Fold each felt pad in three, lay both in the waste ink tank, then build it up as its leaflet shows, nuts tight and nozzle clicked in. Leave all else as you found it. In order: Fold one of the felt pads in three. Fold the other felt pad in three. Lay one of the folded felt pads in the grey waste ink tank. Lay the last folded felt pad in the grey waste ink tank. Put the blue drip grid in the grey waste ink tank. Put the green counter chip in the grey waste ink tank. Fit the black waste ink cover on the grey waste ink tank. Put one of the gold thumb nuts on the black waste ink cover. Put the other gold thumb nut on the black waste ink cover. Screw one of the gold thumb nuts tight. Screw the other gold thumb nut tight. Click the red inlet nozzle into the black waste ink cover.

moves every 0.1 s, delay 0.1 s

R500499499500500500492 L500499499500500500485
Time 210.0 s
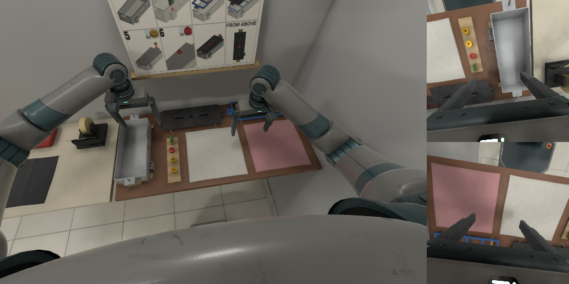C559 R540660359500600500401500483128e605623314 L430653361500600500401500483128e375595297 E491560

R491498493500498500500e498497505 L494499493502496501500
R476496484501494500487e495492512 L484498484504490502466
R457494473501490501500e491484523 L471497472507481504500
R440492462502487501487e483477534 L459496461510474506476
R430492455501484501500e474471543 L451495454512469507500
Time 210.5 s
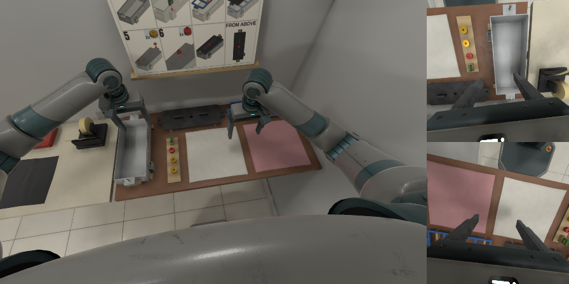C559 R529659353499600501403500475096e602619319 L422652354495600506406498467065e368595288 E491560

R426491452501483501488e464466548 L448494450513467508476
R425491451501483501500e454461551 L447494449513466508500
R425491451501483502488e444457551 L447494449512466508486
R425491451501482502500e435454549 L451494453511469507500
R426492451500482502488e426463538 L458495459510474506500
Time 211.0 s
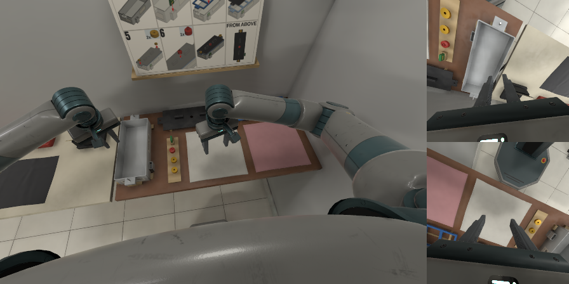C559 R499656334498600504412500453072e584605339 L402651334479596518431498428028e354593265 E491560

R426491451500482501500e419478524 L471496471507481505500
R426491450500483501488e414483514 L484497483
R425491451501483502500e412482508
R426491452501483502488e412484500
R426491451501482502500e413489491
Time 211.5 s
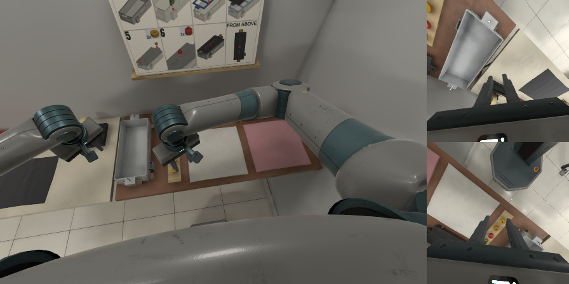C559 R470653314496600504426500433036e549596345 L395650327472594519444500417028e351591257 E491560

R425491451501482502492e415492483
R431491454502484502500
R440492460502486502500
R458494471501490501500
R476496483
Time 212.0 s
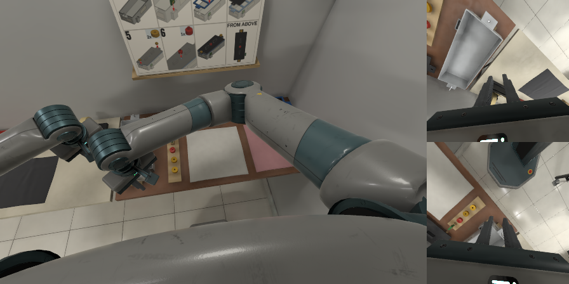C559 R444650297494600505442501419028e520593338 L395650327472594519443500418028e351591258 E491560

hold
hold
hold
hold
hold
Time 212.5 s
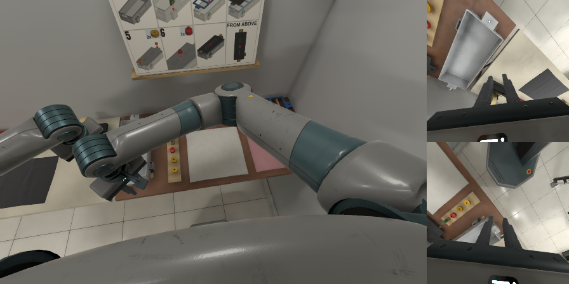C559 R441650295493600505443500418028e517592336 L395650327472594519443500418028e351591258 E491560

hold
R502498499 L502498498
hold
L502498498
hold
hold
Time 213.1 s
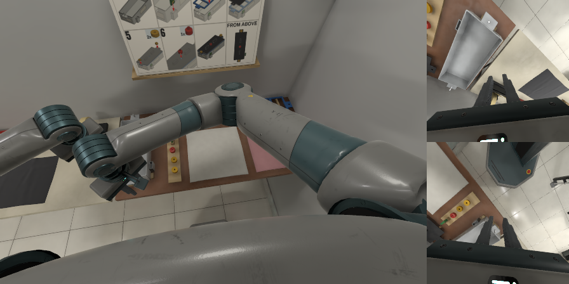C559 R441649295493600505443500418028e517592336 L395649327472594519443500418028e351591258 E491560

hold
R501500499 L501499499
Re501497499 L501500499e501497498
Re502494498 Le501493497
Re503491497 Le502489497
Re504490496 Le503487496
Re505488496 Le503486496
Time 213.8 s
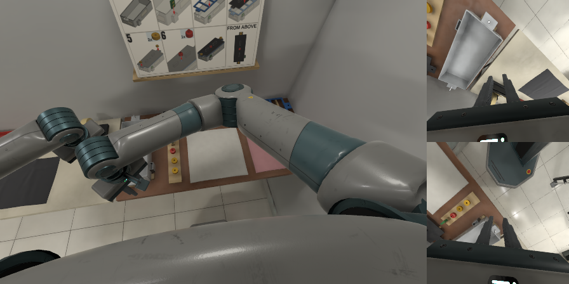C559 R441652295493600505443500418028e518594336 L395652327472594519443500418028e351592257 E491560

Re505487495 Le504484496
Re505486495 Le504484496
Re504486495 Le504484496
Re504487495 Le504485496
Re504489496 L502498499e503486497
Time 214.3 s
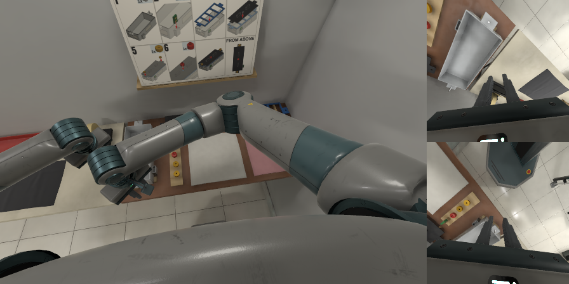C559 R441663295493600505443500418028e520599334 L395663327472594519443500418028e353596255 E491560

R502498499e503490496 Le503488498
Re502492498
L501498499
hold
hold
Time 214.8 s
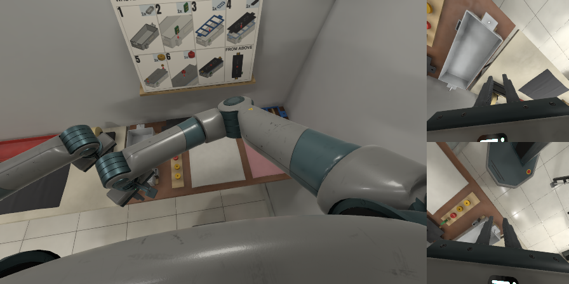C559 R441669295493600505443500418028e520602333 L395669327472594519443500418028e354598255 E491560

hold
hold
E512497
R501499499 E538491
E569483
E589478
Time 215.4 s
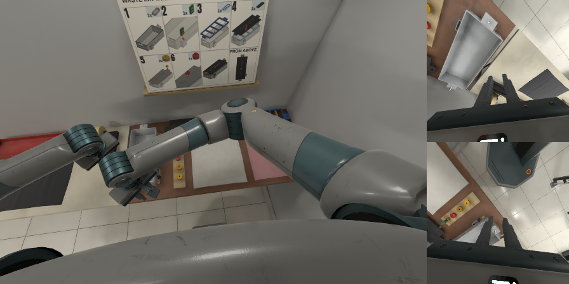C558 R446669300494600505437500423028e528602331 L403669335474594521437500422028e356599266 E496558

E588478
L501499499 E565484
hold
hold
hold
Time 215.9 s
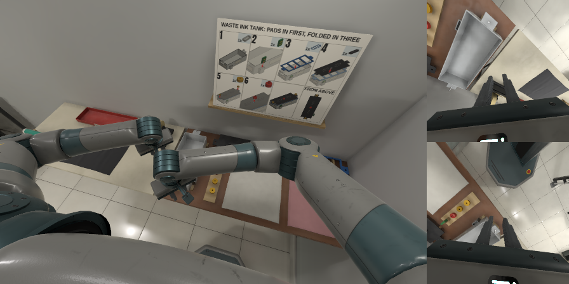C553 R473671315496600507413500450028e560603315 L444671363483594529414500450028e376600315 E517553

hold
hold
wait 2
B500501496
B499503488
B498506477
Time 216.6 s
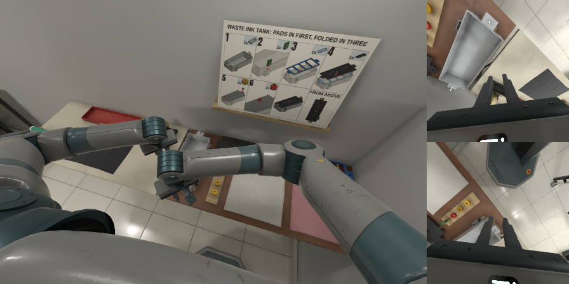C553 R473671315496600507413500451028e561603314 L446671364483594530413500451028e377600317 E517553

B496509465
B495512454
B495515445
B495517438
B494518431
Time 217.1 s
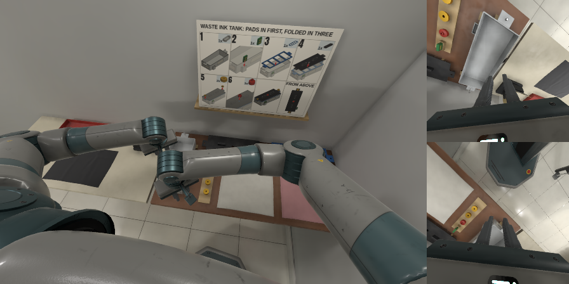C553 R473671315496600507413500451028e561603314 L446671364483594530413500451028e377600317 E517553

B494519426
B494521422
B493521420
B493521420
B494521422
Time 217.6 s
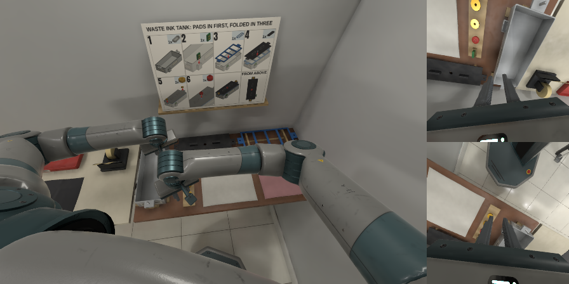C553 R473671315496600507413500451028e561603314 L446671364483594529413500450028e377600317 E517553

B494520425
B494518430
B494516437
B495515444
B496512453
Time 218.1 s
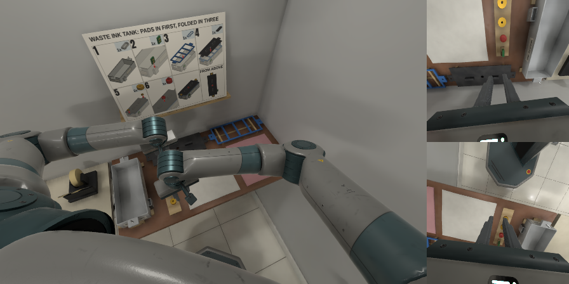C553 R473671315496600507413500451028e561603314 L446671363483594529413500450028e377600317 E517553

B497509464
B498506476
B499504487
hold
hold
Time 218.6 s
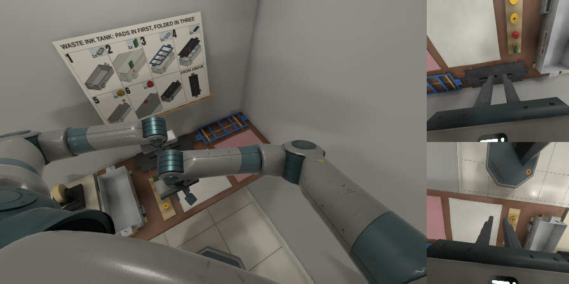C553 R473671315496600507413500451028e561603314 L446671363483594529413500450028e377600317 E517553

hold
hold
R501515499 L501514499
R501532499 L501532499
R502555499 L501555499
R502568499 L500568500
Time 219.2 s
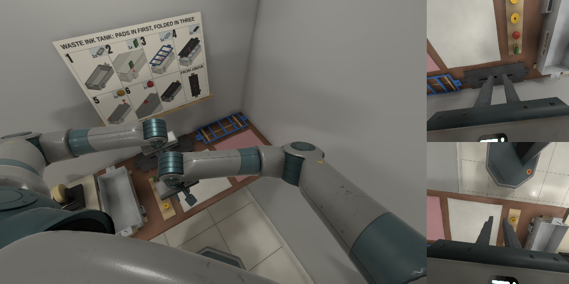C553 R473677315496600507413500451028e561607312 L446677364483594529413500450028e378604315 E517553

R502568498501499501500e497528480 L501567499e514527490
R502559498 L500558499501500500500e513522492
R501547498 L501545499501500500500
R501537499 L500535499
R501524499 L501522499
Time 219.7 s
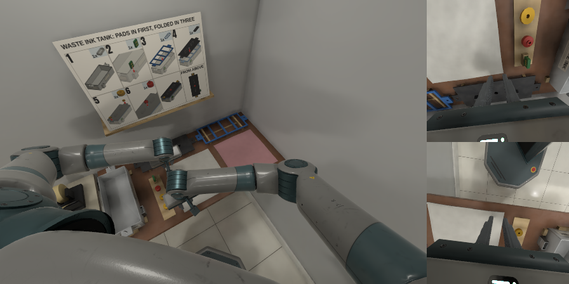C553 R474701315496600507413500450028e560617305 L446701364483594529413500450028e383613312 E517553

hold
hold
hold
hold
hold
hold
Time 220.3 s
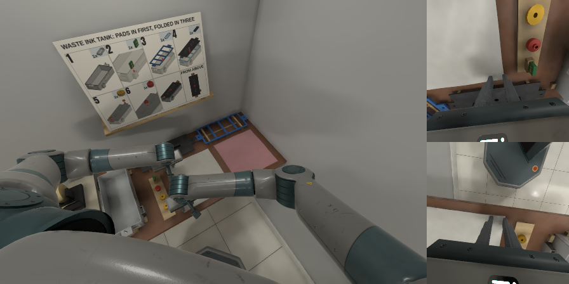C553 R474706315495600508413500450028e559618304 L446705364483594530413500450028e384614311 E517553

hold
L501499499
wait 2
R500500499 L501499500
R500501499500501500500 L501501501
R500503498 L501503502
R500505499 L501504502
R501505499 L501505501
R501505499 L501504501500501500500
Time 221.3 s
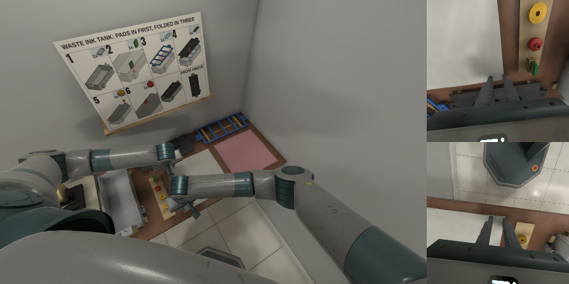C553 R474706316496600508413500451028e559619304 L446706365483594530413500450027e384614312 E517553

R502504500500500500490 L502503500500501500490
R503503500500500500490 L503503501500500500490
R504502501500500500492 L504503501500500500490
R505502501 L503502501500500500495
R506502501500500500496 L504502501500500500491
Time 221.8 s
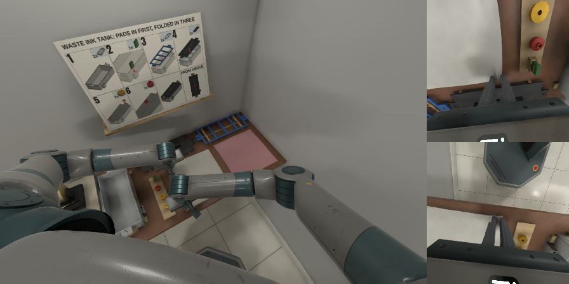C553 R474706316495600508413500451011e559619304 L447706366483594530413500451012e385615313 E517553

R506502501 L504502501
R506503501500500500495 L504502501500500500495
R507502502 L504502501
L503502501
hold
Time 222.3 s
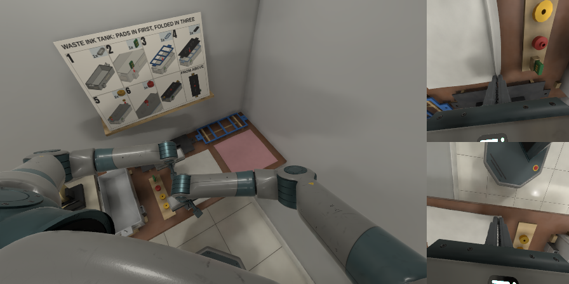C553 R476706317495600508413500450004e561619304 L448706367483594530413500451004e387615313 E517553

L502502500
hold
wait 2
R506492501 L504492500
R510483503 L508482502
R516473507 L514473506
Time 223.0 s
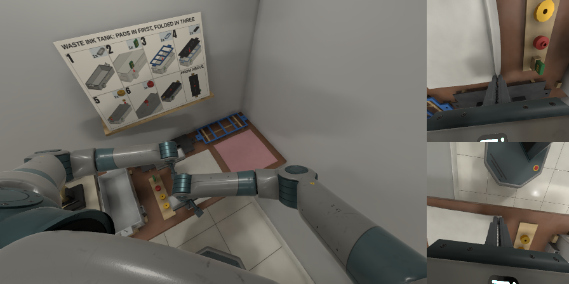C553 R477705317495600508413500451004e563618305 L449705367483594530413500451004e387615313 E517553

R520469509 L520468510
R527472512 L526472512
R531480514 L531479514
R532494516 L532493516
R531508515e523495501 L531508516
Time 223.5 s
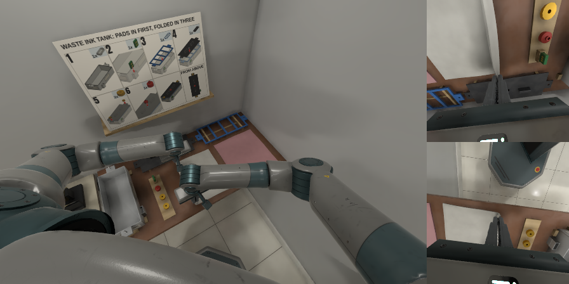C553 R484696321495600508413500451004e571613308 L456695371483594530413500451003e391615318 E517553

R524519512e515501498 L524519512
R517523508e508504496 L516523508e522511505
R510518503 L509517504
R504510501 L504509501
hold
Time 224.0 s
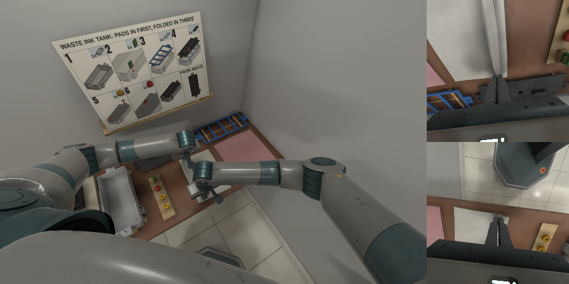C553 R493702326495600508413500451004e577613306 L465702375483594529413500451003e401620321 E517553

R501501499
hold
hold
L501499499
R501499499500500500517 L502499499500500500517
R504499500 L505499501
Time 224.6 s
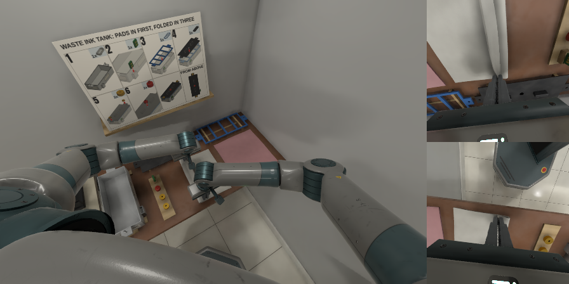C553 R493703326495600508413500451005e577614306 L465702376483594530413500451003e401620321 E517553

R508499503500500500510 L509499503500500500519
R514499506 L514499506
R518498509 L518498508
R522498511 L522497510
R524495512 L524495512
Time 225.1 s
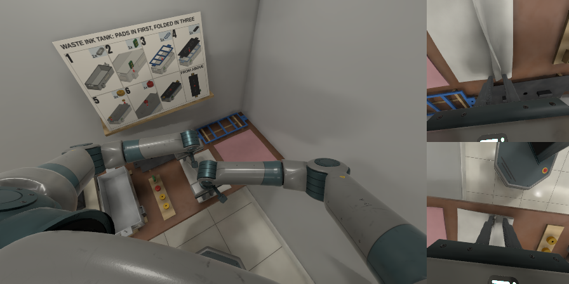C553 R497703328495600508413500451028e581612306 L470702378483594529413500451028e407621323 E517553

R525487512 L525487512
R525480512 L524479513
R530481515 L530481515
R536489520 L535490517e537498517
R539501522 L539503519501499500500
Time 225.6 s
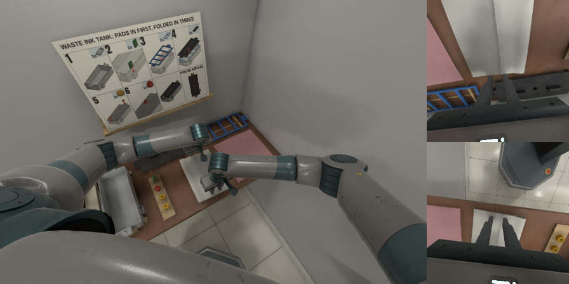C553 R508698334495600508413500450028e591607307 L480697384483594529413500451028e417621328 E517553

R538512521 L537513518
R528520515e510500496 L527520513
R515524508 L515523506
R506519502 L505517502
L501510499500500500500
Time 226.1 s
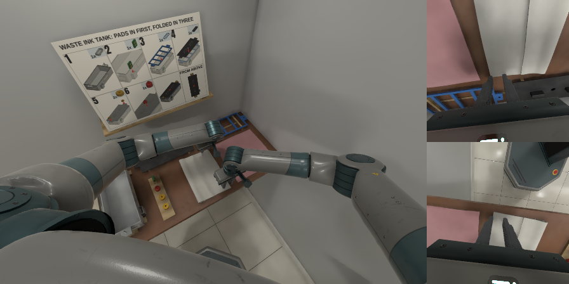C553 R518704341495600507413499451028e595608305 L490704390483594530413500450028e428623330 E517553

hold
hold
hold
hold
R501500497 L501500498
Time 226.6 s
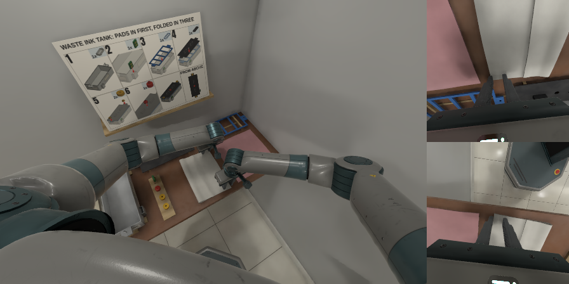C553 R519706341495600508413500451028e595608305 L491705390483594529413500450028e430624330 E517553

R501502495 L501501497500501500500
R501504494500501500500 L502503496
R501505495 L501504497
R500506496 L501504497500501500500
R500505497 L499504497
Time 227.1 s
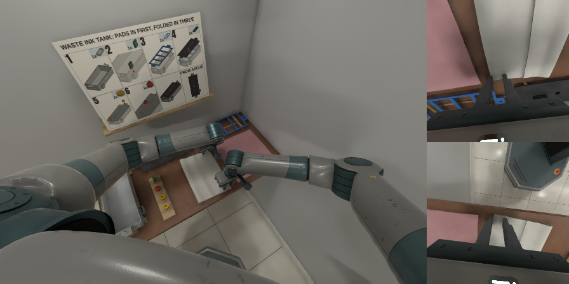C553 R519707341495600508413500451028e595609305 L491706390483594530413500451028e430624330 E517553

R499504496500500499490 L498504497500501500490
R498503496500500499490 L497504497500500500490
R498503496500500499490 L496503496500500500490
R497503496 L496504496
R497503496499500500496 L495504496499500500493
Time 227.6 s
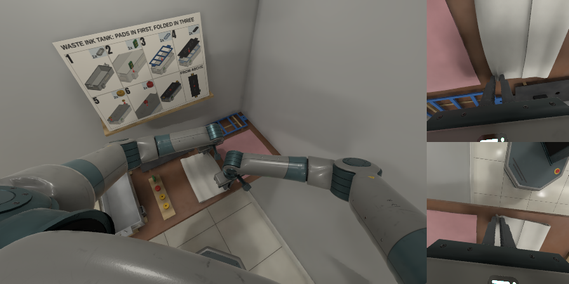C553 R518707340496600508413500451011e595609305 L491706390483594531413500451013e429624330 E517553

R497502495 L494503496499500500493
R497502496 L494503496
R496502496 L494503496
R496502496 L494503496
hold
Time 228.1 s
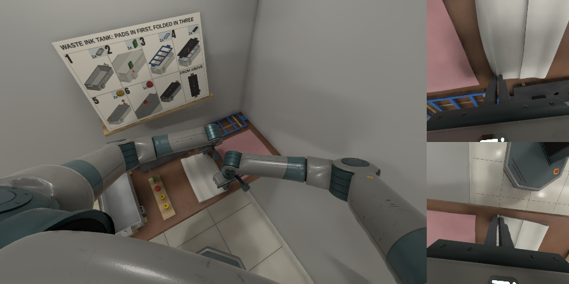C553 R517706339496600508413500451006e593610305 L490706389484594530413501451005e427624329 E517553

hold
hold
hold
R496492496 L494493497
R491482493 L489483494
R484472490 L484473491
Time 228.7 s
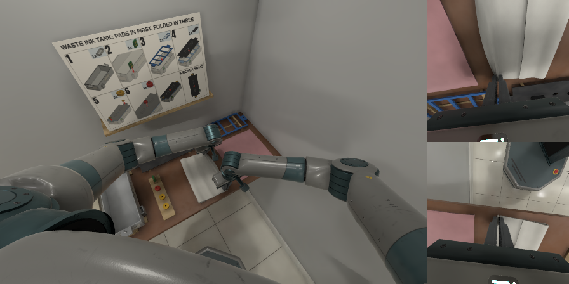C553 R516706338496600507413500452006e593609305 L488705388484594530413500451005e425624329 E517553

R479467487 L480467488
R474469484 L474469485
R470474482 L470474483
R466483481 L467482481
R464491480e472503507 L465491481e465492491
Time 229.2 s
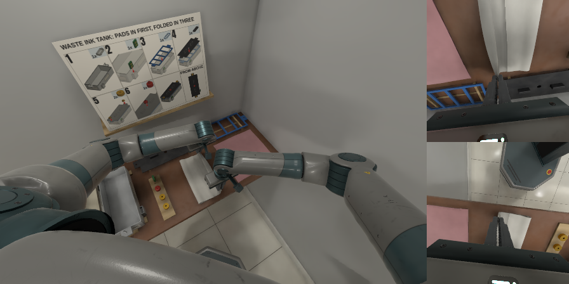C553 R508695334496600508413500451006e590607308 L481695383484594530413501451005e415621328 E517553

R465504480 L466503481e468494489
R468514481 L469514482
R476523485 L476523485
R483525489 L483525489
R491519493 L491519494
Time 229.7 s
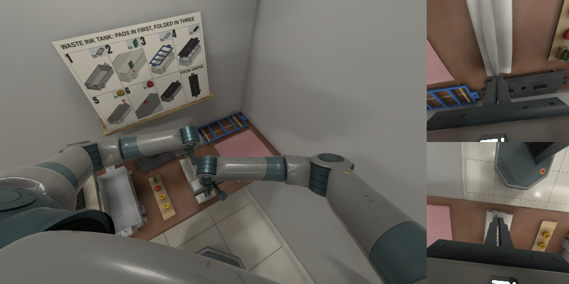C553 R494698326496600507413500452006e578612307 L468697376484594530413500451005e402620321 E517553

hold
hold
hold
hold
hold
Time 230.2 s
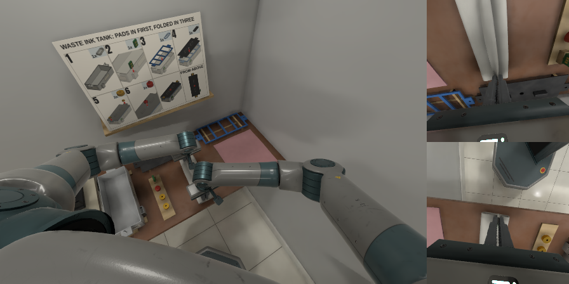C553 R493702325496600507413500451006e577614306 L466701375484594530413500451005e401620320 E517553

R497499497501500500515 L497499497500500501516
R493499495500500500523 L493499494500500501523
R488499492 L488499492
R484499490 L484498490
R480498488 L480498488
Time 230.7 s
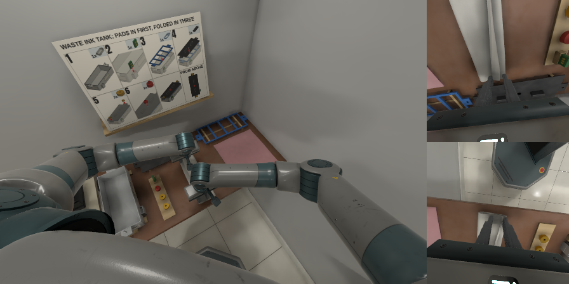C553 R489702323496600507413500451029e574615306 L462701373483594529413499451028e398620319 E517553

R477496487 L478496486
R477488487 L477488486
R482481489 L481481489e478485497
R494479495 L494478496
R510483504 L510482505
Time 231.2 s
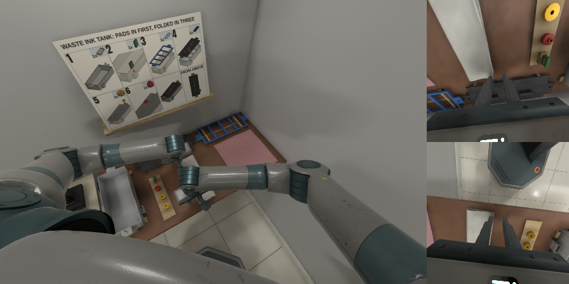C553 R482698319496600507413500451029e568615306 L455698369483594530413500451028e391617316 E517553

R533491517e529486507 L532490517500500500500
R552497529500499500500 L550497527
R565501537 L564502535500499500500
R572503541 L571504538
R575504541 L574504540e578510529
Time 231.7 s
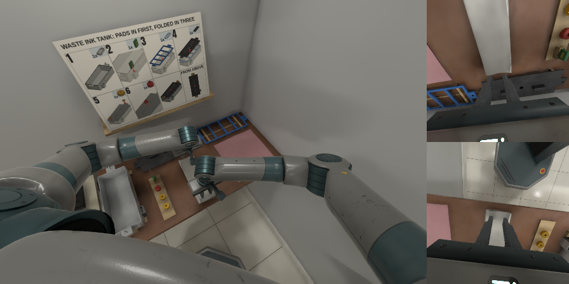C553 R500696330496600507413500451029e584609308 L473696380483594529413499451028e408620325 E517553

R575504542 L574504540e581504528
R574504541 L573503540e583500525
R571504540501500500500 L570504538501500500500e582496520
R560507533 L559507531e572496514
R546512525 L545511523e558496508
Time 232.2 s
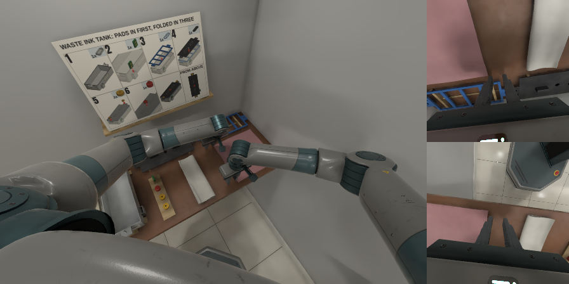C553 R528698347496600507413500451029e602603305 L500698396482594529413499450028e439620335 E517553

R527518515 L526517513
R513522507 L512520507
R504518501 L503517502
hold
R500503499
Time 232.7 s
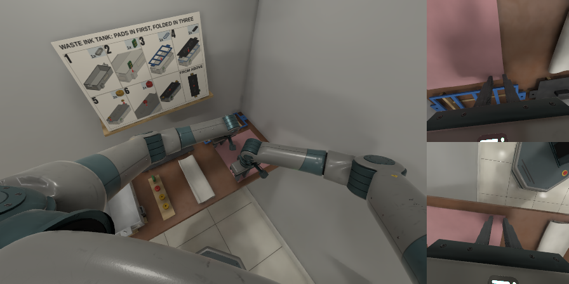C553 R535705351496600508413500451029e604605303 L507705400483594529413499450028e449621335 E517553

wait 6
L499500499
hold
hold
R499500499 L499500499
R499502498 L498501500
R498504498 L498502501500501500500
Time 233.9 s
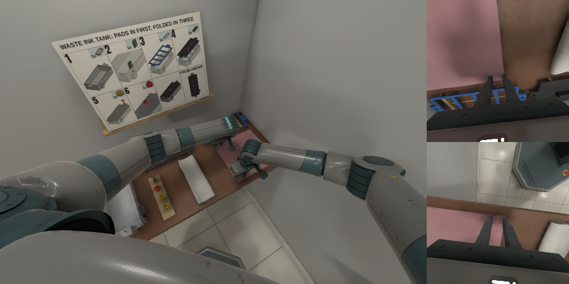C553 R535706351496600508413500451029e603605304 L507705400483594530413500450028e449621335 E517553

R499505498500501500497 L498503501
R499506499500501500509 L499503501
hold
R502504500500500500490 L500502501500500500490
R503503500500500500490 L502502501500500500490
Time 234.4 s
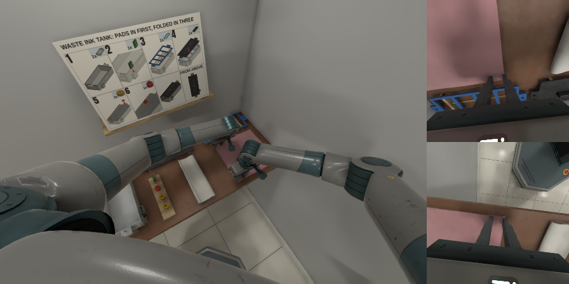C553 R534706352496600508413500451027e603606304 L507706401483594530413500451028e449621335 E517553

R504503501500500500490 L503502502500500500490
R505503501 L503503502500500501494
R505502501500500500493 L503502502500500501492
R505502501500500500493 L503502501
R505502501 L503502501500500500495
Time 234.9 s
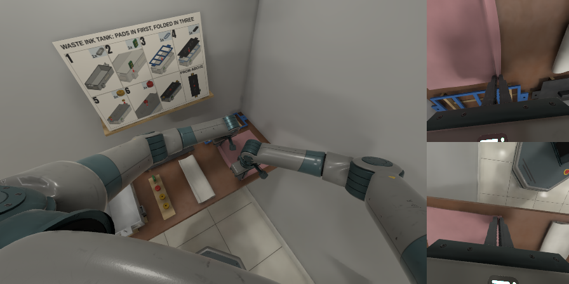C553 R536706353496600508413500451005e603606304 L508705402483594530413500451007e451621336 E517553

R505503501 L504502501
R505503501 L504502501
R504503500500500500490
hold
hold
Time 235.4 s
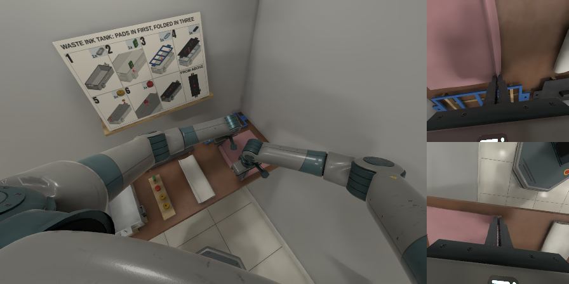C553 R537706353495600508413500451004e604606304 L509705402483594530413500451004e453621336 E517553

hold
R496495495 L493494496
R488487491 L486486492
R477481485 L475481486
R467479481 L467479481
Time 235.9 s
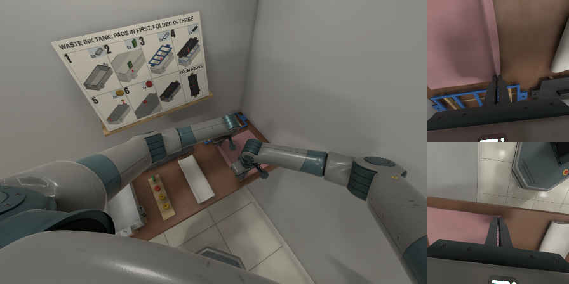C553 R533704350495600508413500451004e603605303 L505703400483594530413500451004e446621334 E517553

R458484476 L458484476
R453491473 L453490474
R450495472e468509508 L450495473e446500489
R451497473 L450496473
R457497476 L456497476
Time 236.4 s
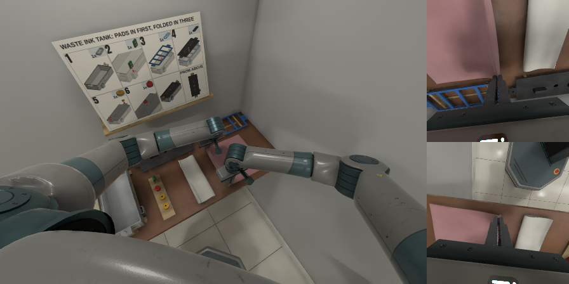C553 R516700341496600508413500451004e595607306 L488699390484594530413500451004e425622330 E517553

R467497481 L466496481
R486494490 L485493490
R505490500 L505489501
R522486510 L522486510
R532486516 L532486516
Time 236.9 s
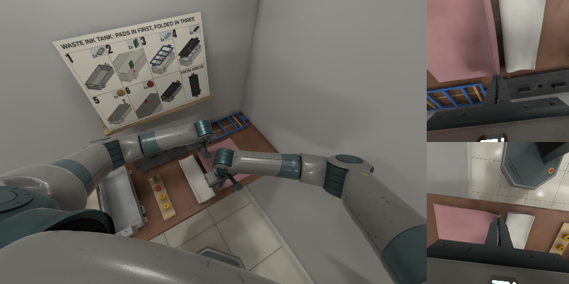C553 R511697338496600508413500451004e592608307 L483696387484594530413500451004e419621329 E517553

R535495518 L535495518
R534507517 L534506517
R527518512 L527517513501500500500
R519523508e504505495 L518523508e528504502
R511519504 L510518504
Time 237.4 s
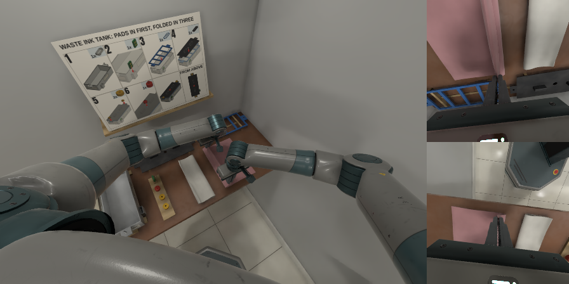C553 R522700344495600507413500451004e598606305 L494699393483594529413499451004e432622332 E517553

hold
L502503500
hold
hold
hold
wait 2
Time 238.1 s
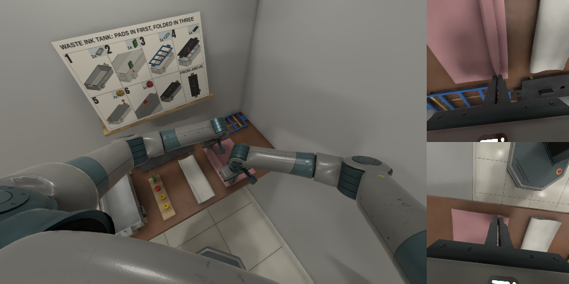C553 R523703345495600508413500451004e599607305 L496702394483594530413500451004e434622332 E517553

L501499499
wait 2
R504499501500500500517 L504498502500500500517
R508499503500500500524 L508498504500500500524
R514499507 L514498506
R518499509 L518498508
R522498511 L522498510
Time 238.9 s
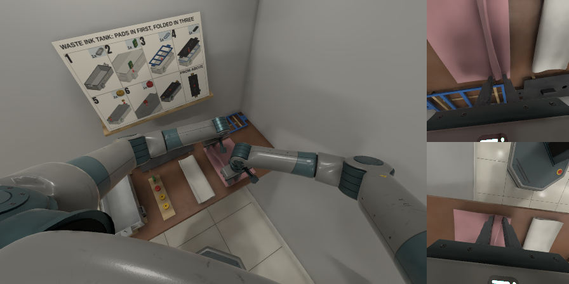C553 R526703346496600508413500451028e601606304 L498702396483594530413500451028e439622333 E517553

R524495512 L525495511
R525487512 L525487511
R525479512 L525478512
R530481515 L530481516
R536488520 L536490520
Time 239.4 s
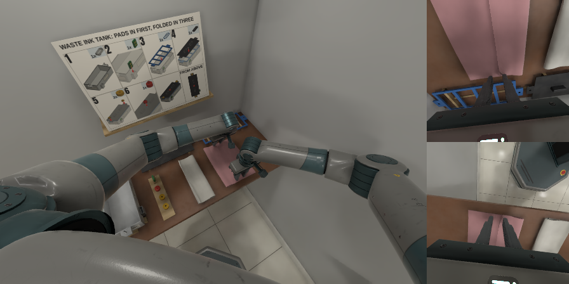C553 R535699352495600508413500451028e607602304 L508698401483594530413500451028e449619336 E517553

R539502522e512491499 L540503522
R538513521 L538513520
R528521515 L527520514
R515524508 L515523507
R505518502 L504518502
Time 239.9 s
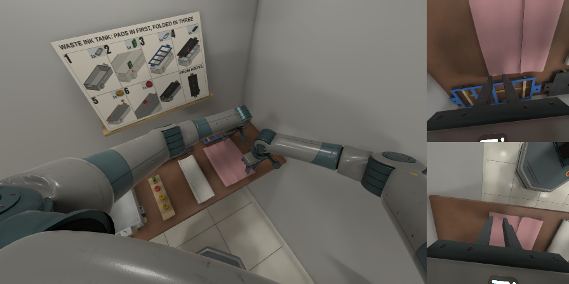C553 R548702360495600507413499451028e610601302 L521701409483594529413499451028e469615337 E517553

L500510499
hold
hold
R500500499
hold
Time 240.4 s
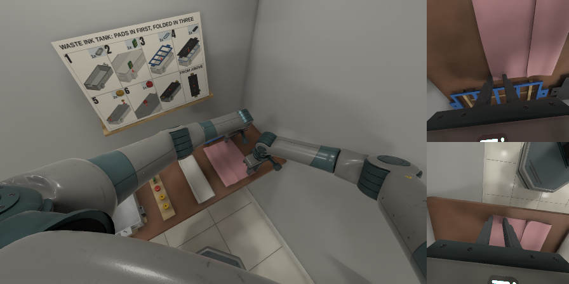C553 R550705360495600508413500451028e609602302 L522705410483594530413500451028e472615336 E517553

hold
hold
L498499498
hold
hold
hold
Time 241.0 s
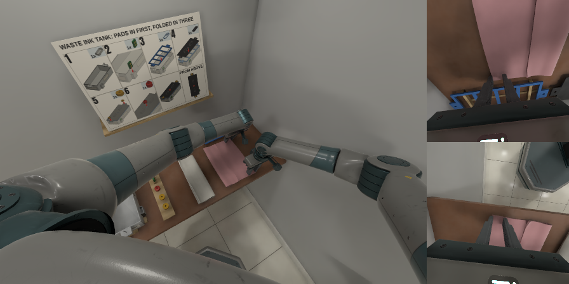C553 R550706360495600508413500451028e609603302 L522705410483594530413500451028e471615336 E517553

hold
R500500500500499500500 L499500498500499500500
R501502501500498500500 L499502498500498500500
R500504501 L499504498
R500506501 L499506499
R500506500 L498506498
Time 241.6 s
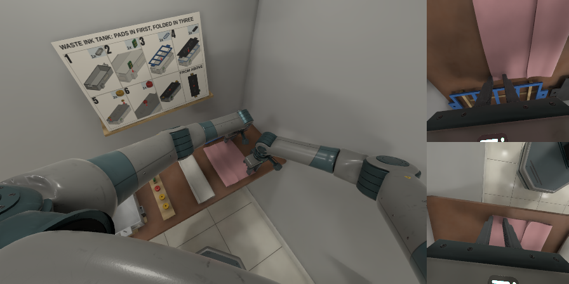C553 R550706361495600508414500449028e609603303 L522705410482594530414500450028e473615336 E517553

R499505499500500499490 L498504498500500500490
R498504499500500499490 L497504497500500500490
R498503498500500499493 L496504497500500500493
R497503497 L495504497
R497503496500500500495 L494504496500500499495
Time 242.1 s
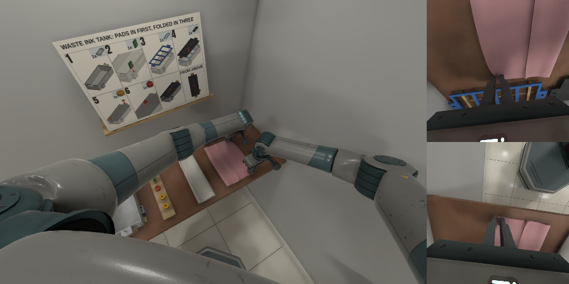C553 R549706361496600508414500449012e608603303 L522705410482594530414500450012e472616336 E517553

R496503496 L493504496
R496503496 L494503496
R495502496 L493503496
R495503496 L493503496499499501495
hold
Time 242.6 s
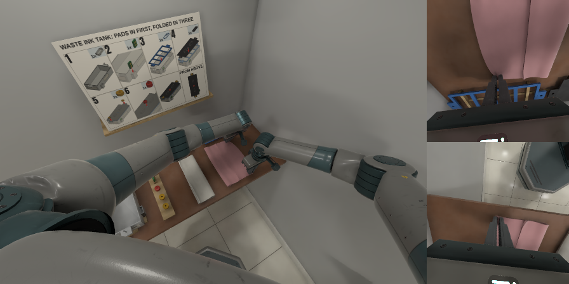C553 R548706360496600508414500449006e607603303 L520705409483594530414501450003e468617336 E517553

hold
hold
R499503497 L497503498
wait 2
R495492495 L493493496
R491482493 L489483493
R484472490 L483473490
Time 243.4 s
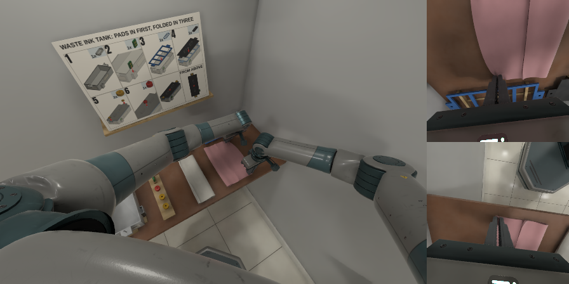C553 R547706359496600508414500449005e608603303 L519705408482594530414500449003e465617336 E517553

R479467487 L478467488
R473469483 L472469484
R469475480 L468474482500500500500
R465483479 L465482480
R463491479e482502508 L464491479e457504497
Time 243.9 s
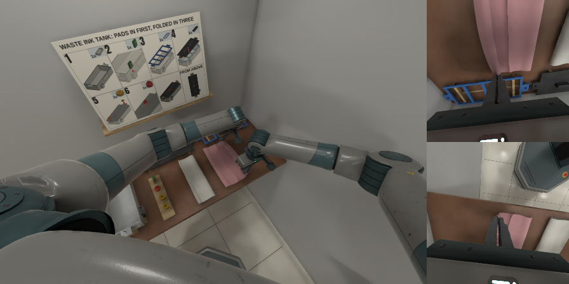C553 R539695354496600508414500449005e609600304 L511694403483594530414500449003e452619337 E517553

R464503479 L465503480
R467514481 L467514481
R475523484 L474523484
R482526488 L482525489
R491519493 L491519493
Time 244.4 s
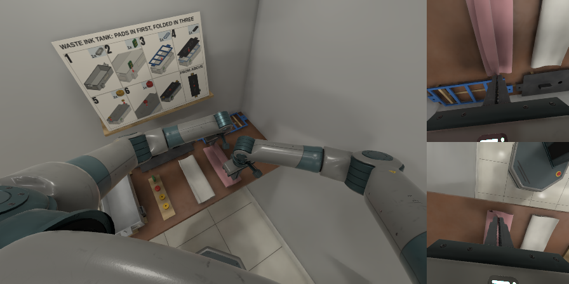C553 R525698346496600507414500449005e600605305 L497697395483594530414500449003e435623332 E517553

R496511496 L496511497
hold
hold
hold
hold
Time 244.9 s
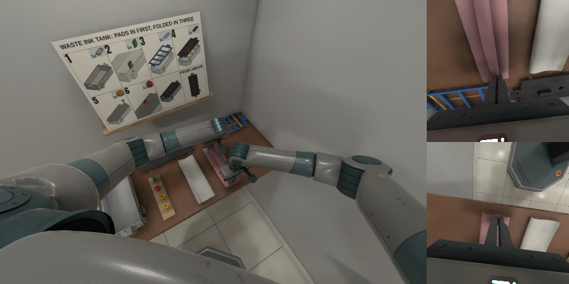C553 R523702345496600507414500449005e598607305 L495701394482594530414500449003e435624331 E517553

R496499497500500500516 L496499497500500500518
R492499494500500500523 L492498494500500500525
R486499491 L486498491
R482498489 L482498489
R478497486 L478498487
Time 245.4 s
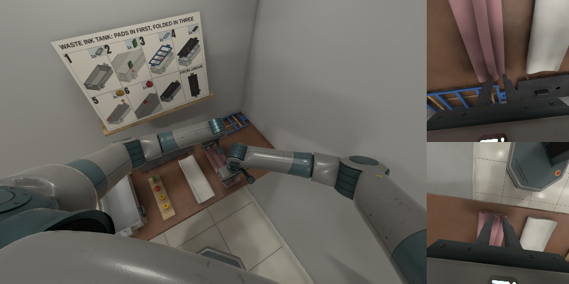C553 R520702343496600507414500449028e596608305 L492701392483594530414500449028e430624330 E517553

R476495485 L476495485
R478487486e488498506 L478486486
R483479491500500500509e492492508 L484478489500500500510
R497478503500499500500e500487508 L501479494498499499500
R513485516500499500522e508486506 L517486500496498498512
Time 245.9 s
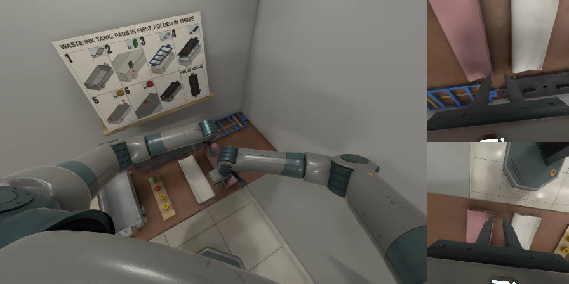C553 R513697339496600507414500449028e593607307 L485696387483594530414500449038e422623328 E517553

R527495528500498500500 L534496505494498497500
R534504533500498500500 L541504507493498497500e541498513
R528513526500498500500 L533513506495498497500e536500509
R518519516 L520518504
R508516506 L508515501
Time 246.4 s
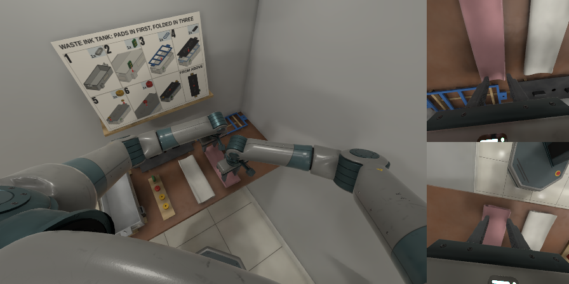C553 R522699350496600507415500447050e595604307 L496698390486597522415500447050e433623331 E517553

L503508499
hold
hold
hold
hold
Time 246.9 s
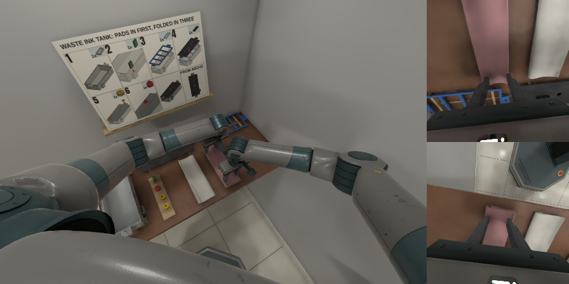C553 R523701351496600507415500447050e596605307 L498701390486597522415500447050e435624331 E517553

hold
hold
hold
L501499499
hold
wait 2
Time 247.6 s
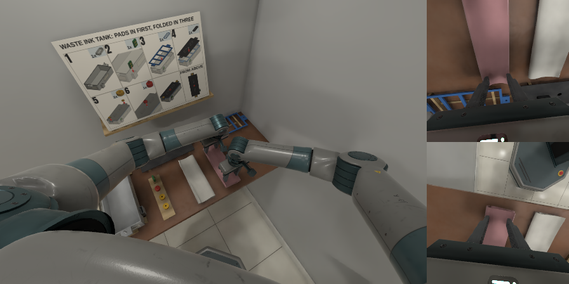C553 R523701351496600507415500447050e596605307 L498701390486597522415500447050e435624331 E517553

hold
R500500498500502500500 L502500500500502500500
R501502496500505501500 L507501503500505500500
R501504496500506501500 L508504504500506501500
R501506497 L507506503
R501507498 L504508501500503500500
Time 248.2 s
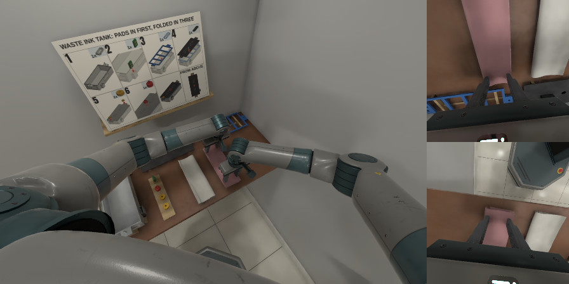C553 R523702350496600507413500451050e596607306 L500702392487597522413500451050e437623332 E517553

R500507499 L501508500
R499507499 L499507500
R498506498 L498506500
R498504498500500500490 L497505499500500500490
R498503497500500500490 L496504498500500500490
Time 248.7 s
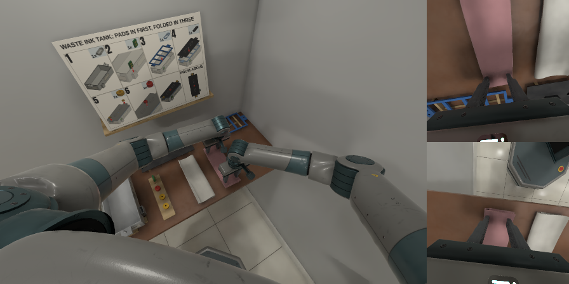C553 R523705350496600508412500452043e595608306 L500704392488597523412500452041e438624332 E517553

R497502497500500500490 L496503498500500500490
R497502497500500500490 L495502497500500500490
R496502496500500500490 L495502497500500501490
R496502496500500500490 L494503497500499501490
R496502496500500500490 L494503497500499501490
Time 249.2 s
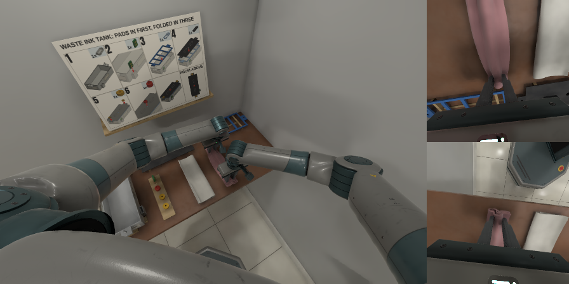C553 R521705350496600508412500452022e594608306 L499704392488597523412500452022e436624331 E517553

R496502496500500500490 L494502497500500500490
R497503496500500500492 L495503497500500500491
R498503496499500500493 L496503498500500500492
R499502496499500500494 L496503498500500501493
R499502497499500500494 L497503498500500501493
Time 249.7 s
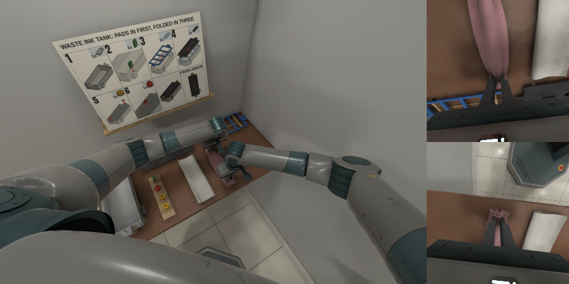C553 R520705349496600508412500452012e593609306 L498704391488597523412501452013e435624331 E517553

R499502497500500500494 L497503498500500501493
hold
hold
hold
R500488497 L497489499
R500473497 L498473499
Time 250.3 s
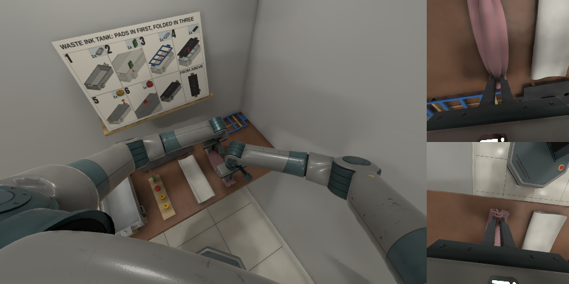C553 R520705349496600509412501452012e593609306 L498704391488597523412501452013e435624331 E517553

R499457497499500500500 L499456499
R498447496499501500500e511474512 L501446497
R493446489499505500500 L504445491500505501500
R487451481499511500500 L508451484500511501500e490484511
R478462472500521500500 L512462477500521500500
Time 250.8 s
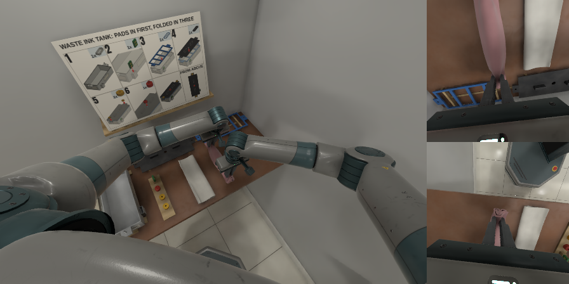C553 R519688347496600508411500455012e598602308 L498687389488597523411500454012e431621333 E517553

R471474464500530500500 L516473471500530500500
R464484457500536500500 L518484465499537500500
R462490453500539500500 L520489462499539500500
R464493456500537500500e466527493 L520493463499537500500
R469495462500532500500 L518495467500531500500
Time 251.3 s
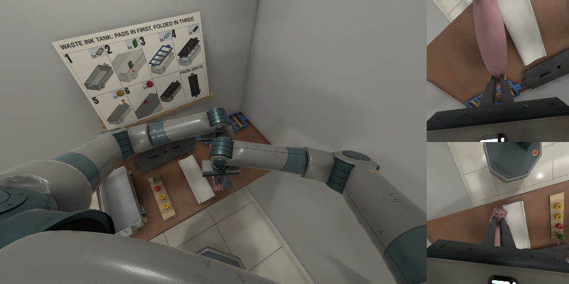C553 R506679330500600509400500500011e589608307 L506678376500596526400500501012e424617335 E517553

R479496474500521500500 L513497477500521500500
L507498487
R497499494500505500500
hold
L501499499500501500500
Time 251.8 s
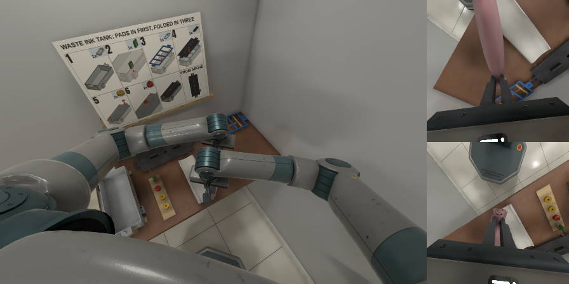C553 R500678324502600509402500519011e583613306 L509678371505597526402500519012e423616335 E517553

hold
hold
hold
B500500502
B500500510
B500500523
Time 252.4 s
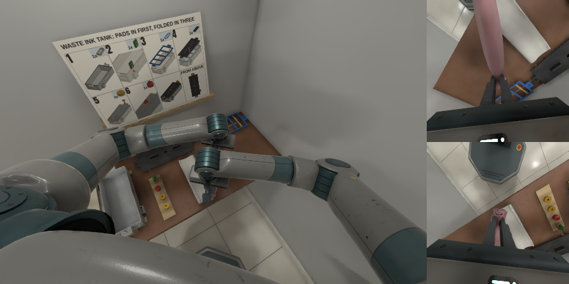C553 R500678324501600509402500519011e583613306 L509678371505597525402500519012e423616335 E517553

B500500535
B500500546
B500499556
B499499564
B499499570
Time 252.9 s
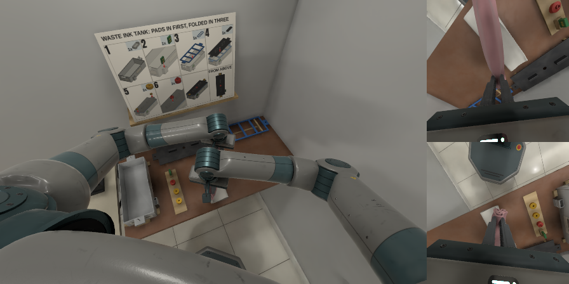C553 R500678324502600509402500519011e583613306 L509678370505597525402500520012e423616335 E517553

B500500575
B500499579
B500499579
B499499578
R501498498500499500500 B500500575
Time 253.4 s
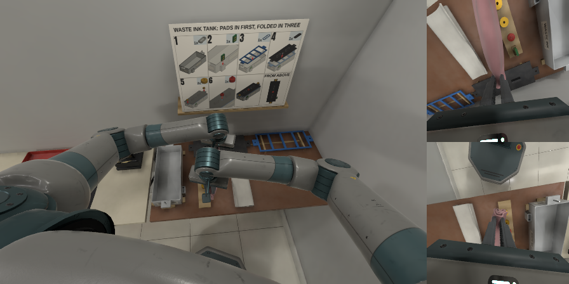C553 R500678324502600509402500520011e585613303 L509678371505597525402500520012e426616337 E517553

B500500570
B500500562
L501499499500499501500 B499499553
B500499544
R502499498 B500500533
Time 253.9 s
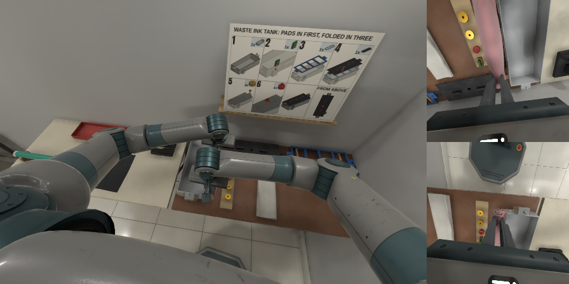C553 R501678324502600509402500519011e583613306 L509678370505597525402500519012e424616335 E517553

B500500521
hold
hold
L501499499
hold
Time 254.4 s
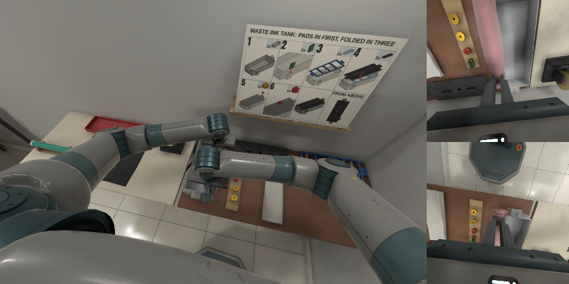C553 R500678324502600509402500519011e583613306 L509678371504597525402500519012e423616335 E517553

hold
hold
R491499510 L491499510
R481500522500500500500 L482500522
R470503536 L472503535500500500500
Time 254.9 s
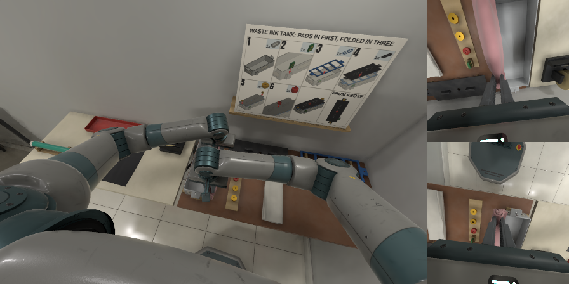C553 R498678327502600508402500519011e580612307 L507678373504597525402499519012e421615335 E517553

R464508542 L467508540
R469520536 L471521534
R478532524501500501500e471505499 L479533524501500499500
R490542512e482512493 L489542512
R497545504e488515490 L496544504
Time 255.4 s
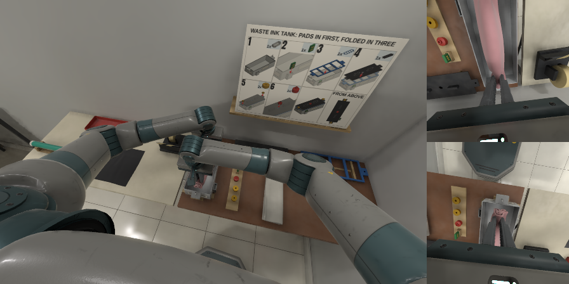C553 R487687339502600508402501520011e567612308 L497687385505597525402500520012e417615333 E517553

R500540500e491515489 L500539500
R501533499e493512491 L500532499
R501527499 L500525499
R501523499 L500522498
R501516498 L501514499
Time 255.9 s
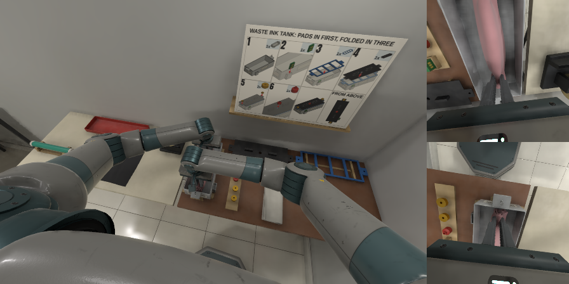C553 R487701339502600508402500520011e564617304 L496701386505597525402500520012e418619330 E517553

hold
R501503499
L500502499
hold
hold
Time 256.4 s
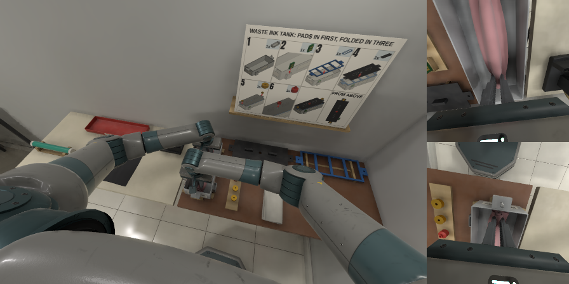C553 R487703340501600509402500520011e563618304 L496703386505596526402500520012e419620330 E517553

hold
R501500497500501500517 L500501500500500500516
R501500496500501500540 L501501502500500500540
R500500495500500500536 L501501503500500500538
R500497495 L502497503
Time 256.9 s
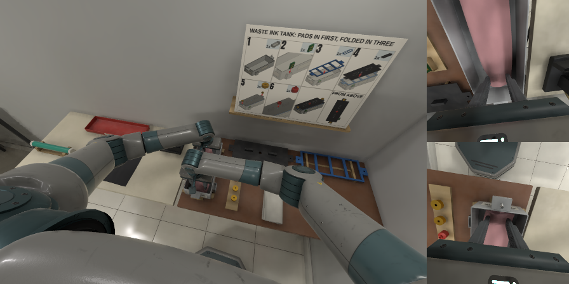C553 R487703339502600509402500520053e563619303 L496703387505597526402500520053e419620330 E517553

R500487496 L501486501
R501474498500500500500 L501473499500500500500e495489508
R502455500 L501455496e491483512
R505444500500499500500 L503444493500502501500e491479515
R514450491499491499500 L513450488499510502500
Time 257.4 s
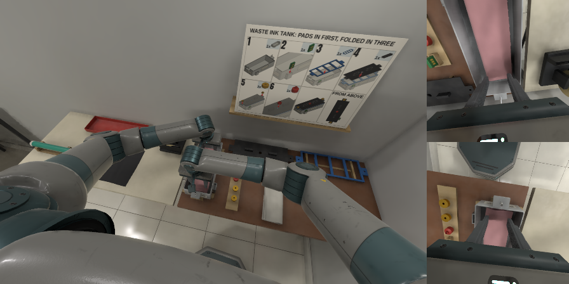C553 R487692338501600509402500520053e566615306 L497692386505596526402500520053e417616333 E517553

R524464480499481499500e533480511 L525464483498519503500
R536482468498471499500 L538483476496529505500
R544494460498465499500 L547494472496535506500
R548500456497462498500 L552500470496539506500
R550504454497460498500 L553502470496540506500
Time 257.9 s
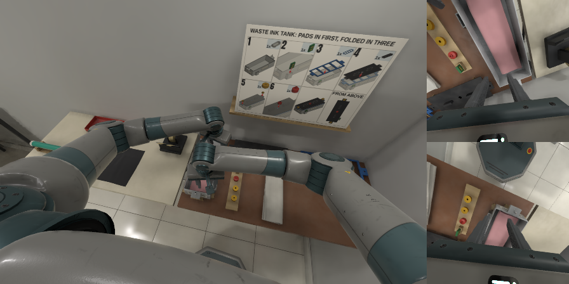C553 R500683328500600508401501483053e583609308 L511684378508598519416496555053e425612339 E517553

R552505457497460498500e554484493 L554503470496540506500
R556507462497461498500e557480491 L557505470496539506500
R565509470497461498500e562476488 L565508470496538506500
R576512477497462498495e567472483 L574511471496538506494
R584514483497462499500e570468478 L580513470497538506500
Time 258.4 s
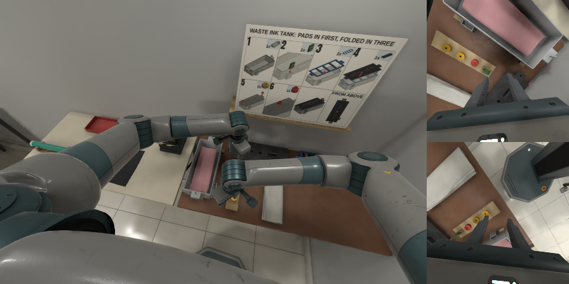C553 R524687315499600505425502434048e607602304 L535687367507599509457495590047e448610343 E517553

R587514486497462499500 L583514470497538506500
R587514488498462499500 L583514470497538506500
R583514489498463498496 L579513472497537505497
R570516491498469498500 L566515476497532504500
R552519493498476499500e528482482 L550517481498524503500
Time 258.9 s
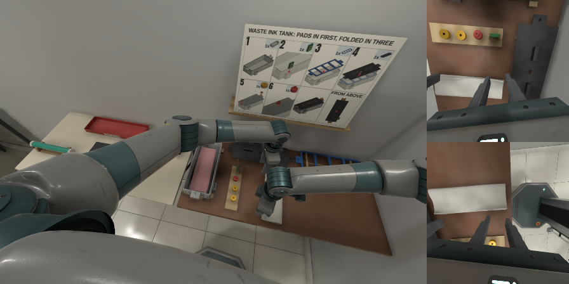C553 R554692311499600502462501407044e627591296 L564692358502600501504499600044e477607340 E517553

R531523496499485499500 L529522489499515501500
R515525498 L513524494
R505519499 L503519498
R501511500 L500511499
hold
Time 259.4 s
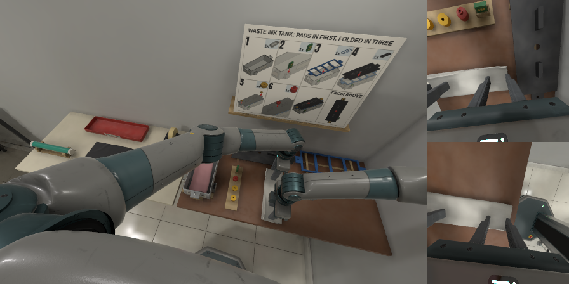C553 R565701310500600500479500402044e634589291 L575701354500600499521501598044e497608330 E517553

hold
hold
hold
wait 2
R497499500 L496499500
R497499500
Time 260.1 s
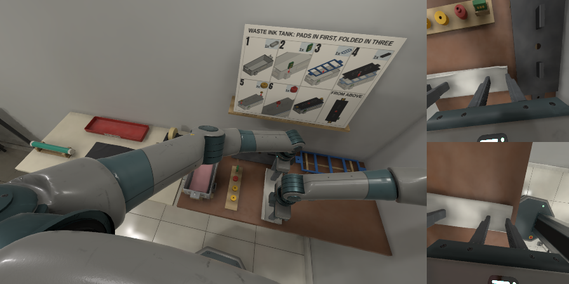C553 R565702310500600500479500402044e634589291 L575702354500600500521500598044e497608330 E517553

R497499500 L496499500
hold
hold
hold
hold
R501500497500501500500 L502500496500501500500
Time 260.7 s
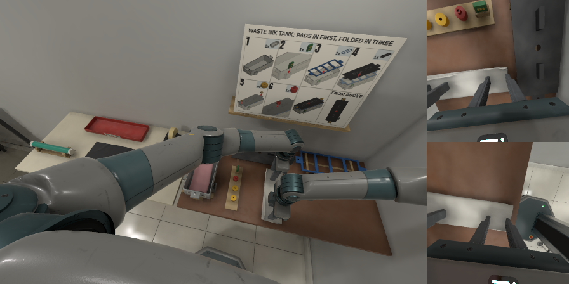C553 R565702310500600500479500402044e634590291 L574702355500600500521500598044e496608331 E517553

R503502496500502500500 L505502493500502500500
R503505496 L506505493
R502507497 L503507495
R500508498 L501508497
R499507499 L499507498
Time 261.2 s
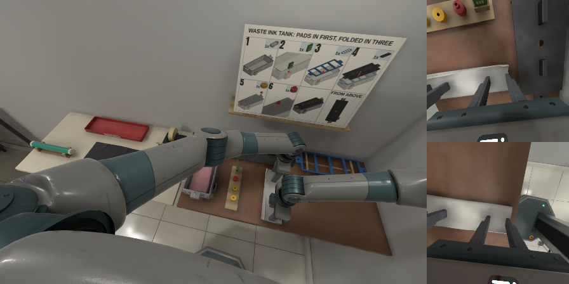C553 R566704310500600500477500403044e634591290 L576704353500600500523500597044e499609328 E517553

R499506499 L498506499
R499505500500500500490 L498505498500500500490
R500503501 L498504497
R500502502500500500490 L498502497500500500490
R500501502499500500490 L497502497501500500490
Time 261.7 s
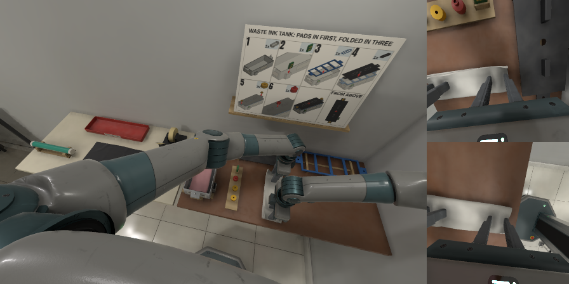C553 R566705311500600501477501403035e634592290 L576705353500600499523501597027e500609328 E517553

R500502502499500500490 L497502497501500500490
R500502502499500500490 L497502497501500500490
R500502501500500500490 L497502497500500500490
R500502500500500500490 L497502497500500500490
R500502500500500500491 L497502498500500500492
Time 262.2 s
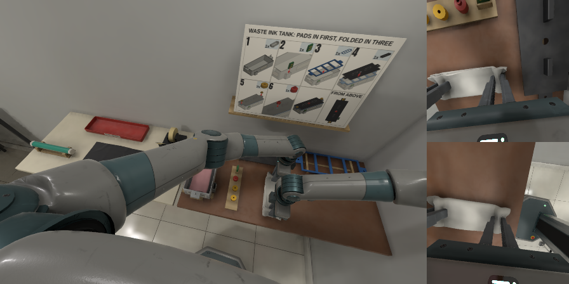C553 R566705312500600501477501403014e634591290 L576705351500600500523500597014e499610328 E517553

R500502499499500500493 L497502498500500500493
R500502499499500500493 L497503499500500500493
R500502499499500500493 L497503499500499500493
L497502499501499500493
hold
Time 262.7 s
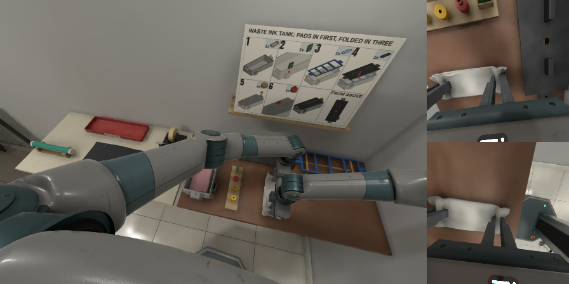C553 R566705312499600500477500403012e634591290 L576705351500600500523500597013e498610328 E517553

R499502499500500499494 L497503500500500500500
R499502498500500499494 L498503500
R499502498500500500494
hold
R499502498499500500500
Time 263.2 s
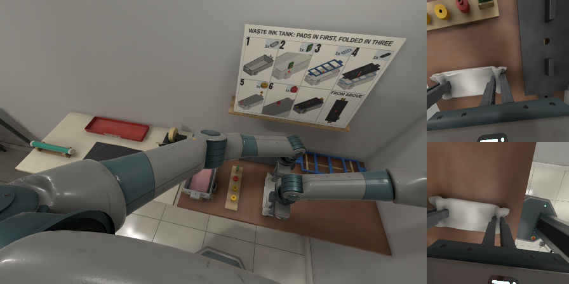C553 R566705313500600501477501403012e634591291 L576705351500600500523500597012e498610328 E517553

hold
hold
hold
R499488498 L497489500
R499474498 L497474500
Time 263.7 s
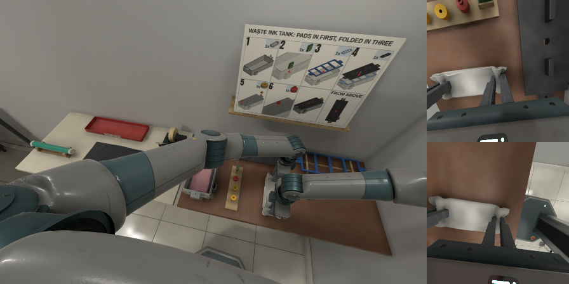C553 R566704313500600501477501403011e634591291 L576704351500600500523500597012e498610328 E517553

R497458499 L495458501
R491449501 L491448503
R478451504e495474518 L477449507
R463459508 L462457511
R448473514499499500500 L446471517500499500500e445492530
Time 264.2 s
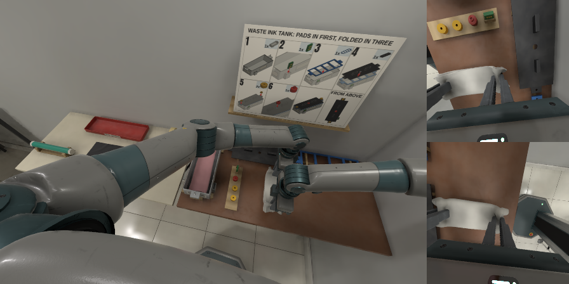C553 R561687314500600501477501403011e634582295 L570688352500600500523500597011e486605338 E517553

R439484517 L436483520e438495527
R434492519 L431491522e435497523
R432495519500499500500 L430494522500499500500e434497519
R432496518 L430494522
R431496518 L429494521
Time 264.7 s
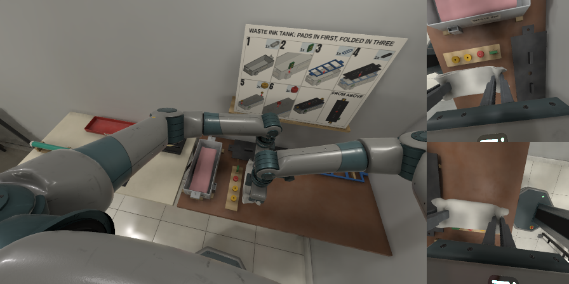C553 R539683320500600500478500402011e619583306 L548684358500600500522500598011e467604345 E517553

R431497518500499500500 L429495522501499500500
R431497520 L430495523
R433498523e437505522 L431496526
R434498527500499501500e437503519 L433497530
R436498532 L435498535500499501500
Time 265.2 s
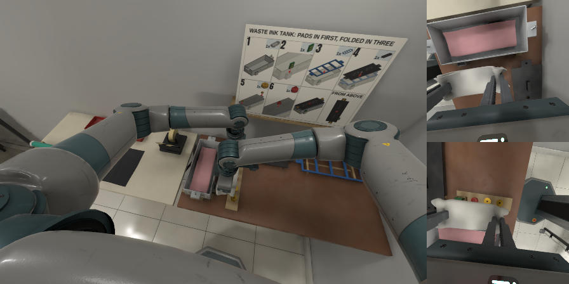C553 R510682329501600500479500402011e589587318 L518682368500600500521500598011e436602348 E517553

R439499535 L439498538
R446504533 L445502536
R454511529 L454509531
R468524519 L468523522
R482535511 L482534513e497509494
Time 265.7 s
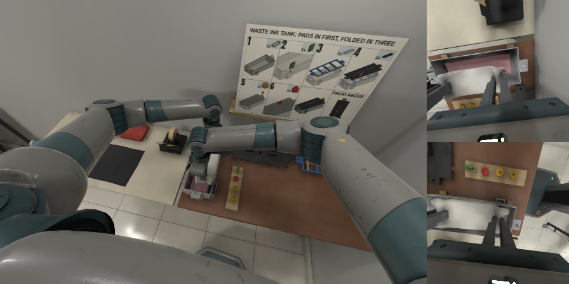C553 R490685342500600499480500402011e567590320 L497685380500600499520502598011e422599346 E517553

R493538504 L493537506
R499535500 L498532503
R500529498 L500526501
R500524498e491512494 L500522500
R500517497 L500515500
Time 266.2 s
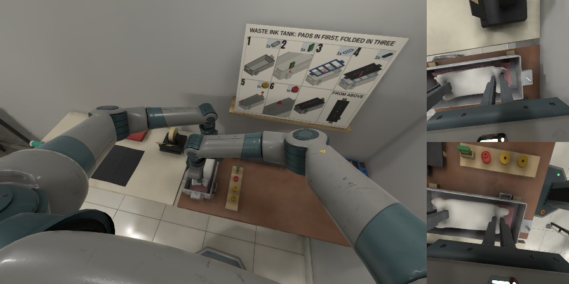C553 R487698343500600500480500402011e561598317 L495698382499600499520501598011e424603344 E517553

R501509498
hold
hold
R501502494499500500513 L501501504501500500512
R500502490499500500535 L501501508501500500534
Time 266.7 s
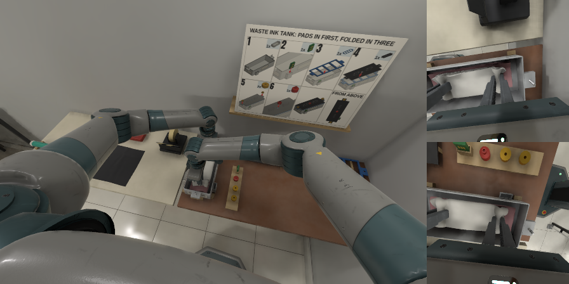C553 R487700343500600500480500402017e561598317 L495700382500600499520501598020e425604344 E517553

R499502488 L502501510
R500499490 L503499508
R501489494 L502490504
R502477499 L500479498
R506463504500501500500 L499466492
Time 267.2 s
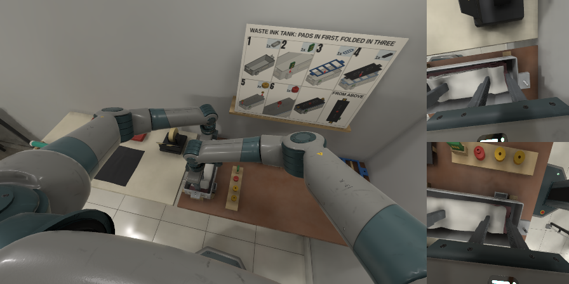C553 R487698340500600500480500402046e562597317 L495698385500600500520501598045e426603344 E517553

R511456505500505500500 L499458488501498500500
R519462499500515500500 L501463486500491500500
R527474492500527500500e532489502 L501474487500482500500
R534485486500536500500 L503486489499473500500
R539491483500540500500 L503492491500466500500
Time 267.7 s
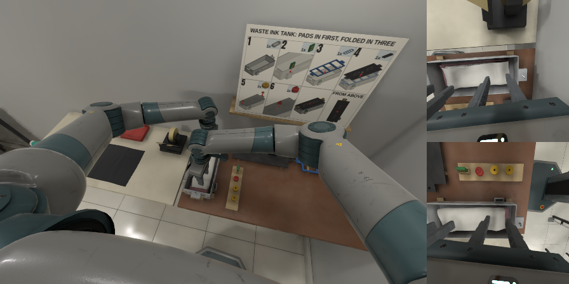C553 R494685340500600500457500410046e573591319 L496686381500600500505500600045e421600345 E517553

R540494481500541500500 L503495492500463500500
R541496480500541500500 L503496491500461500500e501508496
R541496480499541500500 L503497490500460500500e502508496
R541496481499541500500 L504498490500460500500
R541496484499541500500 L505498490500460500500
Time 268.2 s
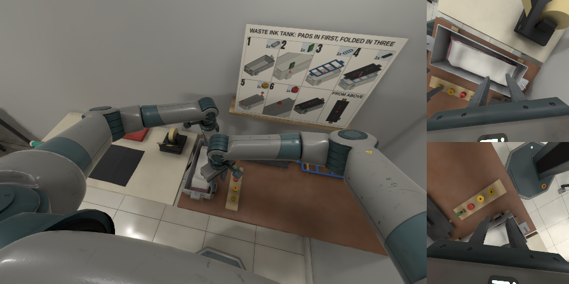C553 R510683333500600500415500447046e591595314 L496685378500600500453500588045e420603343 E517553

R543497487500541500500e541508480 L507499489500461500500
R547497493500541500500 L508498489500461500500
R552498498500541500500 L509499489500460500500
R555499504500542500500 L510499490500460500500
R557499508500542500500 L511499490500460500500
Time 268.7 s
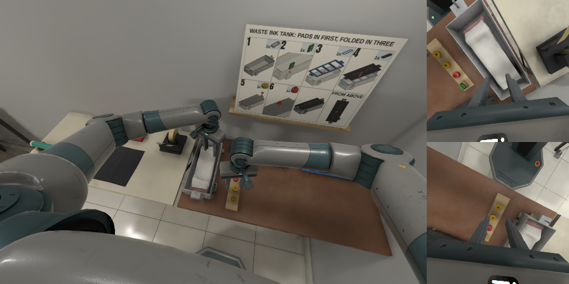C553 R529682331500600500400500502046e609598305 L499685374500600500414500550045e422609340 E517553

R557500510500541500500e540501474 L512499490500460500500
R558499511500541500500 L514499490500460500500
R558499511500541500500 L515499489500460500500e516513495
R558499511500541500500 L516499490500460500500
R557500511500541500500 L517499489500461500500
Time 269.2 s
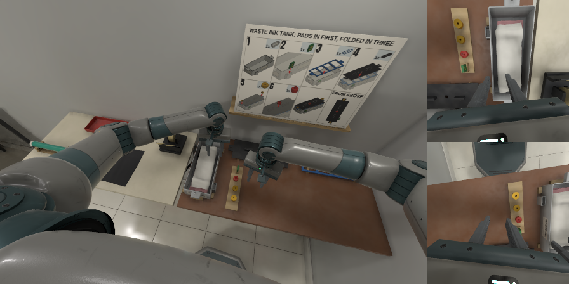C553 R549682336499600500414499552046e621599297 L504685371500600500400500502045e425614338 E517553

R558500510500541500500 L517499490500461500500
R560501509500539499500e527497474 L517499490500460500500
R564503508500536499500e528495473 L517500490500460500500
R572506505500532500500e530493470 L518500491500460500500
R581509503500529500500e531493466 L518501491500461500500
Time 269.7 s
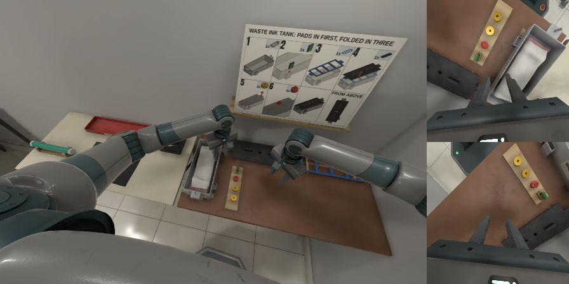C553 R576683341500600500457500590046e636597283 L512685367500600500417500445045e433621334 E517553

R587510502500528500500e530492465 L521502490500463500500
R589511501500528500500e526493466 L524503489500464500500
R589512501500528500500e522493470 L532506487500464500500
R590512501500527499500e518494474 L538509486501463500500
R589512504501526499500e513495482 L541510485501465500500
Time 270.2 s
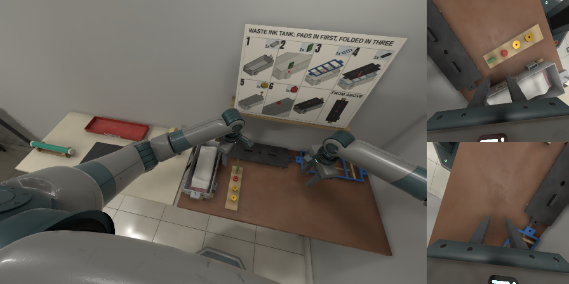C553 R611688343499600499495501600046e647594270 L523687364500600499455500411045e445628329 E517553

R589512508501524499492 L537510487501469500500
R586512516501518499500 L526506491500479500500
R581513523501512499497 L513504495500488500500
R568511525
R552509522500503499500
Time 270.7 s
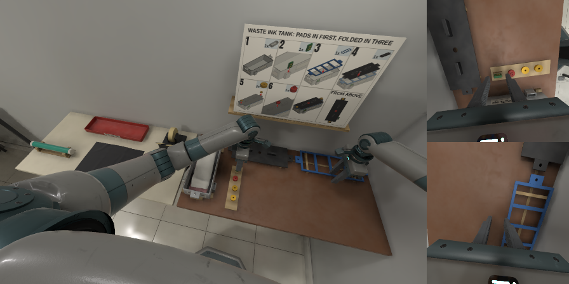C553 R645694350499600500519500598035e646594271 L532690361500600500483500402045e455631325 E517553

R531504514
R515501507
hold
R500498500501500499500
hold
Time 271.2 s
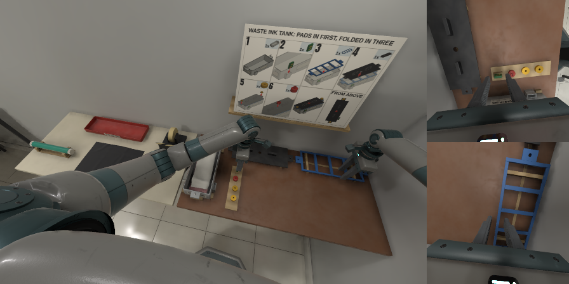C553 R654695353499600500520500598035e643595275 L533690360500600500483500401045e456631324 E517553

hold
hold
R499509500 L499509500500502500500
R499519501 L500519499500503500500
R499524501 L500525499500503500500
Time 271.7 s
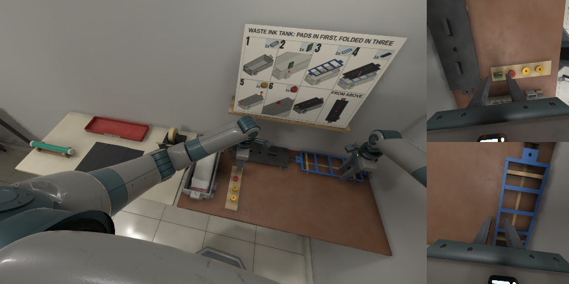C553 R654698354500600500520500598035e642596276 L533692361500600500481500402045e456631324 E517553

R498521501 L500523499
R499513499 L499515500
L499507499
R499501498
R499499499
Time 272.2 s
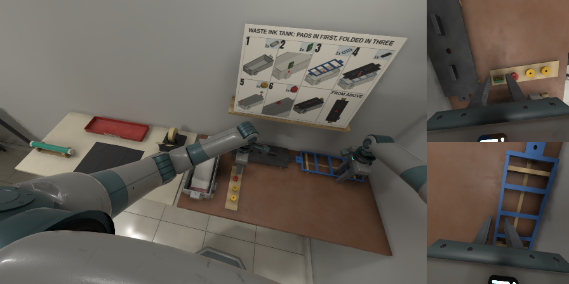C553 R654704354500600500520500598035e639599278 L533698361500600500480500402045e457633322 E517553

R499499499500500499465 L499499499500500500471
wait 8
R499497499
hold
hold
hold
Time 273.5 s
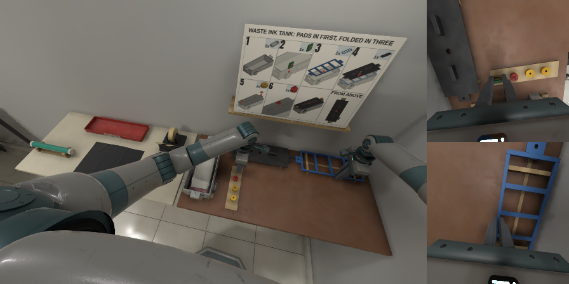C553 R654704354500600500520500598008e639599278 L533698361500600500480500402025e457633322 E517553

R498488499 L499490499
R497479498e509488497 L498481499
R492472496 L497472498
R482472491 L494470495e493493508
R465477483 L482476485
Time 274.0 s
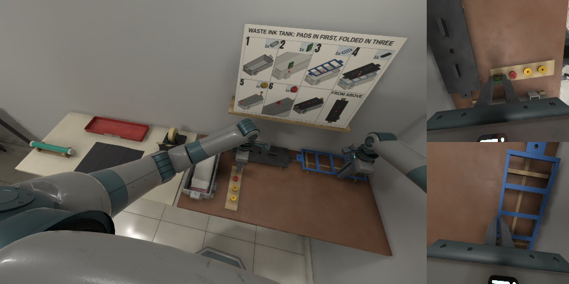C553 R652697353501600500520500598008e643595275 L532692360500600500480500402025e455632323 E517553

R448481476500499501500 L466484474500500500500
R435483471500497501500 L449492461
R428481469500493501500 L438495452e437516477
R426476469500485501500 L437497451e437513475
R428474472499479501500 L443499455e443509476
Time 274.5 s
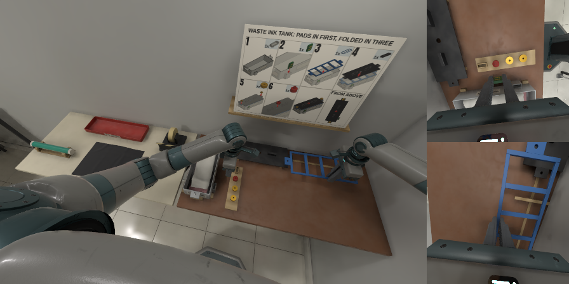C553 R629690343501600501514499599008e650593265 L515687346501600501480501402025e436636317 E517553

R439475478499478501500 L459504467
R453479484499482501500 L475508479
R471487490499488500500 L488508490
R485493494 L495505496500500500500
hold
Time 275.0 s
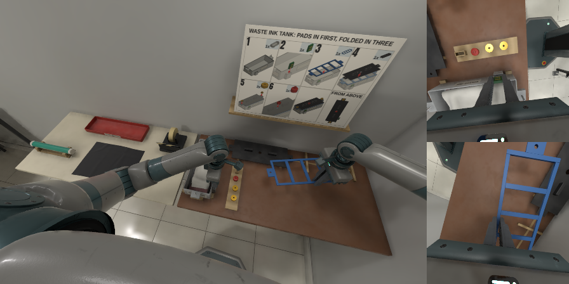C553 R612683336501600500491500600008e651592265 L505690337500600500480500402025e425638311 E517553

hold
hold
hold
hold
R499499500501500501500
L500500499
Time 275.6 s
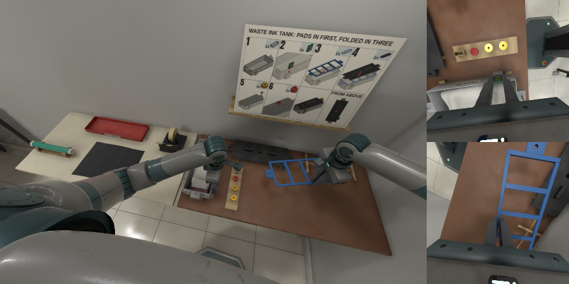C553 R611683336500600500490500600008e651592265 L505690337500600500480500402025e425638311 E517553

R499499500
hold
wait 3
L499501500
L500502499
L500504499
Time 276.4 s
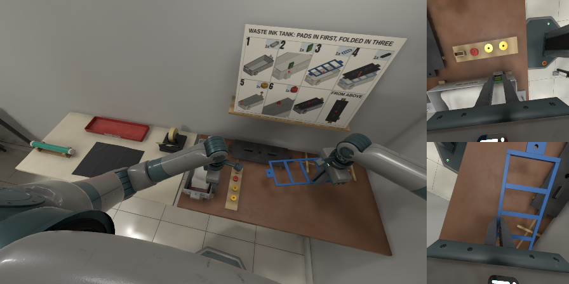C553 R611683336500600500491500600008e651592265 L505690337500600500480500402025e425639311 E517553

L500505499
L499506500
L499506500
L499506499
L499506499
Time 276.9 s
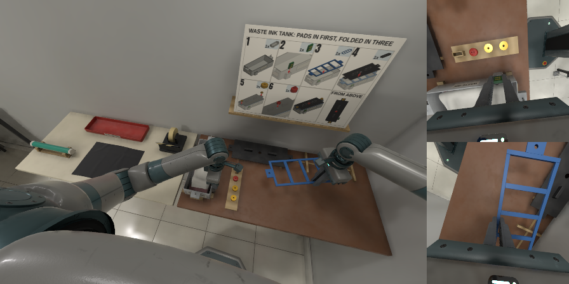C553 R611683336500600500491500600008e651592265 L505693337500600500480500402025e425639310 E517553

L499506499
L499506499
L499506499
L499506499
L499506499
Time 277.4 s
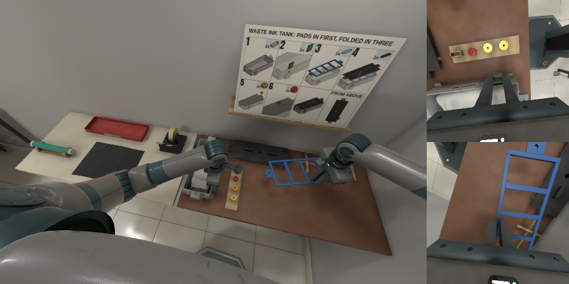C553 R611683336500600500491500600008e651592265 L505696337500600500480500402025e425640309 E517553

hold
L499502499
L499499499
hold
hold
hold
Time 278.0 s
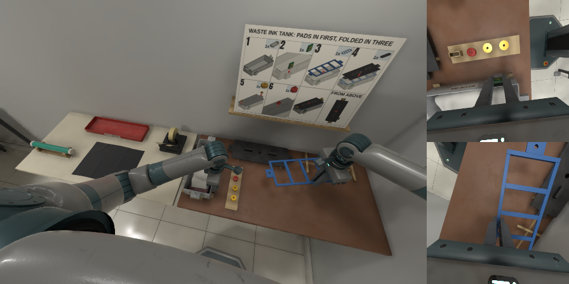C553 R611683336500600500491500600008e651592265 L505696337500600500480500402025e425640309 E517553

hold
hold
R484498504500493500500 L499499500500500500516
R469498510500485500500 L499499500500500500517
R451498516500477500500 L499497500
R442497519500473499500 L499492500
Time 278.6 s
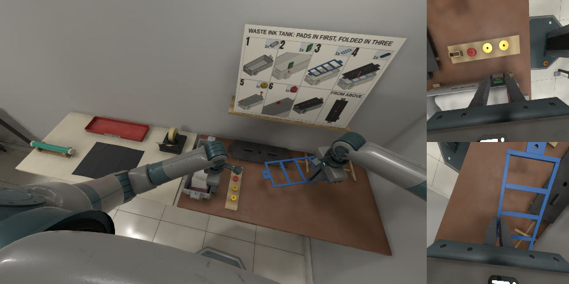C553 R604683339500600500478500598008e648593269 L505696337500600500480500402042e425640309 E517553

R437497521501470500500e470506543 L499477500
R436497521501469500500 L497462500
R436497521501469500500 L490453502501504501500
R436497520500469500500 L480453506502511502506
R435497520500469500500 L463463512503521503500e470475523
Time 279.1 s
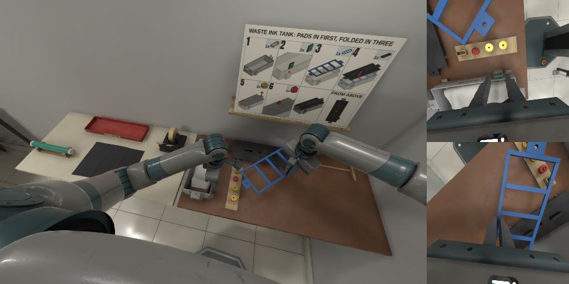C553 R579682347500600500440500580008e635596286 L503683338500600501476501403047e424637313 E517553

R435497521500469500500 L448475519505529504500e449461528
R435497521501470500500 L437484522505535505500e435450528
R435497521501470500500 L433488524506537506510e431447522
R435497521501469500500 L432489524506538506500
R435497521501470501500e447496537 L432490524506538506500
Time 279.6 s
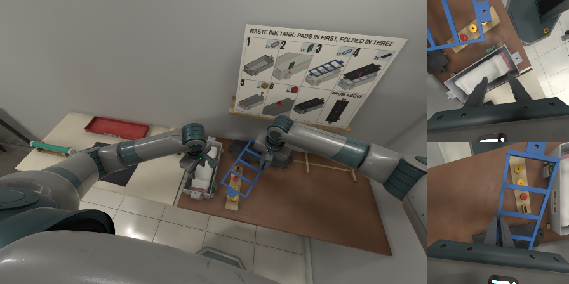C553 R553682355500600500412500547008e617597301 L480676346496599510435505424058e401620321 E517553

R434497519501473501500 L433490524506538506500
R432497519501478501500 L433489524506538506509
R427497519501486500500 L434489524506539505500
R423498518 L435489524506538505503
R427498516e428500522 L441490522505535505500
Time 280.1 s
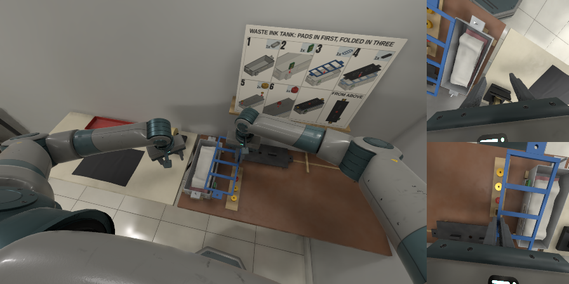C553 R525681363500600500402500521008e592596313 L453672356496598521405503468070e375599315 E517553

R436499513e436499516 L451491518505529505500
R456503509 L468493512504519503500
R475508504 L484495506502510502500
R490508501 L495497501501504501500
hold
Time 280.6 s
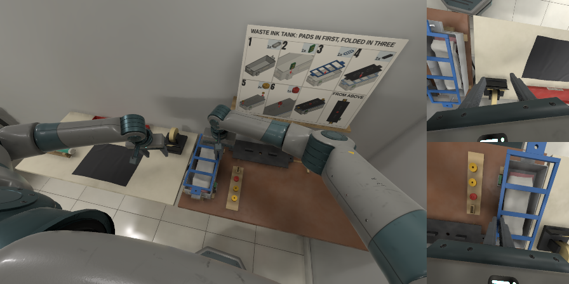C553 R508684366500600501402500521008e575597317 L440670361499597526400500494070e365587310 E517553

hold
hold
hold
hold
L501499499
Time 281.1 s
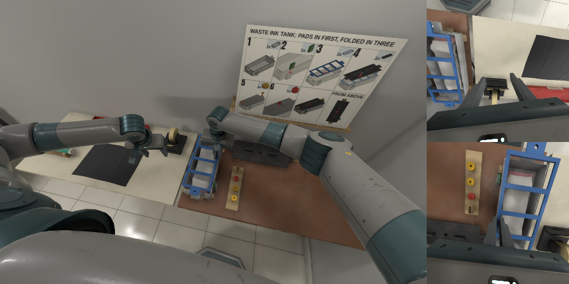C553 R507684366500600501402500521008e575597317 L440670361499597526400500494070e365587310 E517553

hold
R502499498 L503499499
R503499498
L503499498
hold
R500498498499499500500
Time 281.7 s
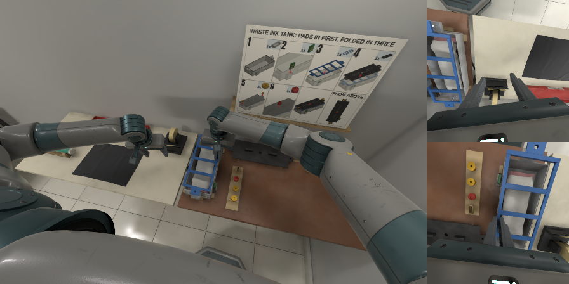C553 R508684366500600501402500521008e575598316 L440670361499597526400500494070e365588310 E517553

hold
hold
R501499499
R500500499
R500502499501500501500
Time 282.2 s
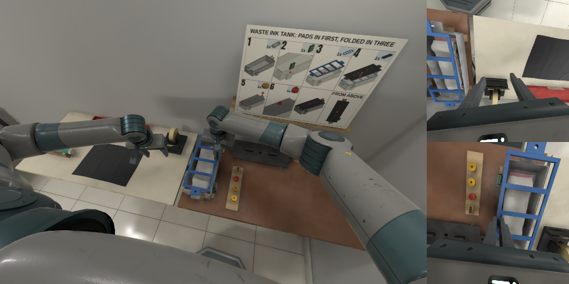C553 R508684366500600500402500520008e574597317 L441670361499597526400500494070e365588310 E517553

R499503499
R500505499
R500506499
R501506498
R501506498
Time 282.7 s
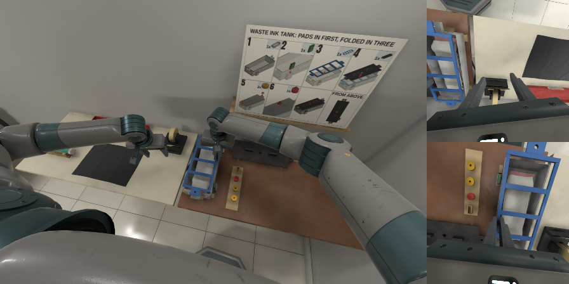C553 R507686366499600501402499520008e574599316 L441670361499597526400500494070e365588310 E517553

R501506499
R501506499
R500506499
R500506499
R500506499
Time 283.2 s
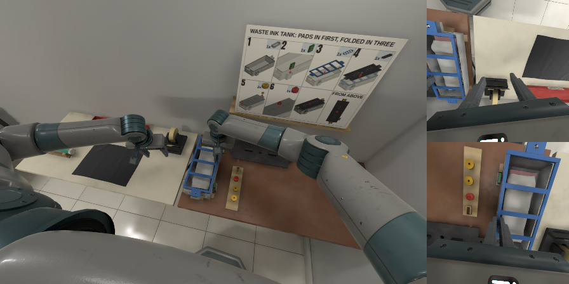C553 R507689366499600501402499520008e573600315 L441670361499597526400500494070e365588310 E517553

R501506498
R501506498
R501506498
R501505499
R500503499
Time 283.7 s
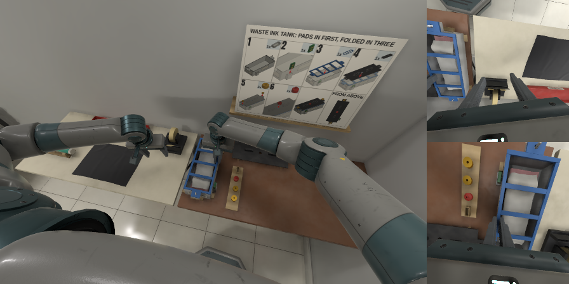C553 R507692366500600501402499520008e572602315 L441670361499597526400500494070e365588310 E517553

R501499499
hold
hold
hold
hold
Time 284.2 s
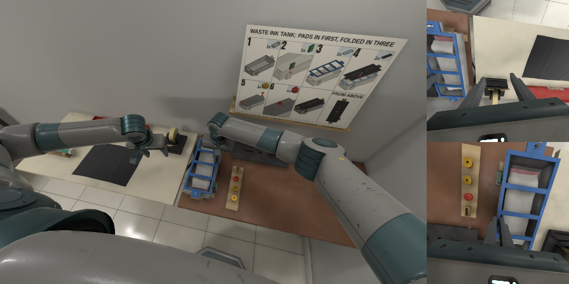C553 R507692366499600500402499520008e572602315 L441670361499597526400500494070e365588310 E517553

hold
R500499499500500500522
hold
hold
hold
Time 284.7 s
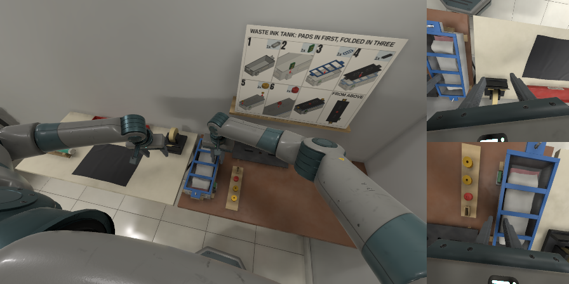C553 R507692366500600500402499520030e572602315 L441670361499597526400500494070e365588310 E517553

R501498498
R501495498
R501490498 L503499499
R503478497 L517500500501502500500
R507468494 L534502501502503500500
R522468483500499500500 L556504501504506500500
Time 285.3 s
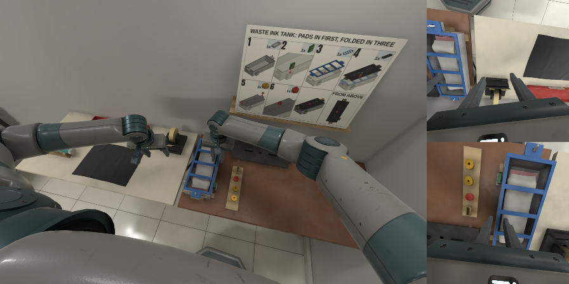C553 R508687366500600501402499520030e575600316 L445671361499596527400500496070e368591312 E517553

R539475471500498500500e553491494 L572505502505507500500
R555486458500496500500e569496484 L583506503506508500500
R566493449499496500505e576498476 L587505503506509499500
R571497444499495500500e579499468 L588505503507509499500
R572499442499495500500e578498462 L588506503507509499500
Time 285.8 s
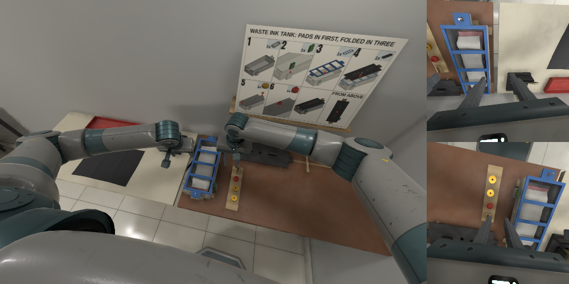C553 R528680351500600501401499516035e601597309 L475673363503594533400500507070e390608323 E517553

R572499441499495500500e575496458 L588506503507509499500
R573500441499495500500e573493453 L588506503506509500500
R573500442498495500500 L587507507506508500500
R573500442498495500506 L586510511505507499500e578515516
R573500442499495500500 L583514518
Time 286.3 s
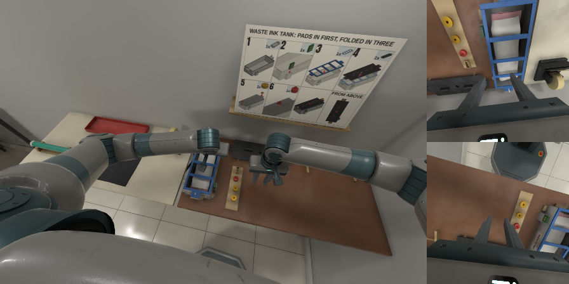C553 R557680330499600501400499509035e631595291 L510677367507591540402499518070e420619332 E517553

R571499443499496499500 L581517523
R563499449499496499500 L578520528
R551498458499497499500e538482452 L574522530
R533499472499498500500 L562524534
L548526536
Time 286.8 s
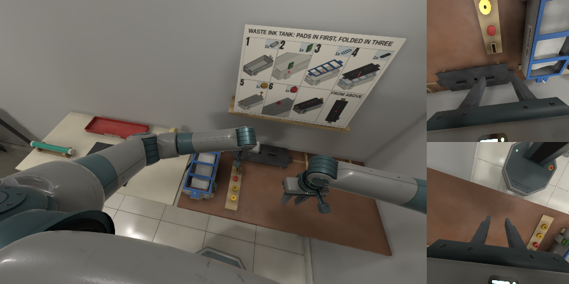C553 R580680312500600501400500504041e650589269 L540685379508591541402499520070e451621335 E517553

L530526536e543493501
L517523533
L506516523
hold
hold
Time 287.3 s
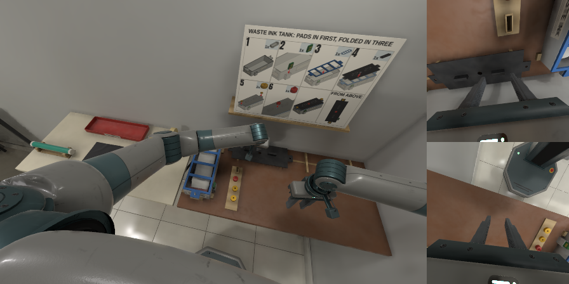C553 R582680310499600500400499503041e651588267 L549694390508591541402500520070e463619335 E517553

hold
R499499499
L498500500500500500500
hold
hold
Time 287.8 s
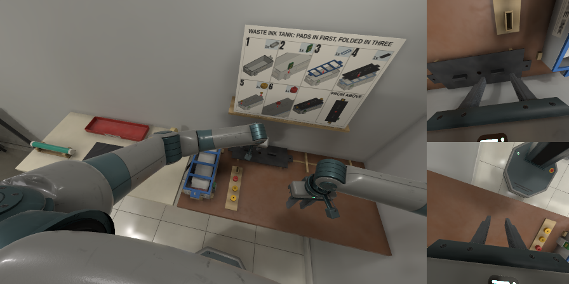C553 R582680310499600500400499503041e651588268 L548694390509591542402500520070e463619335 E517553

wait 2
R497499499 L497498499
hold
R497499500
hold
L498499500
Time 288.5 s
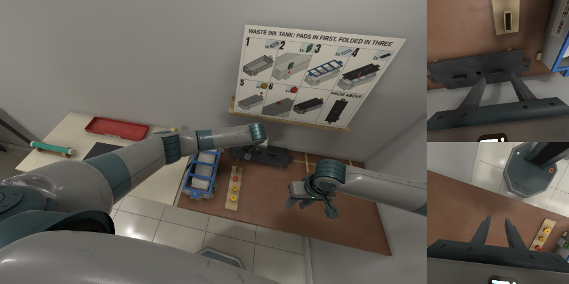C553 R582680310499600500400499503041e651588268 L548694390509591541402500520070e462619335 E517553

hold
hold
L499507499
L499516498
L499521498
L498520499
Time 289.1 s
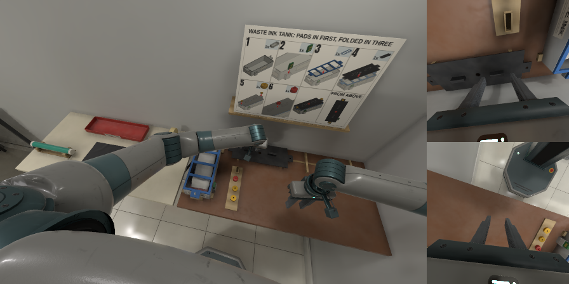C553 R582680311499600500400499503041e651588268 L548698390508591541402500520070e463621334 E517553

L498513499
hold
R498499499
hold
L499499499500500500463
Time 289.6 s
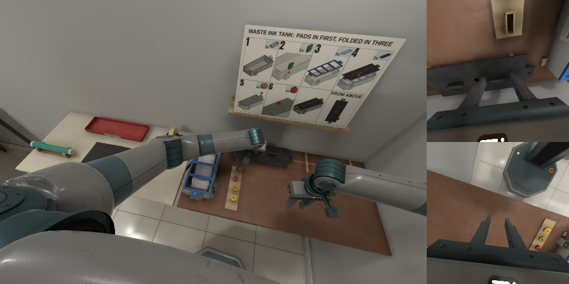C553 R582680311499600500400499503041e651588268 L548702390508591541402500520070e464622333 E517553

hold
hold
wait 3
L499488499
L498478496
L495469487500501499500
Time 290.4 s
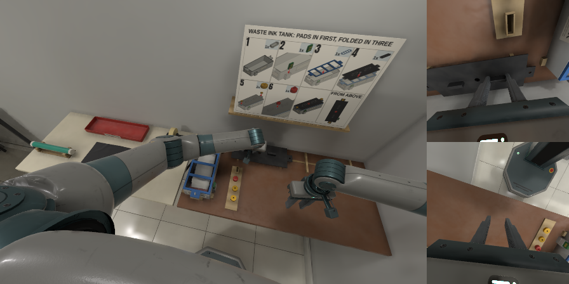C553 R582680310499600500400499503041e651588268 L548701390508591541402499520043e463621333 E517553

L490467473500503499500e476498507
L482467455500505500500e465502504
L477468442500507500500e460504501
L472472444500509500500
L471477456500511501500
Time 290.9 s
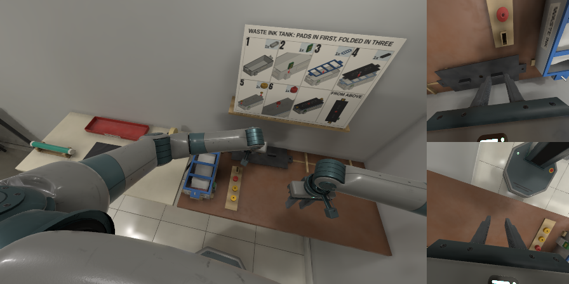C553 R582680310499600500400499503041e651588268 L543688376511590541403500526033e449622334 E517553

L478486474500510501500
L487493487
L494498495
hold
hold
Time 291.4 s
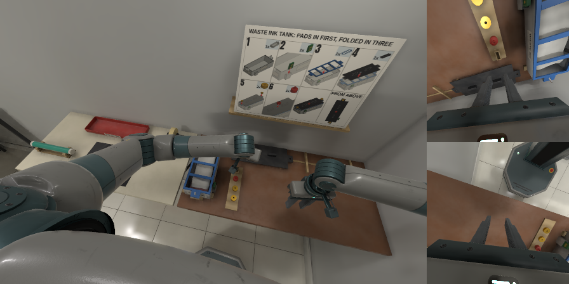C553 R582680311499600500400499503041e651588268 L537683368515590540407499536033e442622334 E517553

L501500501500499500520
L508504511500494500500
L517509523500489499523
L525516537500486499500
L528522546499486499500
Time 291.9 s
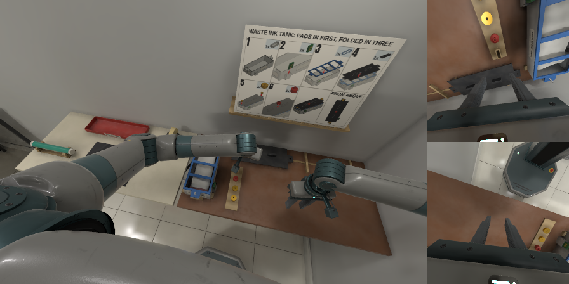C553 R582680311500600500400500503041e651588268 L540685372512590541404500529070e449622334 E517553

L523524547500489500500e546494501
L516523541e536492502
L507515527e522494502
L502507514
hold
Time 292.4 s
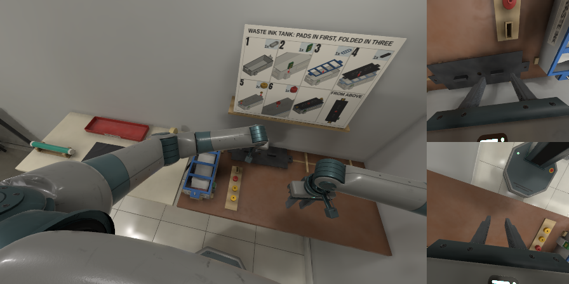C553 R581680310499600500400499503041e651588268 L547694388507591541402499517070e462620334 E517553

hold
hold
hold
L499508499
L499516498
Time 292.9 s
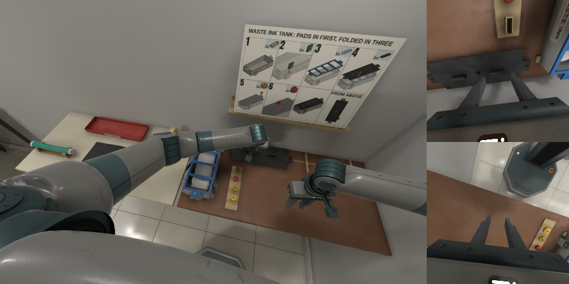C553 R582680311499600500400499503041e651588268 L547694389507591542402500518070e462620334 E517553

L498521497
L499519497
L498512498
L499506499
hold
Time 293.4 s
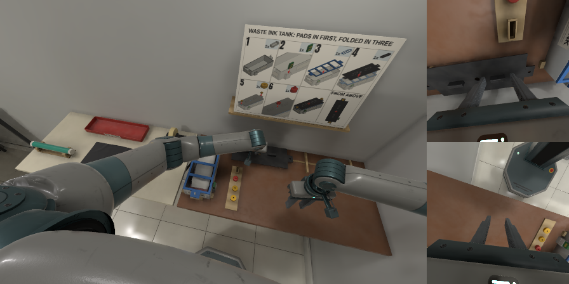C553 R582680310499600500400499503041e651588268 L547701388507591542402500518070e464623332 E517553

hold
hold
L499499499500500499463
hold
hold
hold
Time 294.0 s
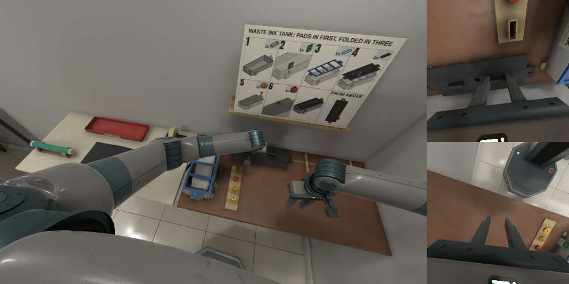C553 R582680311499600500400499503041e651588268 L547702388507591542402500518043e463623332 E517553

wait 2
L499491499
L499484499
L500478500
L499478500
L499483500500500500500
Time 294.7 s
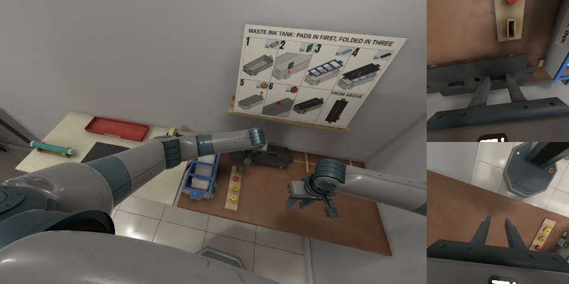C553 R581680310499600500400499503041e651588268 L547697388508591542402500518043e462622333 E517553

hold
hold
hold
hold
L494492486500502499500
L488484471500503499500e478502501
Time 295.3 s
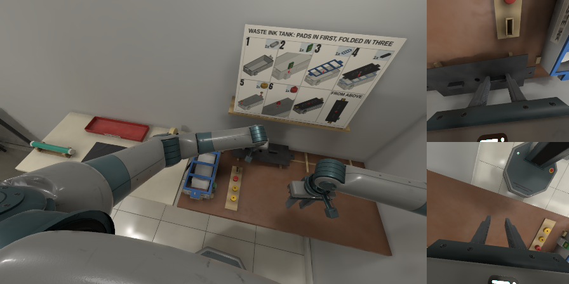C553 R582680310499600500400499503041e651588268 L547694388507591542402500518043e462621334 E517553

L482476455500505499500e467504500
L478472447500507499500e463504500
L474473451500509500500
L472477461500512500500
L473483476500518500500
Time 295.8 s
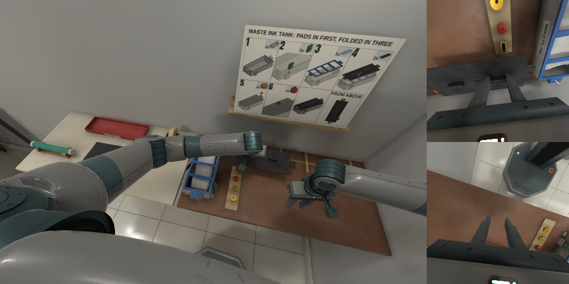C553 R582680310499600500400499503041e651588268 L541686371512590541404500526043e446623333 E517553

L474488488499524500500
L474491498499529500500
L473493504500532500500
L472494507500532499500e451470514
L471495508500532499500
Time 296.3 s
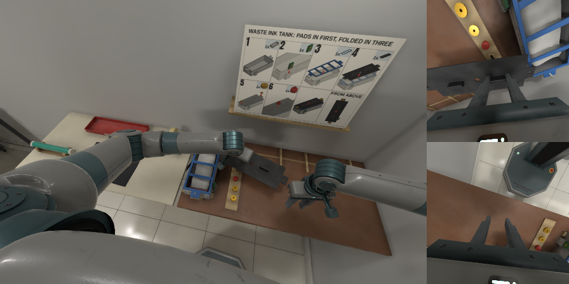C553 R582680311499600500400499503041e651588268 L530682368525591534419500559043e427616337 E517553

L471494509500532499500
L470494509500533499500
L470494510500532500500
L470494510500532499500
L470495509500532499500
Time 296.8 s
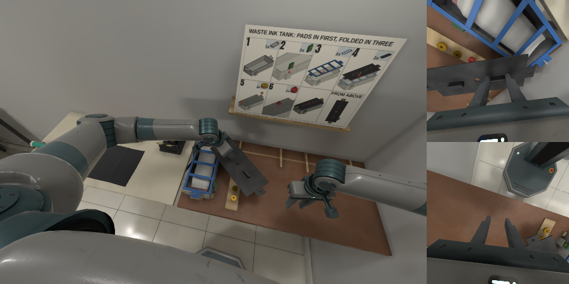C553 R582680310499600500400499503041e651588268 L519680371537591520453500588043e411602341 E517553

L470495509500532499500
L470495509501530500500
L467496509501529500500
L460497510500529500500
L453498512500528500500
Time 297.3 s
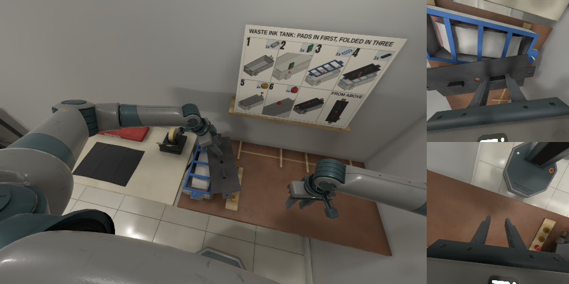C553 R582680310500600500400500503041e651588268 L507679375542591503494500600043e402592342 E517553

L460503510500522499500
L472507507500515499500
L486507503
hold
L499501499500501501500
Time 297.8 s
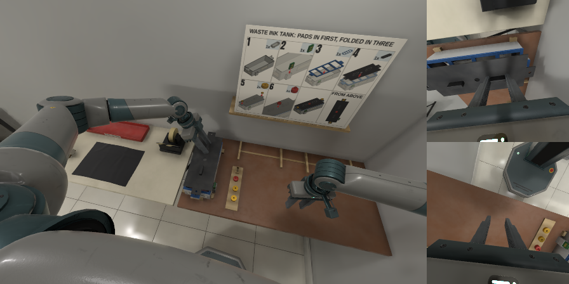C553 R582680310500600500400500503041e652588268 L494681378543590492519500598043e398591340 E517553

hold
L500499498
hold
hold
hold
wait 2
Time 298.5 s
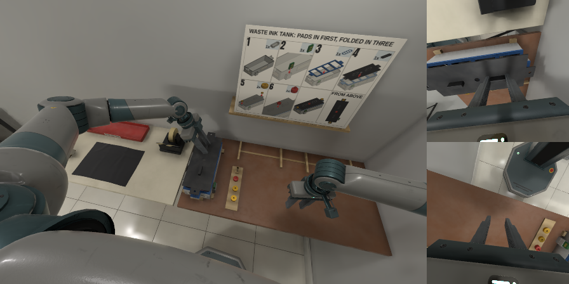C553 R582680310500600500400500503041e651588268 L494682378542591492520500598043e398591340 E517553

L501499498
L501500498
L501502498
L500504498
L500505499
L500505499
L500505499
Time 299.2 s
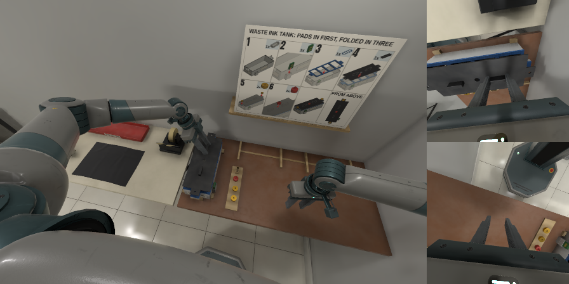C553 R582680310500600500400500503041e651588268 L494683378542591492520500598043e399592340 E517553

L500505499
L500505499
L500505499e505501502
L500505498
L500505498
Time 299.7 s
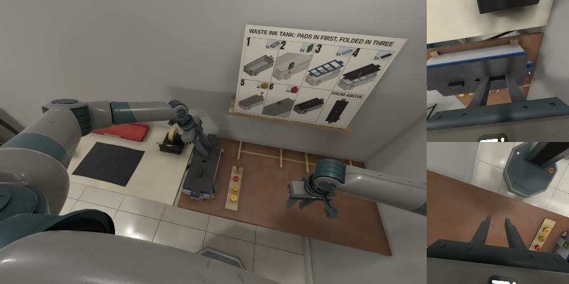C553 R582680310500600500400500503041e651588268 L494686378542590492520500598043e400593340 E517553

L500506498
L500506499
L500504499
hold
L500498499
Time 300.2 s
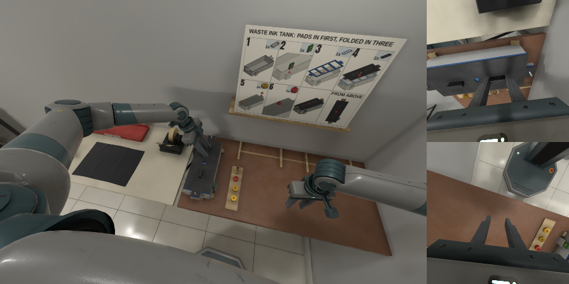C553 R582680310500600500400500503041e651588268 L495688378542590492520500598044e401594340 E517553

hold
hold
L499498499
hold
hold
L500499499500500500517
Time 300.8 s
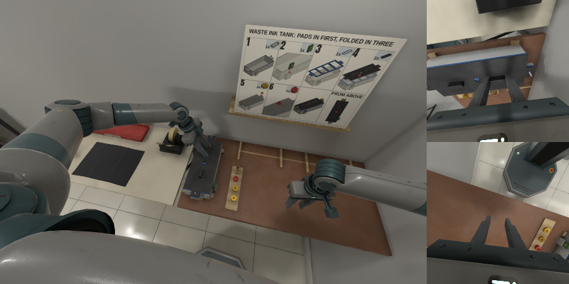C553 R582680310500600500400500503041e651588268 L494688378542591492520500598043e400594340 E517553

hold
hold
hold
L500498498
L499496498
L500490498
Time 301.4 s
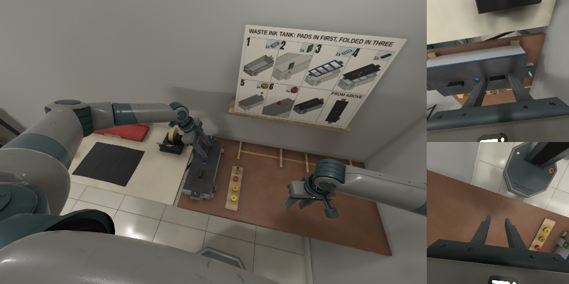C553 R582680310500600500400500503041e651588268 L494688378542590492520500598060e400594340 E517553

L501480497
L505474493499497501500
L510477487497487503500
L515485481496477505500
L520493475494469507500
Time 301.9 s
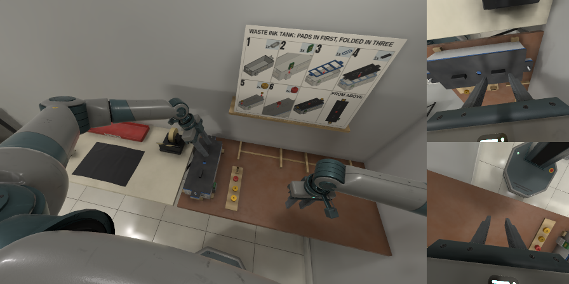C553 R582680310500600500400500503041e652588268 L496681376541591493512502599060e399590341 E517553

L523497472494465508494
L525500469493463509500
L526501468493462509500
L526501468493461509500
L525501467494461509500
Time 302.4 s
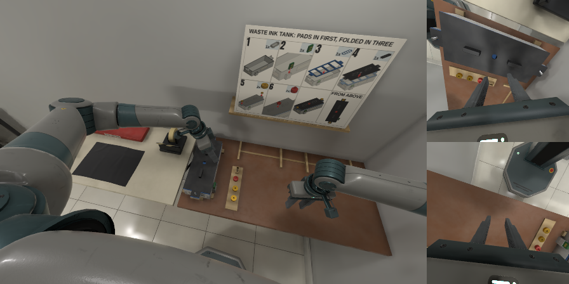C553 R582680311500600500400500503041e651588268 L505680366532595502469509595054e404594342 E517553

L525501466494461509500e539521504
L524501466494461509493
L524501466493462509500
L525501466493462509500
L525501466493462509500
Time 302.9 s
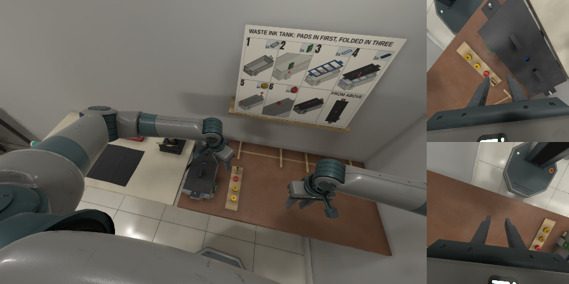C553 R582680311500600500400500503041e651588268 L516681352516598506421509560047e422605343 E517553

L524502466493461509500
L521504468494461509500
L518509471494465508494
L515519476496475506500e531520488
L511528482497485503500e522517488
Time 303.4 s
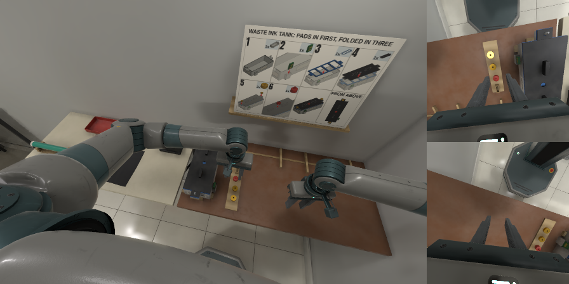C553 R582680311499600500400499503041e651588268 L525683340502600501401502512041e439615340 E517553

L506535489
L502533495
L500523498
hold
hold
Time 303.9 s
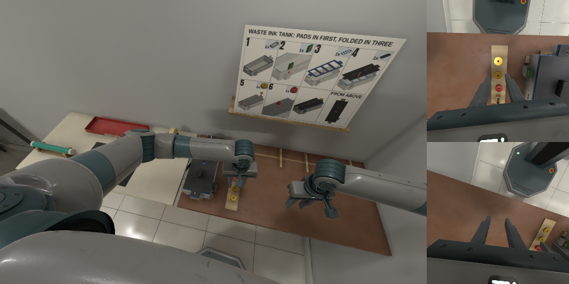C553 R582681311499600500400499503041e651588268 L528695337500600499400500503041e443620336 E517553

hold
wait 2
L499499499
L499503499
L499513499
L499521499
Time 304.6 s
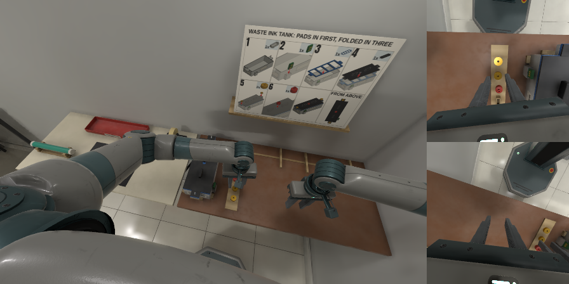C553 R582681311499600500400499503041e651588268 L528697336500600499400500503041e443620336 E517553

L499524499
L499520500501500500500
hold
L499506499
L500501499
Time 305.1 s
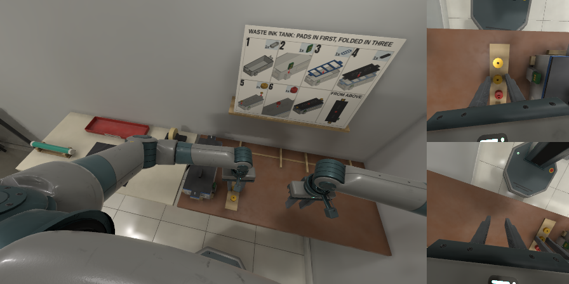C553 R582681311499600500400499503041e651588268 L527705337500600500400500503041e443623333 E517553

hold
hold
L499499500500500500476
hold
hold
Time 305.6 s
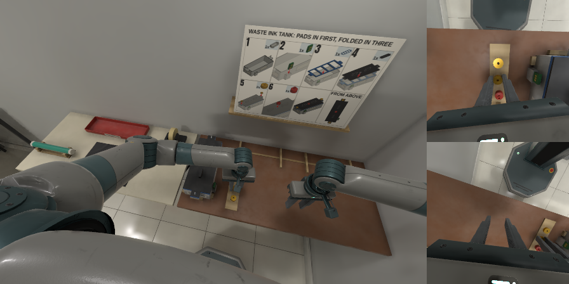C553 R582681311499600500400499503041e651588268 L527705337500600500400500503026e444623333 E517553

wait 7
L499483500
R497499500 L498466500e497487512
R484501503 L494446504e492478519
R468504508 L487437509500499500500e487473522
R447508514 L472442524500494500500e474472520
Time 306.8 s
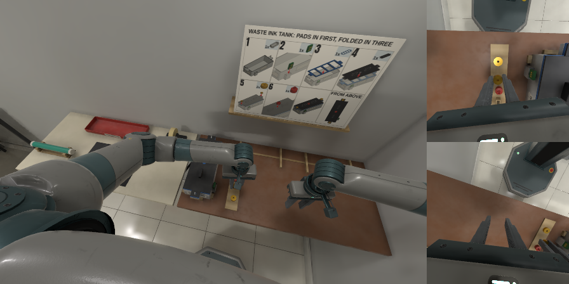C553 R579681311499600500400499503041e649590271 L527694337500600501400500503026e441618338 E517553

R431510518 L457454538499488500500e461473516
R421511521 L443468551499484500500e449474511
R417511522 L438476558499482500500
R416512522 L438482562500481500500
R418512520 L444484566500482501500
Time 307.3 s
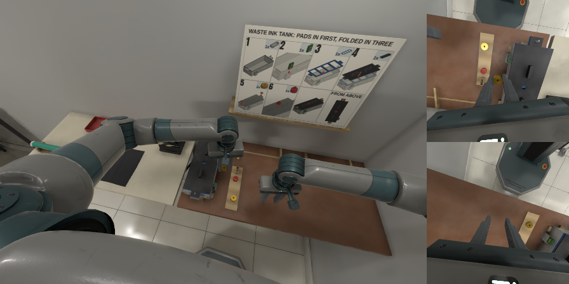C553 R552685318500600500400500503041e627601290 L509678354501600499401500486026e422607341 E517553

R426514518e433522536 L461488570501484501500
R437516515e441518528 L480491574501487501500
R458521510e458515516 L497494576501489500500
R477523505 L507495575501490500500
R492517502 L509496567501492500500
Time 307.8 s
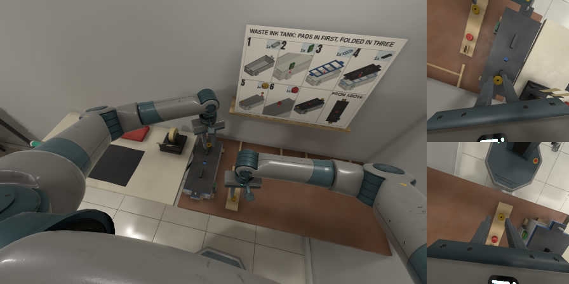C553 R527692324500600499400500503041e606609300 L497674383500600499406500466026e423600345 E517553

L509496555501493500500
L506497535
hold
L502499505
hold
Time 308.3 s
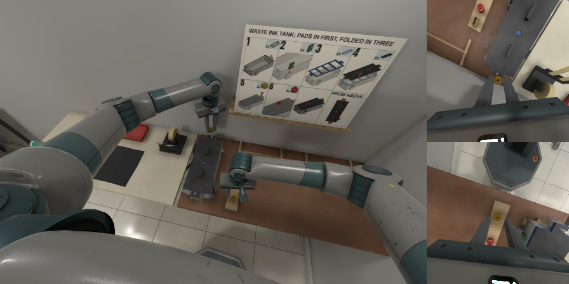C553 R525695325500600500400500503041e604610299 L498674400500600499409500459026e431598349 E517553

hold
hold
hold
hold
R501499499 L502499498
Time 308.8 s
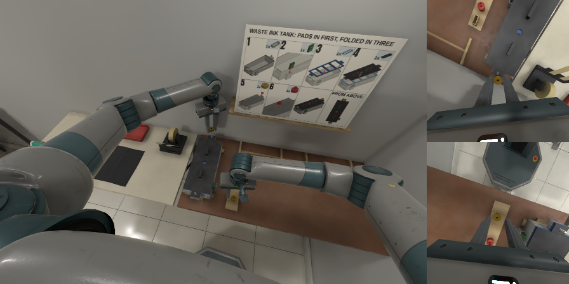C553 R525696325500600500400500503041e604610299 L499674401500600500409500459026e431598349 E517553

R502499499
hold
hold
hold
hold
R500510498
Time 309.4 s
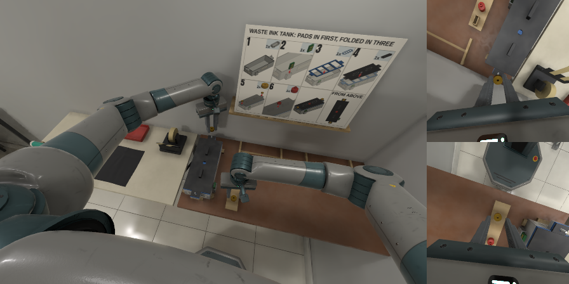C553 R526695325500600500400500503041e605610299 L499674401500600500409500459026e432598349 E517553

R500520498
R500526498
R501523499
R501515499
hold
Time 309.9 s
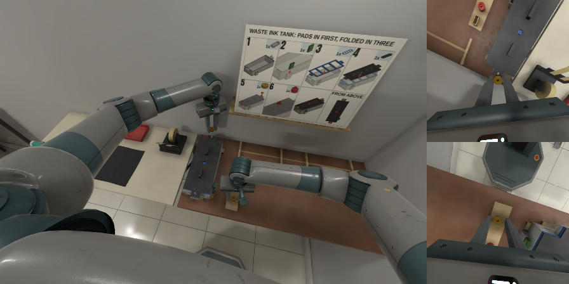C553 R526704325500600500400500503041e603614297 L499674401500600500409500459026e432598349 E517553

hold
R500500499
R500500499500500500477
hold
hold
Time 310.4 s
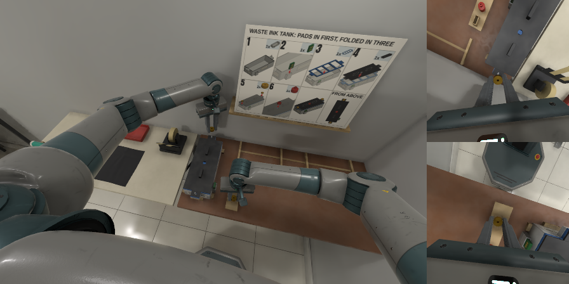C553 R526704325500600500400500503026e603615297 L499674401500600500409500459026e432598349 E517553

hold
hold
R500499499500500500490
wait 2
R501484499 L500507499e505500500
R500467499 L500516499e507504499
R498445499 L500521499e508506498
R494434498500499500500 L501520499501500500500
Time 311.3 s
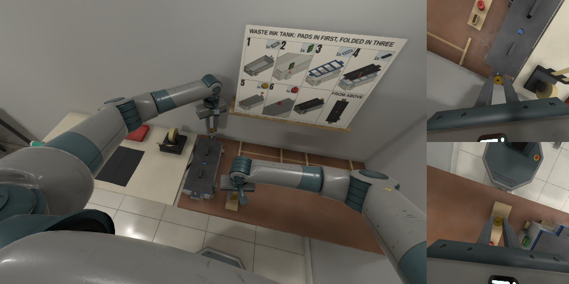C553 R525697325500600500400500503026e604611299 L499678401500600499409500459026e433599348 E517553

R485437498500493500500e496469524 L500517499
R475448498500485499500 L500514499
R463464498500475499500 L499510498
R455476499500468499500
R447485499500463500500 L500501499
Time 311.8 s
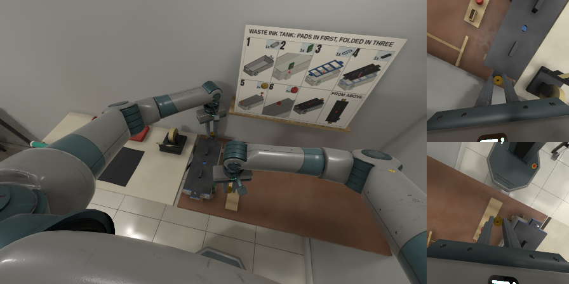C553 R517678325500600500401500486026e601602306 L499684401500600500409500459026e434601348 E517553

R443490499500461500500
R440492498500460500500
R440494498500460500500
R445494498500463501500
R452495499500468501500e454487512
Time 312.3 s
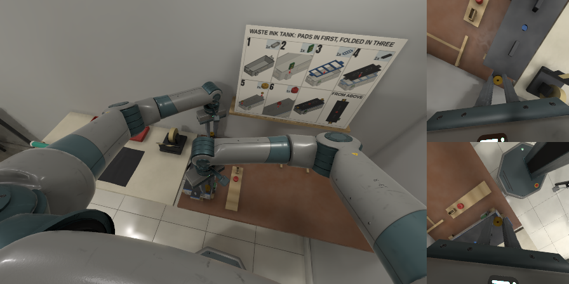C553 R492674324501600500426500433026e575596317 L499684401500600500409500459026e434601347 E517553

R468496498500479501500
hold
hold
R500499499
hold
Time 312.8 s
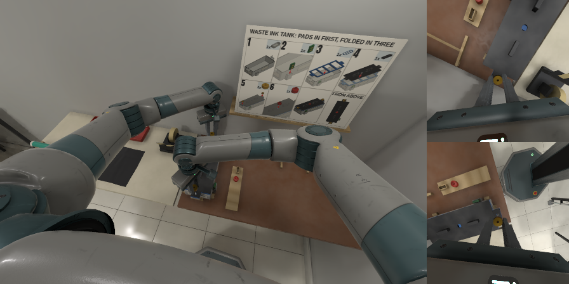C553 R484674324500600500440500420026e567594319 L500684401500600500409500459026e434601347 E517553

hold
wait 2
L500498498
L500498498
hold
R500499498
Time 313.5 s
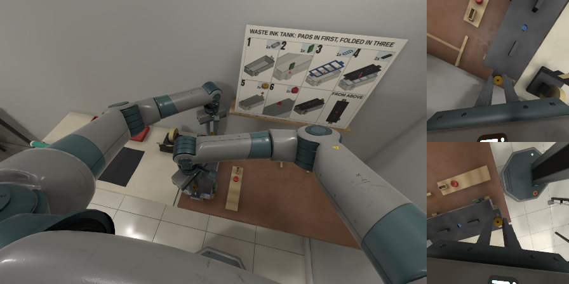C553 R484674324500600500440500420026e567594319 L499684401500600500409500459026e434601347 E517553

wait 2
R501508499
R501517499
R501522498
R500521498501500500500
R500517499
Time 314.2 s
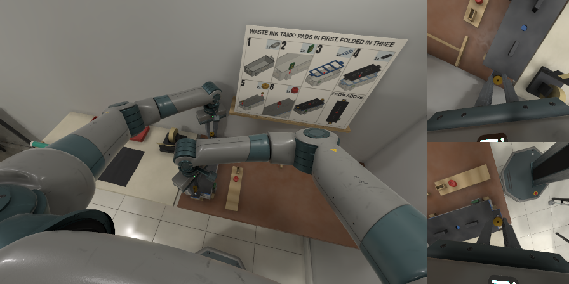C553 R484679324500600499440499420026e567597317 L499684401500600500409500459026e434601347 E517553

R500514499
R501509498
R501505498
hold
hold
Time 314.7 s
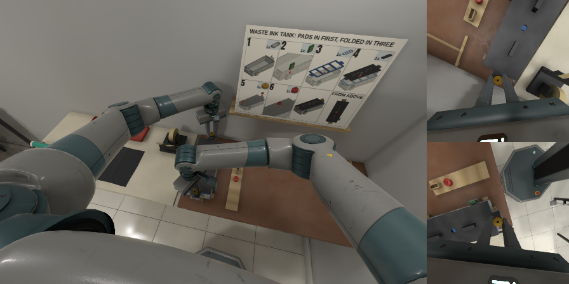C553 R484684324500600500440500420026e566600316 L499684401500600500409500459026e434601347 E517553

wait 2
R501500500 L501499499
R501501500 L501501499
R501502500 L501502499
R500503499 L501504498
R500504499 L501504498
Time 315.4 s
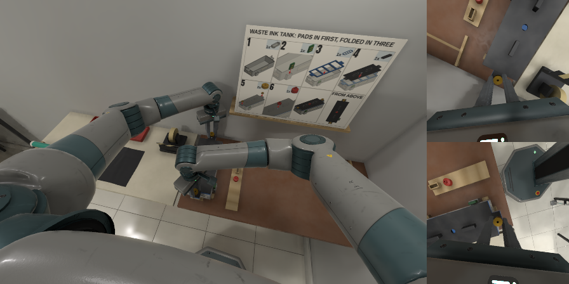C553 R484685324500600500440500420026e566600316 L499685401500600500409500459026e434602347 E517553

R500505499 L501505498
R501505499 L500504499
R501505499 L500505499
R501505498 L500505499
R501505498 L501504498
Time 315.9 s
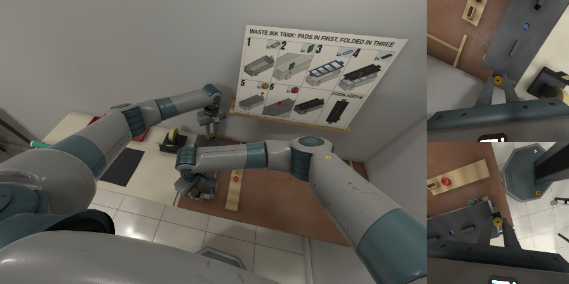C553 R484687324500600500440500420026e566601315 L499687401500600500409500459026e435603347 E517553

L501503498
hold
hold
R500500498500523500500 L501500499500521500500
R500500498500546500500e501516491 L501500499500541500500
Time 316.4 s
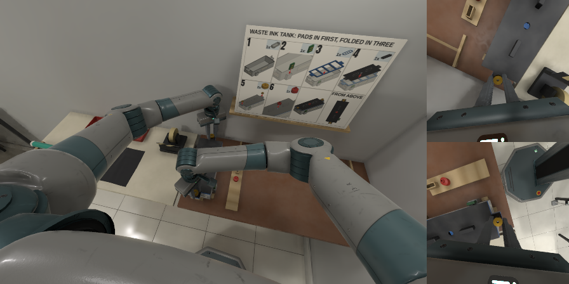C553 R484688324500600501436501423025e566602315 L500688401500600500407500463026e436603347 E517553

R500500498500564500500 L501500499500558500500
R500500498500571501500 L501500499500564500500
R500500498500574501500 L501500499500567500500e502489506
R500500498500575501500e499531478 L501500499500567500500
R500500498500575501500 L501500499501567500500
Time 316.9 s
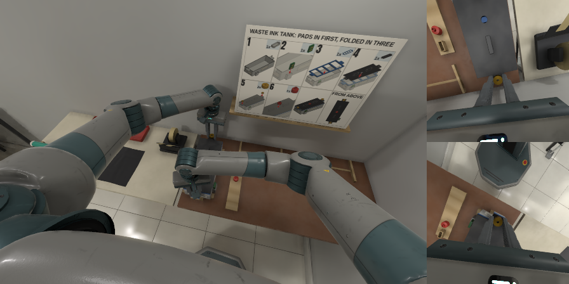C553 R484688324501600501400501506025e566613308 L500688401500600500410500545026e435599349 E517553

R500500498500568501511 L501500499500560500510
R500500498500530501500e499511491 L501500499500524500500
R501500498500485500500 L500500499500482500500
R501499500500450500500 L500498499500449500500
R501499500500433500500 L500499498500433500500e502509495
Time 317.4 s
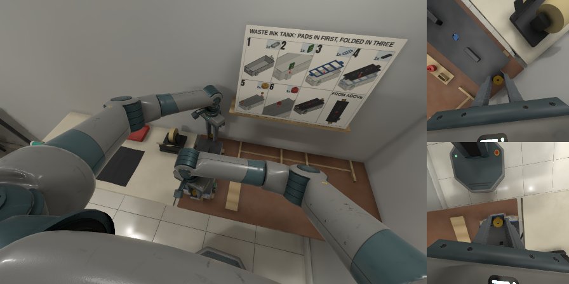C553 R483688324500600500406500533036e566616305 L499688401500600500422500562036e435599349 E517553

R501499499499428500500 L501499498501428500500
R501499498499426500500e500468522 L501499498500426500500
R501498498499426500500 L501498499500425500500
R501499499500433500480 L500499498500433500480
R501499499500471500500 L500499499500471500500
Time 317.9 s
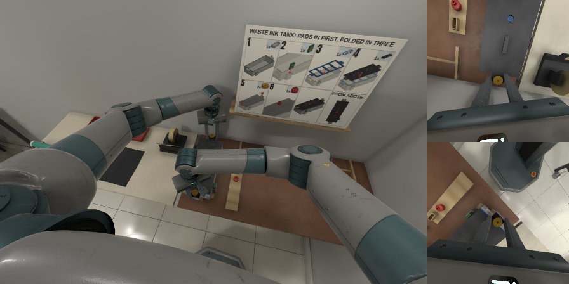C553 R484688324500600500421500439025e566604313 L500688401500600500405500468024e436603347 E517553

R501499499500516500500e501505497 L500499499501516500500e502496503
R501499499500551500500 L500499498501551500500
R501499499500567500500 L500499499501567500500
R501499499500573500500e501528481 L500499498500572500500
R501499499500574500500 L500499498500574500500
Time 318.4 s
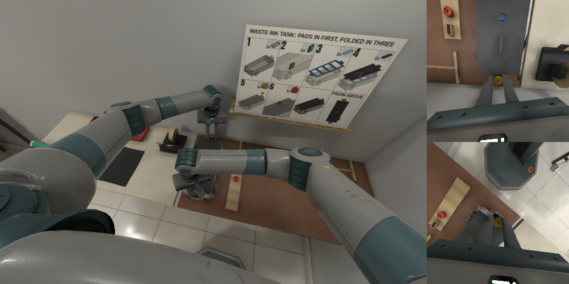C553 R484688324500600500401500486025e566610309 L500688401500600500402500519024e435600348 E517553

R500499499501575500500 L500499498500574500500
R500499499501567500511 L500499498500567500511e503489506
R501499499501529500500 L500499498500529500500
R501499498500484500500e502491507 L501498499501485500500
R501499499500449500500 L501498499500449500500
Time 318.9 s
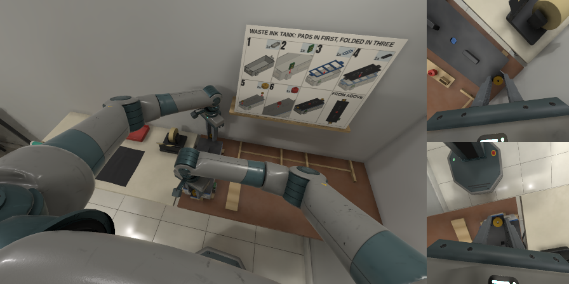C553 R484688324500600500412500548036e566618304 L499688401500600500433500574035e435598350 E517553

R500499499500433500500 L501498499500433500500
R500499499500427500500e501468523 L501499499500427500500
R501499498500426500500 L501499498500426500500
R501498498499426500500 L500499499500426500500e505510495
R501499498499433500480 L500499498500433500481
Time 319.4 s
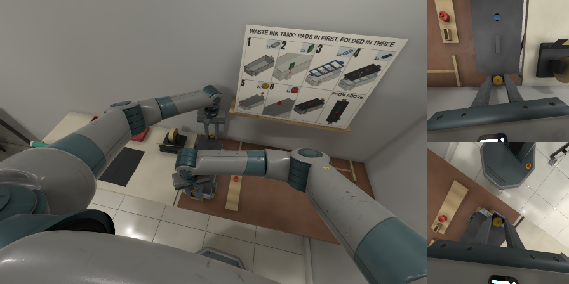C553 R483688324500600501407500464036e566609311 L500688401500600500400500497035e435601348 E517553

R501499499499471500500 L500498499500471500500
R501499499500516500500 L501499498500515500500
R501499499500551500500e502519489 L501499499500551500500
R501499499500567500500 L501499499501567500500
R501499499500573500500 L501499499501573500500e501487507
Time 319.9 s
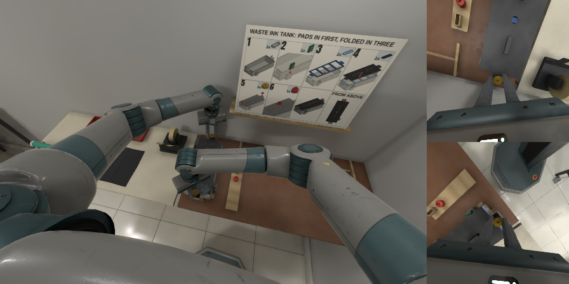C553 R484688324500600500406500466026e566607311 L500688401500600500400500499026e436602347 E517553

R501499498500574500500 L501499499500574500500
R501499498500575500500 L501499498500574500500
R501499498500567500510e497527479 L500499498500567500510
R501499498500529500500 L500499498501529500500
R500499498500484500500 L500499499500485500500
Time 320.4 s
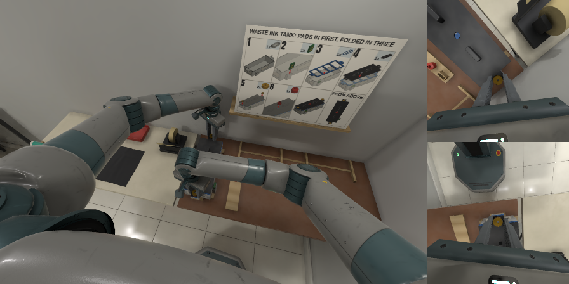C553 R484688324500600500416500554036e566618303 L500688401500600500438500578036e435598350 E517553

R500499500501449500500e503477518 L500498499500449500500e504506498
R500499500500433500500 L500498499500433500500
R501499499500428500500 L501499499500427500500
R501499498500426500500e500468521 L501499498500426500500
R501499498500426500500 L501498498500425500500
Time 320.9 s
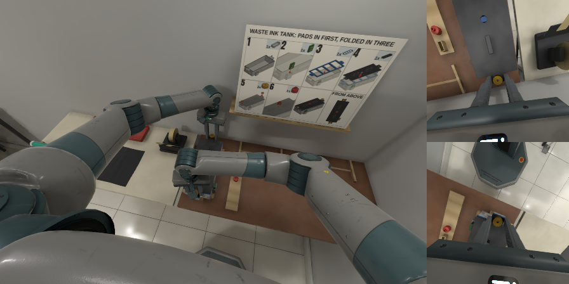C553 R483688324500600501403500474036e566609311 L500688401500600500400500507036e435601348 E517553

R501499498499433500480 L501499498500433500480
R501499499499471500500 L500499499500471500500e504503499
R501499499499516500500 L500499499500516500500
R501499499500551500500e502519489 L500499499501551500500
R501499499500567500500 L500499499501567500500
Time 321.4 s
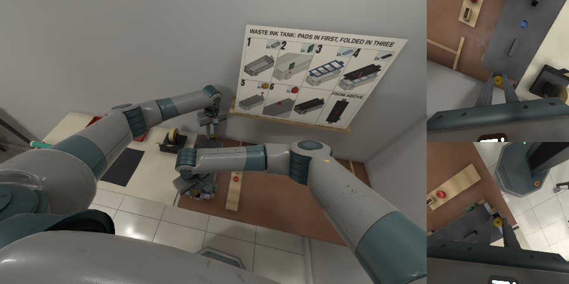C553 R483688324500600500414500449024e566605313 L500688401500600500402500480025e435602347 E517553

R501499499500573500500 L500499499501573500500
R501499499500574500500e500529479 L500499499500574500500e503488507
R501499499500574500500 L500499499500574500500
R501499499500567500512 L500499499500567500511
R501499499500529500500e500510492 L500499498501529500500
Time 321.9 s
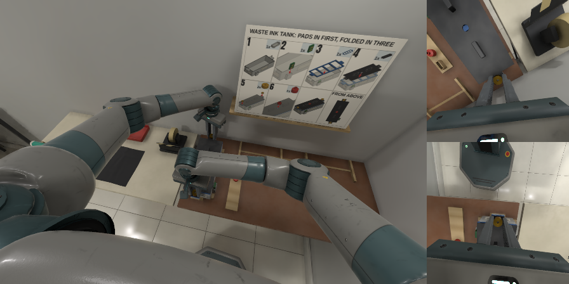C553 R484688324500600500407501536024e566615306 L500688401500600500424500565025e435598349 E517553

R501499498500485500500 L500499498501484500500
R501499499501449500500 L501498499500449500500e504506497
R500499498500433500500 L501499499500433500500
R500499499500427500500 L501499499500428500500
R501499499500426500500e500468521 L501499498500426500500
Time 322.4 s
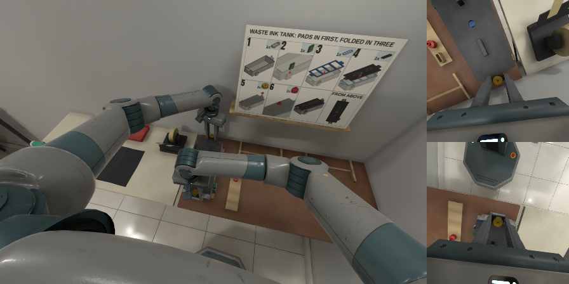C553 R484689324501600500400501495036e566611309 L499689401500600500404500527036e435600348 E517553

R501499499500426500500 L501498498500426500500
R501498498499429500500 L501499498500429500500e506509496
R501499498499448500500 L500499499500448500500
L500499499
L500498499500488500500
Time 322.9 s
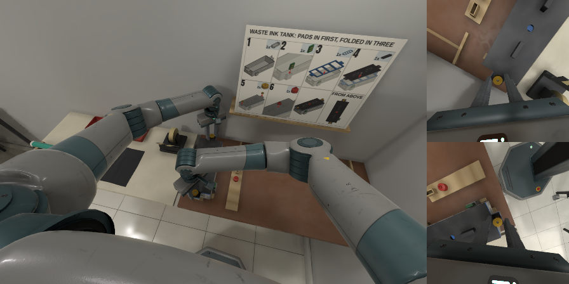C553 R484688324500600500438500422036e565601315 L500688401500600500415500447036e436603346 E517553

hold
hold
hold
hold
R500499499500523500480 L500499498500523500480
R500499499500546500500 L501499498500546500500
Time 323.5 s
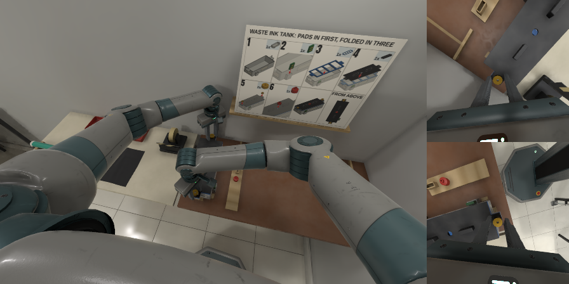C553 R484688324500600500439500421034e565601315 L500688401500600500417500445035e436603346 E517553

R501499499500564500500e503524486 L500499498500565500500
R501499499500571500500 L501499498500572500500
R501499499500574500500 L501499498500574500500
R501499499500575500500e501529480 L501499499500574500500e503488507
R501499499501575500500 L501499499501574500500
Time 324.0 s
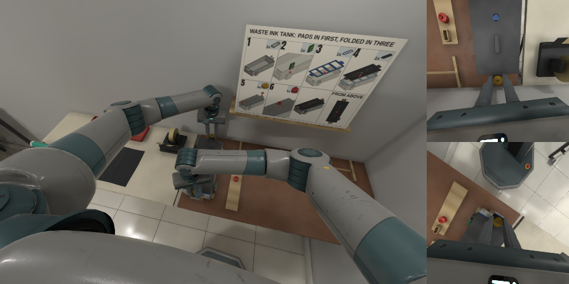C553 R483688324500600500400500496026e566612308 L500688401500600500404500529026e435599349 E517553

R501499499501567500510 L500499499500567500510
R501499499500528500500 L500499499500529500500
R501499498500484500500e501491506 L500499499500485500500
R501499499500449500500 L501498499501449500500
R500499499500433500500 L501498498501433500500e503508496
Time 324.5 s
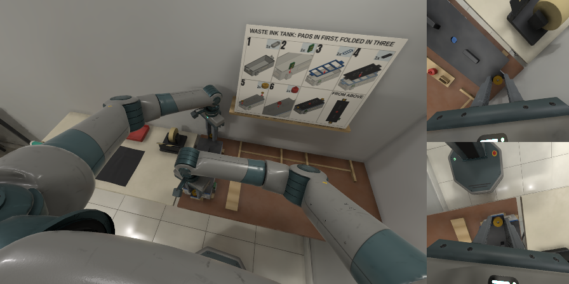C553 R484688324500600500409500542036e566615306 L499688401500600500428500569036e435598349 E517553

R501499499500428500500 L501499498500427500500
R501499499500426500500e500468521 L500499498500426500500
R501499498500426500500 L500499499500426500500
R501499498500433500480 L500499498500433500480
R501499498499471500500 L500499499500471500500
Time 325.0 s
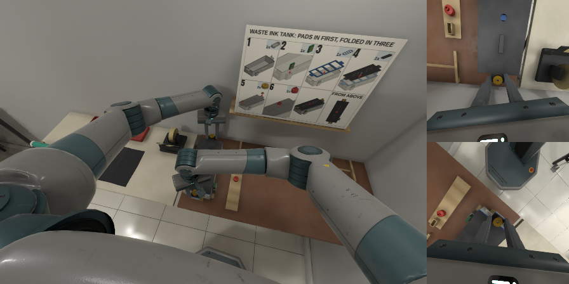C553 R483689324500600501416501446034e566603314 L500689401500600500403500477034e436603347 E517553

R501499499499516500500e501505497 L500498499500515500500e503496503
R501499499500551500500 L501498499500551500500
R501499499500567500500 L501498499501567500500
R501499499500573500500e502528482 L501498498500573500500
R501498499500574500500 L501498498500574500500
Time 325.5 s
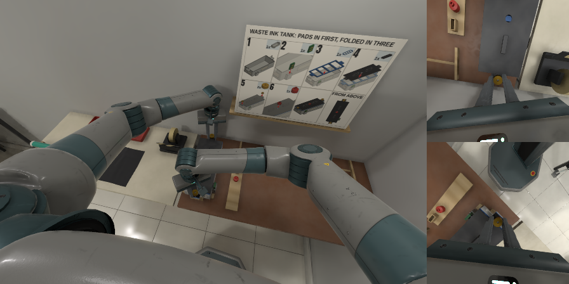C553 R484688324500600500403500476025e566609310 L500688401500600500400500509025e435600348 E517553

R501498499501574500500 L501498498500574500500e503487507
R501498499501567500511 L500498498500567500511
R501498499501529500500 L500498498500529500500
R501499498500484500500e501492506 L500498499500484500500
R500500498500449500500 L500499499500449500500
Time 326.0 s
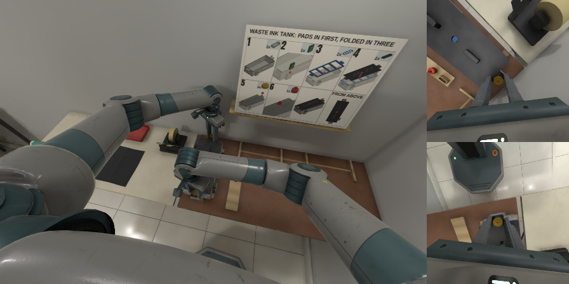C553 R484688324500600500415500552036e566617305 L500688401500600500437500577036e435597350 E517553

R500500499500433500500 L500499499500433500500
R500499499500428500500e501469522 L500499499500428500500e504510495
R501499499500426500500 L501499498500426500500
R501498498500426500500 L501498498500425500500
R501499498499433500480 L501499498500433500480
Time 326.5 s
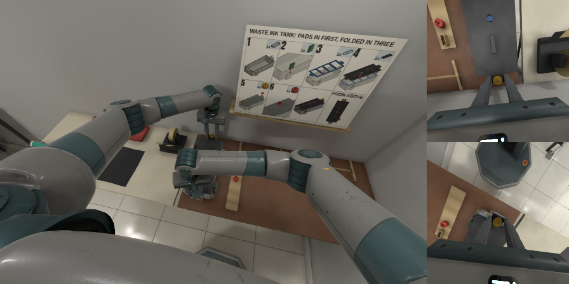C553 R483688324500600501407501464036e566605313 L499688401500600500400500497036e435602347 E517553

R501499499499471500500e499487508 L500499498500471501500
R501499499499516500500 L500499499501516501500e504495503
R500499499500551500500 L500499499501551500500
R501499499500567501500 L500499499500567500500
R501499499500573501500 L501499499500573500500
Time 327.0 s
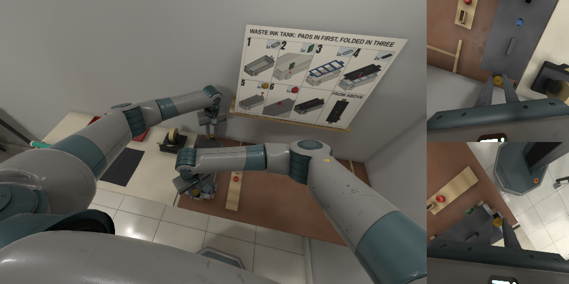C553 R483688324501600500410501457026e566607312 L500688401500600500401500489026e435601348 E517553

R501499499500574500500e501530480 L501499499500574500500
R501499499500574500500 L501499499500574500500e504488507
R501499499500567500510 L501499499500567500510
R501499499500529500500 L501499498501529500500
R501499498500484500500e501492506 L500498498501484500500
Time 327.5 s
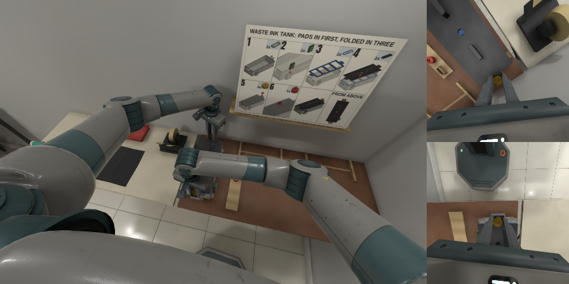C553 R484688324500600500414500551036e566617304 L500688401500600500436500577036e435597350 E517553

R501499498500449500500 L500498499500449500500
R500499498500433500500 L500498499500433500500
R500499499500428500500e501469522 L500499499500428500500e505510496
R500499499500426500500 L501499498500426500500
R501499499500426500500 L501498499500426500500
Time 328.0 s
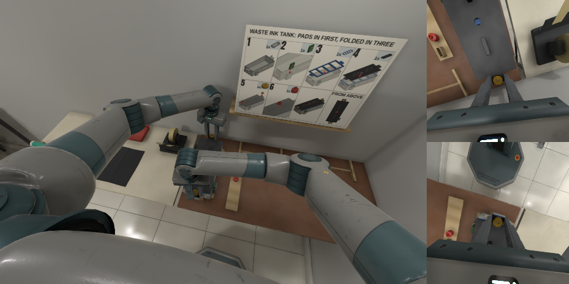C553 R483688324500600500401501484036e566607311 L499688401500600500402500518036e435600348 E517553

R501499499500433500480 L501499498500433500480
R501499499500471500500e500487507 L500499498500471500500
R501499498499516500500 L500499498500515500500
R501499498500551501500 L500499498500551500500e502489506
R501499498500567501500 L500499498500567500500
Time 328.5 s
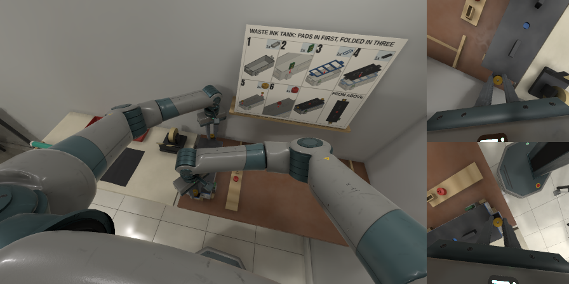C553 R484688324500600501423501436026e565602314 L500688401500600500407500464026e436603347 E517553

R501499498500572501500e502528482 L500499499500573500500
R501499499500574501500 L500499499500574500500
R500499499500575501500 L501499499501574500500
R500498499500567501510e498526480 L501499499501567500510
R500498499500529500500 L501499499500529500500
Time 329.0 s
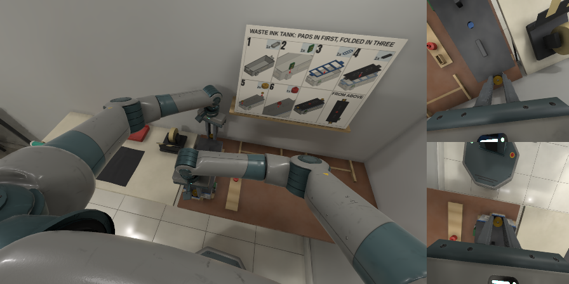C553 R484688324500600500407500537026e566616305 L499688401500600500424500565026e435598350 E517553

R501498499500484500500 L500498499500484500500e504500501
R501500498500449500500 L501498499500449500500
R501500499500433500500 L500498499500433500500
R500499499500428500500e501469521 L500499498500428500500
R501498499500426500500 L500499498500426500500
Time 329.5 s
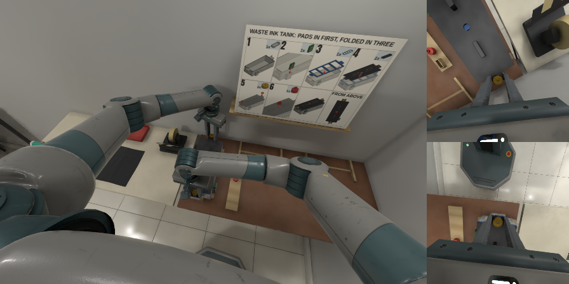C553 R483688324500600500400500505036e566610310 L499688401500600500407500537036e435599349 E517553

R501498499499426500500 L501499498500425500500
R501499498499429500500e497471517 L501499498500429500500e505510495
R501499499499448500500 L501499498500448501500
hold
hold
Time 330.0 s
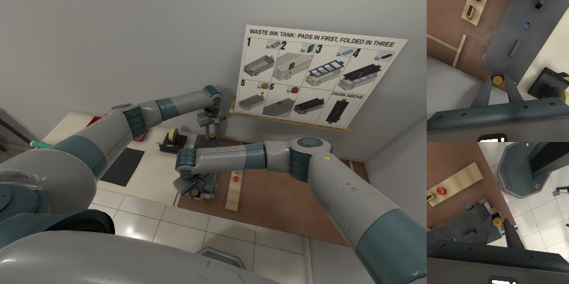C553 R484688324500600500435500424036e565600316 L500688401500600500414500449036e436603347 E517553

hold
hold
hold
R501499499501523500480 L500499499501523500480
R501499499501546500500 L500499499501546500500
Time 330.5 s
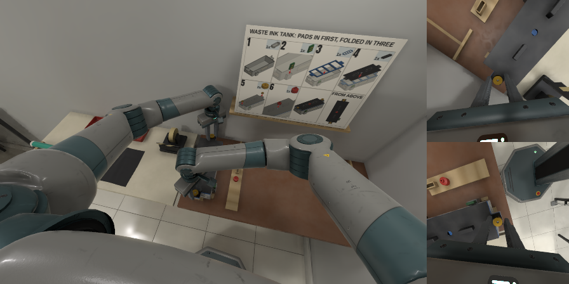C553 R484688324500600500439500421033e565600316 L500688401500600500416500445036e436603347 E517553

R501499498500564500500e504525486 L500498499500564500500
R501499498500571500500 L501498498500571500500
R500499498500574500500 L501498499500573500500
R501499498500575500500e501529480 L501498499500574500500e503487507
R500499498500575500500 L501498499500575500500
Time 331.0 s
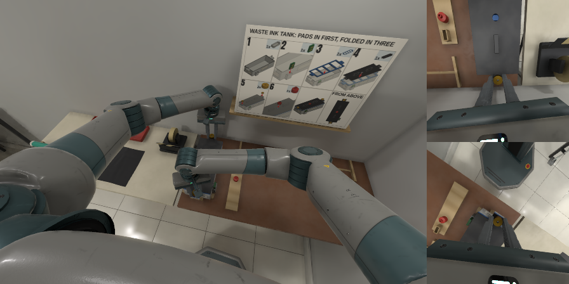C553 R484688324500600500400500496026e566611309 L499688401500600500404500529025e435599349 E517553

R501499498500567500510 L501498499500567500510
R501499498500529500500 L501498499500529500500
R501499498500484500500e502492506 L501498499500484500500
R501499499501449500500 L500499498500449500500
R500499500500433500500 L500499498500433500500e503509496
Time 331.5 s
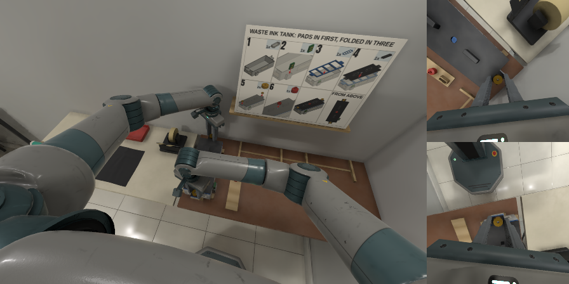C553 R484688324500600500412500548036e566616305 L500688401500600500433500574035e435597350 E517553

R500499499500427500500 L500499498500428500500
R500499499500426500500e499468521 L500499498500426500500
R501499498500426500500 L500499498500425500500
R501499499500433500480 L501499499500433500481
R501499499499471500500 L501499498500471500500e505503498
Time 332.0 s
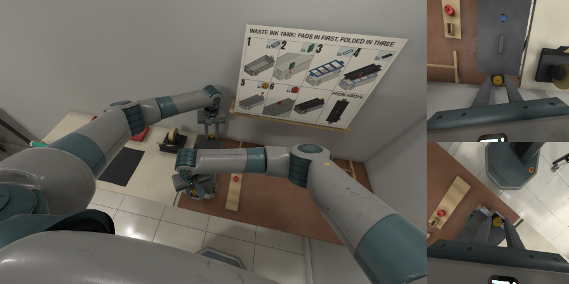C553 R483688324500600501416501446031e566602314 L499688401500600500403500476033e435602347 E517553

R501499499499516500500 L501499499500516500500
R501499499500551500500e503518489 L501499499500551500500
R501499499500567500500 L500499499501567500500
R501499499500573501500 L500499499501573500500
R501499498500574501500e501529480 L500499499501574500500e502488507
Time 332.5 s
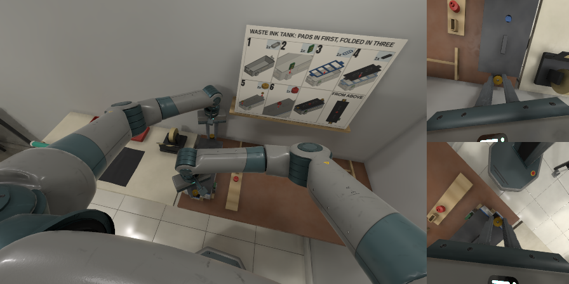C553 R484688324501600500403501476025e566608311 L500688401500600500400500509025e435600348 E517553

R501499498500575501500 L500499499501574500500
R501499499500567500511 L501499499500567500511
R500499499500529500500 L501499499500529500500
R500499498500484500500e501492507 L501498499500484500500
R501499499501449500500 L500498499500449500500
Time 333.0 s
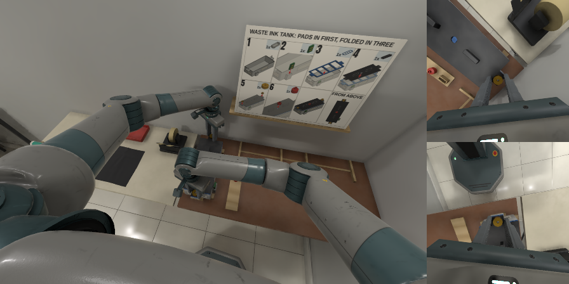C553 R484688324500600500415501553036e566616305 L500689401500600500437500577036e435597350 E517553

R501499499500433500500 L500498498500433500500e503508497
R501499499500427500500 L500499498500428501500
R500499498499426500500 L501499498500426500500
R501499498500426500500e498469519 L501499498500425500500
R501499499500433500480 L500498499500433500480
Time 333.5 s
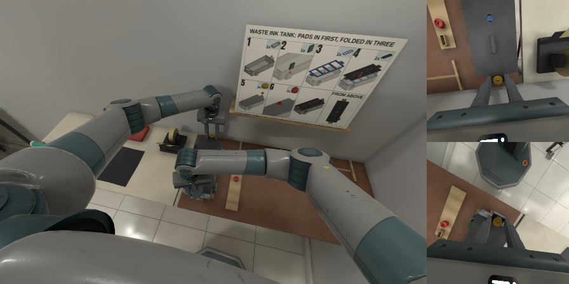C553 R483688324500600500407501464036e566605313 L500688401500600500400500497036e435601348 E517553

R501498499500471500500 L501499498500471500500
R501499499499516500500 L500499499500516500500e503496503
R501498498499551501500 L500499499501551500500
R501498498500567501500e502525485 L500499499501567500500
R501498498500573501500 L500499499501572500500
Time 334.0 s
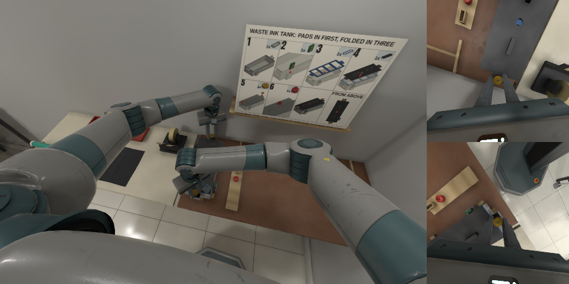C553 R484688324500600500410500457025e566606312 L500688401500600500401500489026e435600348 E517553

R500499499500574500500 L501499499501574500500
R500499499500575500500 L501499499501574500500
R500498499500567500511e498527480 L501499499501567500510e504489506
R501498498500529500500 L501499499500529501500
R501499498500484500500 L500499499500485501500
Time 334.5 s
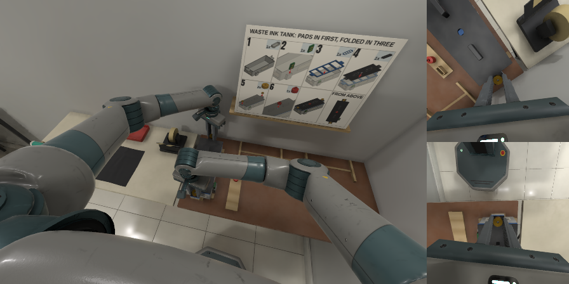C553 R483688324500600500414500551036e566617305 L500688401500600500435500576036e435597350 E517553

R501500499500449500500e503477517 L501498499500449500500
R501499499500433500500 L500499498500433500500
R501499499500428500500 L500498498500427500500
R501499499500426500500e499468520 L500499498500426500500
R501499499500426500500 L501499498500426500500
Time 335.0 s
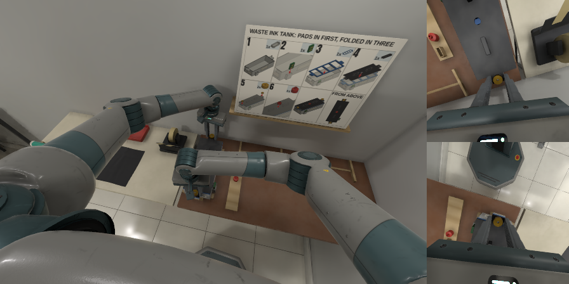C553 R484688324500600500401500484036e566607312 L499688401500600500402500517036e435600348 E517553

R501499499499433500480 L501499499501433500480e504509496
R501499499499471500500 L500499498500471500500
R501499499500516500500 L500498499500515500500
R501499499500551500500e503518489 L500498499500551500500
R501498499500567500500 L500498499501567500500
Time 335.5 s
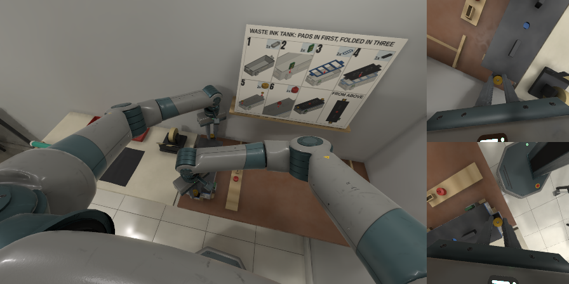C553 R484688324500600500419500441026e566603314 L500688401500600500404500471025e435601348 E517553

R501498499500573500500 L500498499501573500500
R501498498500574500500 L501498498501574500500e502489506
R501498498500575500500 L501498498500574500500
R501498498500567500510e499526481 L501498498500567501511
R501499499500529500500 L500498498500529501500
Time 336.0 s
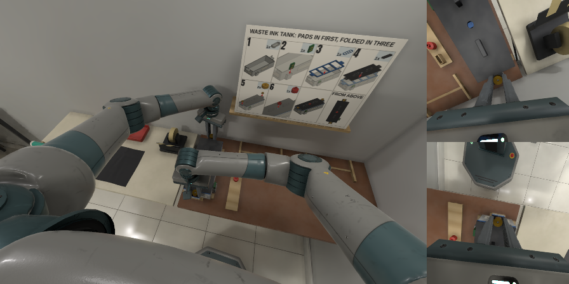C553 R484688324500600500407500537031e566615306 L500688401500600500424500565026e435597350 E517553

R501500498501484500500 L500498499501485500500
R500500499501449500500e502477517 L500499499500449500500e503506497
R500499499500433500500 L500499499500433500500
R500499499500427500500 L500499499500427500500
R501499499499426500500e499469520 L501499498500426500500
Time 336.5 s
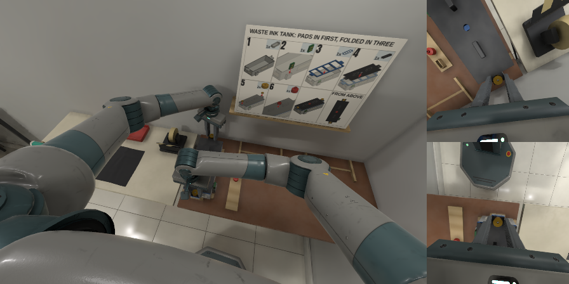C553 R484688324500600500400500505036e566609311 L499688401500600500407500537036e435599349 E517553

R501499498500426500500 L501499498500425500500
R501498499500430500500 L501498498500429500500e505509495
R501498498500449500500 L501499498500448500500
R501498499500470500500
hold
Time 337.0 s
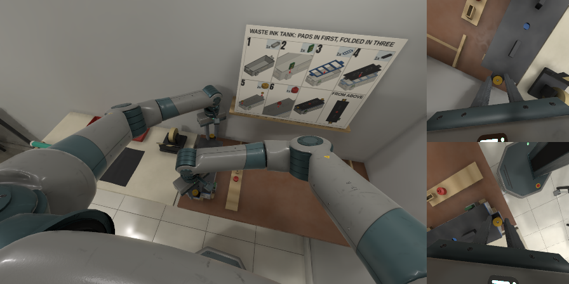C553 R484688324500600501432501427036e565600316 L500688401500600500412500453036e436603347 E517553

L500499499
hold
hold
R501499499500524500480 L500498499500523500480
R500499499500547500500e502517491 L500498498500546500500
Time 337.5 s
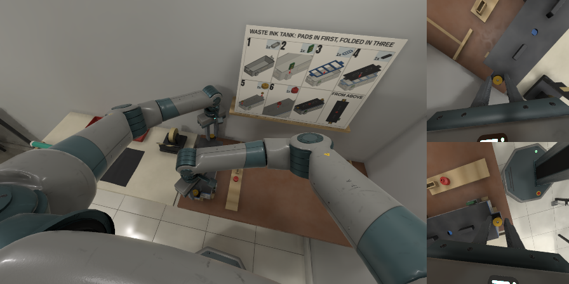C553 R484688324500600500440500420035e565599316 L500689401500600500417500445035e436603347 E517553

R501500498500565500500 L500498499501564500500
R501500498500572500500 L501498499501571500500
R501500498500574500500e502529482 L501498499501573500500e503488507
R501500498500575501500 L501498499500574500500
R501500498500575501500 L501498499500575500500
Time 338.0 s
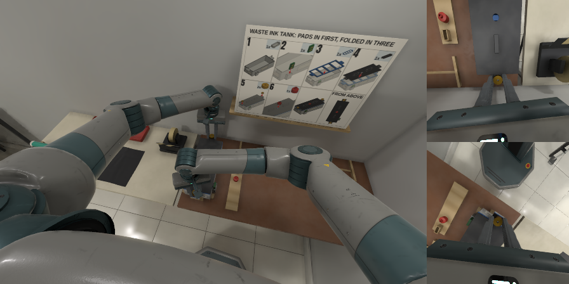C553 R484688324501600500400501496025e566610310 L500688401500600500404500529026e435599349 E517553

R501500499500567501511e499527480 L501498499501567500510
R500500499500529500500 L501498499501529500500
R500500499500484500500 L500498498500484500500e503501500
R500499499500449500500 L500499498500449500500
R501498499500433500500 L500499498500433500500
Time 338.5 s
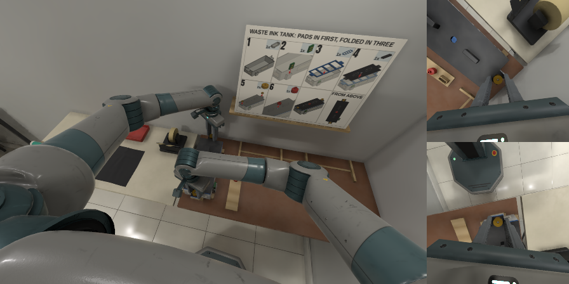C553 R483689324500600500409500542036e566613307 L499688401500600500427500569036e435597350 E517553

R501498499500427500500e500469521 L501499499500428500500
R501499499500426500500 L500499498500426500500
R501499498499426500500 L500499498500426500500e505510495
R501499498499433500480 L500499498500433500480
R501499499500472500500 L501499499500471500500
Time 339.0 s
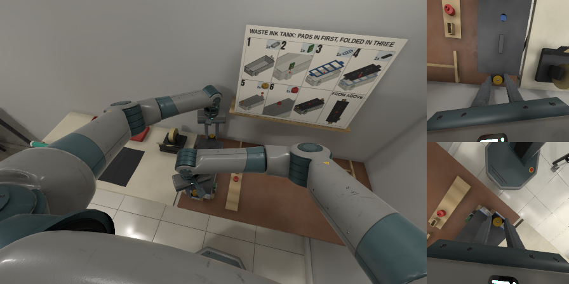C553 R484688324500600500416500446036e565602315 L499688401500600500403500477036e435602347 E517553

R501499499500516500500e501504498 L501499499500516500500
R501499498500551500500 L501499499500551500500
R501499498500567500500 L501499499500567500500
R501499498500572500500 L501499499500572500500e502487507
R501499498500574500500 L501499499501574500500
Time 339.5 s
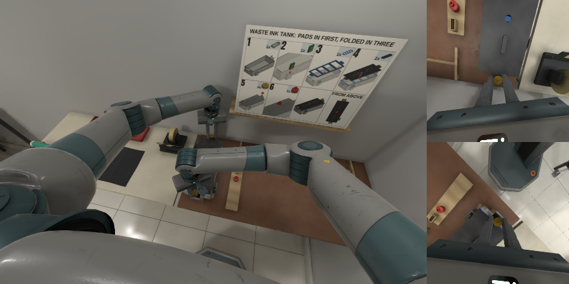C553 R484688324500600500403501476026e566607311 L500688401500600500400500509025e435600348 E517553

R500499498500575500500e500529480 L501499499501575500500
R500499498500568501510 L501498499501567500511
R500499498500530501500 L500498499500529500500
R501499499500485500500 L500498499500484500500
R501499499500450500500e501477516 L500499499500449500500
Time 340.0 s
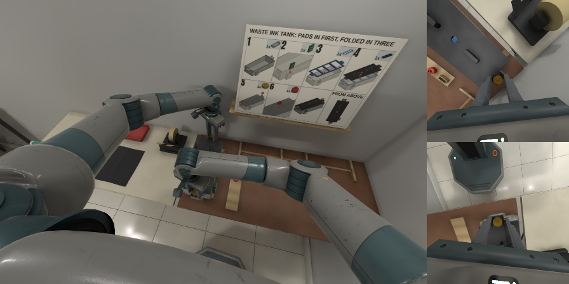C553 R483688324500600500415500552036e566615306 L500688401500600500436500577036e435597350 E517553

R501499500500433500500 L500500498500433500500
R501499499500428500500 L500499499500428500500e504509496
R501499499500426500500 L500499498500426500500
R501499498500426500500e497469518 L501498498500426500500
R501499499500433500480 L501498498500433500480
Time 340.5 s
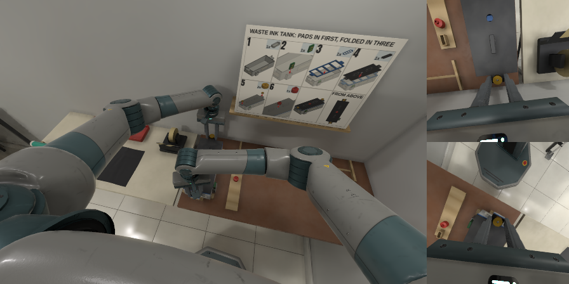C553 R484688324500600500406500465036e566604314 L499688401500600500400500497036e435601348 E517553

R501498499500471500500 L501499498500471500500
R501499499500516500500 L500499499500515501500
R501499499500551500500e503519490 L501499499500551501500e504491505
R501499499500567500500 L501499499501567501500
R501499498500572500500 L501499499501573500500
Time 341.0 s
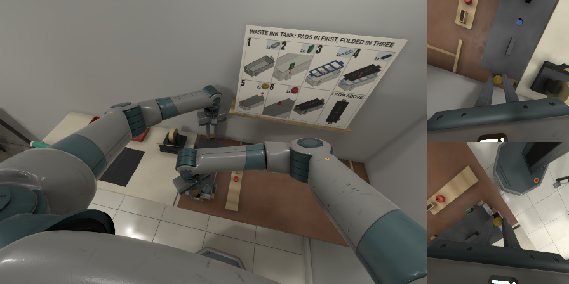C553 R484689324500600500410500457025e566605313 L500688401500600500401500489026e435600348 E517553

R501499498500574500500 L500499499500574500500
R501498498500575500500e500529480 L500499499500574500500e503488506
R501498498500567501511 L500499498500567500510
R500498498500529501500 L500499498501529500500
R500499499500484500500 L500499499501484500500
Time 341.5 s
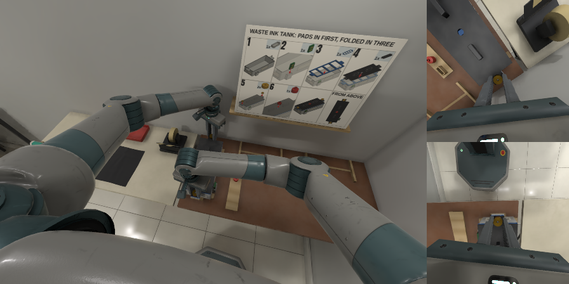C553 R484688324500600500414500551036e566615306 L500688401500600500435500576036e435596350 E517553

R500500499500449500500e500477517 L501499499500449500500
R500499499500433500500 L500499499500433500500
R501499499500428500500 L501499499500428500500e505509496
R501499499500426500500 L501499498500426500500
R501499499500426500500 L501498498500426500500
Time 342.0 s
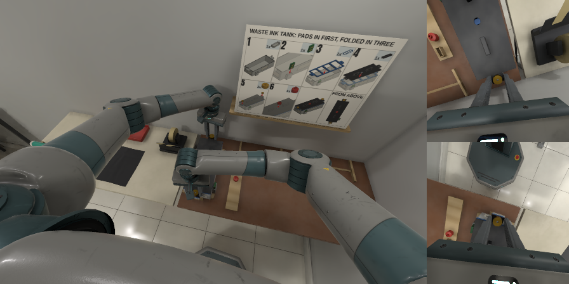C553 R483688324500600500401500485036e566606312 L499688401500600500402500517036e435600348 E517553

R501499499500433500480e497473515 L501498498500433500480
R501499498500471500500 L500499498500471500500
R501499499500515500500 L500499499500515500500
R501498499500551500500e503518490 L500499499500551500500e502490506
R501498499500567500500 L500499499500567500500
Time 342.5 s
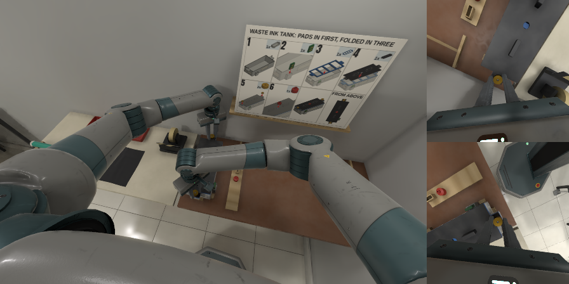C553 R484688324500600500419500441026e566603314 L500688401500600500404500471026e436601348 E517553

R501498499500573500500 L500499499501573500500
R501499499500574500500e501529481 L500499499501574500500
R501499498500575500500 L500499499501574500500
R501498498500567500510 L500499499500567500510
R501498498500529501500e500510492 L500499499500529500500e504494503
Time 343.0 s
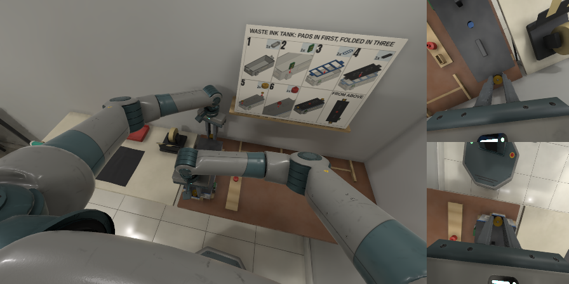C553 R484688324501600500407501537026e566614307 L500688401500600500424500565028e435597350 E517553

R501499499500484500500 L501498499500484500500
R501499499500449500500 L501498499501449500500
R500499499500433500500e500471520 L501499498500433500500
R500499499500427500500 L500499498500428500500
R500499499500426500500 L500499498500426500500
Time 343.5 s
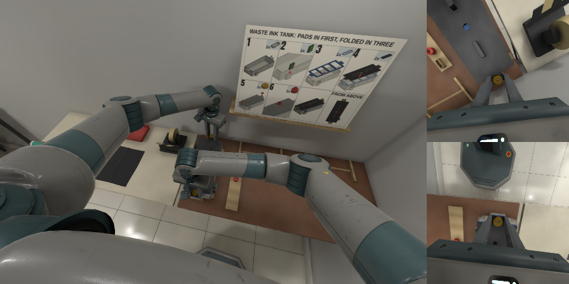C553 R483688324500600500400500505036e566608311 L499688401500600500407500537036e435599349 E517553

R501499499500426500500e497470518 L501499498500426500500e505510495
R501499499499429500500 L501498499500429500500
R501499498499448500500 L501499499500448500500
R501499498
hold
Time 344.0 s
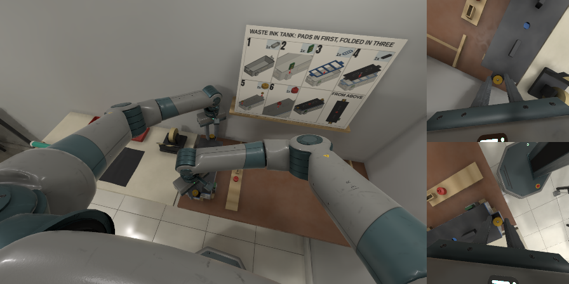C553 R483688324500600500435500424036e565599316 L500689401500600500414500449036e436603347 E517553

hold
L501498498
hold
hold
R501499499500523500480 L500499499500523500480
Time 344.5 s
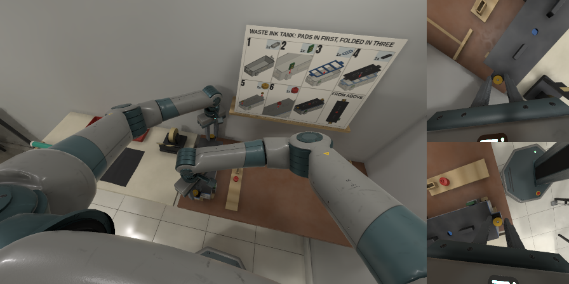C553 R484688324500600500440500420036e565598317 L500688401500600500417500444036e436603347 E517553

R501499499500546500500e504516492 L500499499500546500500
R501499499500564500500 L500498499500564500500
R501499499501571500500 L500498499500571500500e502488507
R500499499501574500500 L500498499500573500500
R500499498500572500500 L501498498501572500500
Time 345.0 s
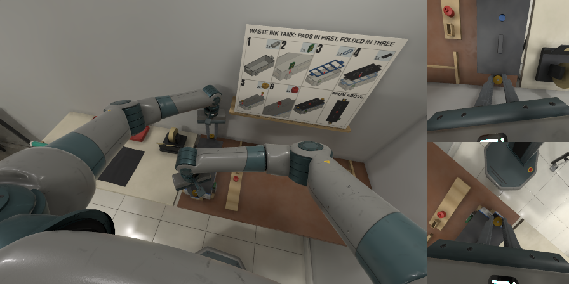C553 R484688324500600500401500486025e566607312 L499688401500600500402500519026e435599349 E517553

R501499498500560500500e501523484 L501498498501559500500
R501499498500545501500 L501498498501545500500
R501499499500497500500 L500498498500497500500
hold
hold
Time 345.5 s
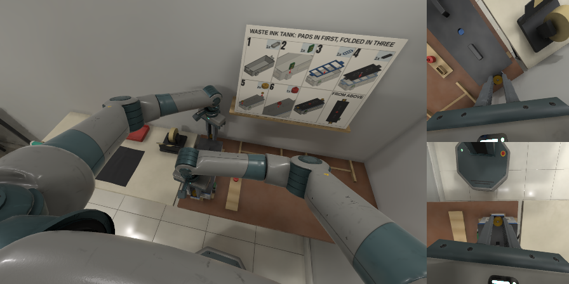C553 R484688324500600500404500526025e566612309 L499688401500600500417500556026e435598349 E517553

hold
hold
R500499499500499500511 L501498498500513500500
R500499499500497500500 L501498498500528500500
R500499498500484500500 L501498498500540500500
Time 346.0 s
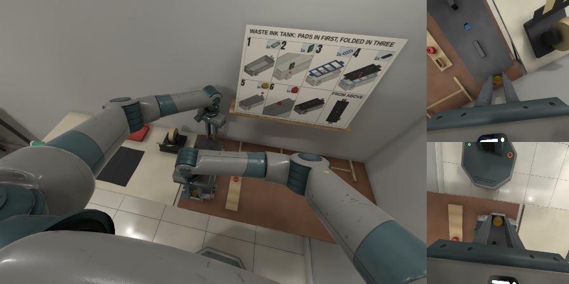C553 R483688324500600500402500521036e566611309 L499688401500600500420500561026e435598349 E517553

R501499498501468500500 L501498499500539500510e504493504
R501499498501455500500 L501498499500509500500
R501499499500450500500 L500498499500476500500
R501499499500458500500 L500499499500460500500
R501499499500468500500 L500499498500461500500
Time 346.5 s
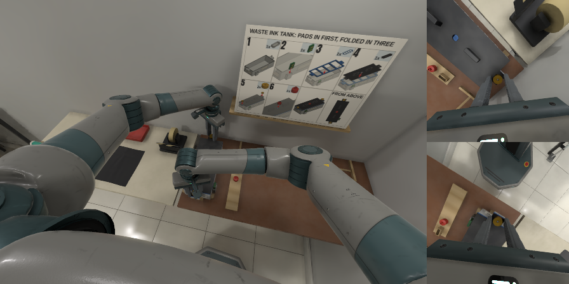C553 R483688324500600500405500468036e566605313 L499688401500600500424500565036e435598349 E517553

R501499499500476500500 L501499498500469500500
R501499499500480500500 L501499498500473500500
R501499498500482500500e497490506 L501499499500475500500e505501500
R500499499500483500500 L500499499500473501500
R500498499500488500500 L500498499500460501500
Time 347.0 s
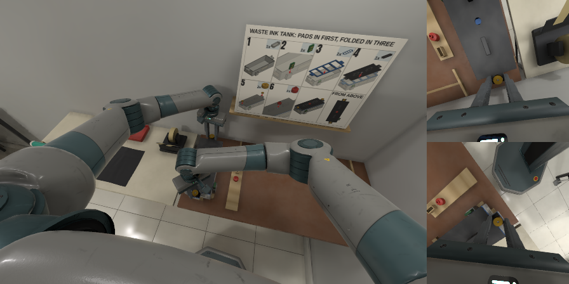C553 R484688324500600500418501443036e566603314 L500688401500600500406501533036e435599349 E517553

L500499498500445501500
L500499498500434500500
L501499498501436500480
L501499498501472500500e503503499
L501498499500516500500
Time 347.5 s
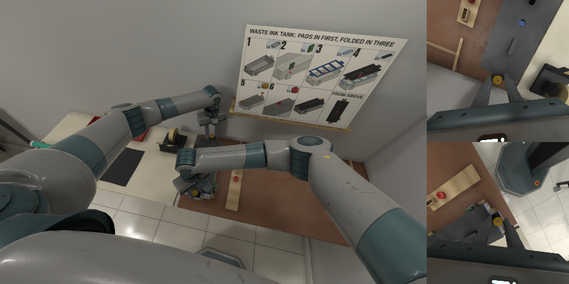C553 R484688324500600500423501437036e565601315 L500688400500600500409500457036e436603347 E517553

L500498499500551500500
L500498499500567500500
L500498499500572500500
L500499499500495500500
hold
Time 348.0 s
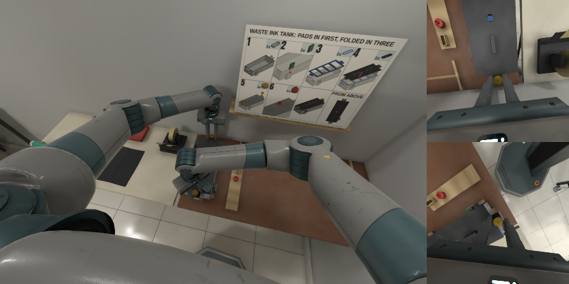C553 R483688324500600500423500437036e565601315 L500688401500600500404500527026e435600348 E517553

L500499498
hold
hold
R501499499500521500481 L501499498500481500511e504500500
R501499499500543500500 L501499498500472500490
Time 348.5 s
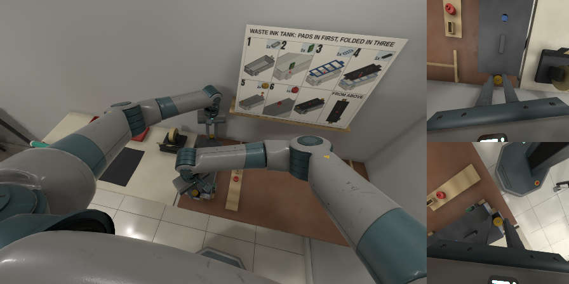C553 R483688324500600500420501440025e565601315 L500688401500600500400500491035e435601347 E517553

R501499498500560500500 L501499498500491500481
R501499498500567500500 L501498498500523500500
R501499498500569500500e501527483 L500498498500550500500
R502499499500566500500 L500498499501563500500
R502500499501549500500 L500498499501567500500e502489507
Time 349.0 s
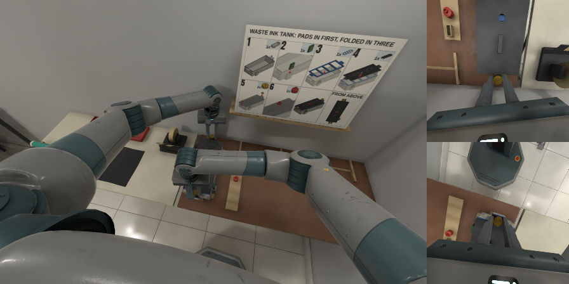C553 R483688324500600499402500522026e566611309 L500688400500600500402500517026e435600348 E517553

L500498499501566500500
R501500499 L500498499500549501500
hold
R501500499500502500500
hold
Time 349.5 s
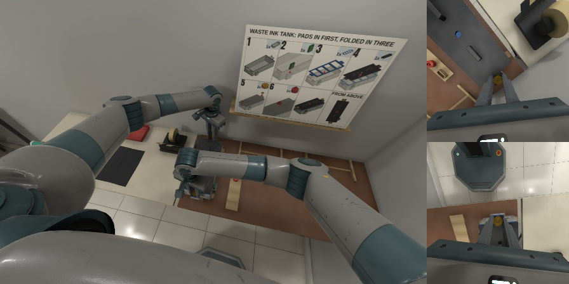C553 R483688324500600500410500544025e566614307 L500688401500600500429500570025e435597350 E517553

hold
hold
L500498499500514500500
L500498499500525500500
L500498499500525500500
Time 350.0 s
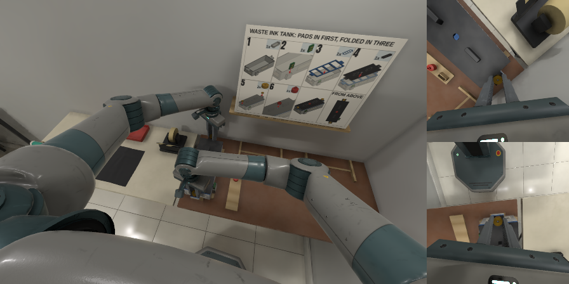C553 R483688324500600500410500544025e566614307 L500688401500600500437500578025e435597350 E517553

hold
hold
hold
hold
hold
R501500499500501499516 L500499499501501500516
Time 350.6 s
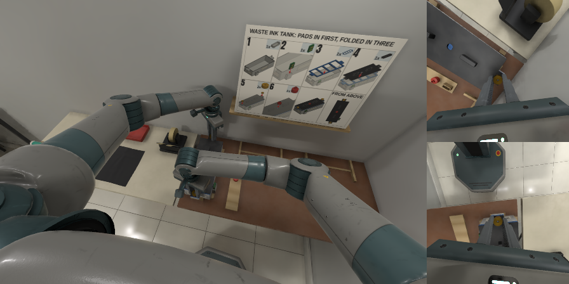C553 R483688324500600500411500545025e566614307 L500688401500600500448500586025e435597350 E517553

hold
hold
R500498499500500500500
R500497499 L501497498
R500495499 L501495498
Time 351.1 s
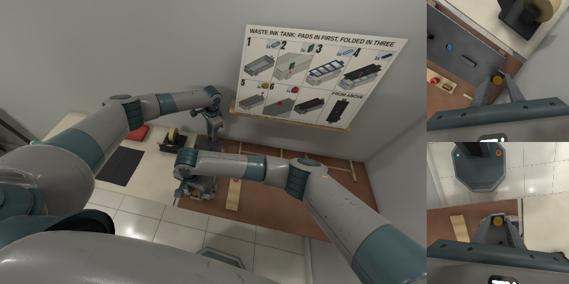C553 R484688324501600500411501545041e566614307 L500688401500600500449500586041e435597350 E517553

R501487499 L500485498
R502474499 L499471496
R510469503500498500500 L497463493501495500500e485483505
R522473509500494500500 L494465487502486499500e477486502
R538484518500490500500 L491472481503476498500e471492498
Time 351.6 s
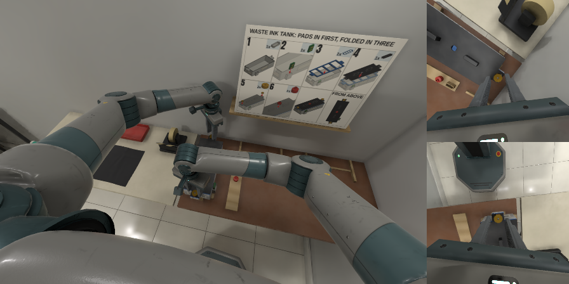C553 R484682324501600500411501545041e567612308 L499682400500600501448499585041e432594351 E517553

R555495526500485500500 L487480475505468497500
R567503532500482500500e557480502 L485484472505463496500
R574507536500480501500e560479499 L483485470506461496500
R575509536500480501500e557479496 L482485470506461495500
R574510536500480500500 L481487469506461496500
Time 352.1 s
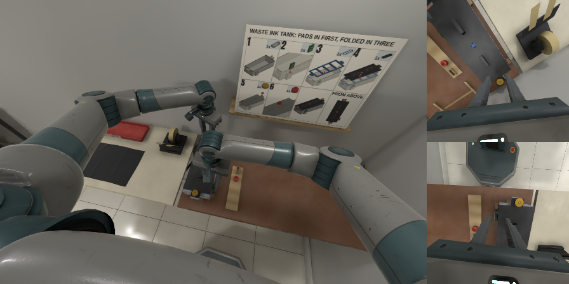C553 R507680337500600500403500524041e590603310 L493672390502600509415497552041e414593346 E517553

R564515531500482500500 L479487471506462496500
R550523524500487500500 L476489472505466496500
R533531515501492500500 L466490473505474497500
R518535507 L451491472504484498500
R508530502 L437493470504492499500
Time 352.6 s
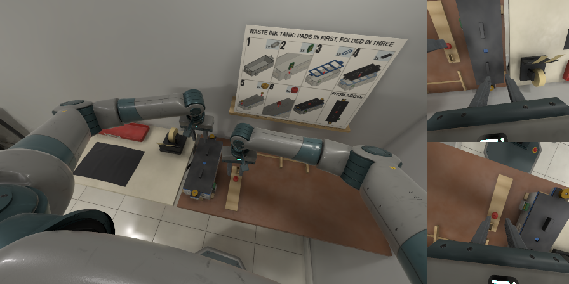C553 R528687348500600499400500504041e600601308 L485668380501598518401499511041e403595341 E517553

R502519499 L426494469504497499500
L421495469504500500500e428472458
R500502499500500500500 L420494469504500500500
L426494472
L438495475502500500500
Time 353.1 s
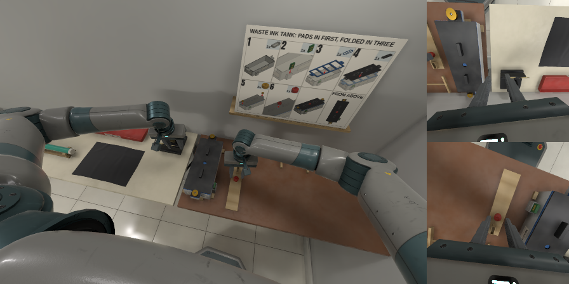C553 R530695349500600500400500503041e600605306 L454666367501597525400500504041e372584321 E517553

L456496482502500500500
L475498489
hold
hold
hold
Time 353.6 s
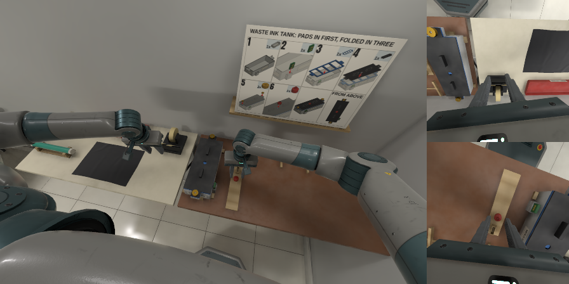C553 R530695349500600500400500503041e600605306 L440665362502596527400501504041e363578313 E517553

hold
R500510498
R500520498e492507499
R500526498
R500522500
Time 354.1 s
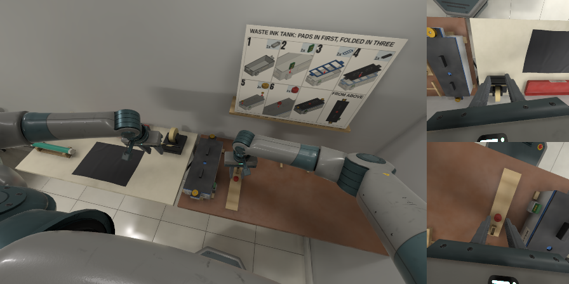C553 R530699349500600500400500503041e598606305 L440665361501596527400500504041e363578313 E517553

R501514500
R501507499
hold
R500500498
hold
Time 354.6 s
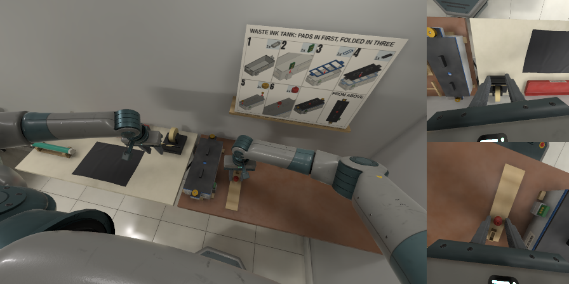C553 R530704349500600500400500503041e597608305 L440665361501596527400500504041e363578313 E517553

R500499499500500500473
hold
hold
R501499499
hold
hold
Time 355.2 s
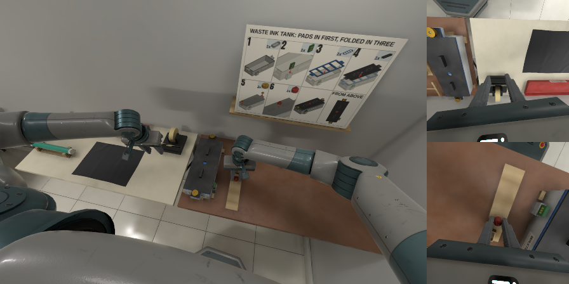C553 R530704349500600500400500503024e597608305 L440665361501596527400500504041e363578313 E517553

hold
R500485499
R500470499
R498450500
R493439501500499500500
R480440507500495500500e493470521
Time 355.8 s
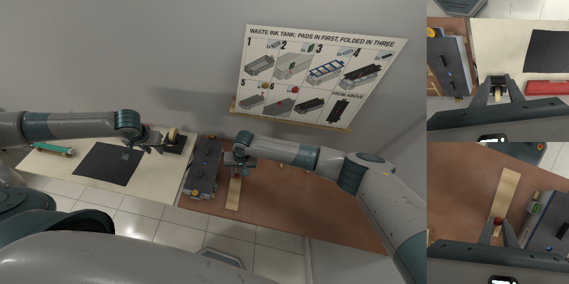C553 R529692349500600500400500503024e600603307 L440665361501596527400500504041e363578313 E517553

R465451512500490500500e475473525
R450468517500486500500e454480527
R440481521500484500500e440487525
R435490523500483500500e431491522 L500499499
R435494523501482500500e429492518
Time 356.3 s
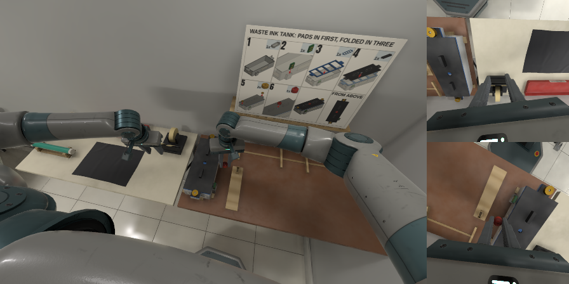C553 R510679356500600499401500485024e584595316 L440665361501596527400500504041e363578312 E517553

R442496520501484500500
R452496517501487500500
R470497511501492501500
hold
hold
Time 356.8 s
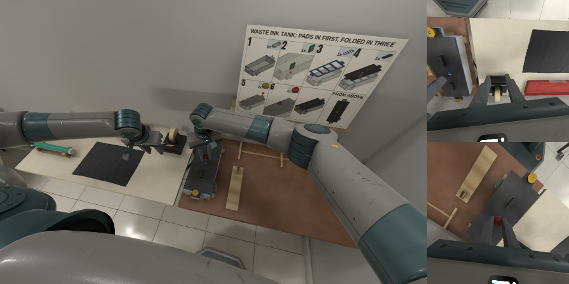C553 R493678362500600500405500469024e565593319 L440665361501596527400500504041e363578313 E517553

R500499499
hold
hold
R500507499
R500515499
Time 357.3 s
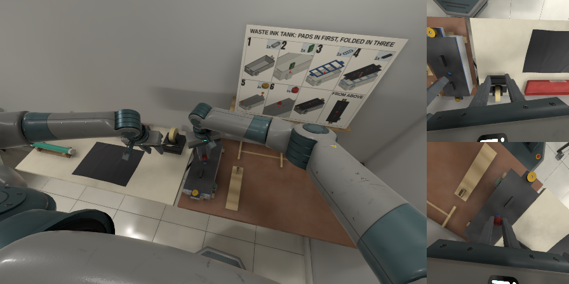C553 R492678362500600500405500469024e564593319 L440665361501596527400500504041e363578313 E517553

R501520499
R501519499
R501516499
R501513498
R501509498
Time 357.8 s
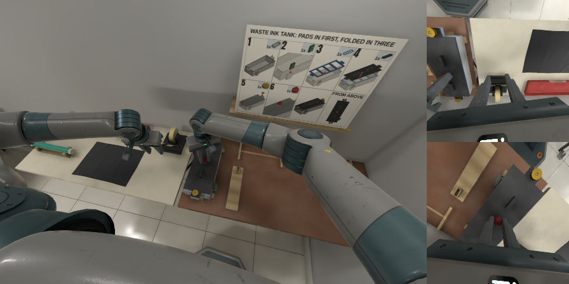C553 R492686363500600500405500469024e562597317 L440665361501596527400500504041e363578313 E517553

hold
hold
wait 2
R501500499
R501501499
R501503499
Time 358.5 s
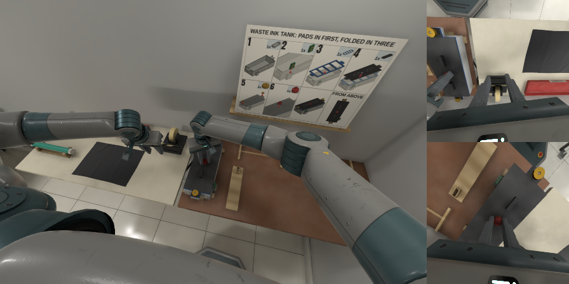C553 R492687363500600500405500469024e562598317 L440665361501596527400500504041e363578313 E517553

R501504499
R501505499
R501506499
R501506499
R501508498
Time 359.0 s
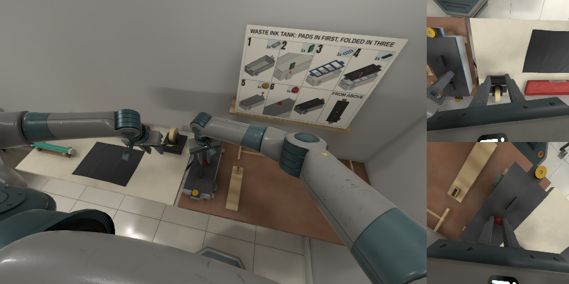C553 R492689363500600500405500469024e561599317 L440665361501596527400500504041e363578313 E517553

R501509498
R501509498500500499500
R501505498
R501502498
R501499498
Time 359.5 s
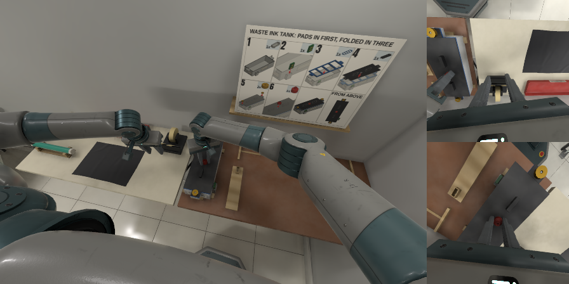C553 R492689363500600500405500469024e560599317 L440665362501596527400500504041e363578313 E517553

R501496498
hold
hold
hold
R500497498500500500520
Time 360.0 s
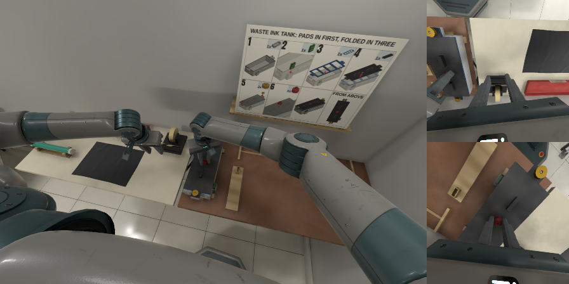C553 R492689362500600500405500469024e561599316 L440665361501596527400500504041e363578312 E517553

R500498499500500500521
R501497499
R501494499e499494503
R501479498
R503463498
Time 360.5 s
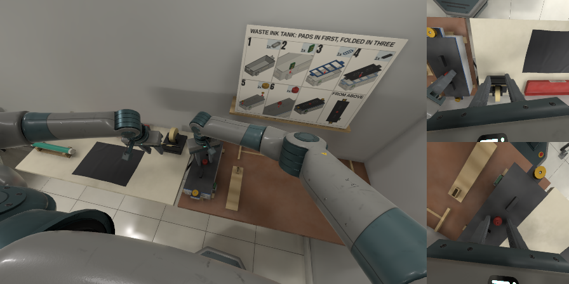C553 R492687363500600500405500469045e561597317 L440665361501596527400500504041e363578313 E517553

R510452492501502500500
R521451484502504500500
R538461472503508500500e557486500
R553472463505512501500e571493492
R564482455505514501500e579499483
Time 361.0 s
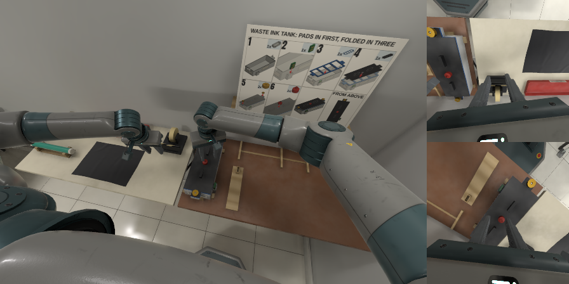C553 R502670356500600504403501476045e579591319 L440665361501596527400500504041e363578313 E517553

R569486451505515501500e580502476
R570488449505516501500e578502471
R570489449505516500500
R570489449505516500500
R569489450505516500500
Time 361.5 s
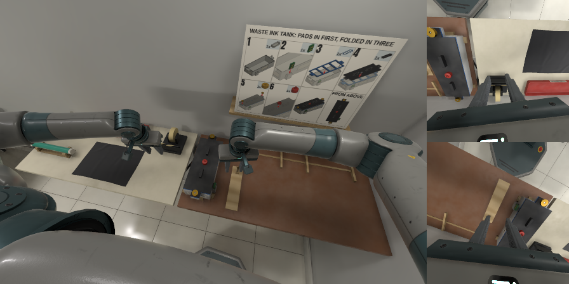C553 R529665338501599513400501497045e611591308 L440665361501596527400500504041e363578313 E517553

R561490456505514500500
R550492464504511500500
R532495476502507500500e529496478
hold
hold
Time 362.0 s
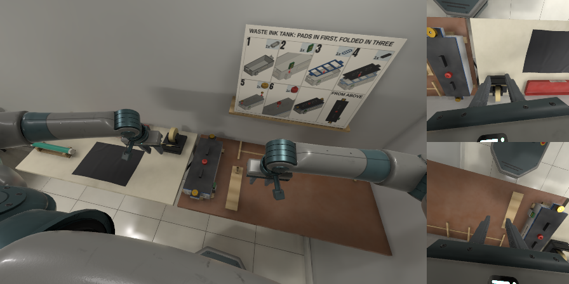C553 R546662326502598518401500511045e627592297 L439665362501596527400500504041e362578313 E517553

hold
hold
hold
hold
hold
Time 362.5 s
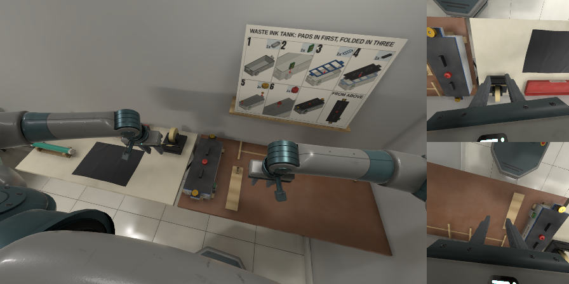C553 R547662325502598517401500512045e629591296 L439665362501596527400500504041e362578313 E517553

R502500499
hold
hold
R501499498
R501499498
hold
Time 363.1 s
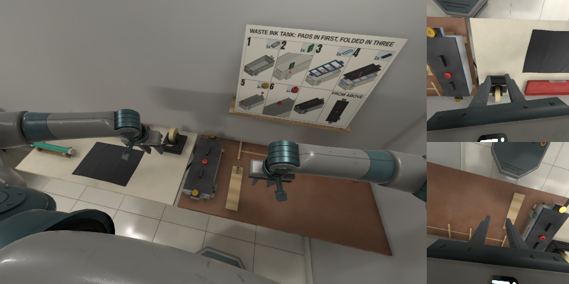C553 R548662325502598517401500512045e629591296 L439665362501596527400500504041e362578313 E517553

hold
hold
hold
hold
hold
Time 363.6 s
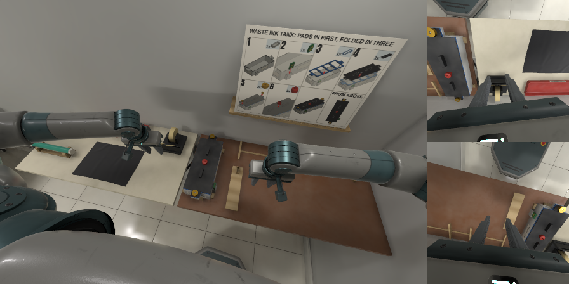C553 R548662325502598517401500512045e629591296 L439665362501596527400500504041e362578313 E517553

done
